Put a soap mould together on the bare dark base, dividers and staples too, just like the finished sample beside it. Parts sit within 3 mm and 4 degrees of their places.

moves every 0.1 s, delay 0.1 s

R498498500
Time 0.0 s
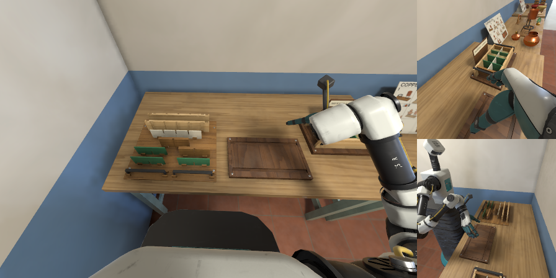C554 R590602342485577562598506517096t515488623i521606624m504606625r487607622l472604602e617598252 E502552

B498503502
B494511508
B488522517
R495497498 B482532525
B478540530
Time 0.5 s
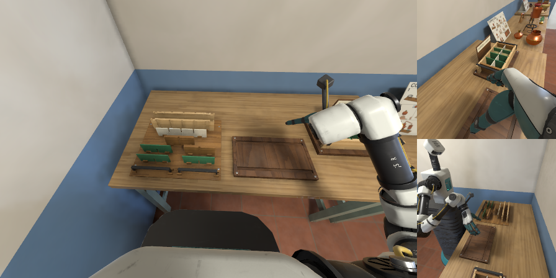C554 R589602341485577562598506517096t515488623i521606624m504606625r487607622l472604602e616599251 E502552

B474545534
B473547536
B473546536
B476543532
B479537528
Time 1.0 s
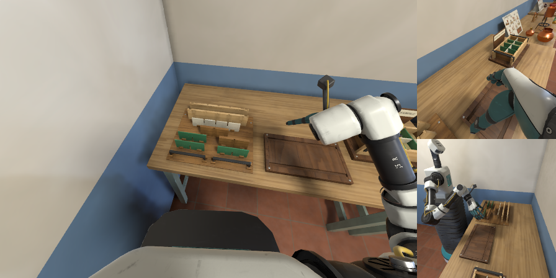C554 R590602342485577562598505517096t515488623i521606624m504606625r487607622l472604602e620598252 E502552

B485527521
B490517513
hold
hold
hold
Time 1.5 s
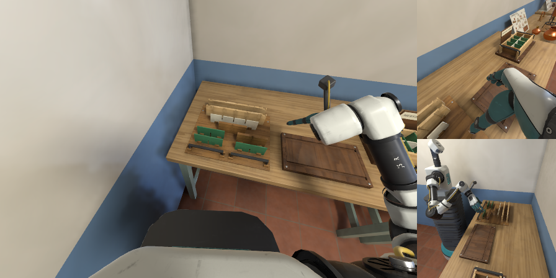C554 R591602342485577562598505517096t515488623i521606624m504606625r487607622l472604602e619597252 E502552

hold
hold
hold
hold
hold
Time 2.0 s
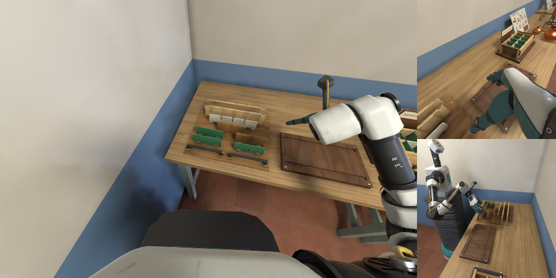C554 R590602342485577562598506517096t515488623i521606624m504606625r487607622l472604602e617598252 E502552

hold
hold
hold
E496499
E477495
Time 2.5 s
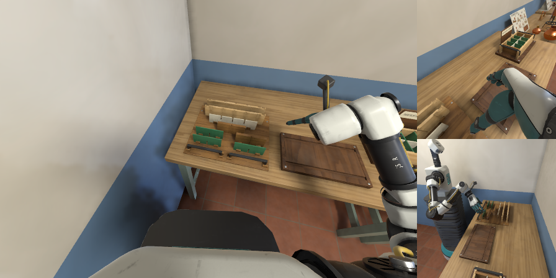C554 R590602342485577562598506517096t515488623i521606624m504606625r487607622l472604602e617598252 E502552

E446489
E412482
E388477
E381475
E392478
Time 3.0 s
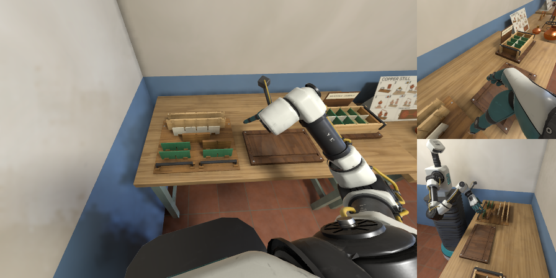C550 R545603364464577552586506551096t515488623i521606624m504606625r487607622l472604602e602599289 E481548

E422484
hold
hold
hold
hold
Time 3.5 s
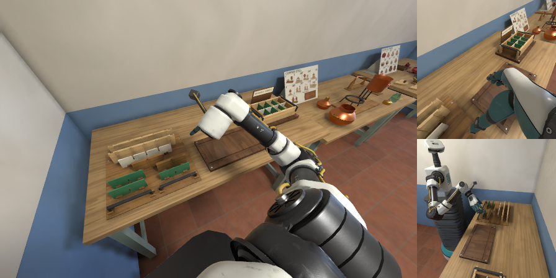C545 R499605369449577538565506576096t515488623i521606624m504606625r487607622l472604602e577601317 E462544

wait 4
R497499499499500501500
R494500498498499503500
R490501498497499505500
R486502497496498508500
R482502497495498511500
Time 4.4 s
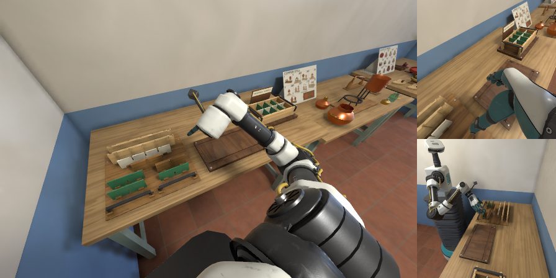C545 R496606368445576535563511577096t515488623i521606624m504606625r487607622l472604602e576602317 E462544

R478503496493498513500
R474502495491498516500
R471501494489498519500
R468499493487498522500
R465497492485498524500
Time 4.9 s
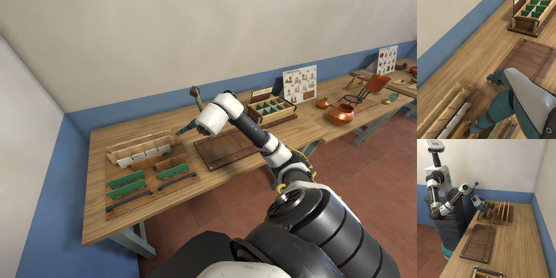C545 R484607366425563522554538575096t515488623i521606624m504606625r487607622l472604602e572605317 E462544

R462493492483499527500
R461489492481500529500
R461484493479501532500
R462479494476502534500
R463473497473503536500
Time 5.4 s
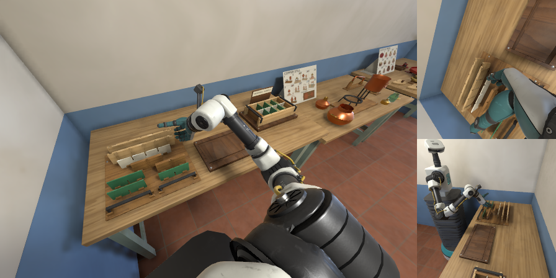C545 R465601362404525508525579556096t515488623i521606624m504606625r487607622l472604602e565611316 E462544

R466469500470504538500
R470466506467505540500
R476464512463506540500
R482463520460507541500
R488465527457508542500
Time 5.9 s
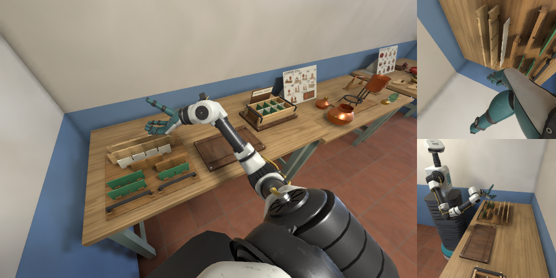C545 R450583365407468518468595504096t515488623i521606624m504606625r487607622l472604602e554617314 E462544

R494471535454509542500
R499479543451509542500
R504490549449509542500
R507502552447509542500
R508509549449509541500
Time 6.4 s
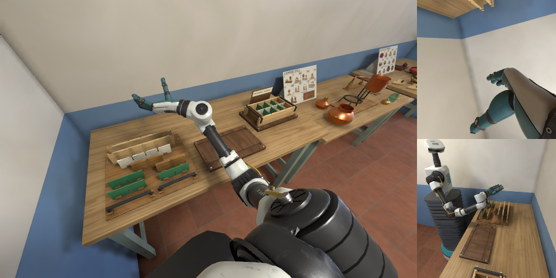C545 R451573388446451568416532456096t515488623i521606624m504606625r487607622l472604602e540621310 E462544

R507507539457509539500
R505496526467510536500
R503486515475512532500
R500485507479514525500
R496491502482515517500
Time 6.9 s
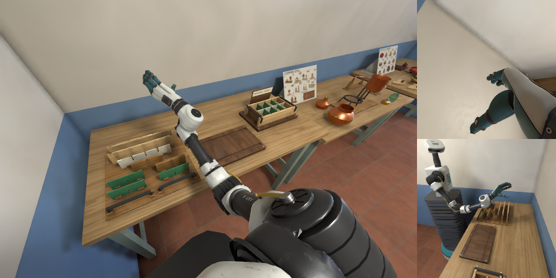C545 R455574405480481596416453474096t515488623i521606624m504606625r487607622l472604602e524624304 E462544

R494495499485517506500
R494496496487517499500
R496496494485515497500
R496502495480511502500
R493513499474505510500
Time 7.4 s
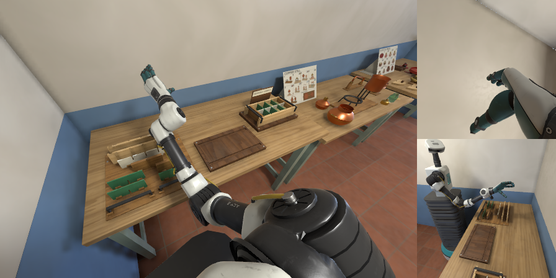C545 R454575405506508600418444509096t515488623i521606624m504606625r487607622l472604602e506623296 E462544

R489527503467501518500
R485538503462498523500
R481542499460497524500
R479540493461497523500
R478535488462497521500
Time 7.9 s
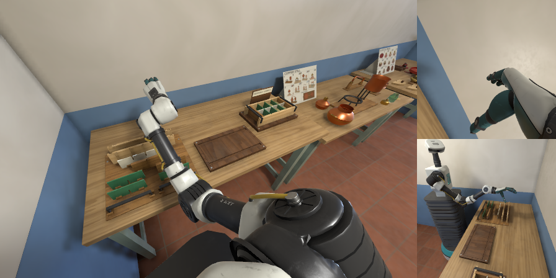C545 R446594405494563578437437546096t515488623i521606624m504606625r487607622l472604602e498618297 E462544

R477531483463498519500
R478527480465498516500
R479522478468498513500
R481517477470498511500
R482515476471499510500
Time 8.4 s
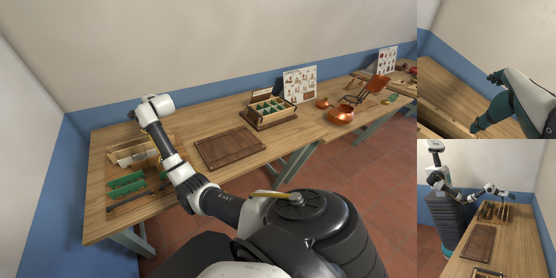C545 R435609395470591530450458576096t515488623i521606624m504606625r487607622l472604602e496614301 E462544

R483511476473499509500
R484509477476500508500
R486506480479500507500
R488504482482500506500
R490502485485500505500
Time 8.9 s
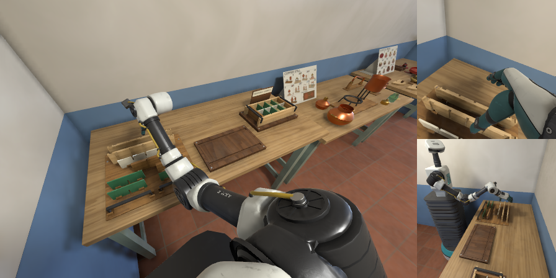C545 R427615383457590491454487588096t515488623i521606624m504606625r487607622l472604602e494611303 E462544

R492502488488500504500
R494501491491500503500
R496499493494500502500
hold
R499498497499500500500
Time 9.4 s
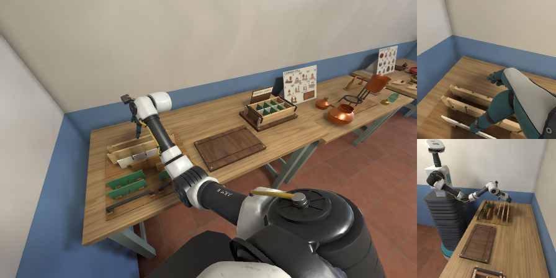C545 R423616378453585476454499589096t515488623i521606624m504606625r487607622l472604602e494609304 E462544

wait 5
R499497498
R499496497
hold
R500498498
hold
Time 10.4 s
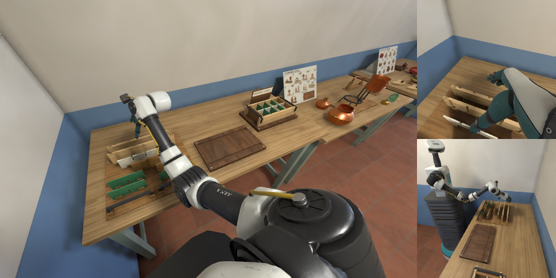C545 R423616377453585476454500589096t515488623i521606624m504606625r487607622l472604602e493609304 E462544

hold
R500503499t500511501i500489501m500488500r500488500l500491505
R500509499
R500513498t500513501i500487501m500488500r500489500l501491504
R500512498t500512500i500489500m500488500r500488500l501491503
R500512498t500513500i500489500m500488500r500488500l500491502
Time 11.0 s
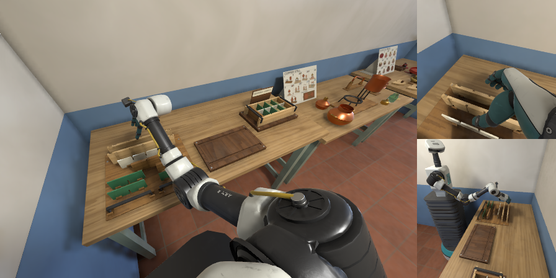C545 R423620377453585476454500589077t515501624i521592626m504593625r488594622l472594607e494610304 E462544

R500512499t500512500i500490500m500488500r500488500l500483502
R500512499t500511500i500489500m500488500r500488500l500486501
R500512499500501500500t500510500i500488500m500488500r500488500l500488500
R500512498t500509500i500488500m500488500r500488500l500491500
R500513498t500509500i500494500m500495500r500495500l500496500
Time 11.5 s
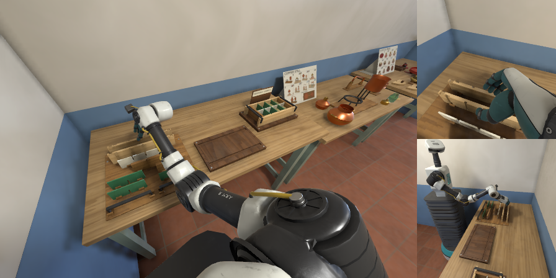C545 R423626378453585476455500589041t515518625i521574626m504574625r488574622l472574609e495612302 E462544

R500512498t500504500i500494500m500495500r500495500l500496500
R500512499t500503500m500497500r500497500
R500512499t500503499i500497499m500498499
R500511499t501517495i500491497m500495498
R500507498t500506499i500497499m500498500
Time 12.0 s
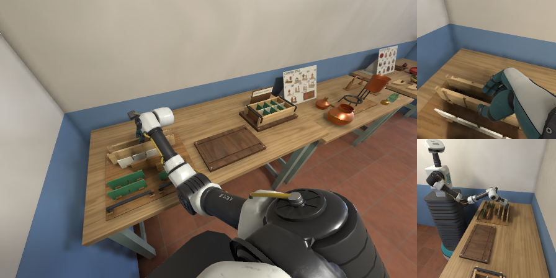C545 R423633378453585476455500589025t515526624i521566625m504567625r488567622l472569609e497614301 E462544

R500502499500500500500t501513496i500493498m500496499
Rt499492502i500505501m500502501
Ri500505501
Rt499491503i500506502
R501504499
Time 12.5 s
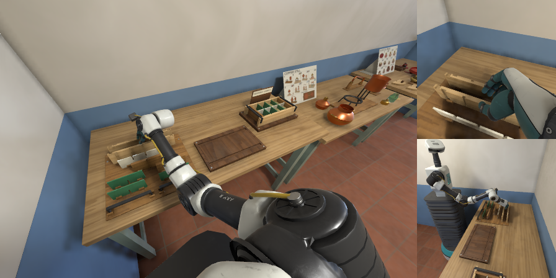C545 R423635378453585476455500589022t515529623i521565625m504566625r488567622l472569609e497615301 E462544

R502515501
R502524502
R501523501
R500516499
R500507498
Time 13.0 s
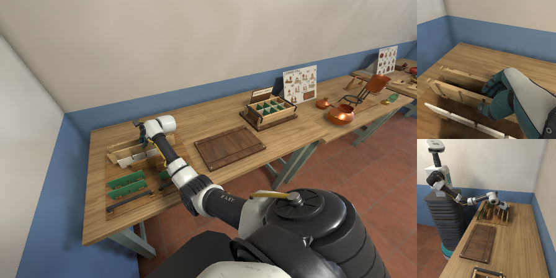C545 R424643379453585476454500589024t515527624i521567626m504566625r488567622l472569609e499616301 E462544

hold
hold
Rt500506500i500495500m500495500r500495500l500495500
hold
Rt500506500i500494500m500495500r500494500l500494500
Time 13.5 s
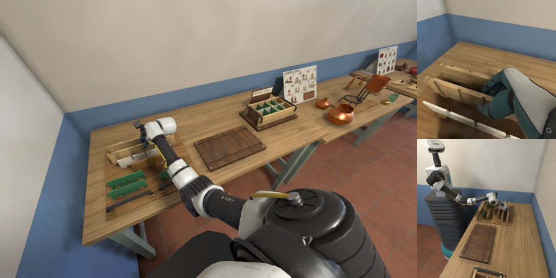C545 R424645378453585476455500589019t515530624i521564626m504564625r488565622l472567609e499616300 E462544

Rt500505500i500494500m500495500r500494500l500494500
Rt500504500i500494500m500495500r500495500l500494500
Rt500505500i500494500m500495500r500494500l500494500
Rt500501500i500498500m500499500r500494500l501494500
Rt501506498i500497499r500498499
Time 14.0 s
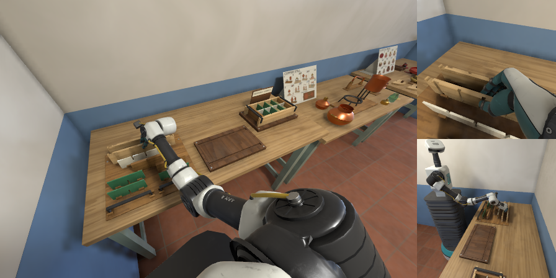C545 R424645379453585476455500589009t514534625i521557626m504558626r487557622l472558609e499616300 E462544

Rt502512496i500496498m500499499r500497499
Rl500499499
Rt501512496i499495498m500497499r500498499l500498499
Rt501511497r501497499
Rl500499500
R500499498500501500500r501498499
hold
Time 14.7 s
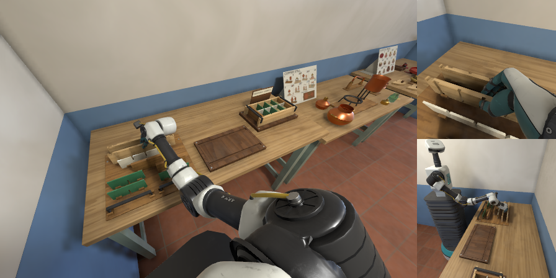C545 R424645378453585476454500589008t515534625i520557626m504557625r488557622l472556610e499616300 E462544

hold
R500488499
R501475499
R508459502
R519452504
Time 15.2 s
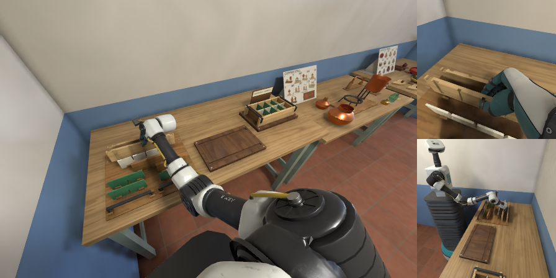C545 R424639378453585476455500589008t514534625i520557626m504557625r488557622l472556610e499616300 E462544

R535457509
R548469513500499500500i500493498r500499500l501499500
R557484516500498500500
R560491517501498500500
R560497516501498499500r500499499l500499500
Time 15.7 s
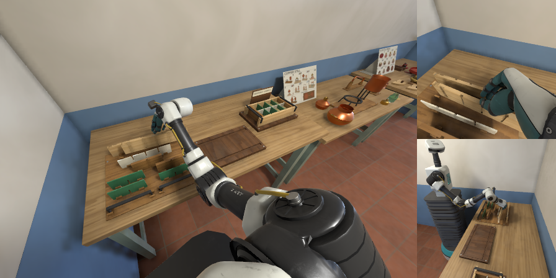C545 R444625385453585476454500589000t515541623i521553625m504556625r488555622l473555610e510617308 E462544

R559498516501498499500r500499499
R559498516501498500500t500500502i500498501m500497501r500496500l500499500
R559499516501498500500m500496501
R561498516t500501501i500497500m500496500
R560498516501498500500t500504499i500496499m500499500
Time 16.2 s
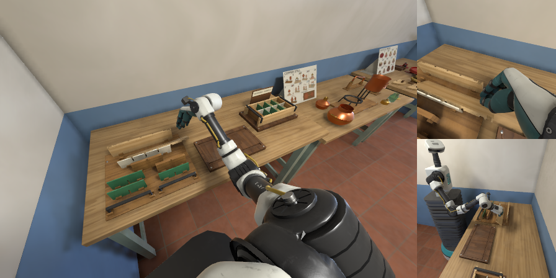C545 R473625393454586476451498587000t515541625i521553626m504552626r488552622l473553610e538616316 E462544

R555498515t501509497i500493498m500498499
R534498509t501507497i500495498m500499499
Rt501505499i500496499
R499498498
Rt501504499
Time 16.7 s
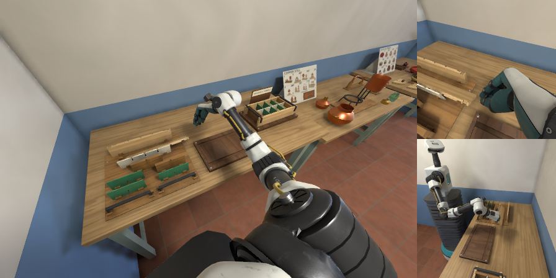C545 R490625398455586476450498586000t515542624i521552626m504551625r488551622l473553610e557609320 E462544

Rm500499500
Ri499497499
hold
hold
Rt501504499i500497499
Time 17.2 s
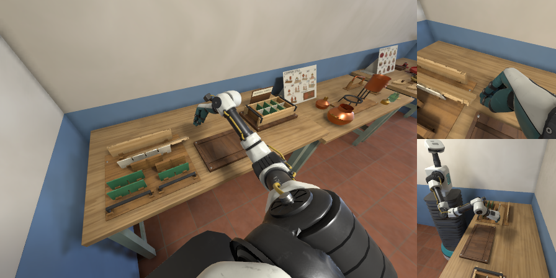C545 R490625398455586476450498586000t515542625i521552626m504551625r488551622l473553610e557609320 E462544

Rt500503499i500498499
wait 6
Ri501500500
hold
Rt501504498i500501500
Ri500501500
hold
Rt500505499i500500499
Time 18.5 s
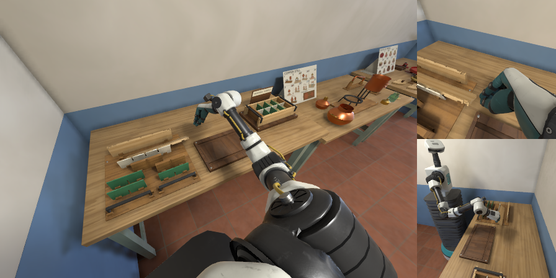C545 R490625398455586476450498586000t514540625i521549625m504550625r488551622l473553610e557609320 E462544

Rt500506499m500499500
R498498498t501505498i500502500m500501500l499500500
R493498495502500501500t501497499i501509501m500507501r499507501l498507501
R487499491503500502500t500485500i501518502m500515501r499515501l499512501
R480500487505501503500t500479500i501524501m500518500r500518500l499519500
R475501485506502504500t500482500i500519500m500514500l501513499
R470500483508502505500i499511499m500510500r500510499
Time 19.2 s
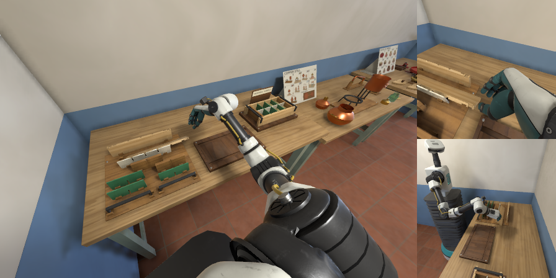C545 R485625395452585480451492587027t514525624i522568627m504566625r487567622l471568610e556612317 E462544

R469501482508501505500i499503499l501505499
R468502482509501505500t500499500
R469505482509502506500i500500499r500501500
R470508483509502506500t501501500i500500499
R474512485508501505500
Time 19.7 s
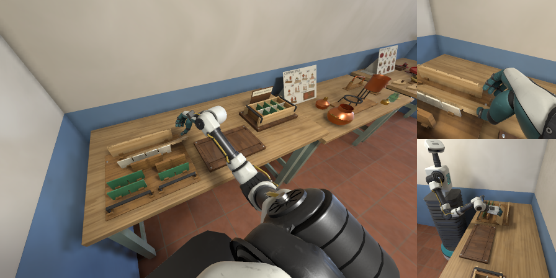C545 R470627388444582494455476586039t514519624i521574626m504573626r487574621l473575609e548623308 E462544

R482515489507501503500
R489516492505501503500
R495514496
R498510498
R500504499501500500500
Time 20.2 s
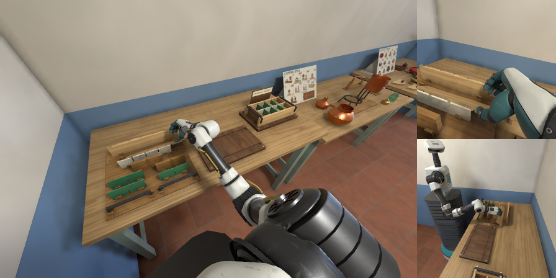C545 R463634385440580501457466584039t515520624i521574625m504573626r487574621l473576609e541629298 E462544

hold
hold
R500510498
R499522498
R498527500
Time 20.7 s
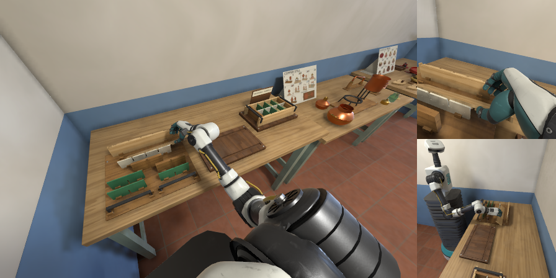C545 R463638385440580502457466584039t515520624i521574625m504573626r487574621l473576609e541630297 E462544

R497520504
R496514507
R495510508
R496502507
R497495504m500499499r500498500l500498500
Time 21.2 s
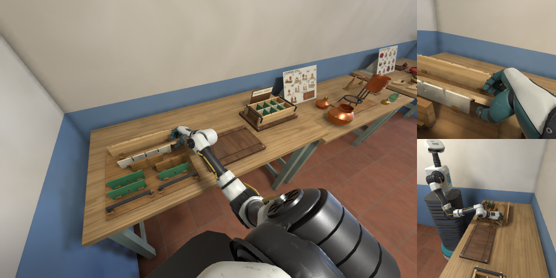C545 R461647388440580502457466584039t515520624i521574625m504573626r487574621l473576609e539630297 E462544

R498490502499500499500t500504500i500498500m500498499
R499490501498500499500t500503500m500498500
R498489503497500499500t500504500i500499500m500499500r500496500l500496500
R497489504496500498500t500505499i500499500
R497491505495500497500t500506499i500498500m500499500
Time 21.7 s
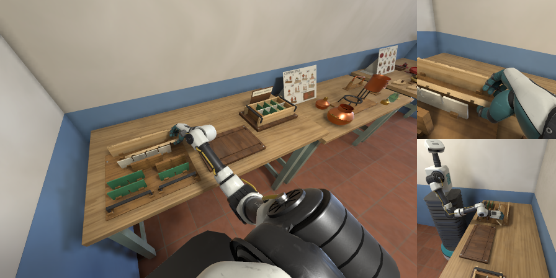C545 R460644390441580499457469585034t515522624i521572625m504571625r487570621l473572609e537629299 E462544

R497493505494500496500m500499500
R496495506492500496500t501506499i500496499m500497499r500497500l500497500
R495496507491500496500t500503500i500498500m500497500r500497500
R496498506491500496500t500503500i500498500r500497500
R496500505491500495500t500502500i500499500m500499500
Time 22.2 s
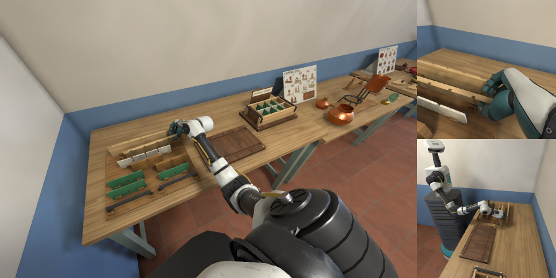C545 R459642393446583489455482588024t516529623i521568625m504568625r487566621l473568609e532625306 E462544

R496502505491500495500t500504500i500497500m500497500r500501500l500501500
R496503506492500495500i500497500r500498500l500497500
R497503505493500496500t500504499i500497500r500501500l500501500
R498503503495500497500t499496501i500500501m500501500r500501500
hold
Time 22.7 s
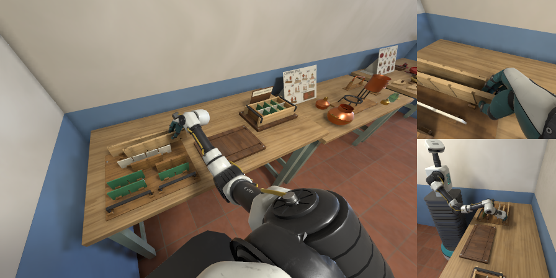C545 R457644395452585477454498589017t516533623i521565625m504565625r487565621l473567609e525619312 E462544

R499499499499500499500
hold
hold
hold
R493498495
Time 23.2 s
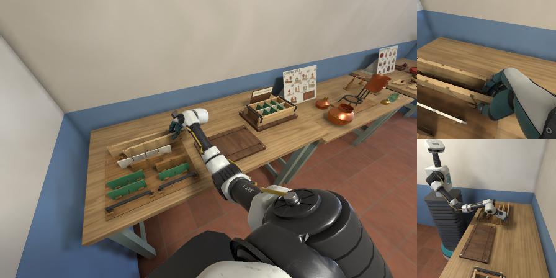C545 R457645395453585476454500589024t515527624i521566626m504567625r487567621l473569609e523617313 E462544

R485497492501501499500
R478495489501501498500
R476495489501501498500
R477495488501500498500
R477496488501500498500
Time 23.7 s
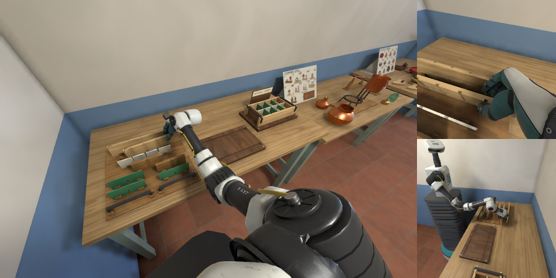C545 R449644392455586477456500590024t515527624i521566626m504567625r487567621l473569609e517618310 E462544

R478495489502501498500
R478495489501501498500
R482496490501500498500
R486496493
R492498496
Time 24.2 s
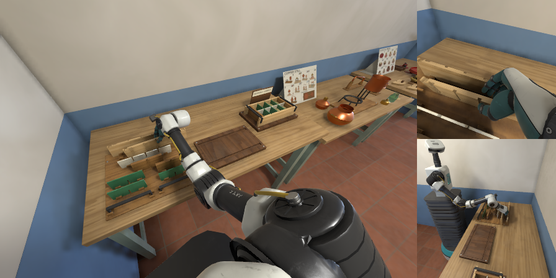C545 R440643387457588479456500590024t515527624i521566626m504567625r487567621l473569609e508617307 E462544

hold
hold
hold
Rt500505500i500493500m500496501r500495500l500495500
hold
Rt500505500i500493499m500495500r500495500
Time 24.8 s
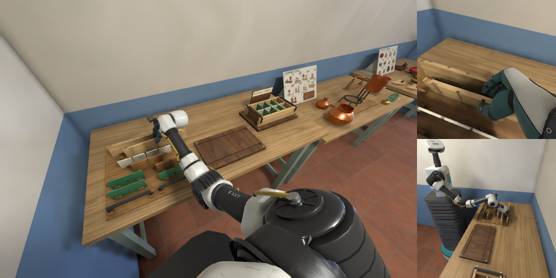C545 R438643387457588479456500590022t515528624i521565626m504566625r487566621l473568609e507617306 E462544

Rt500505500i500493500m500494500r500495500l500495500
Rt500504500i500494500m500494500r500495500
Rt501500500i500496500m500495500r500495500l500495500
R500498498i500500499m500494500r500495500l500495500
Rm500494500r500495500l500495500
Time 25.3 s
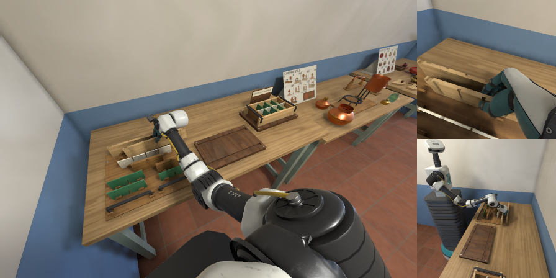C545 R438642387457588479456500590009t515532625i521556626m504557626r487557622l473560609e507617306 E462544

Rt500504499i500497499m500499499r500493500l500493500
Rt500509498i500494499r500499500
Rt501514496i499493498m500500498r501498499l500496500
Rm500499499r501497499
Rt501512497m500498499r501498499l500499500
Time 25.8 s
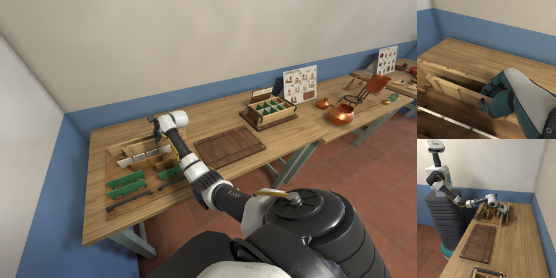C545 R438643387457588479456500590008t515532625i521555626m504555625r487554622l472552609e507617306 E462544

Rt501511497i500494498
Rr500497499
Rm500498500r500498499l501498499
hold
R500496499
R500487499
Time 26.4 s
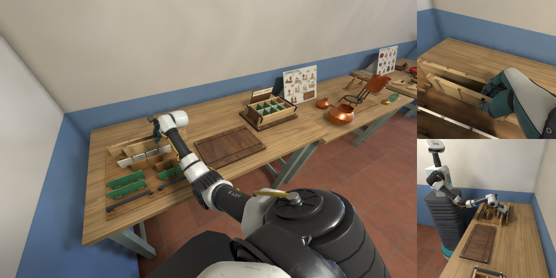C545 R438643387457588479456500590008t515532625i521555626m504555625r487554622l472552609e507617306 E462544

R501476499
R508461501
R518454503i499493498m500499499l500501500
R533457507
R546469510500499500500
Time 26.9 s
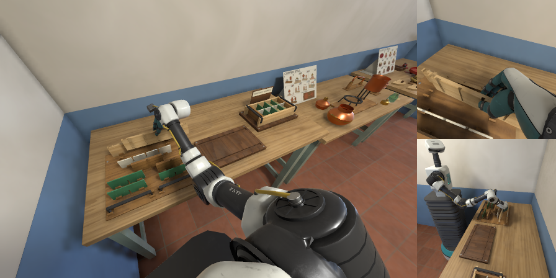C545 R443628388457588479456500590008t515532625i521555626m504555625r487553622l473551609e508615309 E462544

R555483512
R558491513500498500500
R559496513500498500500
R559497513500497501500
R559497513
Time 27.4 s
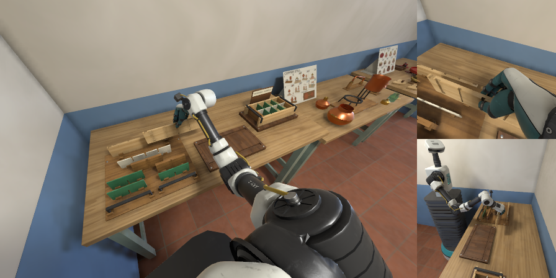C545 R469622395458588478454500589008t515532625i521555626m504555625r487553622l473552609e530615317 E462544

R559498513500498500500
R558498513500498500500
R559498513500497500500
R559497513
R559498513501498501500t500511497m501500500
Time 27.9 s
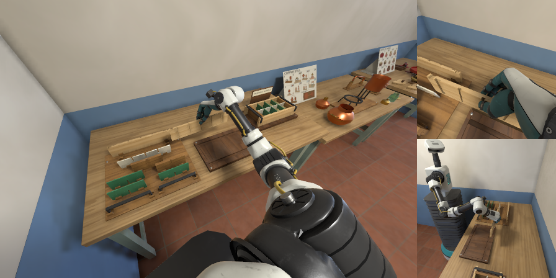C545 R498623402458588476450500587008t515532625i521555626m504555625r487553622l473552609e558607321 E462544

R558502513501498501500
R557507512
R548517510500499500500
R537526507500499500500
R520526504
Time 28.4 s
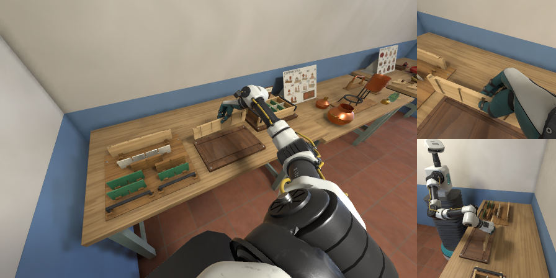C545 R524628408458587476448498585008t515532625i521555626m505555625r487553622l473552609e575595322 E462544

R508519501500499500500
R501509499
hold
hold
hold
R500503497502500501500t500510497i500492497
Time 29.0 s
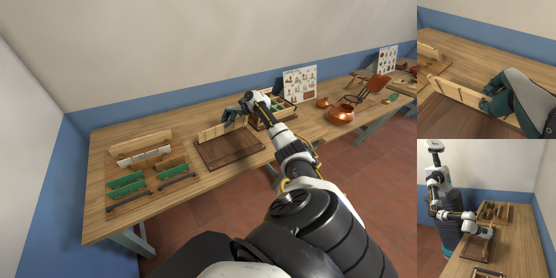C546 R527635409458587475447498585008t515532625i521555626m505555625r487553622l473552609e574596322 E462544

R500509496504500502500
R500510496
R500505498m500498499
R499503498
R499502498500501500500
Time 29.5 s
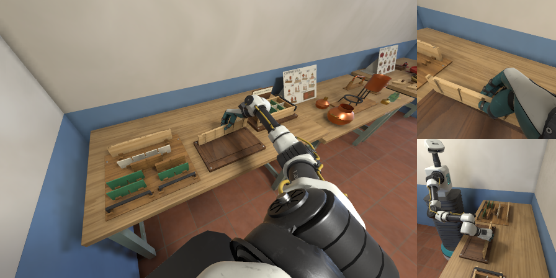C545 R527639409456587478447494584008t515532625i522554626m505555625r487553622l473552609e575598320 E462544

R499502498500503500500
R500501498500504500500
R500502498500502501500
R500503498499500502500
R500504499499499503500
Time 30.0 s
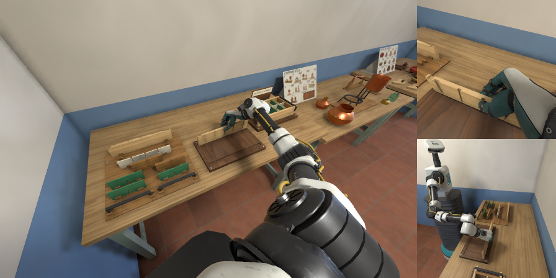C545 R527641409455587479450494586008t515532625i522554626m505555625r487553622l473552609e576599319 E462544

R501504499499499502500
hold
hold
R500498498
hold
hold
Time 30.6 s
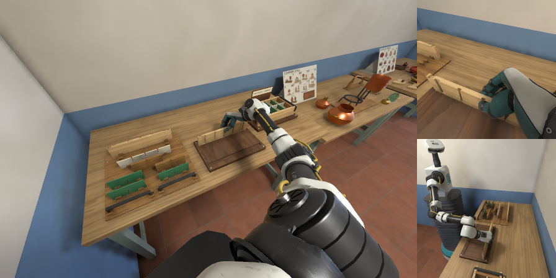C545 R527643409453585478449494586008t515532625i522555626m505555625r487553622l473552609e574599320 E462544

Rt500505499i499496499m500499500
R500497499t499500500i500499500m500499500r500499500
Rt500498500i500502500m500502500r500502500l500502500
Rt500496500i500504500m500505500r500505500l500505500
Rt500492499i500516500m500511500r500511500l499513500
Rt500494499i500512499r500509499l500513500
Rt500499499i500507499r500509500l500510500
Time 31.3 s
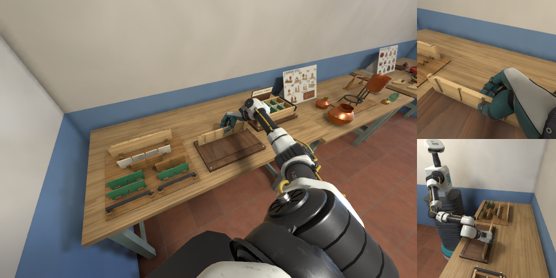C545 R527643409453585478449494586022t515526625i522564626m505562625r487560622l472561609e574599320 E462544

Rt500502500i499500499l500506500
Rt500503500
R499492498
R499481498i500499500
R495468497
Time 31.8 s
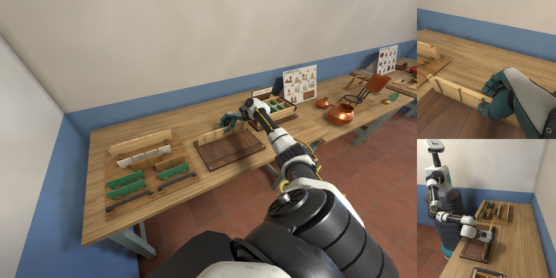C545 R527642409453585478449494586024t515527624i521567625m505566625r487567622l472569609e574599320 E462544

R486458495
R471461493499501500500
R455475491
R443489489
R438496488
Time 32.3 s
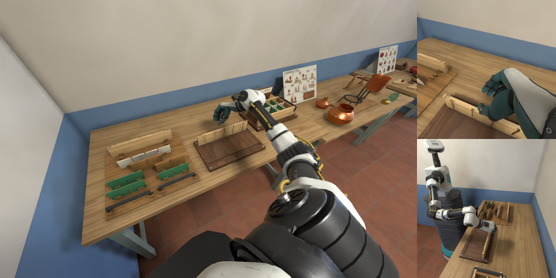C545 R515627407453585478450495586024t515527624i521566625m505566625r487567622l472569609e575597321 E462544

R438497489499501500500
R439498489
R440498488499501500500
R440499487499501500500
R440498488
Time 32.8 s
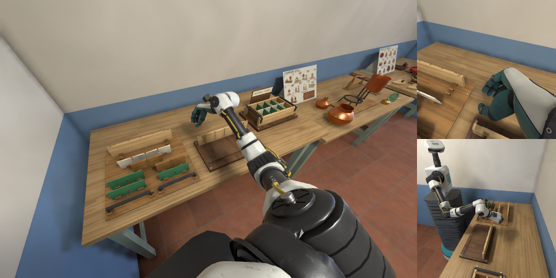C545 R486627402453585477451496587024t515527624i521566625m505566625r487567622l472569609e553610321 E462544

R440498488500501499500
R440498488500501499500
R440498488499502499500
R440498488
R440498488
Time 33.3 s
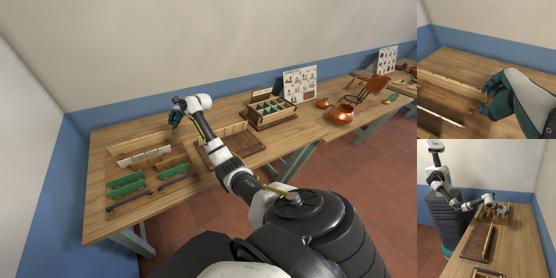C545 R457627396453585476453499588024t515527624i521566625m505566625r487567622l472569609e525614317 E462544

R441499488500501500500
R440499488
R442503489499501500500
R444509489500501500500
R456515491
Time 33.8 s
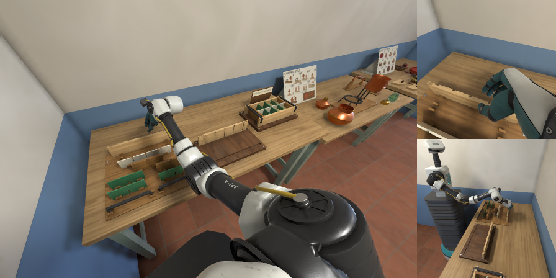C545 R428628391453585476454500589024t515527624i521566625m505566625r487567622l472569609e501607313 E462544

R473518493500501500500
R489515496
R497507498
hold
hold
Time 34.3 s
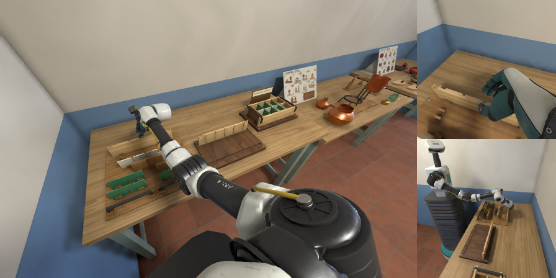C545 R418635389453585476455500589024t515527624i521566625m505566625r487567622l472569609e493603310 E462544

hold
R500510499
R500522499
R500526499
R500520499
R500511498
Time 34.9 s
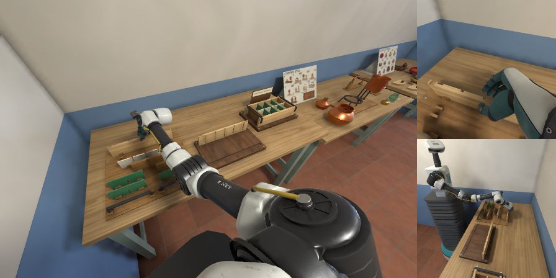C545 R418642390453585476455500589024t515527624i521566625m505566625r487567622l472569609e494603311 E462544

hold
R500499498
Rt500504500i500496500m499496500r500495500l500495500
hold
Rt500504500i500496500m500495500r500495500l500495500
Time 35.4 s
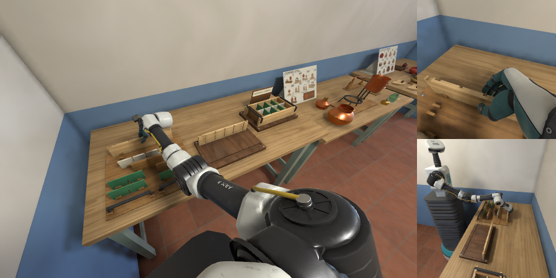C545 R418645389453585476455500589023t515528624i521566625m504565625r487566622l472568609e494603310 E462544

Rt500503500i500496500m500495500r500494500l500495500
Rt500503500i500496500m500495500r500495500l500495500
Rt500503500i500495500m500495500r500494500l500495500
Rt500504500i500495500m500495500r500494500l500495500
Rt500499500i500495500m500499500r500499500l500495500
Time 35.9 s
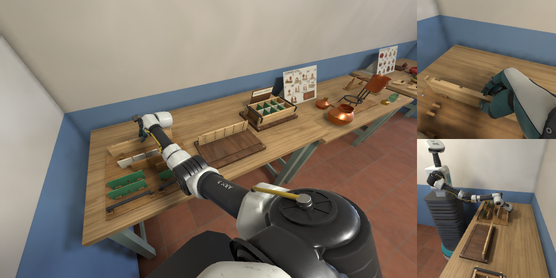C545 R418645390453585476455500589011t515532624i521559625m504558625r487558622l472560609e494603310 E462544

Ri500495500m500501500l500495500
Rt500505499i500499499m500498499r500497499l500496500
Rt501511498i500498499m500497499r500498499l500498500
Rt501513497m500496499
Ri500497499r501498499
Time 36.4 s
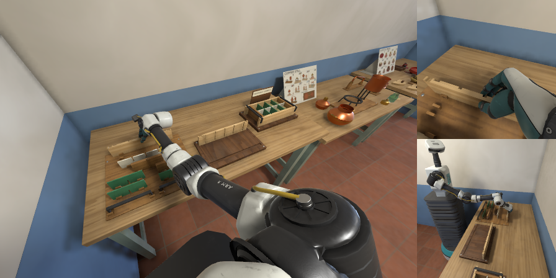C545 R418645390453585476455500589009t515532625i521556625m504556625r487555622l472554610e494603310 E462544

Ri500496498l501498499
R500498498500501499500t501510497m501496498
hold
Rl501499500
hold
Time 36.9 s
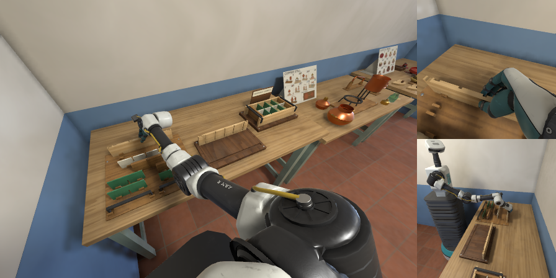C545 R418645389453585476455500589008t515533625i521556625m504556625r488556622l472555609e494603310 E462544

R500493498
R500485498
R500471499
R500459499
R500453499
R500459498
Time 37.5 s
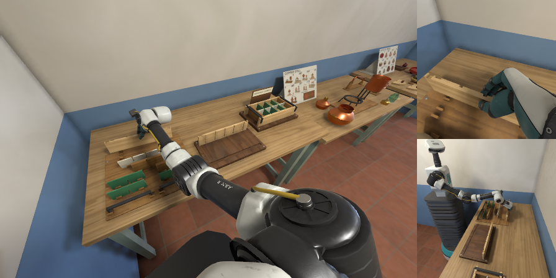C545 R418637389453585476455500589008t515533625i521556625m504556625r488555622l473554610e493603310 E462544

R500471498
R500485499500500500500
hold
hold
hold
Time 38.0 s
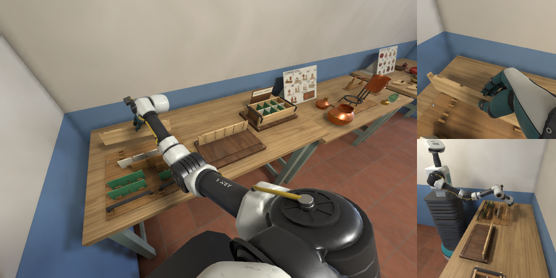C545 R418625389453585476455500589008t516533625i521556625m504555625r488554621l473554609e492601311 E462544

B499500500
B491502502
B476504506
B461507510
B451508513
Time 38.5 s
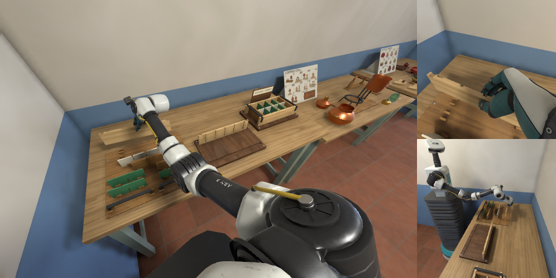C546 R419626388454585476455501589008t516533625i521556625m504555625r488555621l473554609e494601308 E462544

B447509513
B452508512
B463506509
B480503505
hold
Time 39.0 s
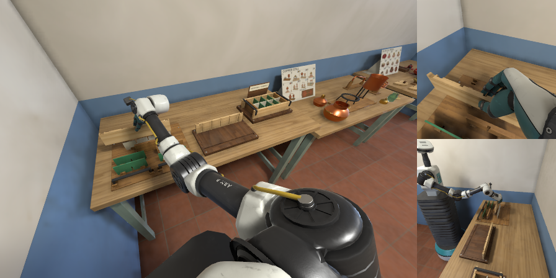C545 R418624391453585477455499589008t516533625i521556625m504555625r488554621l473554609e491601314 E462544

hold
hold
hold
hold
hold
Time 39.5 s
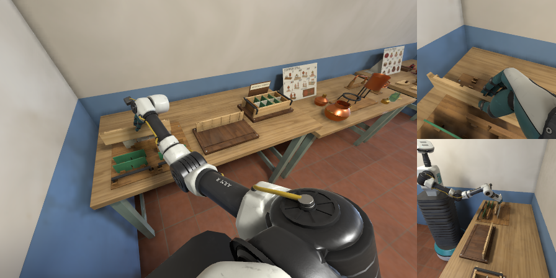C546 R418626389453585476455501589008t516533625i521556625m504555625r488554621l473554609e493601310 E462544

hold
hold
Rt499510497i499496499r499500500l499499500
hold
hold
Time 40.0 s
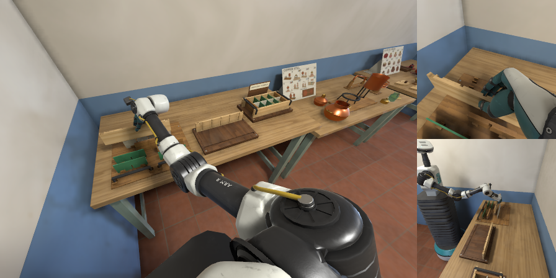C545 R418625390453585476455500589008t516533624i521557625m504555625r488555622l473554609e492601311 E462544

R509497498
R522498500
R539498503
R551498504500499500500
R559498505r501499500l500499500
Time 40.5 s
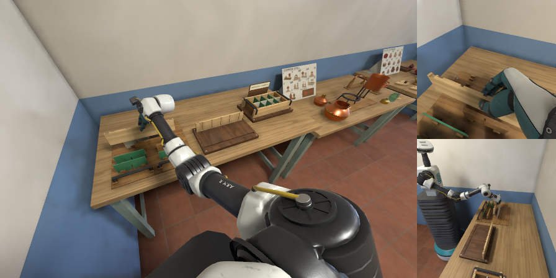C545 R426625390453585477455500590008t515533624i521557625m504556625r487555622l472553609e497605312 E462544

R561498505501499500500
R560498504
R560498504
R560498504500499500500
R560498505
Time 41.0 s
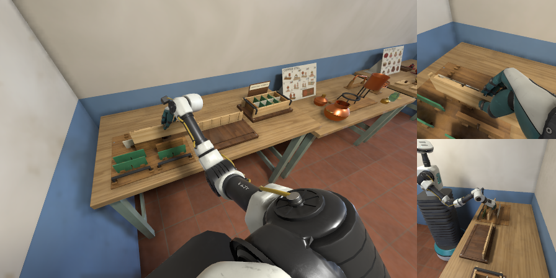C545 R454625393453585478455499589008t515533624i521557625m504555625r488554622l472553610e520615315 E462544

R560498505501499500500
R561498505
R560498504501499499500
R560497505
R560497505
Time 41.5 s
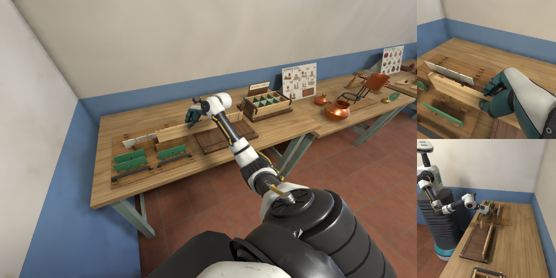C545 R484626396454586478453498589008t515533624i521557625m504555625r488554622l472553610e551613318 E462544

R561497505500499500500
R561498505501499500500
R560498505
R559500504
R559503504
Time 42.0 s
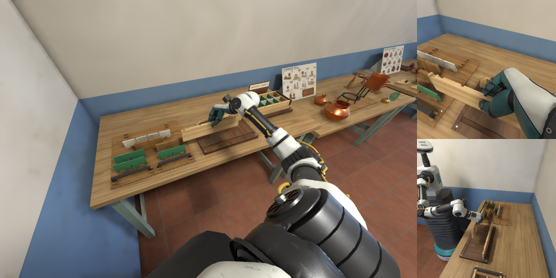C545 R513626400455586478452497588008t515533624i521557625m504555625r488554622l472553610e581597317 E462544

R554512504501499500500
R545522503
R529526501
R514522500
R504514499
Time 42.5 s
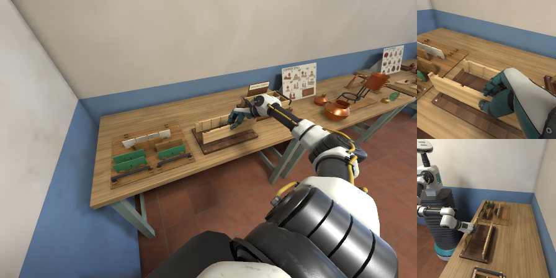C545 R536633402455586479451496587008t515533624i521557625m504555625r488554622l472552610e592584315 E462544

R500505498500500499500
hold
hold
hold
R499499498502499500500
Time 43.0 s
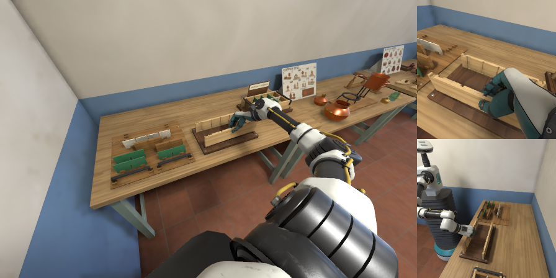C545 R537638402455587478451496587008t515533624i521557625m504555625r488554622l472552610e591587314 E462544

R498501497505498500500
R498503497
R499503497
R499503498
R500502499500501500500
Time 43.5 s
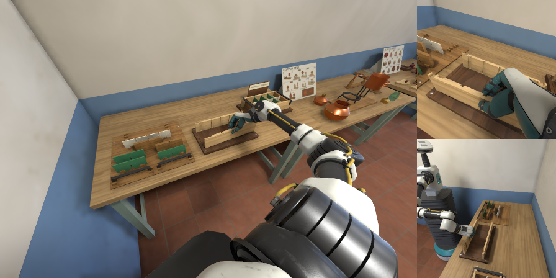C545 R537639402455587481450493586008t515533624i521557625m504555625r488554622l472552610e592587314 E462544

R500502499500503500500
R500502498500504500500
R500502498500503501500
R500502499500500502500
R500504499499499503500
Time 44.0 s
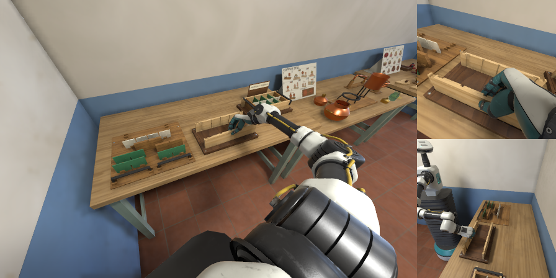C545 R537641402454587483453493588008t515533624i521557625m504555625r488554622l472553610e593587313 E462544

R500504499
R500502499
hold
R500498498500500500500
hold
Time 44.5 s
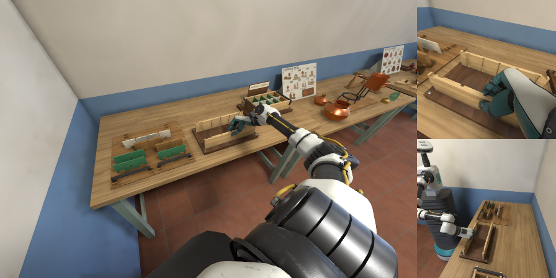C545 R537643402452586482452492588008t515533624i521557625m504555625r488554622l472553610e591590313 E462544

hold
Rt500505499i500497499m500498499
Rt499500500i500499500m500499500
R499497499t500498500i500502500m500502500r500502500l500502500
Rt500496500i500505500m500505500r500505500l500505500
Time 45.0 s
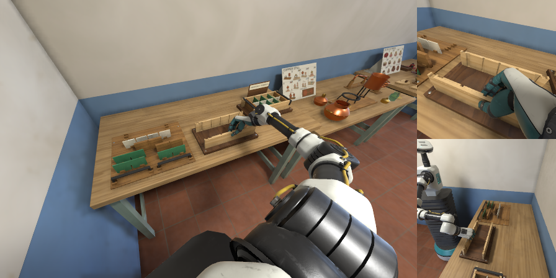C545 R537643402452586482452492588009t515532625i521557626m504556625r488554622l472553610e591590313 E462544

Rt500493500i500510500m500511500r500512500l500515500
Rt500495500r500509500l500512500
Rt500498500i500505500m500506500r500507500l500507500
Ri500501500r500503500l500505500
hold
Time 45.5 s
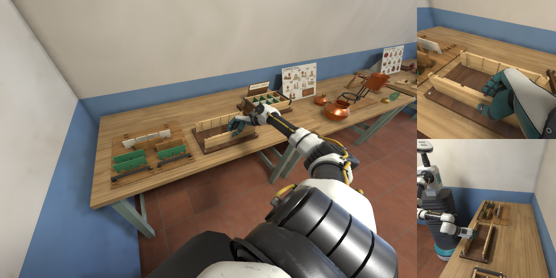C545 R537643402452586482452492588025t515526625i521567626m504566625r488566622l472566610e591590313 E462544

R500492498
R500480499
R495467498500500500500
R485458497
R470462494499500500500
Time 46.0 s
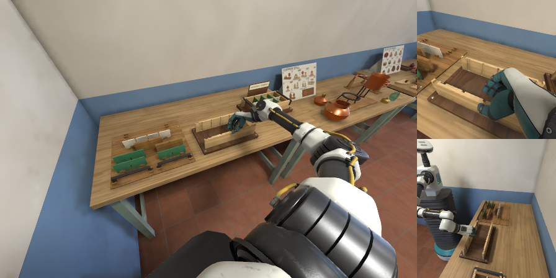C545 R536635402452586482452492588025t515527625i521567626m504567625r488567622l472569610e593585313 E462544

R454475492
R442488491499501500500
R438495491499501500500
R437497492499502500500
R438498491499502500500
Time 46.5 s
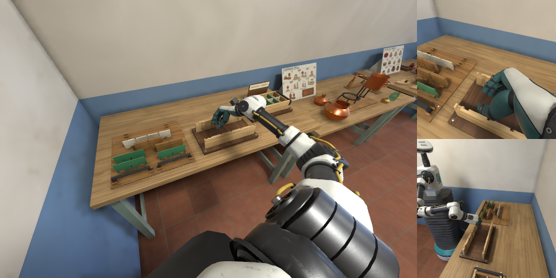C545 R513627398452585480453494588025t515527625i521567626m504567625r488567622l472569610e587593315 E462544

R438498491
R439499491499501500500
R439499491499501500500
R440499490499501499500
R440498490499501499500
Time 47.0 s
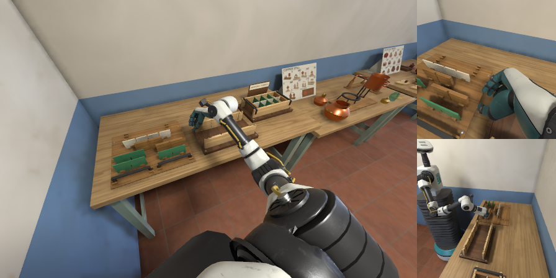C545 R483627394451585480456496590025t515527625i521567626m504567625r488567622l472569610e557614316 E462544

R440498491499502499500
R440498491
R440498490499501500500
R440499490499501500500
R440500490
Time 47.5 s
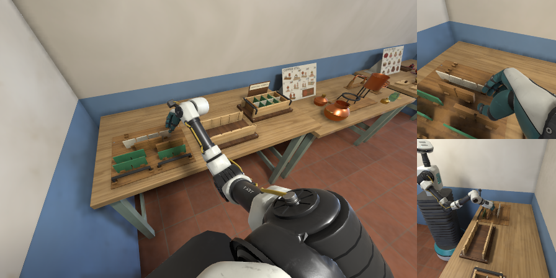C545 R455627390451585479458498591025t515527625i521567626m504567625r488567622l472569610e524618312 E462544

R441505491499501499500
R446512491
R458518493500502500500
R474521495
R489517497
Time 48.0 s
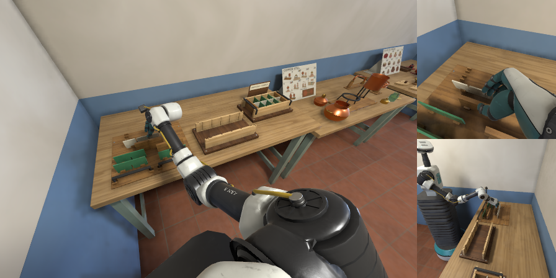C545 R430633387452585478459500591025t515527625i521567626m504567625r488567622l472569610e502613307 E462544

R497509498500500500500
hold
hold
hold
R501510499
R501521499
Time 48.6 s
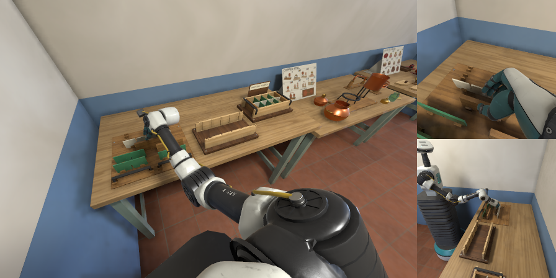C545 R428636387452585478460500591025t515527625i521567626m504567625r488567622l472569610e500613306 E462544

R501526499
R500520499500501500500
R500511498
R500503498
hold
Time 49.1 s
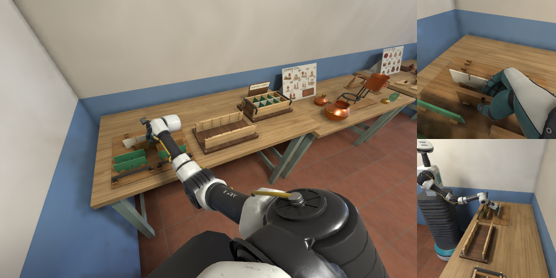C545 R428646387452585479460500592025t515527625i521567626m504567625r488567622l472569610e501614305 E462544

Rt500507500i500494500m500495500r500495500l500494500
hold
Ri500494500m500495500r500495500l500494499
Rt500506500i500494500m500495500r500494500l500494499
Rt500505500i500494500m500495500r500495500l500494500
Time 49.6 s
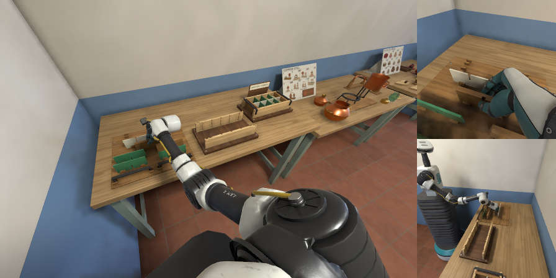C545 R428646387452585479460500592013t515533625i521561626m504562625r488562622l472563609e501614305 E462544

Rt500505500i500493500m500495500r500494500
Rt500500499i500499499r500494500l500495500
Rt500508497i500496498m500499499r500498499l500495500
Rt501512496i500495498r500498499
Rr500498499l501499500
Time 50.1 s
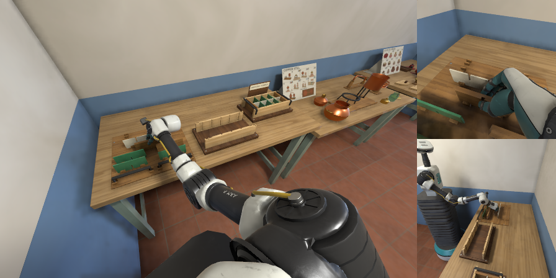C545 R428646387452585479460500592009t515533625i521557626m504557626r487556623l472556609e501614305 E462544

Rt501511497r500499499l501498499
hold
Rr500498499
Rr500499500l501499500
R500493498
R500483498
R502469499
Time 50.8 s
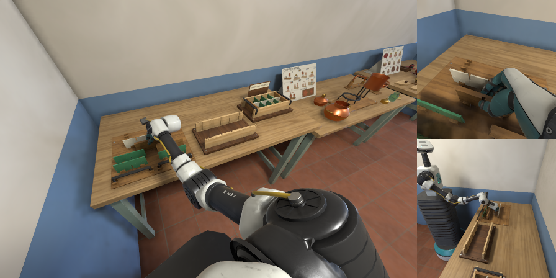C545 R428646387452585479460500592008t515534625i521557626m504558625r487557622l472556610e501614305 E462544

R506455501
R516450504501503500500
R529453508501507500500
R542465512500512500500
R551478514500515500500
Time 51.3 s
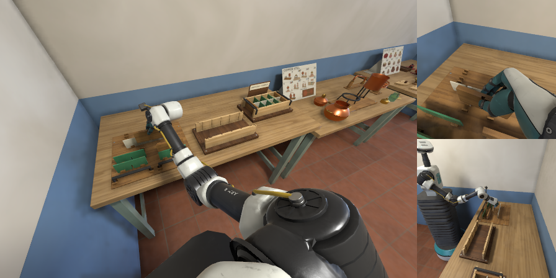C545 R434628389451585482464499593008t516535625i521557626m504558625r487557622l473555610e503613307 E462544

R555489515500516500500r501498499l500498499
R557495515500517500500
R557497516500518500500
R557498515501519500500
R556498515501519500500t499509497m500499499r499500500l499500500
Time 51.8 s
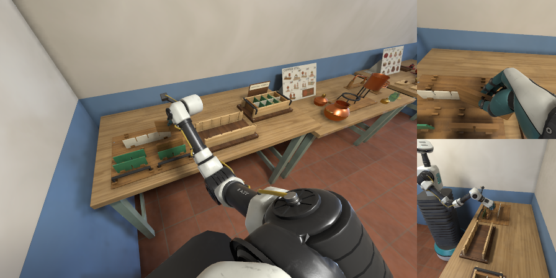C545 R460622397447585496491499600008t516535625i521557626m504558625r488556621l473554609e519619310 E462544

R556498515501520500500
R556498516501520500500
R555498515501520499500
R555498515500520499500
R555498515500521499500m500499500r501499500l501499500
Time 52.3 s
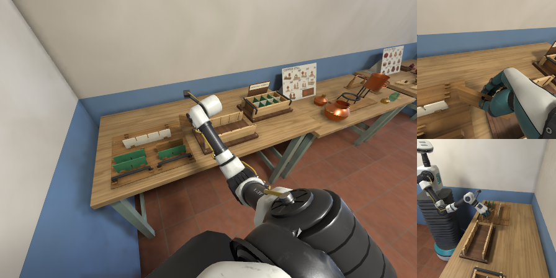C545 R487622406449585515524498597008t515535625i521557626m504558624r487556622l472554609e538621311 E462544

R555498515501521500500
R554498515501521500500
R555498515501520499500
R555498516500520499500
R555498516500520499500
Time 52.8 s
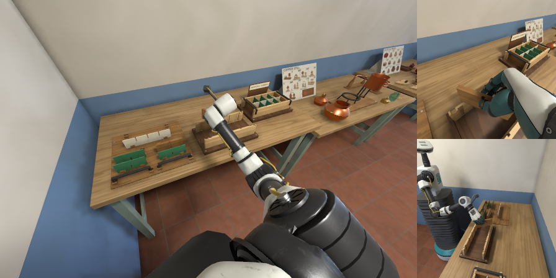C545 R515622416457585532556497583008t515535625i521557626m504557625r488556622l472554609e554617313 E462544

R555498516501519499500
R555498515501518499500
R555498515501518499500
R554498515500517500500
R551500515500515500500
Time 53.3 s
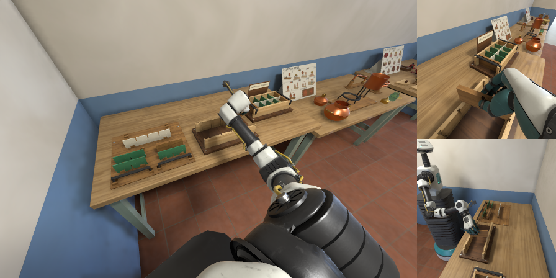C545 R542622425470585544579496561008t515535625i521557626m504557625r488556622l472554609e564610316 E462544

R540502512500512499500
R526506507501508499500
R512506502
R504504499
Ri499493498l501499500
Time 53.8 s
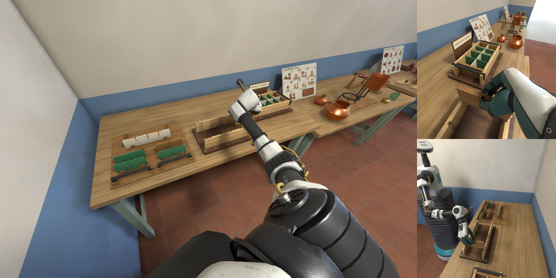C546 R559625430479585549589495546008t515535625i521557626m504557625r488556622l472554609e567606318 E462544

R500498498
hold
R500498499500501500500
R499499498501501499500
R499500496502501499500
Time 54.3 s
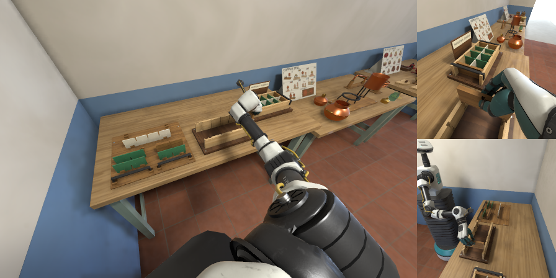C545 R560625430479585549589495546008t515534625i521557626m504557625r488556622l473554610e567606318 E462544

R499502496
R500502498
R500502499
R500502499
R499503498
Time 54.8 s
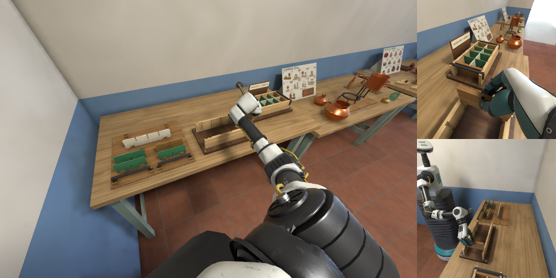C545 R560627430480584551589494545008t515534625i521557626m504557625r488556622l473554610e567608317 E462544

R499503498
hold
hold
R500498498
hold
hold
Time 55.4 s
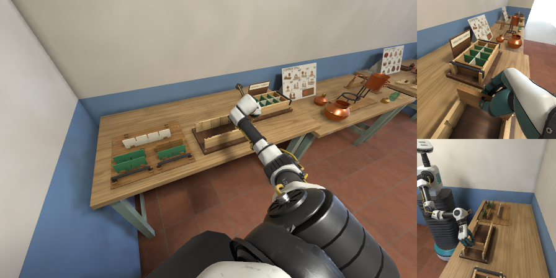C545 R560629430480584551589494545008t515534625i521557626m504557625r488556622l473554610e566608317 E462544

R500505499
R500513499
R499519498t499509498l499499499
R500519498501500500500
R500518499
R500518499
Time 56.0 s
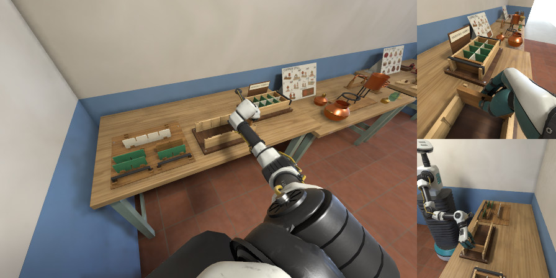C545 R560635430480584551589493545008t515534625i521557626m504557625r488556622l472554609e565610315 E462544

R499515498
R500511498
R500505498
hold
hold
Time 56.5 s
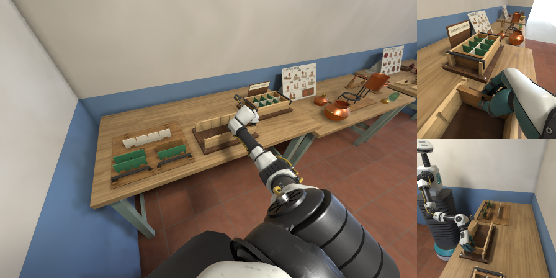C545 R560642430481584551589493545008t515534625i521557626m504557625r488556622l473553609e563613315 E462544

hold
R500499499t500504499i500497499
R500497499t500501500i500501500l499500500
Rt500498500i500502500m500502500r500502500l500502500
Rt500496500i500504500m500505500r500505500l500504500
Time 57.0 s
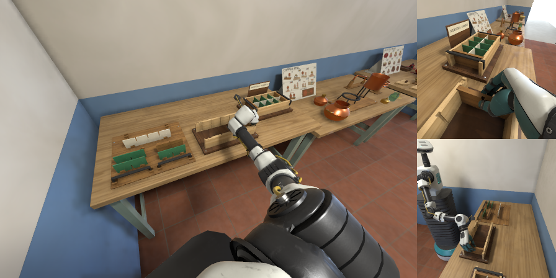C545 R560642430481584551589493545009t515533625i521558627m504557625r488556622l472553609e563612315 E462544

Rt500491499i500511499m500511500r500510500l499518500
Rt500493499i500509499m500507500r500509500l499516500
Rt500496499i500505499l500513500
Rt500500499l501503500
Rt500501500i500499500l500499500
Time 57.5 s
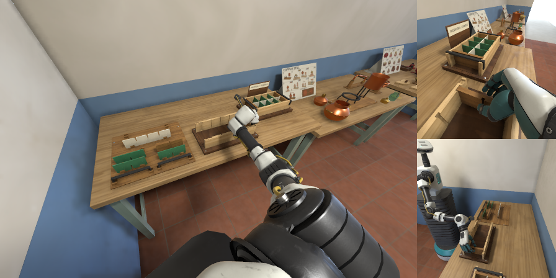C545 R560642430481584551589493545026t515526624i521568625m504566625r488566622l473571609e563612315 E462544

hold
R500496498
R500486498
R498474498
R489463495497496499500
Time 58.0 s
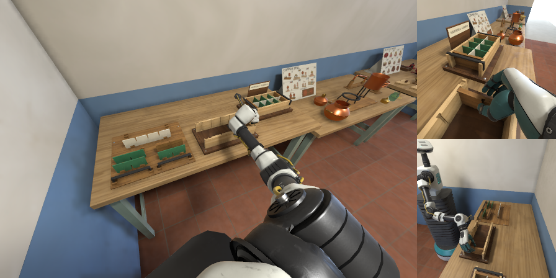C545 R560639430480584551589493545025t515527624i521567625m504566625r488567622l472569609e564612314 E462544

R479460491494492497500
R465469486492487496500
R456482482491484495500
R452493481490483494500
R453497482490483493500
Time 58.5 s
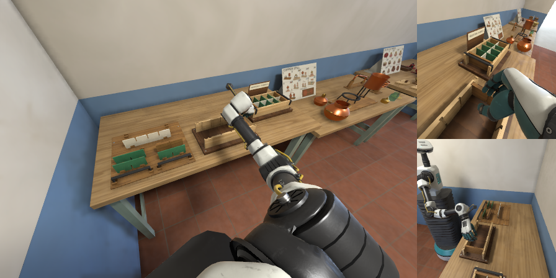C545 R546627424477590538579494561025t515527624i521567625m504566625r488567622l472569609e563610317 E462544

R454498483491483492500
R456498483491483492500
R457497483492483491500
R458497483492483491500
R458498483493483490500
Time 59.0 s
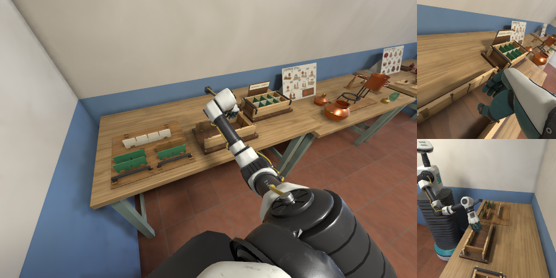C545 R524627415483597518558495581025t515527624i521567625m504566625r488567622l472569609e548614317 E462544

R458498483493483490500
R459498483494483490500
R459498483495483490500
R459498483495483489500
R459498483496483489500
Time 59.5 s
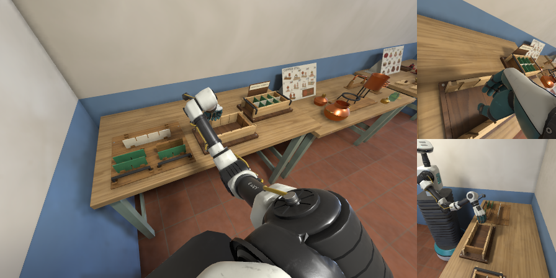C545 R505627407497600504532497595025t515527624i521567625m504566625r488567622l472569609e529616316 E462544

R458498482497483488500
R458499482498483488500
R457499482498483488500
R456498481498483488500
R456498480499483488500
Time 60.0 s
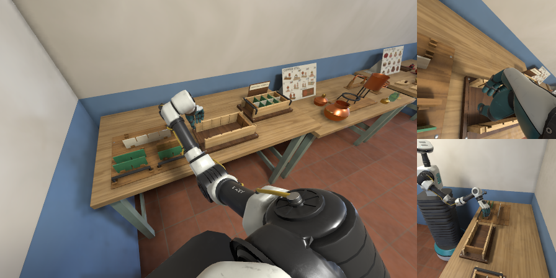C545 R486627398517599501503498600025t515527624i521567625m504566625r488567622l472569609e511615310 E462544

R455499480500483489500
R454502479501483489500
R454505478502483488500
R455513479503484489500
R460521481503485490500
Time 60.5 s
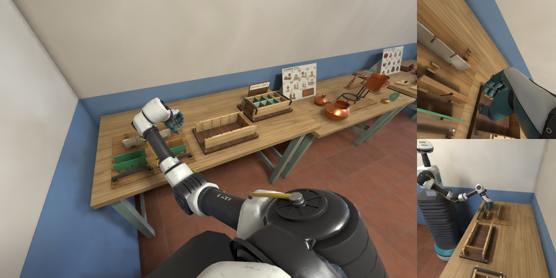C545 R464628389535593510474500596025t515527624i521567625m504566625r488567622l472569609e494613301 E462544

R473525487502488492500
R487522493502492495500
R497514497
hold
R500499498500500500500
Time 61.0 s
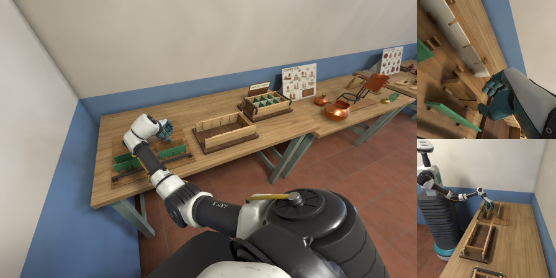C545 R455638385542589518460500592025t515527624i521567625m504566625r488567622l472569609e490614293 E462544

R500498498
hold
R500504499
R500516499
R500524498
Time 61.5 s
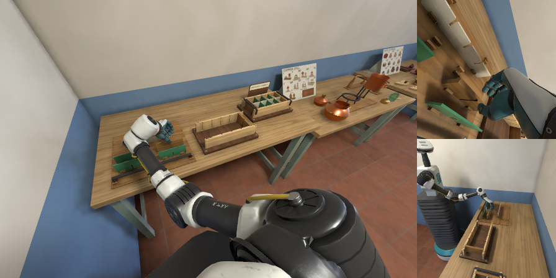C545 R455640385542589518460500592025t515527624i521567625m504566625r488567622l472569609e490615293 E462544

R501524498
R500515499
R500507499
hold
hold
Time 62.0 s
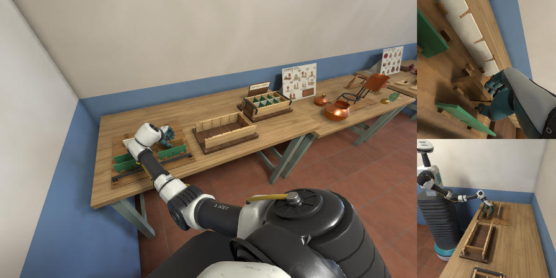C545 R455648385542589518460500592025t515527624i521567625m504566625r488567622l472569609e492616292 E462544

Rt500505500i500495500m500496501r500495500l500495500
hold
Rt500505500i500494500m500496500r500495500l500495500
Rt500504500i500494500m500494500r500494500l500495500
Rt500504500i500494500m500494500r500495500l500495500
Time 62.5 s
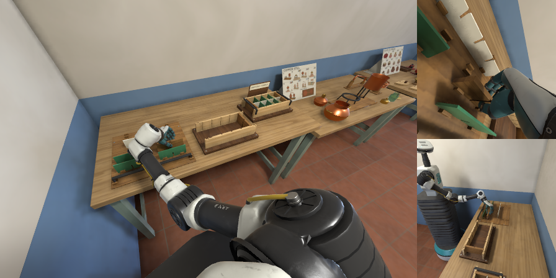C545 R455648385542589518460500592015t515532624i521561626m504562625r488561622l472564609e492617292 E462544

Rt500504500i500494500m500495500r500494500l500495500
Rt500499500i500494500m500494500r500494500l500495500
Rt500503499i500498499m500499499r500494500l500493500
Rt500509497i500497498m500499499r500498499
Rt501511497i500497498r500498499
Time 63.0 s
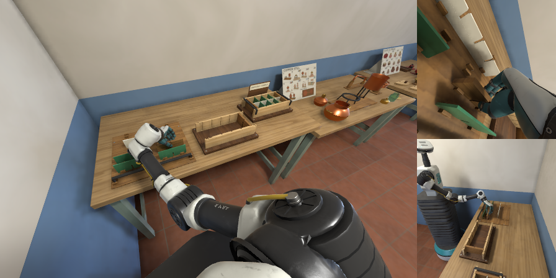C545 R455648385542589518460500592009t515531625i521555626m504556625r487554623l472555609e492616292 E462544

Rt500511497m500498499
Rr500499499
Rt500509498r500498499
hold
Rr501498499
R500496499
R500488499
R500477499
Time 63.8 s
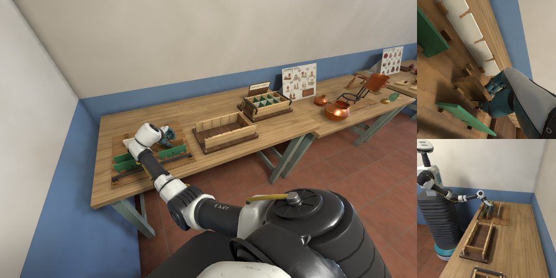C545 R455648385542589518460501592008t515533625i521556625m504556625r488555622l472553609e492616292 E462544

R503463501
R508454502500499500500
R513456504500494500500r500499500
R517467505500488500500
R520478506500483500500
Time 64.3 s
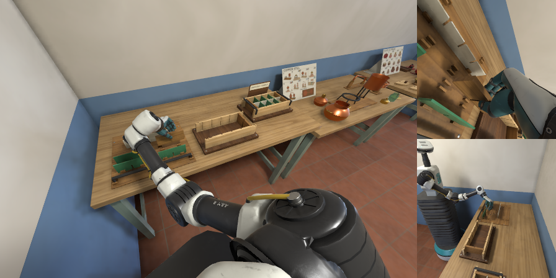C545 R458632386541589519457500590008t515533625i521556626m504556625r488555622l472553609e491614294 E462544

R521484506500481500500
R521488505500480500500
R520490506500479499500
R520493506500479499500
R520494506500480500500
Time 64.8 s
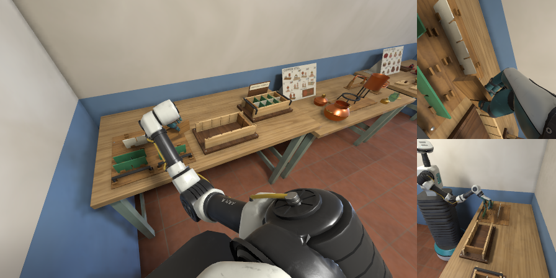C545 R468625390533589531431501573008t515533625i521556626m504556625r488555622l472553609e501619298 E462544

R520496505500480500500
R520497505500480500500
R520497506499479500500
R519498506499480500500
R519497506500480500500
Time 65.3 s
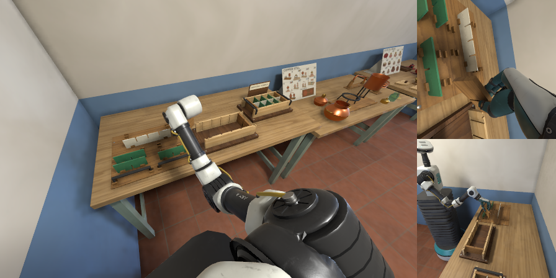C545 R477624394521589540410501545008t515533625i521556626m504556625r488555622l472553609e518621306 E462544

R519498505500480500500
R520498506500479500500
R520498506500479500500
R520498507500480500500
R520498506499480500500
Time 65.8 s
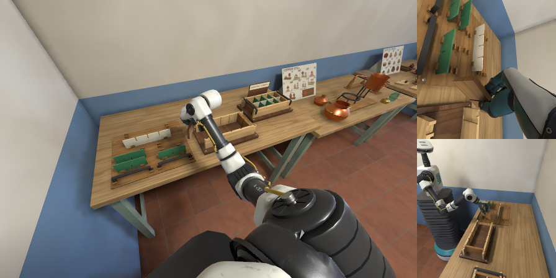C545 R485624398507589545401502511008t515533625i521556626m504556625r488555622l472553609e538617315 E462544

R520498507499480500500
R521498507500480500500
R522498508500480501500
R523499508500480501500
R520501507500482500500
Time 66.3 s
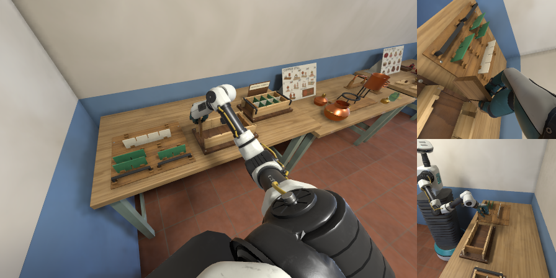C545 R495624402492589545403502477008t515533625i521556626m504556625r488555622l472553609e552608322 E462544

R517503505500485500500
R511504503500490500500
R507505501500495500500
hold
hold
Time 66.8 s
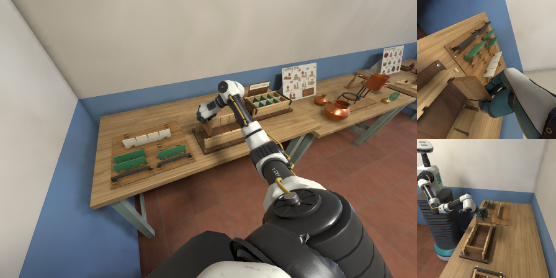C546 R502627405481589541410502456008t515533625i521556626m504556625r488555622l472553609e555602326 E462544

hold
R499499498500500497500
R498501497500501495500
R497502497
R499502497
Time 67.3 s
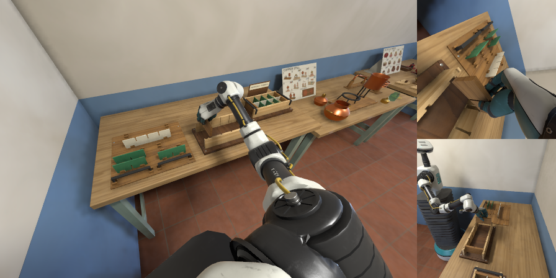C545 R502628405484590541410504456008t515533625i521556626m504556625r488555622l472553609e553603326 E462544

R500502498
R500503499
R500503499
R499503498
R500502498i500496499r500498499
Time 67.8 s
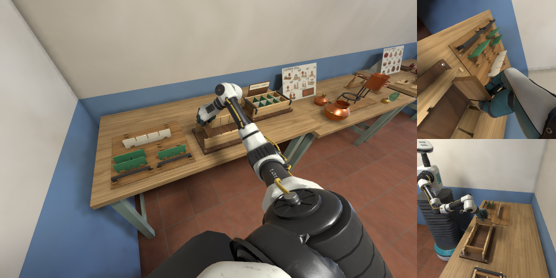C545 R502630405486590541410506457008t515533625i521556626m504556625r488555622l472553609e552604325 E462544

hold
hold
hold
R500505498500500499500
R499512498
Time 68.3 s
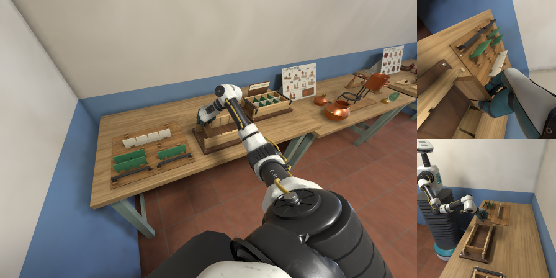C545 R502631404486590541410506457008t516533625i521557626m504556625r487555622l472553609e553604325 E462544

R499518498499499499500
R500519499
R500519499500500499500
R500518498
R500515498
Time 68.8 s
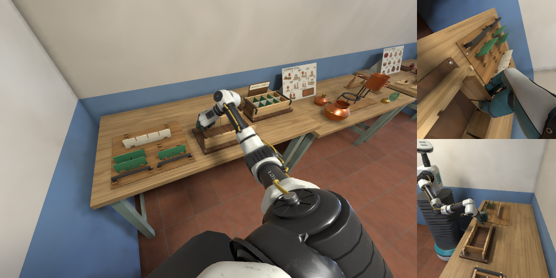C545 R502640404487591540411506456008t516533625i521557626m504556625r487555622l472553609e551606324 E462544

R500511498
R500505498
hold
hold
R500498499t499507498i500497499m500499499
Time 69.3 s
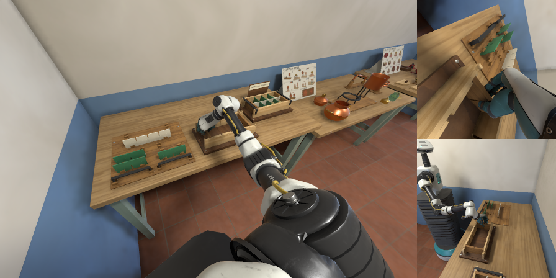C545 R502645404487590541410507456008t515533625i521557626m504556625r487555622l472553609e550608323 E462544

Rt500502500i500499500m500499500r500499500
Rt500499500i500501500m500501500r500501500l500501500
Rt500497500i500503500m500503500r500503500l500504500
Rt500495500i500505500m500505500r500505500l500506500
Rt500492499i500510499m500509500r500509499l500513500
Rt500496499i500507499r500510500l500509500
Rr500507500l500509500
Rt500501500i500501500
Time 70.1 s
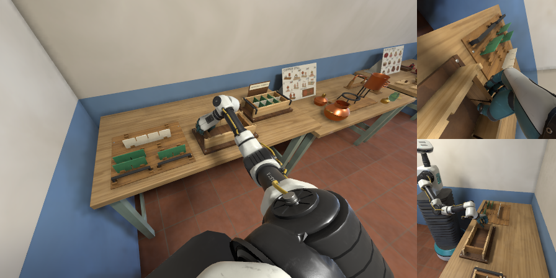C545 R502645405487590541410507456024t515526624i521566625m504565625r487564621l473564609e550608323 E462544

R500491498t500504500m500499500r500497500l500499500
R500480498t500508499i500498500m500498500r500496500
R498466499499502500500t500504500i500496500m500496500
R495457499496507499500t500499500i500501500m500501500
R486459498494512498500t500502500i500499500m500499500
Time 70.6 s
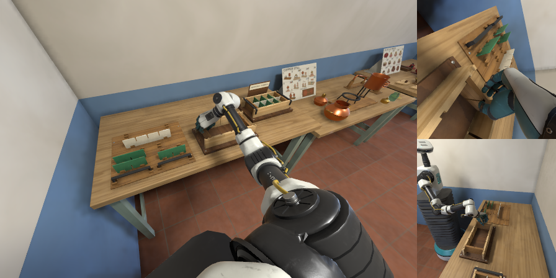C545 R501639404487591540410507457018t516532624i521565625m504564625r487563622l473565609e550606324 E462544

R474470497491516498500t500500501i500498500m500499500
R464483496490518498500t500503500i500498500
R462491497490519498500t500505498i500496499m500497499
R463495496490519499500t499499500i500499500m500499500
R465496496490519500500
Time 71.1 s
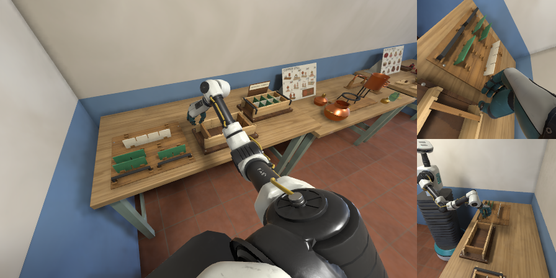C545 R490627403500596529402505481014t516534624i521563625m504562625r487563622l473565609e537604327 E462544

R466497497490519500500
R467498497491518500500
R468498497491518501500
R468498497491519502500
R469497497491519503500
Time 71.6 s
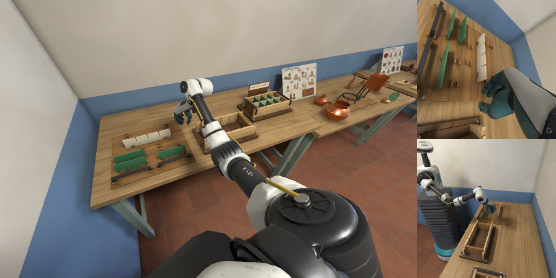C545 R474627402506599511401505511016t515531624i521562625m504562625r487563622l473565609e520602326 E462544

R469498497491518504500
R470498497491518504500
R470498497491519505500
R469498496492519505500
R470498496493519506500
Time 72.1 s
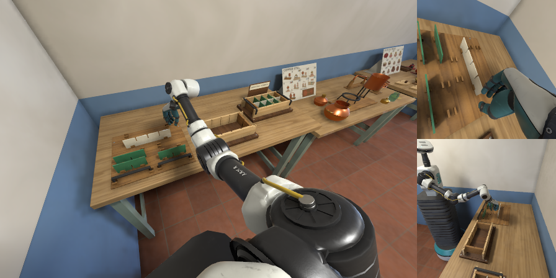C545 R459627400500600493409503542016t515531624i521562625m504562625r487563622l473565609e509598324 E462544

R470498496493519506500
R469498496493519507500
R468499496493518507500
R468500496493518508500
R468502495494519508500
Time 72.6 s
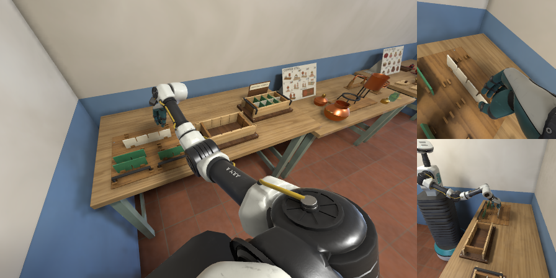C545 R443627399486597482426502568016t515531624i521562625m504562625r487563622l473565609e501596321 E462544

R467504495495519508500
R468510495496518509500
R471516495496518509500
R479521495497515507500
R488519497498510505500
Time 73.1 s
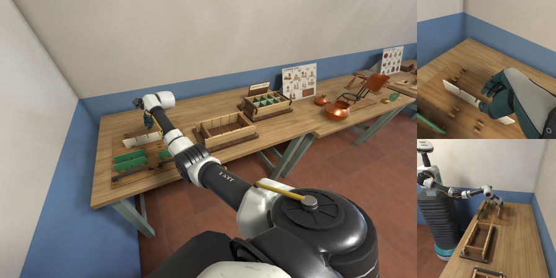C545 R427631397466592480451501587016t515531624i521562625m504562625r487563622l473565609e494597316 E462544

R496514498499506503500
hold
R500501498
hold
hold
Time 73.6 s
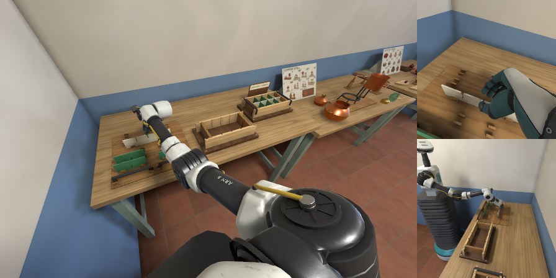C545 R424638397460590482460500592016t515531624i521562625m504562625r487563622l473565609e493599313 E462544

R499509501
R498520503
R499525503501500500500
R500520501
R500511499
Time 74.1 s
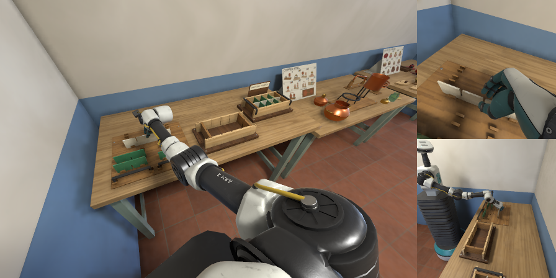C545 R423645398460590482460500592016t515531624i521562625m504562625r487563622l473565609e492597315 E462544

hold
R500498498
Rt500505500i500496500m500495500r500495500l500495500
hold
Rt500505500i500496500m500495500r500494500l500495500
Rt500505500i500495500m500495500r500494500l500495500
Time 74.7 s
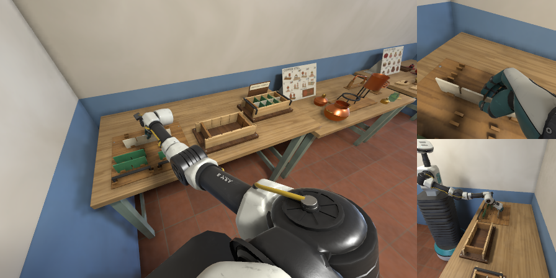C545 R423648398460590483460500592010t515534624i521559625m504559625r487559622l473561609e492597315 E462544

Rt500504500m500495500r500494500l500495500
Rt500505500i500495500m500495500r500495500l500495500
Rt500500499i500495500m500499500l500496500
Rt501504498i500499499m500499499l500495500
Rt501508498i499499499m500499499l500497500
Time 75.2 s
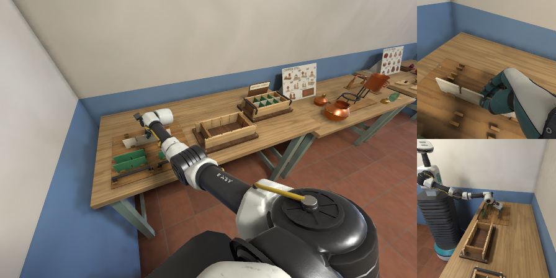C545 R423648398460590483460500592001t515537625i521554626m504554626r487553622l473554609e492597315 E462544

Rt501509498
Rt501508498r500498499
Rt501507498m500498499
R500492498r501497499
R500482498
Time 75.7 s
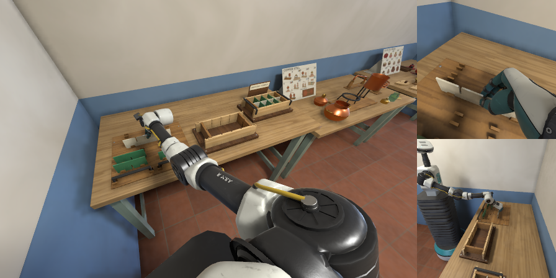C545 R423648398460590483460500592001t515538625i521554625m504554626r487553622l472552610e492597315 E462544

R503467499
R508453500
R520448502500500500500t500506498i500497499
R534452504
R547466507500499500500
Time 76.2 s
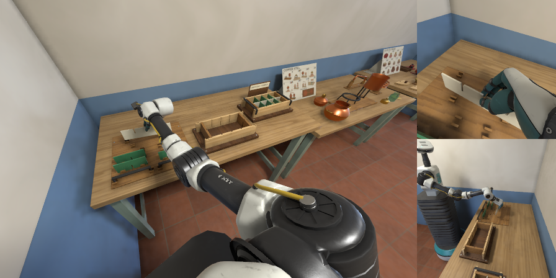C545 R426632399460590483460499592000t515539624i521555626m504553625r488551622l473551609e495599315 E462544

R556479509500498500500
R560490510500498500500
R562496510500498500500
R561497509501498501500
R561498509
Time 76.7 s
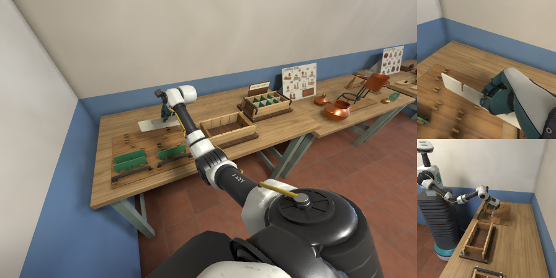C545 R452623404460590483458499591000t515539624i521555626m504553625r488551622l473551609e512606320 E462544

R561498509501498500500
R561498510
R562498510500498500500
R562497510500499501500t499505498
R562498510501499501500
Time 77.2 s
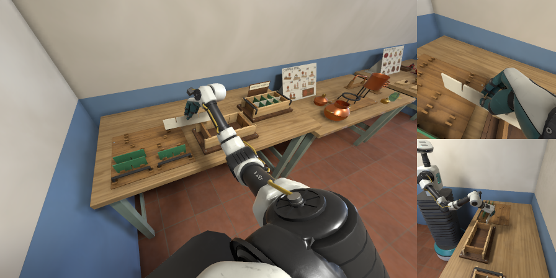C545 R482623409460590483456497590000t515539624i521555626m504553625r488551622l473551609e538607324 E462544

R561497509501499501500
R561498509501498500500
R561497510
R559499509501499500500
R556500509
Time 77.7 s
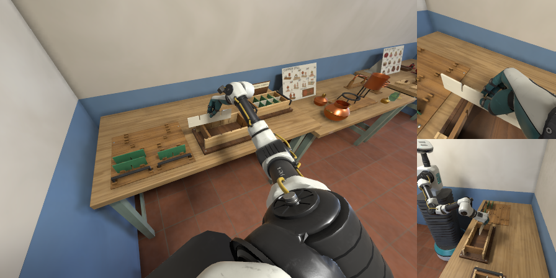C545 R511622415460590483453496588000t515539624i521555626m504553625r488551622l473551609e561599326 E462544

R546504506501499500500
R529506504
R514507500
R504503499
hold
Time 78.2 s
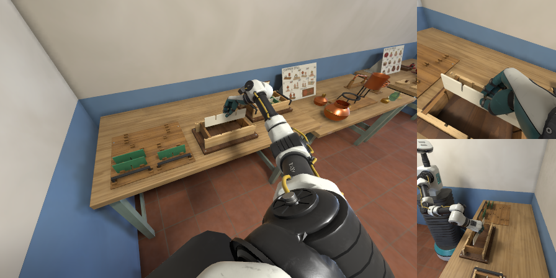C546 R530625418460590483452495588000t515539624i521555626m504553625r488551622l473551609e570593326 E462544

hold
hold
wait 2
R500499497501499501500
R500500496503498502500
R501500496504497503500
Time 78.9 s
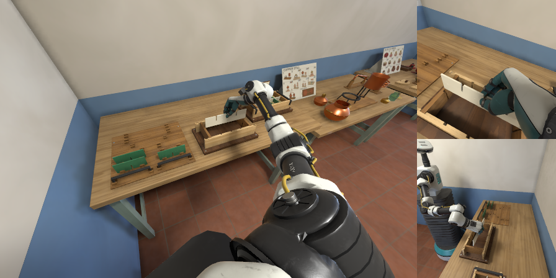C545 R530626418460590483452494588000t515539624i521555626m504553625r488551622l473551609e570593326 E462544

R501500496504497502500
R501501497
R499501498501499501500
R499501498
R499501498
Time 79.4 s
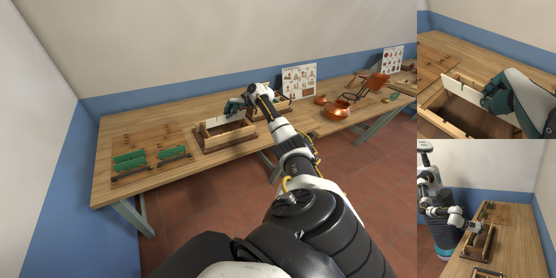C545 R531627418457589486449489585000t515539624i521555626m504553625r488551622l473551609e572593325 E462544

R500502498
R500502498
R500503498
R500503498t498505499m500499500
R500502498
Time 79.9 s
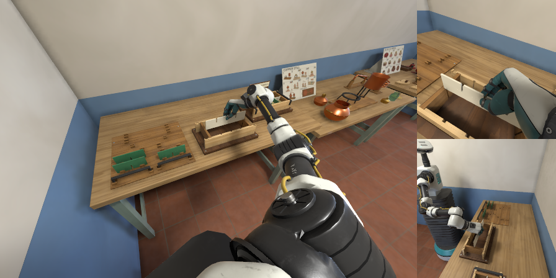C545 R531629418457589486449489585000t515539624i521555626m504553625r488551622l473551609e572594325 E462544

hold
Rt499504499m501500500
hold
hold
R499505498
R499512498
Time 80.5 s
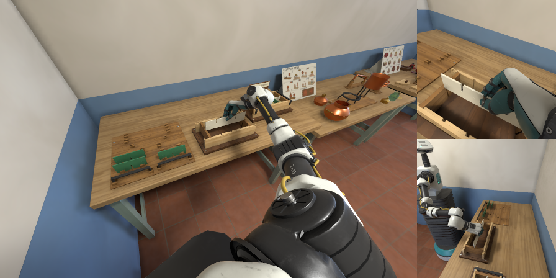C545 R531630418457589486449489585001t514539625i521555626m505554626r488551622l473551609e571594324 E462544

R500518498499500500500
R500519499
R500519499
R499518498
R499515497
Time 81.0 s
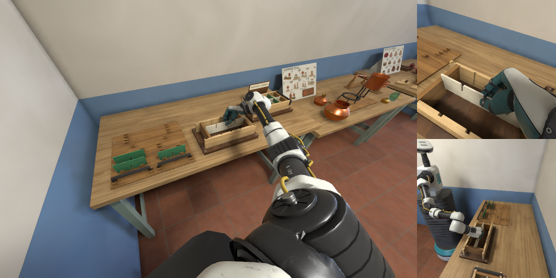C545 R531640418457589485449490585001t514538625i521555625m505554626r488551622l473551609e568596325 E462544

R500511497
R500505498
hold
hold
Rt500503499i500498499
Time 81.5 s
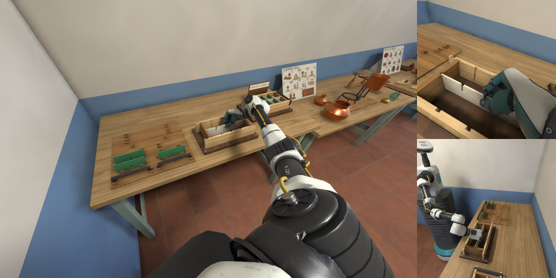C545 R531644418457589485449490585001t514539625i521555626m505554626r488551622l473551609e566597325 E462544

R500497498t500501500i500499500
Rt500499500i500501500m500501500r500501500l500501500
R499495498t500497500i500503500m500504500r500504500l500504500
R499484498t500495500i500505500m500506500r500506500l499506500
R499471498t500493500i500508500m500508500r500508499l500511500
R500464498t500495500i500505500r500509500
R500466497i500502500l500507500
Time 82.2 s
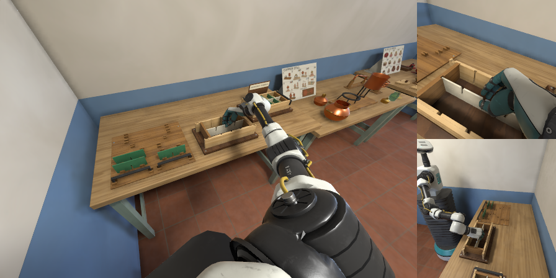C546 R531639418457589485449490585011t515534625i521560626m505559626r488556621l472558609e568597325 E462544

R500476498
Rm499500500
hold
hold
hold
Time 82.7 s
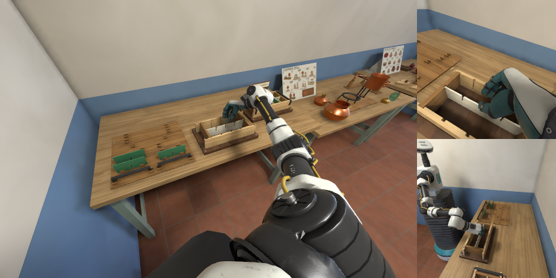C545 R531631418457589485449490585017t515531625i521562626m504563626r488563622l472565609e571594325 E462544

B497499504
B489496515
B479491530
B469486544
B462482554
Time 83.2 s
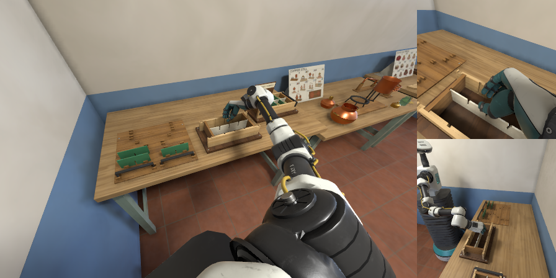C546 R532631417457589485449490585017t515531625i521562626m504563626r488563622l472565609e573594324 E462544

B459481559
R500498498 B460481557
B464484551
B472487541
B482492526
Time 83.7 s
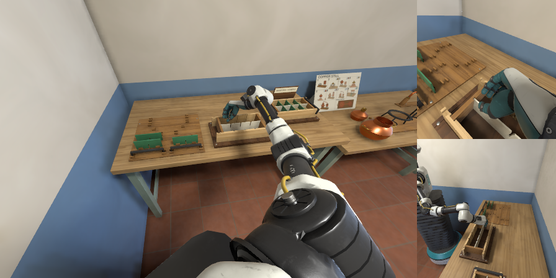C545 R530631418457589485449489585017t515531625i521562626m504563626r488563622l472565609e569594326 E462544

hold
hold
hold
hold
hold
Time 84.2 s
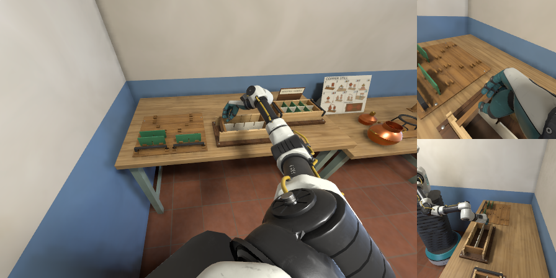C546 R531631418457589485449490585017t515531625i521562626m504563626r488563622l472565609e571594325 E462544

hold
hold
hold
hold
hold
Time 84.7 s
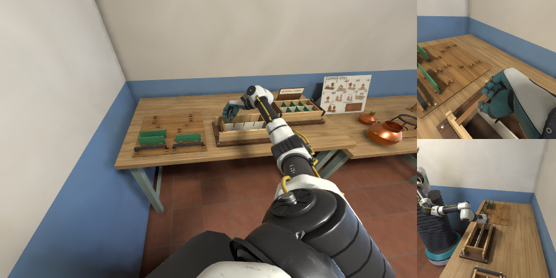C545 R531631418457589485449490585017t515531625i521562626m504563626r488563622l472565609e570594325 E462544

Rt500498500i500504501m500501500
Rt500487502i501516503m500509502r500493496l501498499
Rt500472502i502530502m501524503r501481480l505485492
Rt500463499i502535499m502532502r502475459l507476476
Rt500469496i502527496m503534498r503487455l506477459
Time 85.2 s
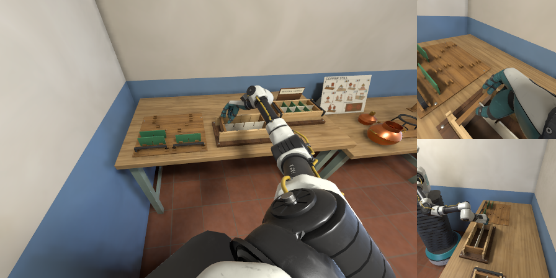C545 R531631418457589485449490585055t515512627i522585629m504578628r487548609l475555605e571594325 E462544

Ri501515496r501496469l502490461
Rr499502484l500499476
Rr500501495l500501494
Rt501501501i500498501m500499500r500501496l500501497
R494498496500501500500t500511501i500484501m500489499
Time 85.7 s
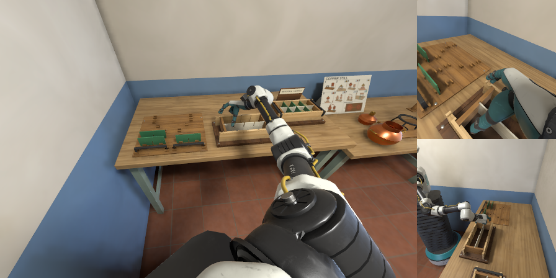C545 R531631418457589485449490585096t515488623i524606624m507606626r490540568l479538562e571594325 E462544

R487497493500503500500t500512501r500500499
R476497489499505499500t500513501m500489500
R468497486499507499500i500490499m500488500
R461497484498508499500t500504499i500488500m500488500
R459497483498509498500t500503498i500487500m500488500
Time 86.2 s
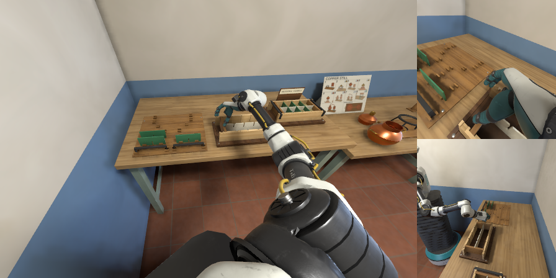C545 R521631414457589487455491589068t515504626i523585625m507589625r490540566l478539560e572598322 E462544

R458498483498510498500t500509499i500488500m500488500
R458498483498510499500t500511500i500488500m500488500
R458499483498510499500t500512500i500488500m500488500
R458498483498510499500t500511500i500493500m500488500
R458501483498510499500t500511500i500495500m500495500
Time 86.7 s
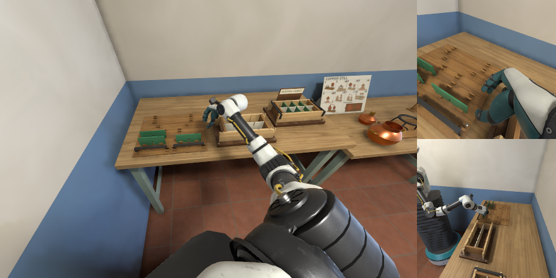C545 R501630407457590491471496596037t515516624i523566625m507570625r490540566l478539560e563610317 E462544

R460505484498510499500t500511500m500495500
R465511486498509499500t500511500i500498500m500497500
R472516488498507499500t500502499i500497499m500496499r500500499l501500499
R483518492498505499500t500499500i500499500m500498500l501500500
R492515495t500502500m500499500
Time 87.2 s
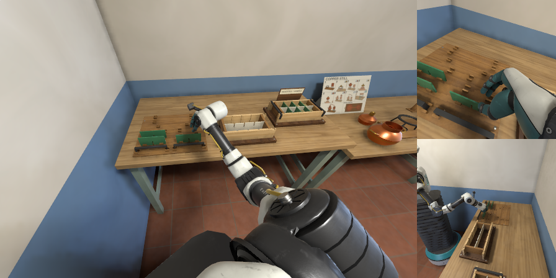C545 R485636400458590494485500599019t515528624i523561625m507562625r490540566l479539559e544620311 E462544

R498509498t500507499i500499500m500498499r500500498l500500498
R500504498t500501500i500501500m499500500r500500499l500499500
Rt500501500m500501500r500500501l500500501
Rm500501501
R499498499
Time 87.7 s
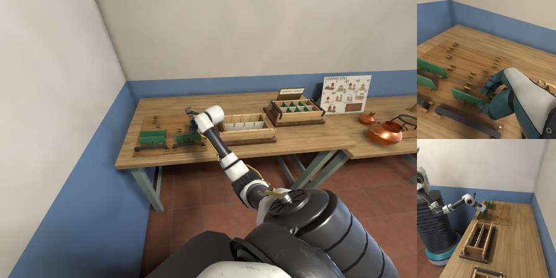C545 R484640400458591494487500599017t515530624i524562625m506562625r490540565l479539559e541622309 E462544

R499500499
R500507500500501500500
R501514500
R501516499501501499500
R500513498
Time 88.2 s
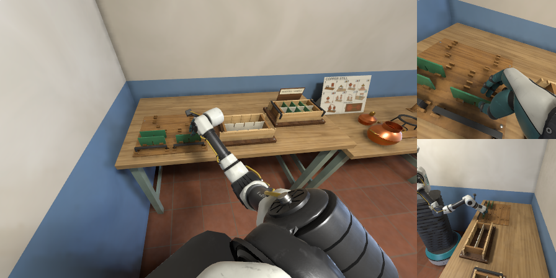C545 R484644400458591494488501599016t515531624i524563625m506562625r490540566l479539560e540623309 E462544

R499506498
R500501499500500500500
hold
Rt500504500i500496500m500495500
hold
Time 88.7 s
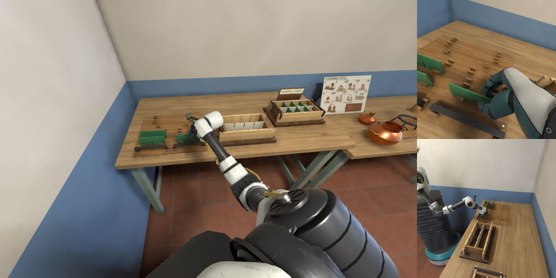C545 R484647400459591495488500599016t515531624i524563625m506562625r490540566l479539560e540624307 E462544

Rt500504500i500495500m500494500
Rt500504500i500495500m500494500
Rt500504500i500495500m500494500
Rt500504500i500495500m500495500
Rt500499500i500495500m500499499
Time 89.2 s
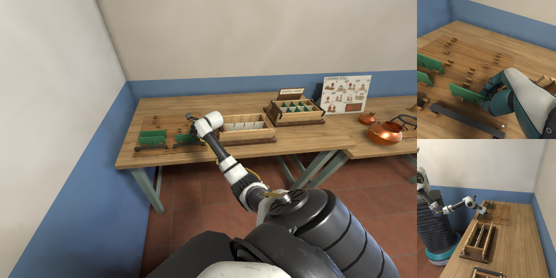C545 R484647400459591495488500599003t515537624i524555625m506554626r490540566l479539560e540624307 E462544

Rt500503499i500499499m500497498l500500499
Rt500506498i499499499m500496498r500500497l500500497
Rt501507498i499501499m500497499
Rt501507498i500499500m499496499r500500497
Rr500500497l501501498
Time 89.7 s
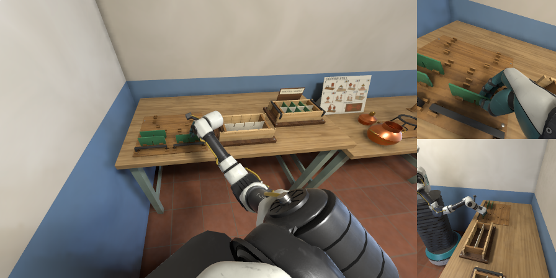C545 R484647400459591495488500599001t515537624i523554625m507553626r490540564l478539557e540624307 E462544

Ri500498499r500500497l501501498
Rm500496498l500501498
hold
Rr500501498l500500498
R500491498
R500481499
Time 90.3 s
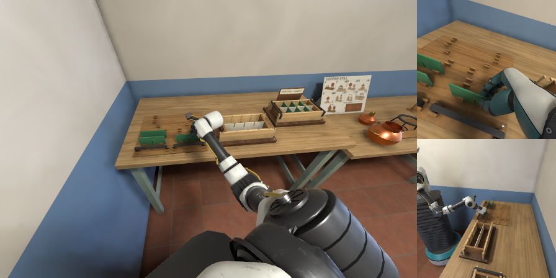C545 R484647400459591495488500599001t515537624i524553625m507553626r490541560l478541554e540624307 E462544

R503465500
R507453500
R518451502500505500500
R530457504500512500500
R539468505500518500500
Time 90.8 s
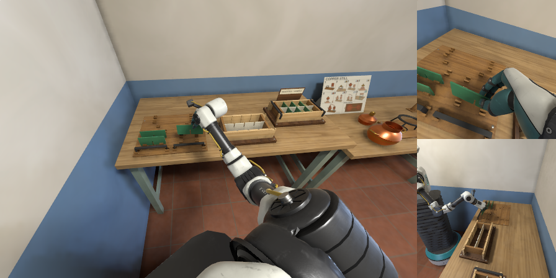C545 R489629401458591497492500600001t516537624i524554625m507552626r490541559l479540553e543620312 E462544

R542479505500520500500
R543489505500521500500
R542495505500521500500
R540498505500521500500
R539498505500521500500
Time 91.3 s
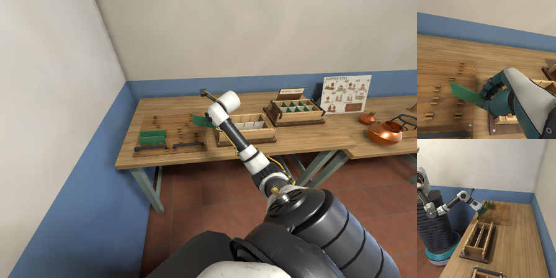C545 R509622405459591511526500597001t516537624i524554625m507552626r490541559l479540553e558616313 E462544

R538498505500521500500
R537498505500521500500
R537498505500521500500
R536498505500521500500
R537498505500521499500
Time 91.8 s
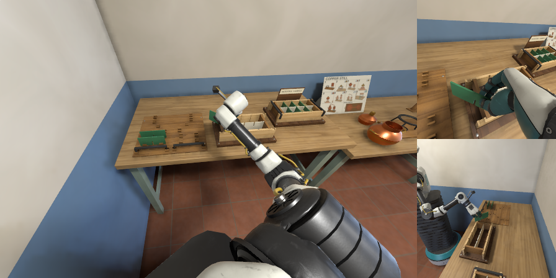C545 R528622409465590525558500581001t516537624i524554625m507552626r490541559l479540553e567612313 E462544

R536499505500521499500
R537499505500521500500
R537498506500521500500
R538498506500521500500
R538498506500521500500
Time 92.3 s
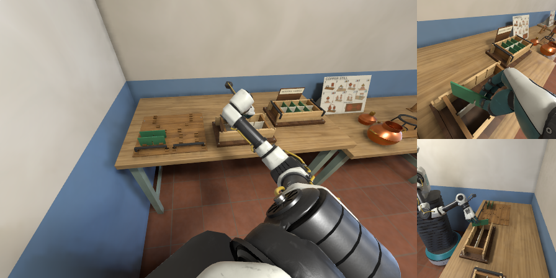C545 R546622413476590535583500556001t516537624i524554625m507552626r490541559l479540553e572608314 E462544

R540498506500521499500
R541497506500521499500
R541499507500521500500
R540501507500519500500t499506498i500499500
R531505505500514500500
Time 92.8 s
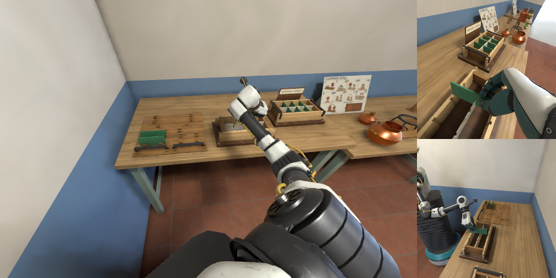C545 R566622417490591541597500524001t516537624i524554625m507552626r490541559l479540553e572605317 E462544

R520507502500509499500
R509506500
hold
hold
R499498498502499497500
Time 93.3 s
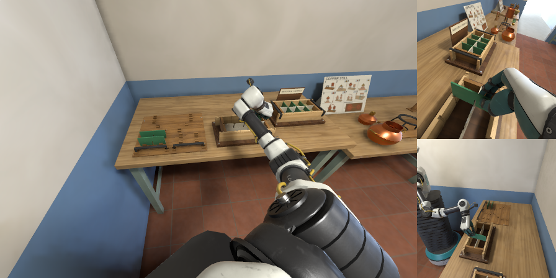C545 R574625418495591542599500513001t515538624i524555625m507552626r490541559l479540553e570604319 E462544

R499498498503497494500
R499499498504495492500
R499499498503495492500
R500500498502497495500
R500502499
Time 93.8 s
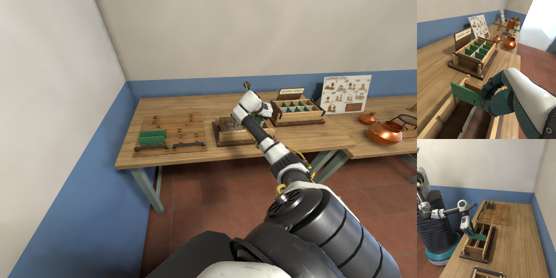C545 R574625418501589546598489518001t515538624i524555625m507552626r490541559l479540553e571606316 E462544

R500502499
R499502499
R499502499
R499503499
R500503499
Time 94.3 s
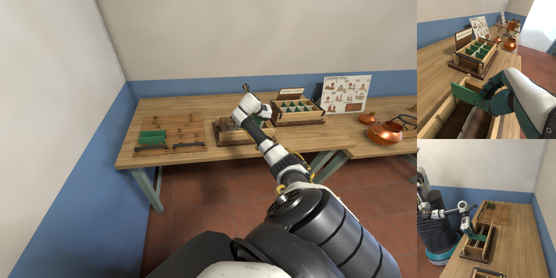C545 R574627419502589546598488519001t515538624i524555625m507552626r490541559l479540553e571607316 E462544

R500503498
Ri499497499
hold
R499498499
hold
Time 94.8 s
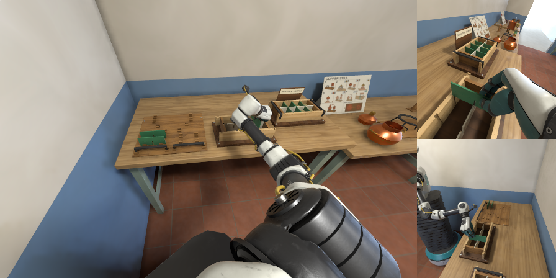C545 R574629418502589546598488519001t515538624i524554625m507552626r490541559l479540553e571607315 E462544

hold
R500505499
R500513499
R500519499
R500519499499501500500
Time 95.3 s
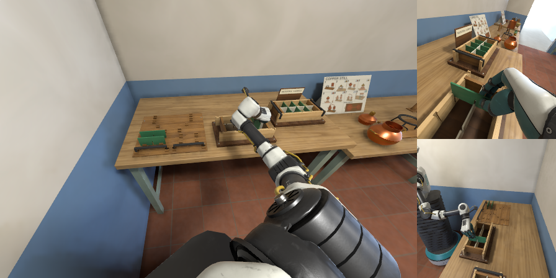C545 R574633419502589546598488519001t515538624i524554625m507552626r490541559l479540553e570608315 E462544

R500519498
R499518498
R499516498
R499511499
R500505499
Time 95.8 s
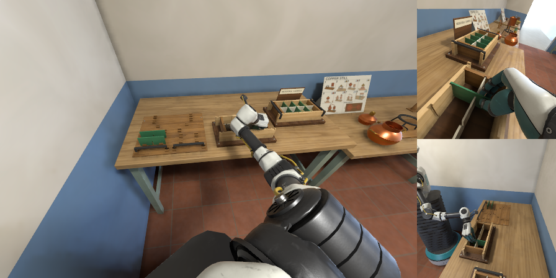C545 R574642419502589545598489518001t515538624i524554625m507552626r490541559l479540553e567612313 E462544

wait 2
Rt500505499i500499500m500497499
Rt500502500m500499500
Rt500499500i500501500m500501500
Rt500497500i500503500m500503500
Rt500495500i500505500m500505500
Rt500493500i500507500m500510500r500500502l500499502
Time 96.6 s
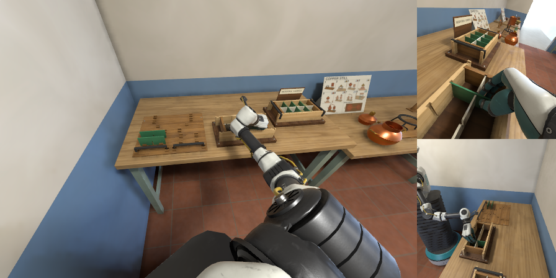C545 R574643419502589545598489518003t515536624i524555625m507554626r490541559l479540553e566612313 E462544

Rt500497500m500508500r500498503l501498503
Rt500499500m500505499r500498504
Rl501499503
R500491498r500500502l500500502
R500479498r500500502
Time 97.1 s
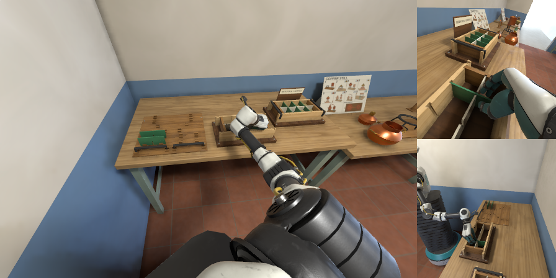C545 R574643419502589545598489518016t515531624i524562625m507563625r491539563l479538557e566612313 E462544

R491468498500497500500l500500501
R475464497500492501500r500500502l500500501
R458471496500487501500
R446483495500485501500r500501501l500501501
R440494494499484501500
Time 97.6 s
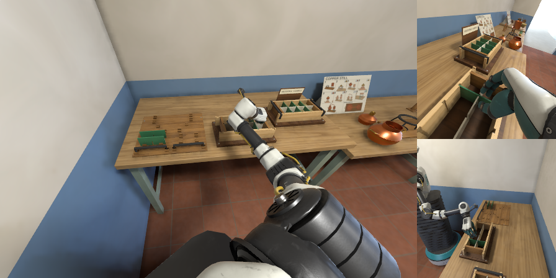C545 R566631418497589545596489527016t515531624i524562625m507563625r491539565l479538559e568610314 E462544

R438497494499483501500
R438498495499482501500
R438498495499481501500
R438498495499480501500
R439498494499480502500
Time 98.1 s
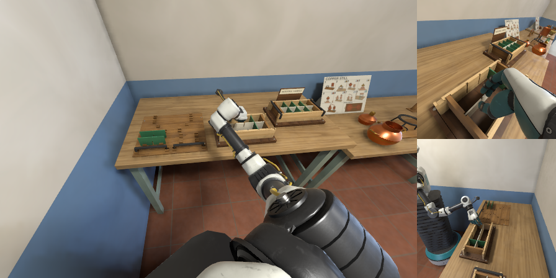C545 R536630415484590541584491553016t515531624i524562625m507563625r491540566l479539559e553618312 E462544

R440498495500480502500
R439498495500480501500
R439498495499480501500
R438498495499479501500
R439498495499479501500
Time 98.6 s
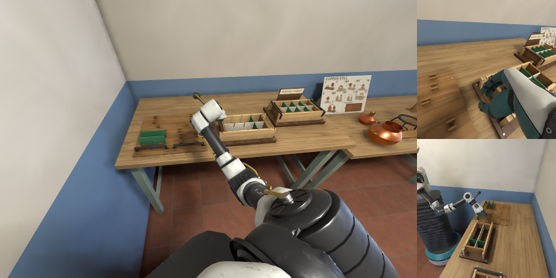C545 R506630413470590531562494578016t515531625i524562625m507563625r491540566l479539559e536621311 E462544

R439498494499480501500
R439497494499480501500
R439498495499480501500
R439498495499481500500
R438498495499481500500
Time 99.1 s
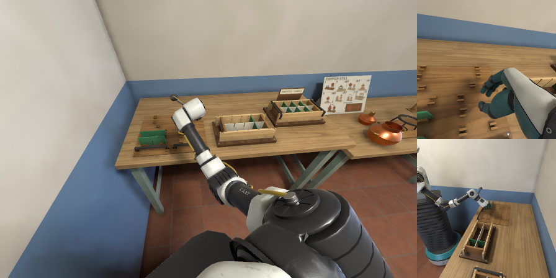C545 R476630410461590516531496595016t515531625i524562625m507563625r491540566l479539559e518618310 E462544

R438498495499482500500
R439499495499483500500
R440504495499484500500
R443511495499484500500
R455518495499487500500
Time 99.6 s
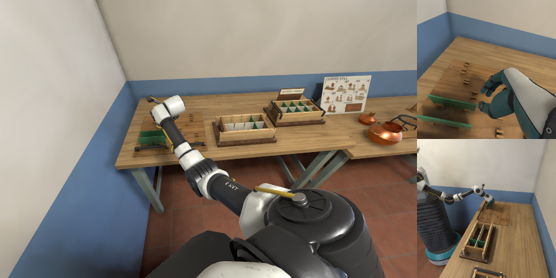C545 R446631408458591502502499600016t515531625i524562625m507563625r491540566l479539559e501608312 E462544

R473522496500491500500
R489519498500496501500
hold
R500500499
R500498498500500500500
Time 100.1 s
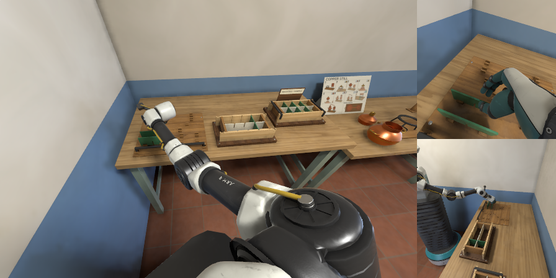C545 R433640406458591495488500599016t515531625i524562625m507563625r491540566l479539559e495601314 E462544

hold
hold
R501506499
R501514499
R501517499
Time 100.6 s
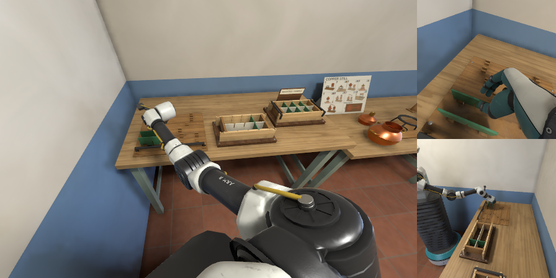C545 R433640407458591495488500599016t515531625i524562625m507563625r491540566l479539559e495601314 E462544

R501513498
R501507498
hold
hold
Rt500505500i500495500m500496500
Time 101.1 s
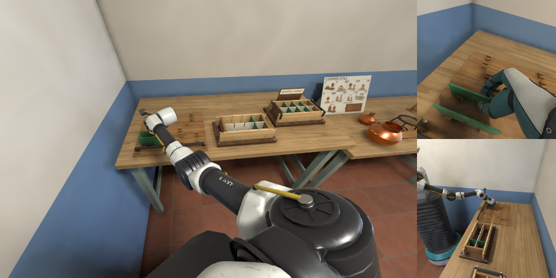C545 R433647406458591495488500599016t515531625i524562625m507563625r491540566l479539559e495601313 E462544

hold
Rt500505500i500495500m500495500
Rt500505500i500494500m500495500
Rt500505500i500495500m500495500
Rt500505500i500494500m500495500
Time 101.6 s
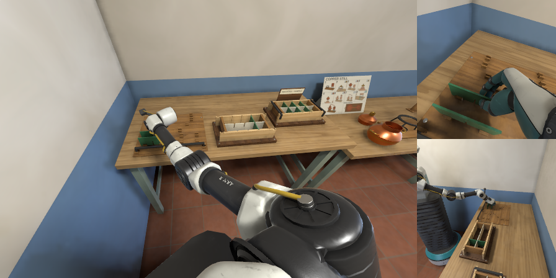C545 R433647406458591495488500599005t515537625i524556626m507557625r491540566l479539559e495601314 E462544

Rt500500499i500499499m499495500
Rt500505498i499497498m499499499
Rt500509497i499497498m499499498r499500498l500500498
Rr500500497
Rt501508498l501500497
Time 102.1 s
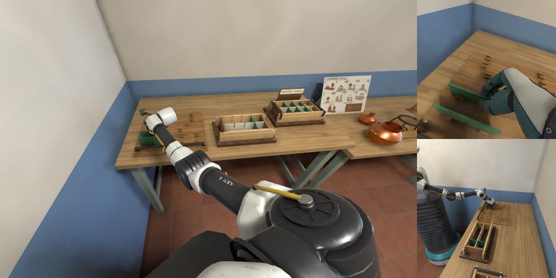C545 R433647406458591495488500599001t515538625i524554625m506554625r490540565l479539559e495601314 E462544

Ri499496499m500497499r500500497
Rr500500497l501501498
hold
R500493499r500501498l500501498
R499484499
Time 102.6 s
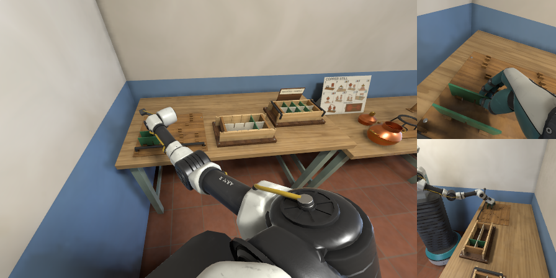C545 R433647406458591495488500599000t515539625i524554626m506555625r490540561l479540555e495601314 E462544

R501470499
R505457499m500498499r499501499l500500499
R516452499501503500500
R529453500500508500500
R543464501500513499500
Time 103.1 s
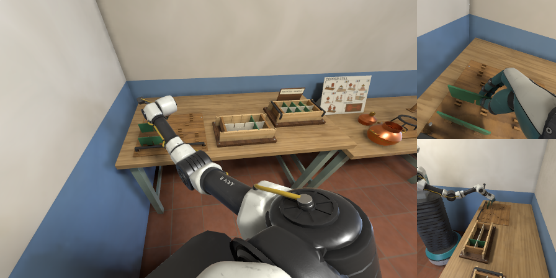C545 R437630407458591497490499600000t515539625i524554626m506555625r490541559l479541554e496602314 E462544

R552476502500516500500
R556488502500518500500
R558494502499520500500
R557497502499520499500
R556499501500521499500
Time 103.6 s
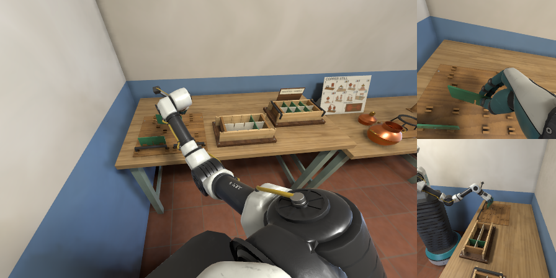C545 R462622409458591508519500598000t515539625i524554626m506555625r490541559l478541553e507611313 E462544

R553499501500520500500
R552499501500521500500
R551498502500520500500
R550499502500520500500
R550498502500520499500
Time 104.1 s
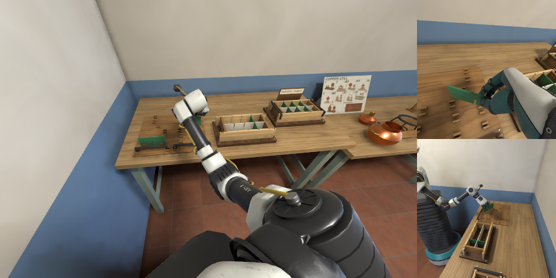C545 R488622411463590522551500586000t515539625i524554626m506555625r490541559l478541553e520617313 E462544

R550498501500521499500
R550498501500521500500
R550498501500520500500
R551498502500520500500
R551498502500520500500
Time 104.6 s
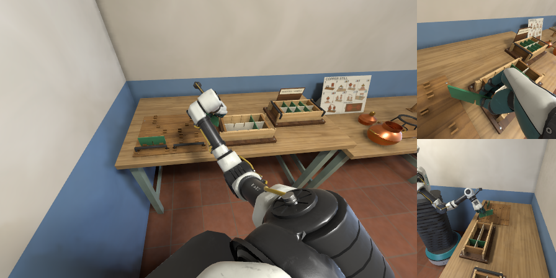C545 R513622413473590533577500564000t515539625i524554626m506555625r490541559l478541553e533617315 E462544

R552498502499521500500
R553498502499520499500
R555498502500520499500
R556498502500520500500
R555499502500519500500
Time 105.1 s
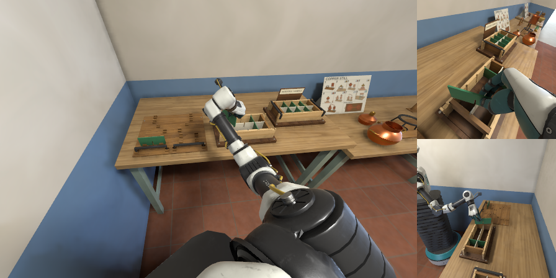C545 R539622415486591540594500534000t515539625i524554626m506555625r490541559l478541553e547614318 E462544

R550500502500516500500
R539504501500512499500
R524506500500508499500
R511506499500504500500
hold
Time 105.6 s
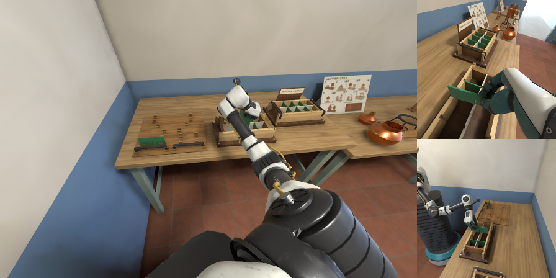C545 R559624416495591542599500513000t515539625i524554626m506555625r490541559l478541553e557609320 E462544

R501499498
hold
hold
R499498499501502499500
R499499499502504499500
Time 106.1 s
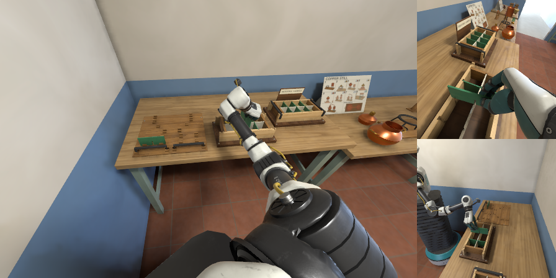C545 R559625416495591542599500512000t515539625i524554626m506555625r490541559l478541553e558609320 E462544

R498499498503505499500
R498499498503504499500
R499501498
R500502499501501500500
R501502499
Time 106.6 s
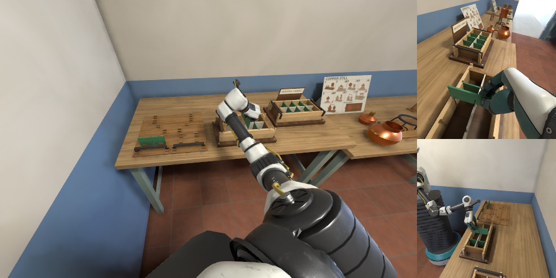C545 R559626416499589545600498506000t515539625i524554626m506555625r490541559l478541553e555610319 E462544

R500501499
R500502498
R499502498
R499503498
R499503499
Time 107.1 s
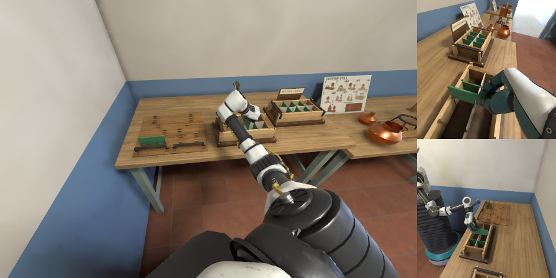C545 R559628417499589546600498506000t515539625i524554626m506555625r490541559l478541553e555611319 E462544

hold
R500500498
R500498498
hold
hold
hold
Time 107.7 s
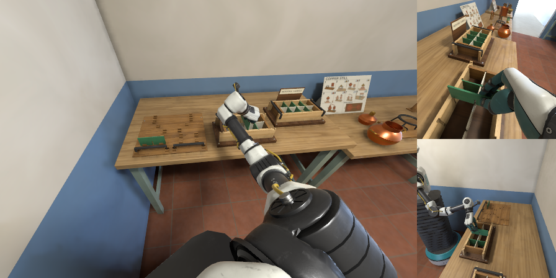C545 R559629417499589546600498506000t515539625i524554626m506555625r490541559l478541553e555611318 E462544

R500505499
R500513499
R500519498
R500519498
R500519498
R500518499
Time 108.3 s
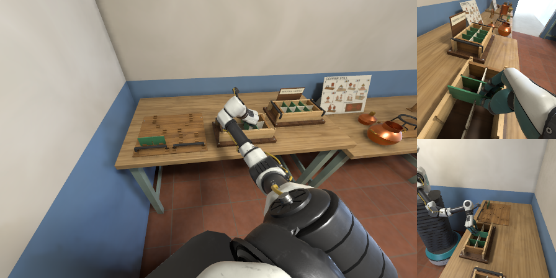C545 R559636417499589545600498506000t515539625i524554626m506555625r490541559l478541553e555613317 E462544

R499515499
R500512498
hold
R500501498
hold
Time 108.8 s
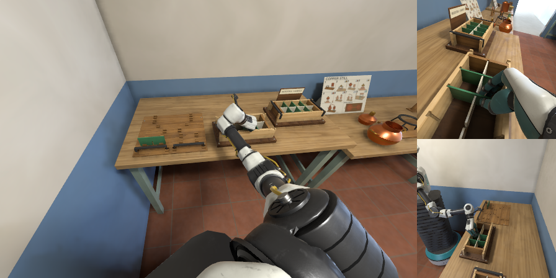C545 R559643417499589546600498506000t515539625i524554626m506555625r490541559l478541553e554615315 E462544

hold
R500498499t500503499i499498499m500498499
R500497499t499500500i500499500m500499500
Rt500498500i500502500m500502500
Rt500496500i500505500m500505500
Rt501493500i501510500m500509500r500500502l500500501
Ri500507500m500506500r500499504
Rt500496500m500503500r500499505l500500502
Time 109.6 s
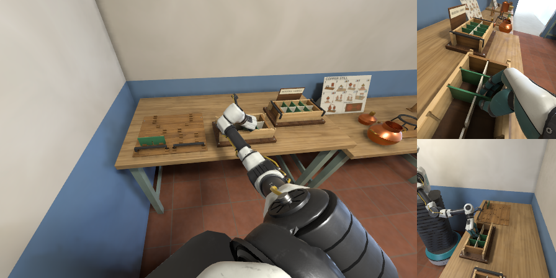C545 R559643417499589546600498506013t515533625i524561626m506562625r490541560l478541554e554615315 E462544

Rr500499504
Rl500500502
R500492498r500500502
R500481498r500500502l500500502
R492470497500497500500
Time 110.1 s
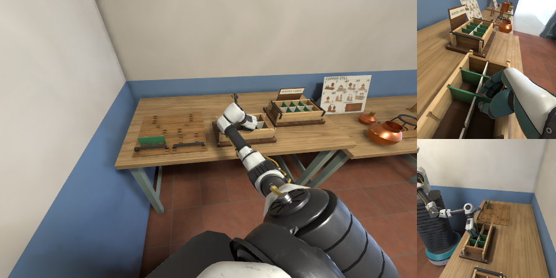C545 R559642416499589546600498506017t515531625i524563626m506563625r490540565l478541557e554615315 E462544

R478464495500492500500
R463469493500486500500l500500501
R451481491500483500500
R444492489499481500500
R442497489499480500500l501499501
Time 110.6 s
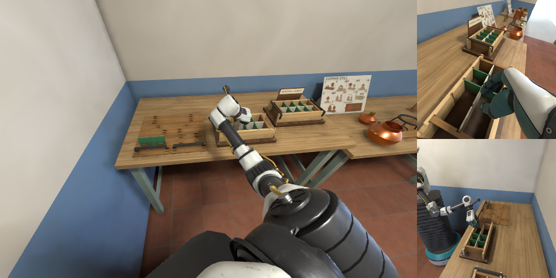C545 R544630414490589544597498524017t515531625i524563626m506563625r490540566l478541558e552615316 E462544

R443498489500479500500
R445499490500479500500
R446498490500479500500
R448497490500479500500
R448498490499479500500
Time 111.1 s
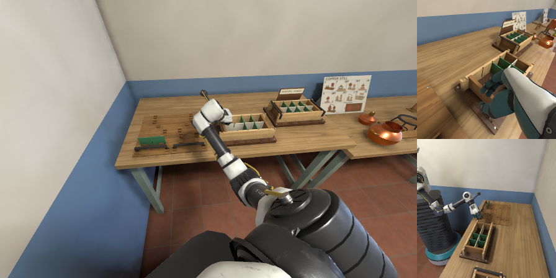C545 R517630409477590537583498556017t515531625i524563626m506563625r490540566l479540559e539621310 E462544

R449499490499479501500
R449498491500479501500
R450498490500479500500
R449498490500479500500
R449499490500479500500
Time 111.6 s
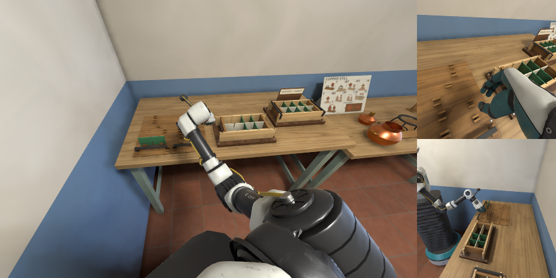C545 R492630404465590526558499581017t515531625i524563626m506563625r490540566l479540559e526623306 E462544

R448498491500479500500
R447498491500479500500
R446497491500480500500
R445498490500480500500
R443499490500479500500
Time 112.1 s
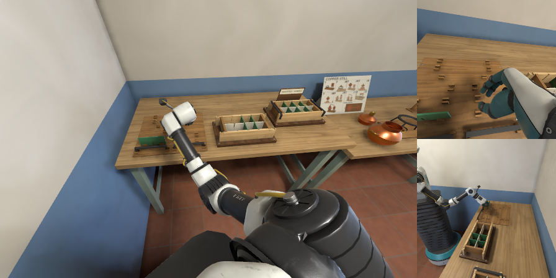C545 R466630400459591512527499596017t515531625i524563626m506563625r490540566l479540559e513621304 E462544

R442500489500479500500
R444505490500481500500
R448513490500483500500
R460520492500486500500
R476521495500490500500
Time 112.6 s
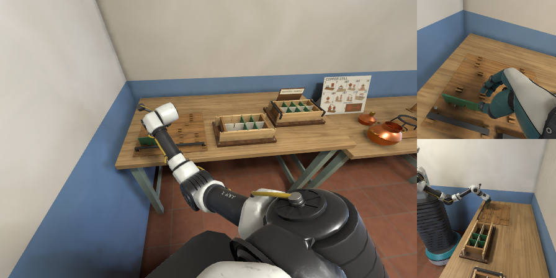C545 R439634395458591498494500600017t515531625i524563626m506563625r490540566l479540559e499614304 E462544

R490516497
R498508498500498500500
hold
hold
hold
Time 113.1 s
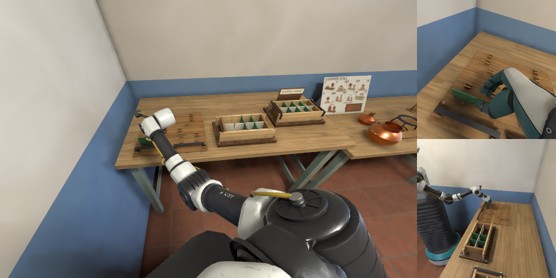C545 R435640394459591494487500599017t515531625i524563626m506563625r490540566l479540559e497613303 E462544

R501507499
R501514500
R501518500500501501500
R500513500
R500508498
hold
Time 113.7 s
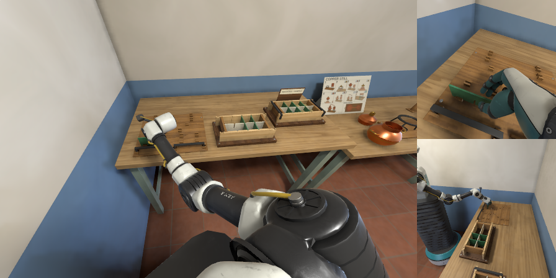C545 R435646394458591495488500599017t515531625i524563626m506563625r490540566l479540559e498614303 E462544

hold
Rt500506500i500494500m500495500
hold
Rt500506499i500494499m500495500
Rt500506499i500493499m500495500
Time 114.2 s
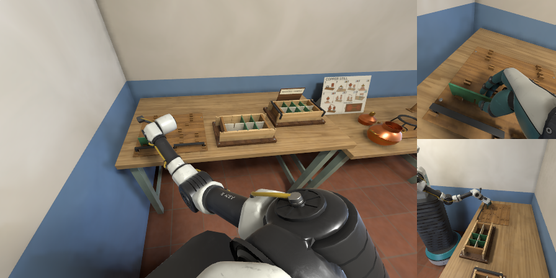C545 R435647394458591495488500599009t515535625i524559626m506559625r490540566l479540559e498614303 E462544

Rt500505500i500494500m500495500
Rm500495500
Rt500501500i499499500m500499500
Rt501506497i498497498m500498498r500500498
R500499499t501507497r500500497l500500498
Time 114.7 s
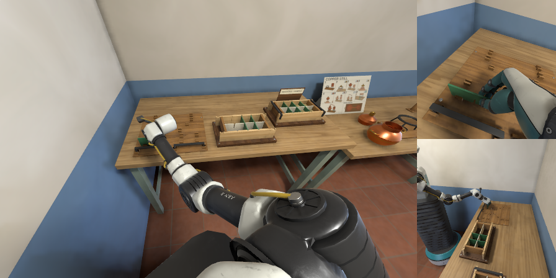C545 R435647394458591495488500599001t515538625i525553626m507554626r490540566l479540559e498614303 E462544

Rt501509498i499495499m500496499
Rt501508498r500500497l501500497
Rr500500497
Ri499495498l500501498
hold
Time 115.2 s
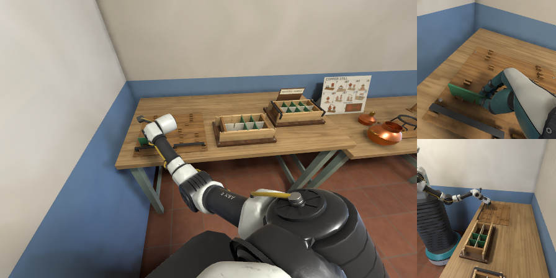C545 R435647394458591495488500599000t515539625i524553626m507554626r490540562l479540556e498614303 E462544

R500493498m499497498r500501498l500501498
R500483498
R502467499
R507453501
R518449502500504500500t500508498r500501499
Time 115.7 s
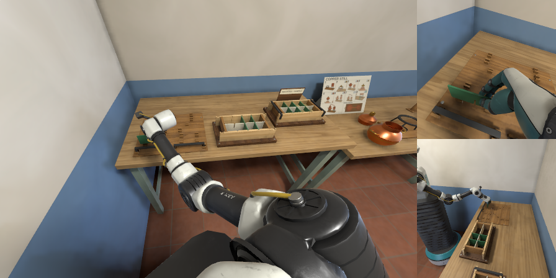C545 R436639394458591495488500599000t515539625i524553626m506554625r490541560l478541554e498614303 E462544

R533454504500510500500
R545467506500516499500
R551479507500520499500
R553489507500521500500
R551496507500521500500
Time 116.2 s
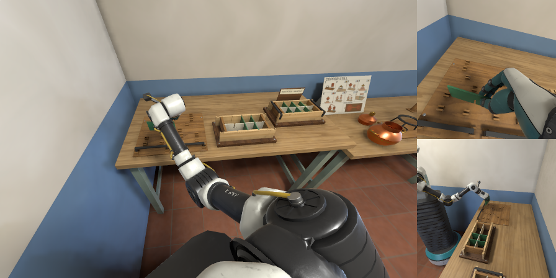C545 R454623398458591505510500599000t514539625i524553626m506554626r490541559l479541554e503615306 E462544

R550498507500521500500
R548498506500522500500
R547498506500522500500
R546498506500521499500
R545499506500521499500
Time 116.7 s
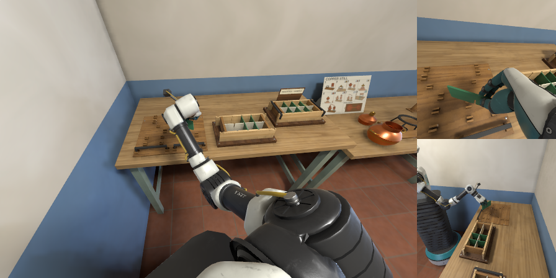C545 R478622402462590519545500589000t514539625i524553626m506554626r490541559l479541554e514619307 E462544

R545498506500521500500
R545498506500521500500
R545498506500521500500
R545499506500521499500
R545498506500521499500
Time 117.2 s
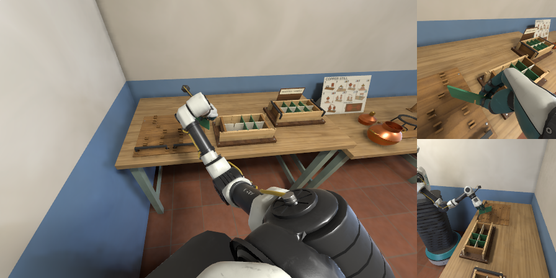C545 R501622406471590531573500568000t514539625i524553626m506554626r490541559l479541554e524620310 E462544

R546498506499521500500
R547498507500521500500
R549498507500521500500
R550498507500521500500
R551499507500521500500
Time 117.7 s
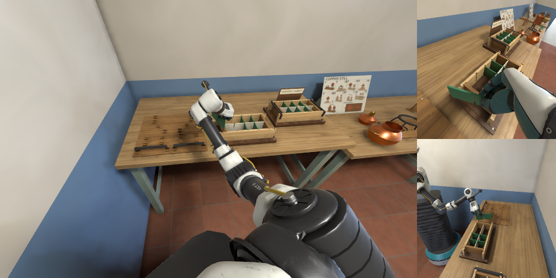C545 R524622411484590539592500538000t514539625i524553626m506554626r490541559l479541554e535617315 E462544

R550500508500519499500
R541503506500515499500
R527506504500510500500
R514506501500506500500
R505503499
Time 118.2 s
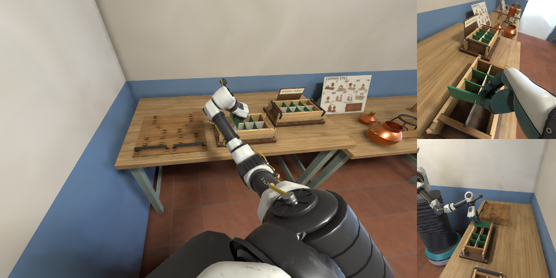C545 R544625414494591542599500513000t514539625i524553626m506554626r490541559l479541554e544612320 E462544

hold
hold
hold
R499499499501503501500
R499499498502506502500
R499500498502506501500
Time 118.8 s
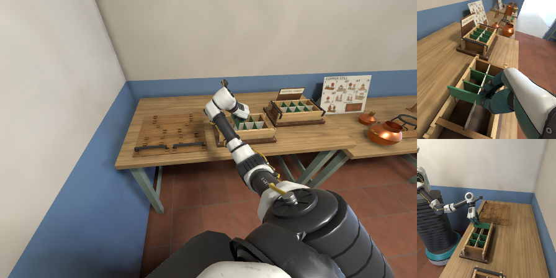C545 R544626415495590543600501510000t514539625i524553626m506554626r490541559l479541554e544612320 E462544

R499501498
hold
R500501499
R500501499
R500503498
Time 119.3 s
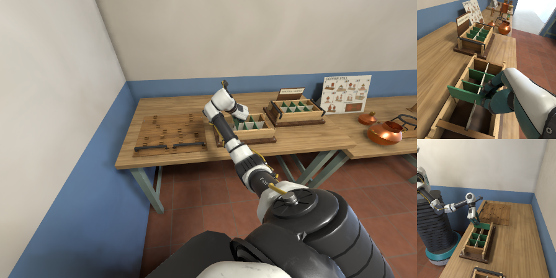C545 R544627415497590544600501506000t514539625i524553626m506554626r490541559l479541554e543612320 E462544

R500503498
R500503498
R500502499
hold
hold
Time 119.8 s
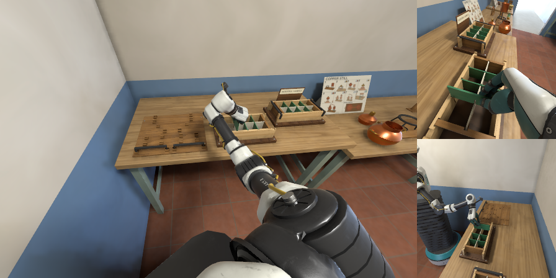C545 R544629415496590544600501506000t514539625i524553626m506554626r490541559l479541554e543613319 E462544

R500497498
hold
R500501498
R500509499
R500516499
R500519498
R500519498t502508497i499496499m500497499
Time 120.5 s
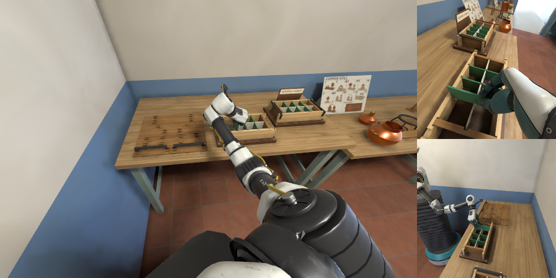C545 R545633415496590544600501506000t514539625i524553626m506554626r490541559l479541554e543614318 E462544

R499518498
R499517498
R500514498
R500508499
R500503499
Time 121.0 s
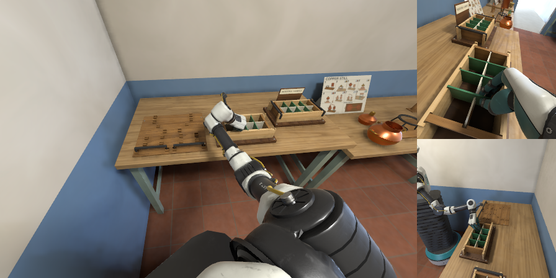C545 R544642414497590544600501506000t515539625i524553626m506555626r490541559l479541554e542617316 E462544

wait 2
Rt500504499i500498499m500498499
R500497499t499500500i500499500m500499500
Rt500498500i500502500m500502500
R500495499t500496500i500504500m500505500
R500486498t500492499i500513500m500509499r500500502l500500501
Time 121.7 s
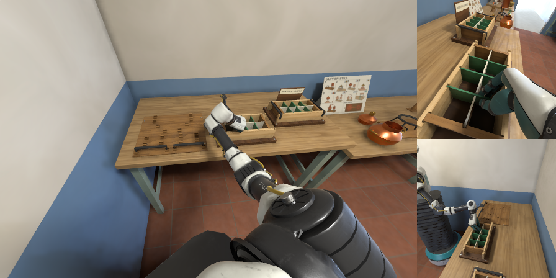C545 R544643415497590544600501506003t515537625i524554626m507555626r490541559l479541554e542617316 E462544

R500476498i499509499m500507499l500498503
R500470499t500497500i499505499m500504500
R499472499r500500502l500499504
R499482499m500499500l501499502
Rr500500502l501500502
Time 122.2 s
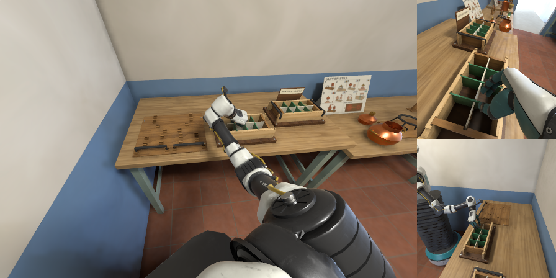C545 R544633415496590544600501506017t515531625i523563625m507563625r490541562l478539557e543615318 E462544

R500497498r500500502l501500502
hold
Rr500500502l500500501
Rt500499500i500502501
Rt500490502i500512503m499493494
Rt500475502i498528502m498482476
Rt500464499i496536498m499481460r500499501
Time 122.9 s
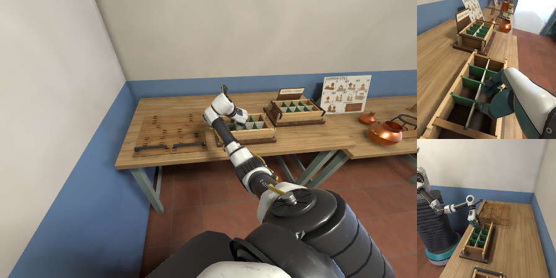C545 R544632414497590544600501506020t515529625i523567627m506561624r490541565l479539560e543614318 E462544

Rt501467497i493530496m500492462
Rt501479496i494517496m501498477
Rm501499491
Rt500497499i498501499m501499494
Rm500501496
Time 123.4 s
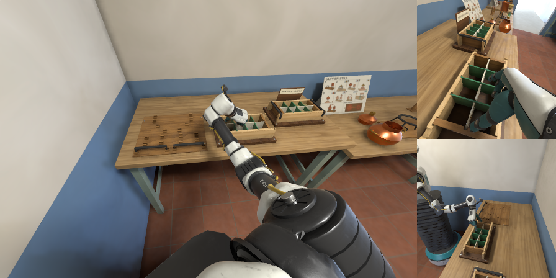C545 R544632414497590544600501506070t516489623i516606624m506543579r490540566l479539560e543614318 E462544

R496498497501497500500t499516501i499489501
R488498493501493500500i500482502
R479498489500488500500t500515501i500483502
R472498486500484500500t500512500i500486501
R469498486501481500500t500514500i500489500
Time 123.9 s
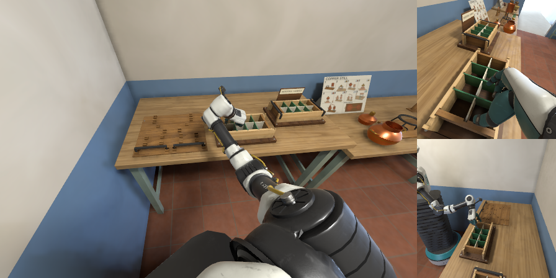C545 R540632413493590544599501514048t515504624i515589626m506544575r490540566l479539560e543616316 E462544

R470498486501479500500t500513500i500490500
R472498486501479500500t500511500i500489500
R473498487500479500500t500509500i500488500
R473498487500480501500t500508500i500494500
R473497488500479500500t500503500i499494500
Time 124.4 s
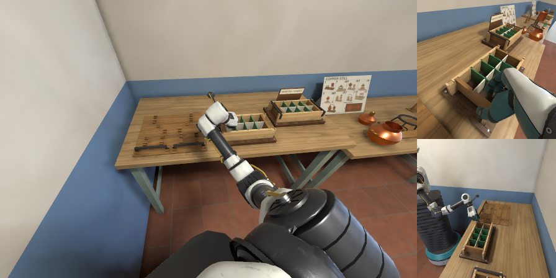C545 R526632406479589540589501546022t515521625i515572626m506544575r490540566l479539560e545622309 E462544

R473498488501479500500t500504500
R474498488501479500500t500502499i500494499m500500499
R474498488501480501500t500502500i500498500m501500500
R474498489500480501500
R474498489500480501500i500501500
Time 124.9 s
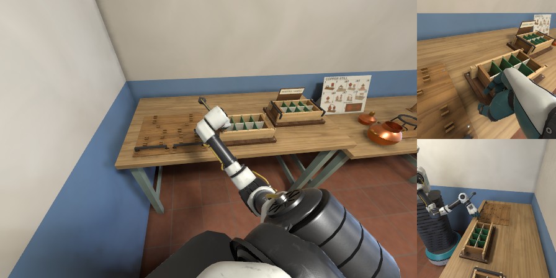C545 R512632401467589531568500574013t515527624i515565626m506544574r490540566l479539560e547626304 E462544

R474498489500479500500
R474498488501479500500
R473498488501479501500
R473499488500480501500
R472500489500480501500
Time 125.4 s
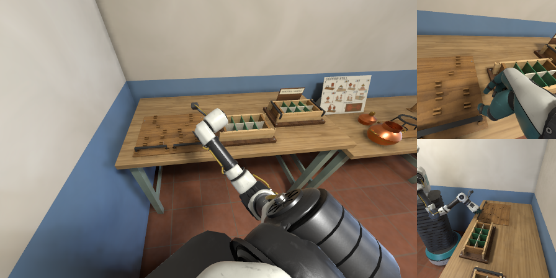C545 R499632395458589518538500592013t515527625i515566626m507544574r490540566l479539560e547627302 E462544

R471502489500479500500
R471505488501479500500
R473511488500480501500
R476517490500481501500
R483520493500484501500
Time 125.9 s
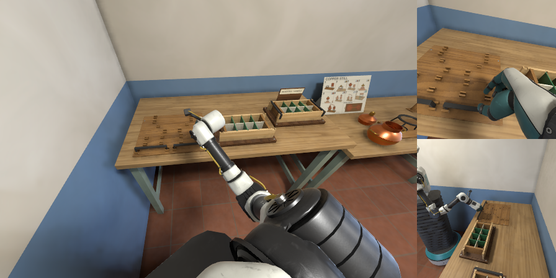C545 R486635389454589502505500600013t515527625i515566626m507544574r490540566l479539560e544628301 E462544

R490519496501489500500
R497514498500494500500
R499506498
hold
hold
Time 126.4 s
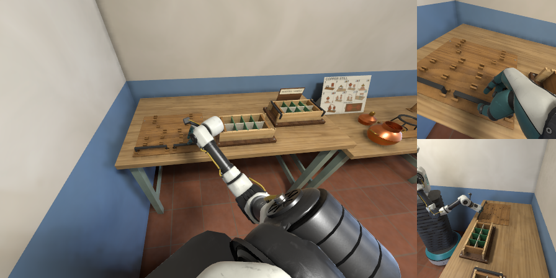C545 R481643387454589494487501599013t515527625i515566626m507544574r490540566l479539560e544628300 E462544

hold
R500506499
R500514500501500500500
R500518500
R500514499
R500508499
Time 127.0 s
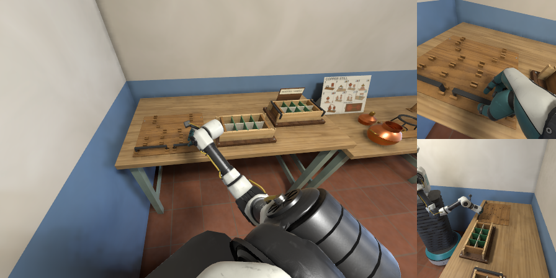C545 R481648387454588494487500599013t515527625i515566626m507544574r490540566l479539560e544629298 E462544

hold
hold
Rt500506500i500495500m499500500
hold
Rt500506500i500494500
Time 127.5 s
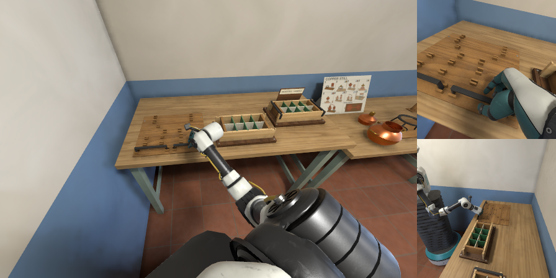C545 R481651387454588494487500599012t515528625i515565626m507544574r490540566l479539560e544630297 E462544

Rt500505500i501494500
Rt500505500i501494500
Rt500506500i501494500
Rt500504499i500497499
Rt501508497i501493497m500500497r500500498l500501498
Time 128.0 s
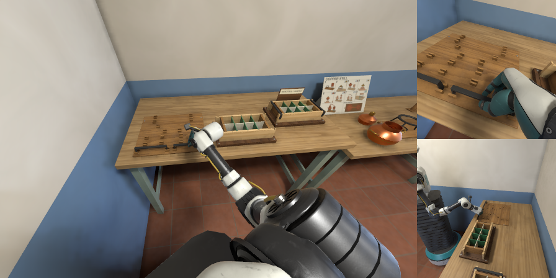C545 R481650387454588494487500599002t515534625i516558626m506544574r490540566l479539560e544630297 E462544

Ri501492497r500500497l501500497
Rt501510497i502490497m500500497l501500497
Rm500500497r500500497l501500497
Rm500500497r500500497
hold
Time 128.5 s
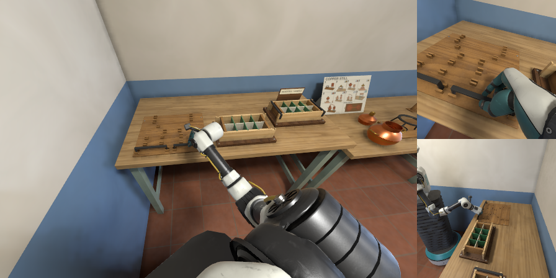C545 R481650387454588494487500599001t515535625i516557626m506544570r491540562l479539556e544630297 E462544

Ri501491497m500500497r500500497l500500498
R499492499
R499483498m500500497l500501498
R502469499500502500500m500500497r499501499
R506455500500506500500
R516449504500511500500
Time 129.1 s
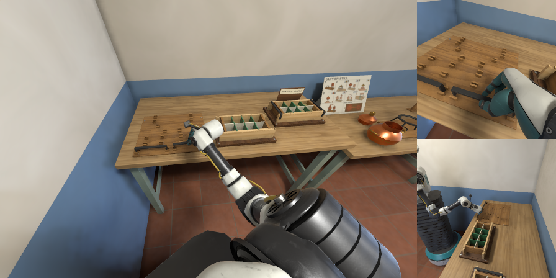C545 R481645387454588495488500599001t515535625i516557626m506544566r490540559l479540553e544629298 E462544

R529453507500516500500r500501499l500501499
R542465511500518500500
R551478514500520500500
R554488515500520500500
R554495515500520500500
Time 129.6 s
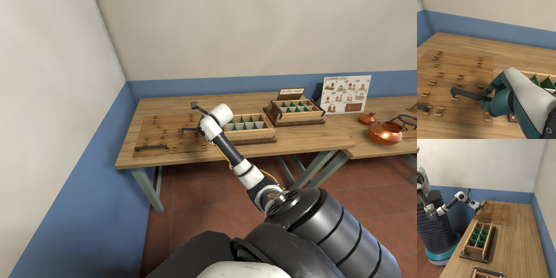C545 R496627392454588507514500599001t515535625i516557626m506544565r490541558l479541552e556623305 E462544

R553497515500520500500
R551498515500521500500
R550497514500521500500
R549498514500521500500
R549498514500521500500
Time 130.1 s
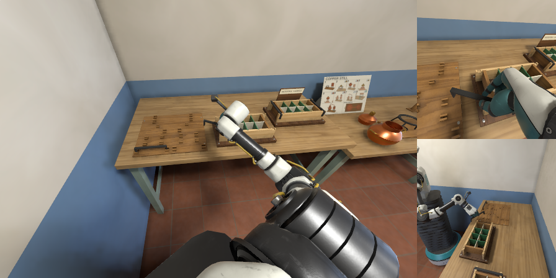C545 R522626401458588522547500588001t514535625i516557626m506544565r490541558l479541552e577611307 E462544

R549498515500521499500
R549498515500520499500
R549498514500520499500
R550498514500521500500
R550498515500521500500
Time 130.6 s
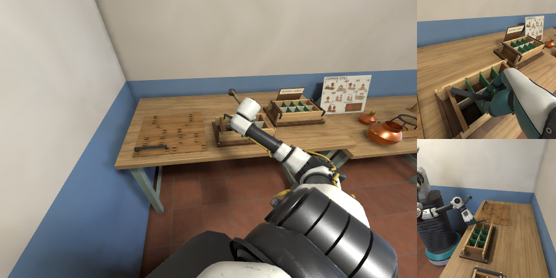C545 R546626409469588535574500567001t514535625i516557626m506544565r490541558l479541552e588600309 E462544

R551498516500521500500
R552497516500521500500t503510497r500501499
R554497516500520499500
R554498516500520499500
R552499516500518499500
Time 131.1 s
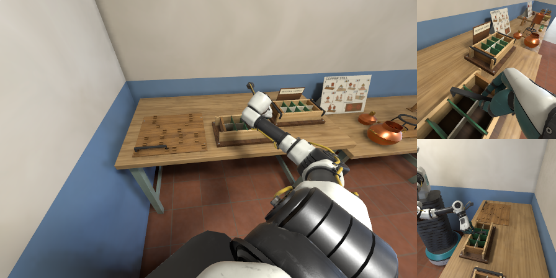C545 R573626418482588543593500537001t515535625i516557626m506544565r490542557l479541552e587595312 E462544

R547501514500516500500
R537504511501512499500
R523507506501508499500
R511506502500504499500
R503502500
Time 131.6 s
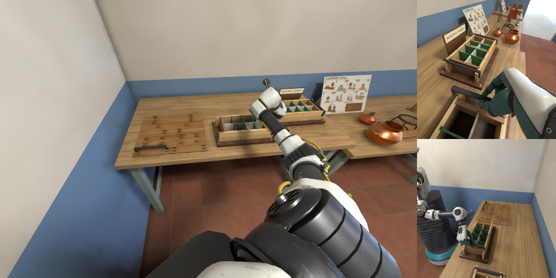C546 R594628425493588546599500514001t516535625i516557626m506544565r490542557l479541552e579597318 E462544

hold
hold
R499498498
R499498498501500500500
R498500497502501499500
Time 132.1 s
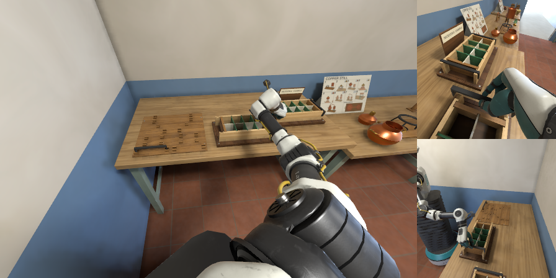C545 R595629426494588546599500513001t516535625i516557626m506544565r490542557l479541552e577598319 E462544

R498501497503501498500
R498503497
R499502498501500499500
R500503498t500509497
R500505498
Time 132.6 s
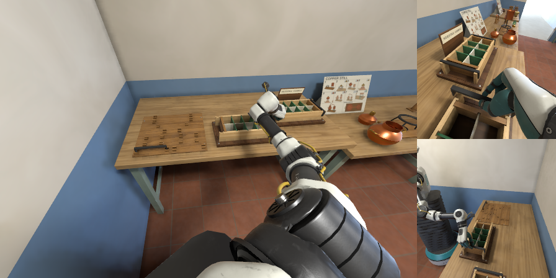C545 R594631426496587549599498512001t516535625i516557626m506544565r490542557l479541552e577599318 E462544

R500507498
R499507498
R499504498
hold
Rt502509498
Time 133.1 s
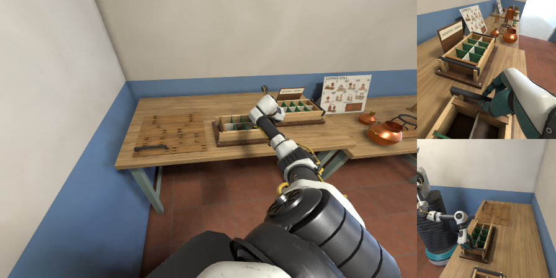C545 R595635426496587549599497512001t515535624i516557626m506544565r490542557l479541552e576601317 E462544

hold
hold
R500501499499502507500
R501505499497504514500
R502506500497504519500
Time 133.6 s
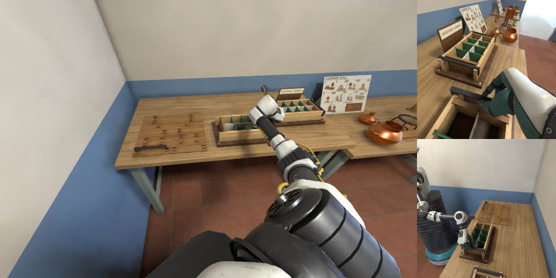C545 R594635426494587548599500511001t515535625i516557626m506544565r490542557l479541552e576601318 E462544

R503505499497502519500
R504503498498500519500
R504502497498500517500
R504500498499500511500
R503499498499500505500
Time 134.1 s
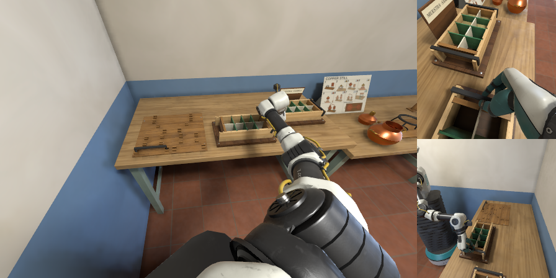C545 R595639426469584545595531507001t515535625i516557626m506544565r490542557l479541552e579594320 E462544

hold
R500499498
hold
hold
hold
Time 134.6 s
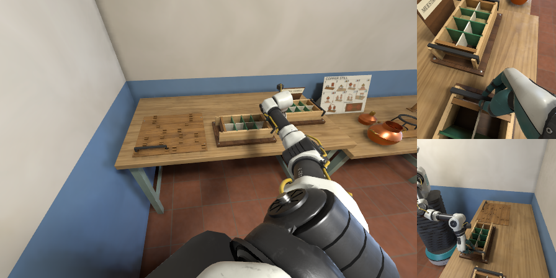C545 R596639426465583544593536507001t515535625i516557626m506544565r490542557l479541552e578593321 E462544

Rt501505499i501496499
Rt500501500i500499500
Rt500498500i500502500
Rt500496500i499504500
Rt500491499i499510499m500500502r500499502l500499502
Rt500491499m500501504l500498503
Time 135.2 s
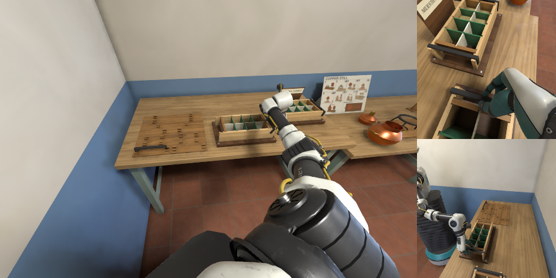C545 R596639426465583544593535507004t515533625i516560626m506544565r490542557l479541552e578593321 E462544

Rt500491499i499506499m500500504r500498506l501497503
Rt500498500i500501500m500500504r500499505l500499505
Rt500502500
Rm500500502r500501503
Rm500500502r500500502l501500502
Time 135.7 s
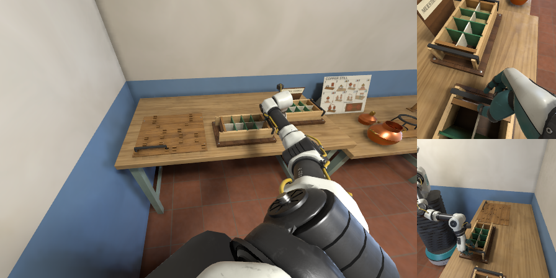C545 R596639426465583544593535507015t515526624i515567625m506544570r490540563l478539558e578593321 E462544

Rm500500502r500500502
R499498498m500500502
R499496498m500500502
R497487497m500500502
R493476496
R478473492500496499500
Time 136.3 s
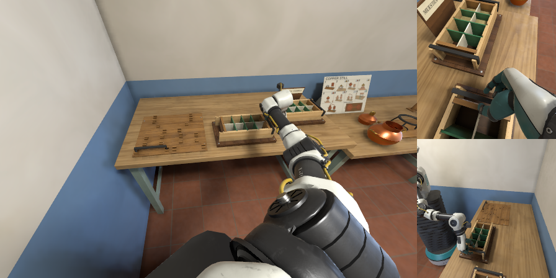C546 R595637426465583544593535507013t515527624i515567625m506544573r490541566l479539560e579593321 E462544

R461478488500491498500
R448486484501488497500
R443493483501487497500
R441498483501485498500
R441500485500484498500
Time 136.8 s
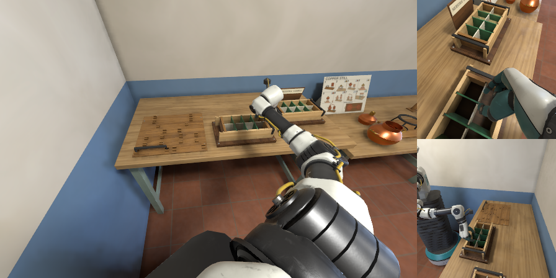C545 R574630420463584539593531522013t515527624i515567625m506544574r490541566l479539560e587591316 E462544

R442500485501484497500
R441499485501484497500
R442499484502484497500
R442499485502483497500
R442499485502483497500
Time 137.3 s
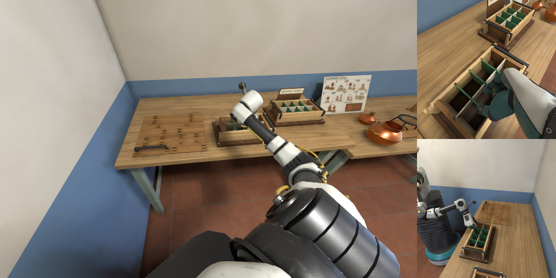C545 R546630412458585530585526547013t515527624i515567625m506544574r490541566l479539560e580602314 E462544

R442499485502483497500
R442499485502483497500
R442499485503482497500
R442499485503482498500
R443499484503482498500
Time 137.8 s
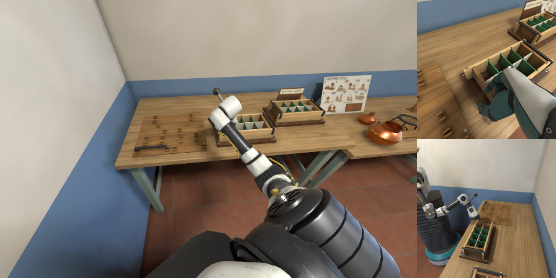C545 R518631405455587520568519570013t515527624i515567625m506544574r490541566l479539560e560616312 E462544

R443499484503482498500
R443499484504482498500
R442499484504482498500
R442500484504483498500
R443499485504483499500
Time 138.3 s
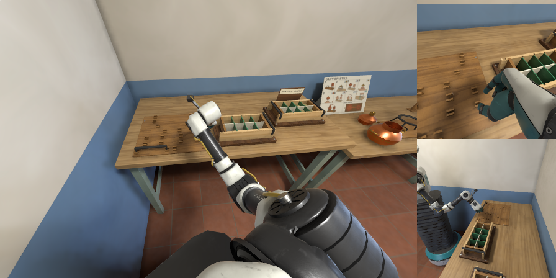C545 R491631397453588511545513589013t515527624i515567625m506544574r490541566l479539560e537624307 E462544

R443499484504483499500
R443499484503483499500
R442499484503484499500
R443499484504485500500
R443499484504485500500
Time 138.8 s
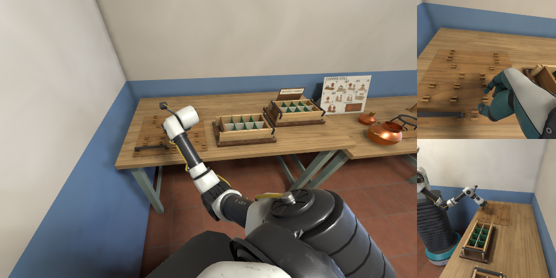C545 R463632390453588502518507598013t515527624i515567625m506544574r490541566l479539560e515625300 E462544

R443501484504485500500
R444503484503486500500
R449513485503487500500
R457521487503488501500
R473525492502491501500
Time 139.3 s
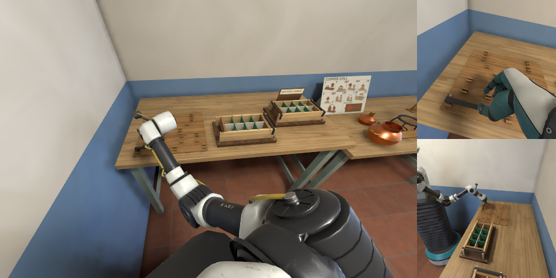C545 R437636382454589496494502600013t515527624i515567625m506544574r490541566l479539560e499620294 E462544

R488522496502494501500
R498513498
hold
R500499499
hold
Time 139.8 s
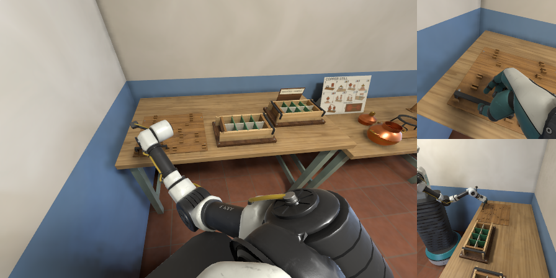C545 R432643381453588494487499599013t515527624i515567625m506544574r490541566l479539560e497620292 E462544

hold
R501506499
R501513500
R501517499
R500514499
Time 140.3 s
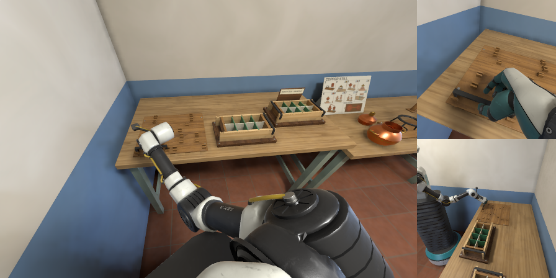C545 R432647381453588494487500599013t515527624i515567625m506544574r490541566l479539560e498621292 E462544

R500508498
R500502499
R500498499500501500500
Rt500504500i500495500
hold
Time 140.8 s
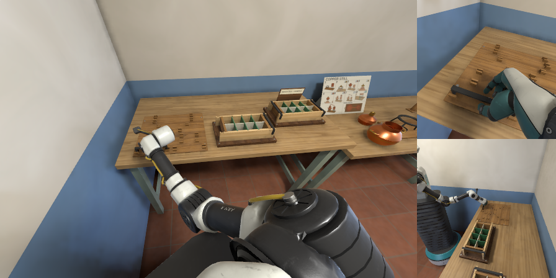C545 R432651381453588494488500599013t515527624i515566625m506544574r490541566l479539560e499621292 E462544

Rt500504500i500495500
Rt500504500i500495500
Ri500495500
Rt500503500i501495500
Rt500504500i501495500
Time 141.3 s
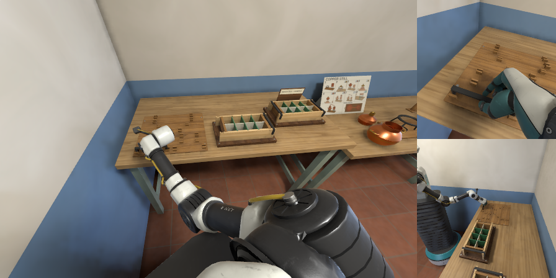C545 R432651381453588494488500599004t515533624i516559626m506544574r490541566l479539560e499621292 E462544

Rt500501500i500498500
Rt500504499i500494498m500500499r500500499l500500499
Rt501506498i501492497m500500497r500500497l500500497
Rt501509498i502491497
Rm500500497r500500497
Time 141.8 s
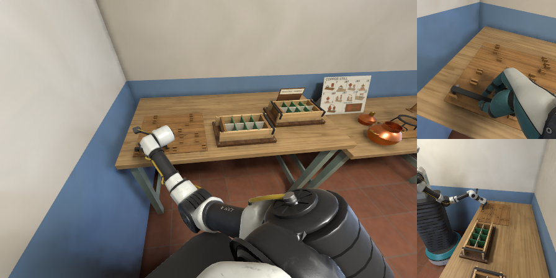C545 R432651381453588495488500599002t515533624i516556626m506544572r490541564l479539558e499621292 E462544

Rm500500497r500500497l501501497
Rm500500497
Rm500500497r500500497
Rm500500497l500501498
R500492499
R500482499m500500497r499501498
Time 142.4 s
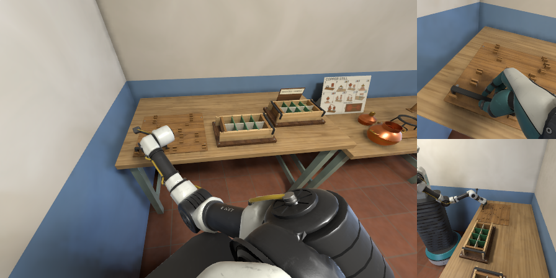C545 R432651381453588495488500599001t515534625i517557626m506544567r491540559l479540554e499621292 E462544

R502467500500503500500
R507453501500509500500
R517449504500515500500
R528455508500518500500
R538468511500520499500
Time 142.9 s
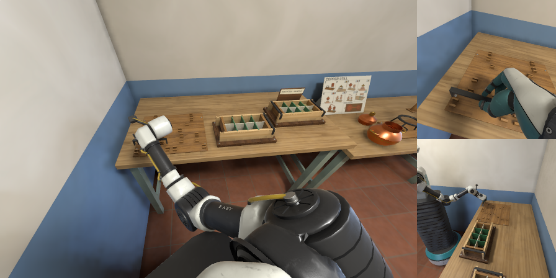C545 R435635382453588499498500600001t515534625i517557626m506544564r490541558l479541553e496620292 E462544

R544479514500522499500
R546489515500522500500
R545494515500522500500
R544497515500522500500
R542498514500521499500
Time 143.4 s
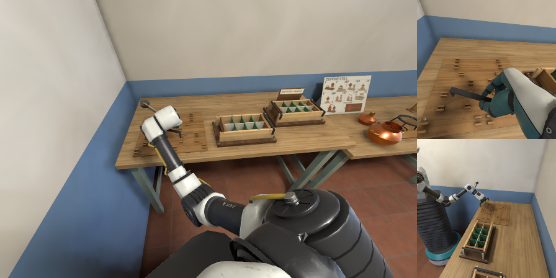C545 R455626390456588516533500594001t515534625i517557626m506544564r490541558l479541553e501621295 E462544

R542498513500521499500
R542498513500521499500
R542498514500522500500t502508498i500492498r500501499l500500499
R541498514500522500500
R541497514500522500500
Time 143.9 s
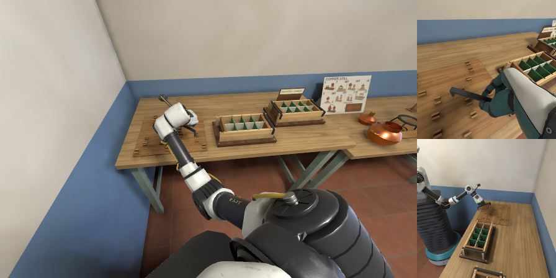C545 R476626398464588530565500576001t515534625i516557626m506544564r490541558l479541553e509622301 E462544

R542498514500521499500
R543497514500521499500
R544497515500522500500
R545497516500522500500
R546498516500521500500
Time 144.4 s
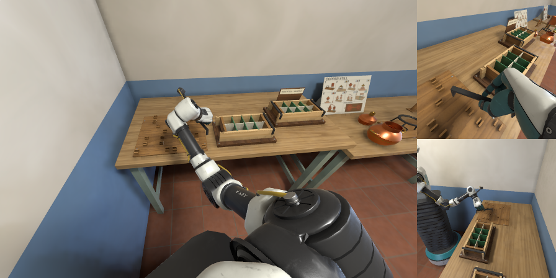C545 R497626407478588541588500548001t516534625i516557626m506544564r490542557l478541552e516619309 E462544

R547499516500520499500
R546500516501519500500
R538503513500516500500
R524506508500510500500
R512505503500505499500
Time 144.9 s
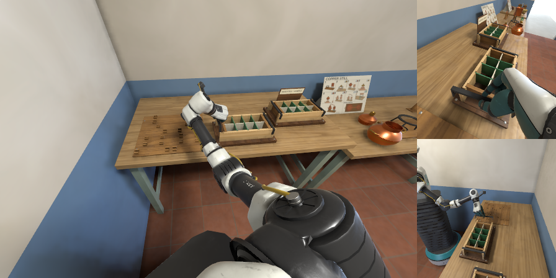C545 R520627415492588546599500517001t516534625i516557626m506544564r490542557l478541552e524613318 E462544

hold
R501499498
R500498498
hold
hold
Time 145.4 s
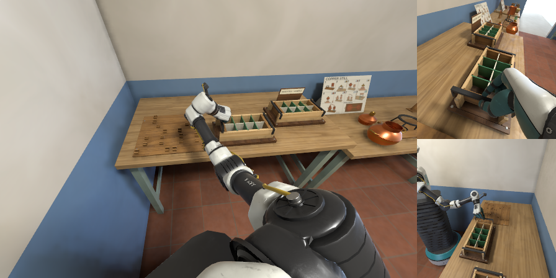C545 R523629416495588546599499513001t516534625i516557626m506544564r490542557l478541552e525613318 E462544

R499498499501501498500
R499499498502502496500
R499501498
R499502498
R500504498
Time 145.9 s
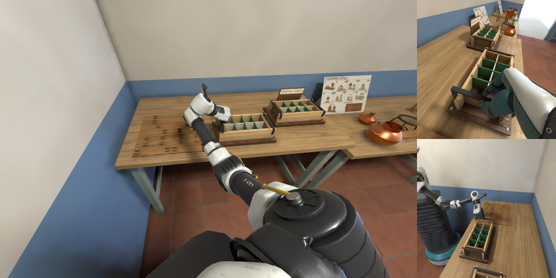C545 R523630416498588548599496511001t516534625i516557626m506544564r490542557l478541552e524613318 E462544

R500506498
R500507498
R499507498
R500504498
hold
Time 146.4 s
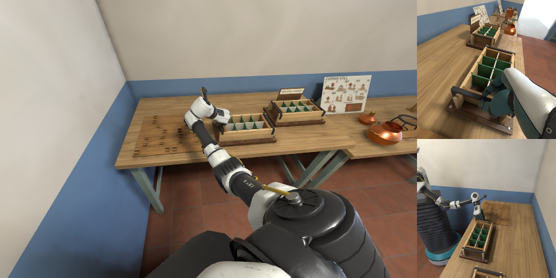C545 R523634416499588548599496511001t516534625i516557626m506544564r490542557l478541552e524614317 E462544

R500498499
hold
hold
R499501498501500492500
R498504498502500485500
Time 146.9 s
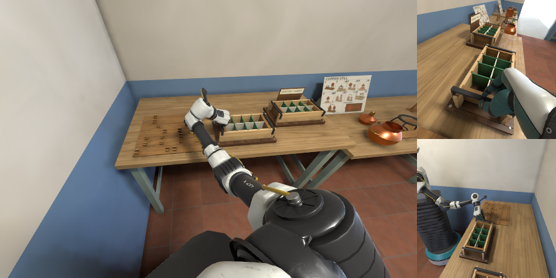C545 R523635417499588548599495511001t516534625i516557626m506544564r490542557l478541552e524614317 E462544

R496507498502500481500
R496505498502500481500
R496505498502500481500
R496503498503500483500
R496501498502499489500
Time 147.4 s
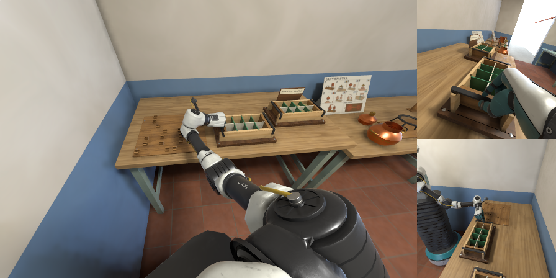C545 R523638416526582550593465510001t516534625i516557626m506544564r490542557l478541552e518613315 E462544

R496500498501499495500
R498499498
hold
R500499498
hold
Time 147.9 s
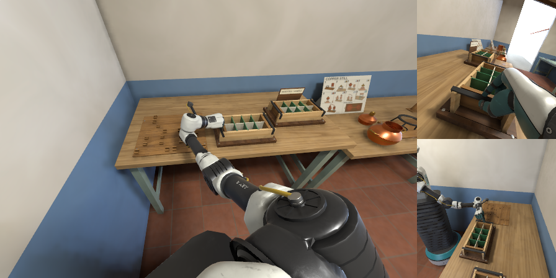C545 R522639416531580552590458510001t516534625i516557626m506544564r490542557l478541552e515613315 E462544

hold
hold
Rt500505498i501493497
Rt500502499i500498499
Rt500499500i500501500
Rt500497500i499503500
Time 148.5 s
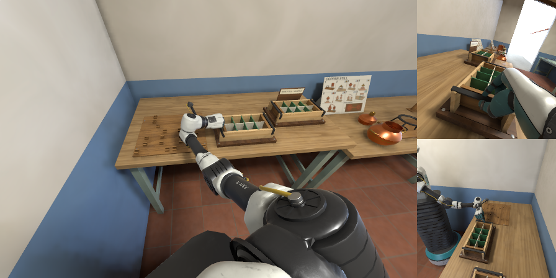C545 R522639416531580552590458510002t515534624i516558626m506544564r490542557l478541552e515613315 E462544

Rt500495500i499505500
Rt500492500i499510499m500499504r500498503l501498502
Rt500495500i500508499m500500504r500498506l500499505
Rt500498500i500504499m500500503r500499506l500499505
Rm500498504r500500503
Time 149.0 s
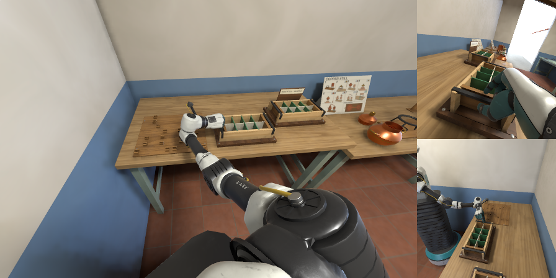C545 R522639416531580552590458510014t515527624i515567625m507544568r490540561l478539555e515613315 E462544

Rm500498504r500500502l501499502
R500496499m500499504r500500502l501500502
R500486499
R500474498501500502500m500501502r500500502
R498465492501498508500l500500501
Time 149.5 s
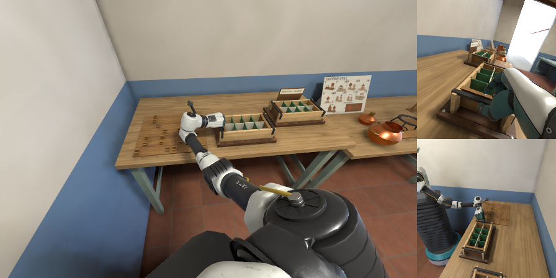C545 R522636416531580552590458510012t515527624i515567625m507542572r490540565l479539559e516613315 E462544

R496462486502496514500
R493463480502495517500m500501501
R492467477502495518500
R490471475501495518500
R490472475501495517500
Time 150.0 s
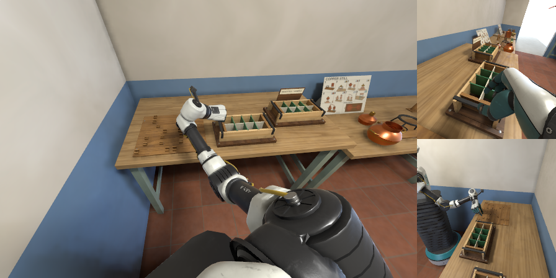C545 R518620409507583556597481516013t515527624i515567625m507543574r490540566l479539559e520618312 E462544

R490476477501496514500
R492480481500497511500
R495488488500498507500
hold
R500498498500500500500
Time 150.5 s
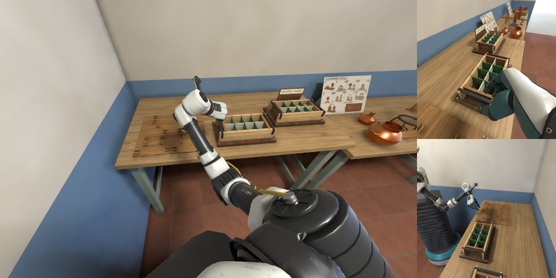C545 R514612401487582556598500522013t515527624i515567625m507543574r490540566l479539559e523620310 E462544

hold
hold
hold
hold
hold
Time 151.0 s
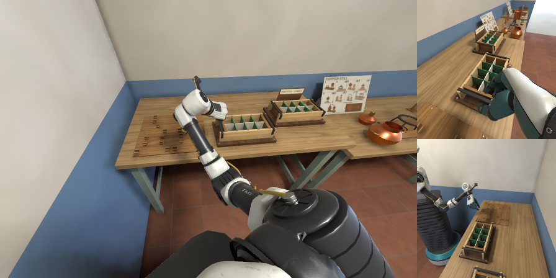C545 R514612401488582556598500521013t515527624i515567625m507543574r490540566l479539559e523620310 E462544

hold
hold
hold
hold
hold
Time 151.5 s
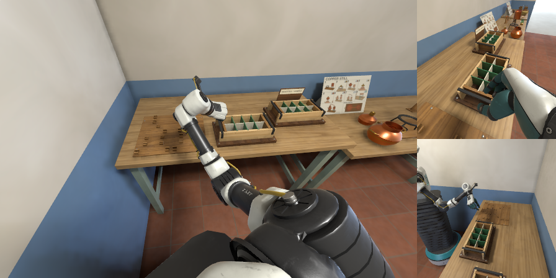C545 R514612401488582556598500521013t515527624i515567625m507543574r490540566l479539559e523620310 E462544

done
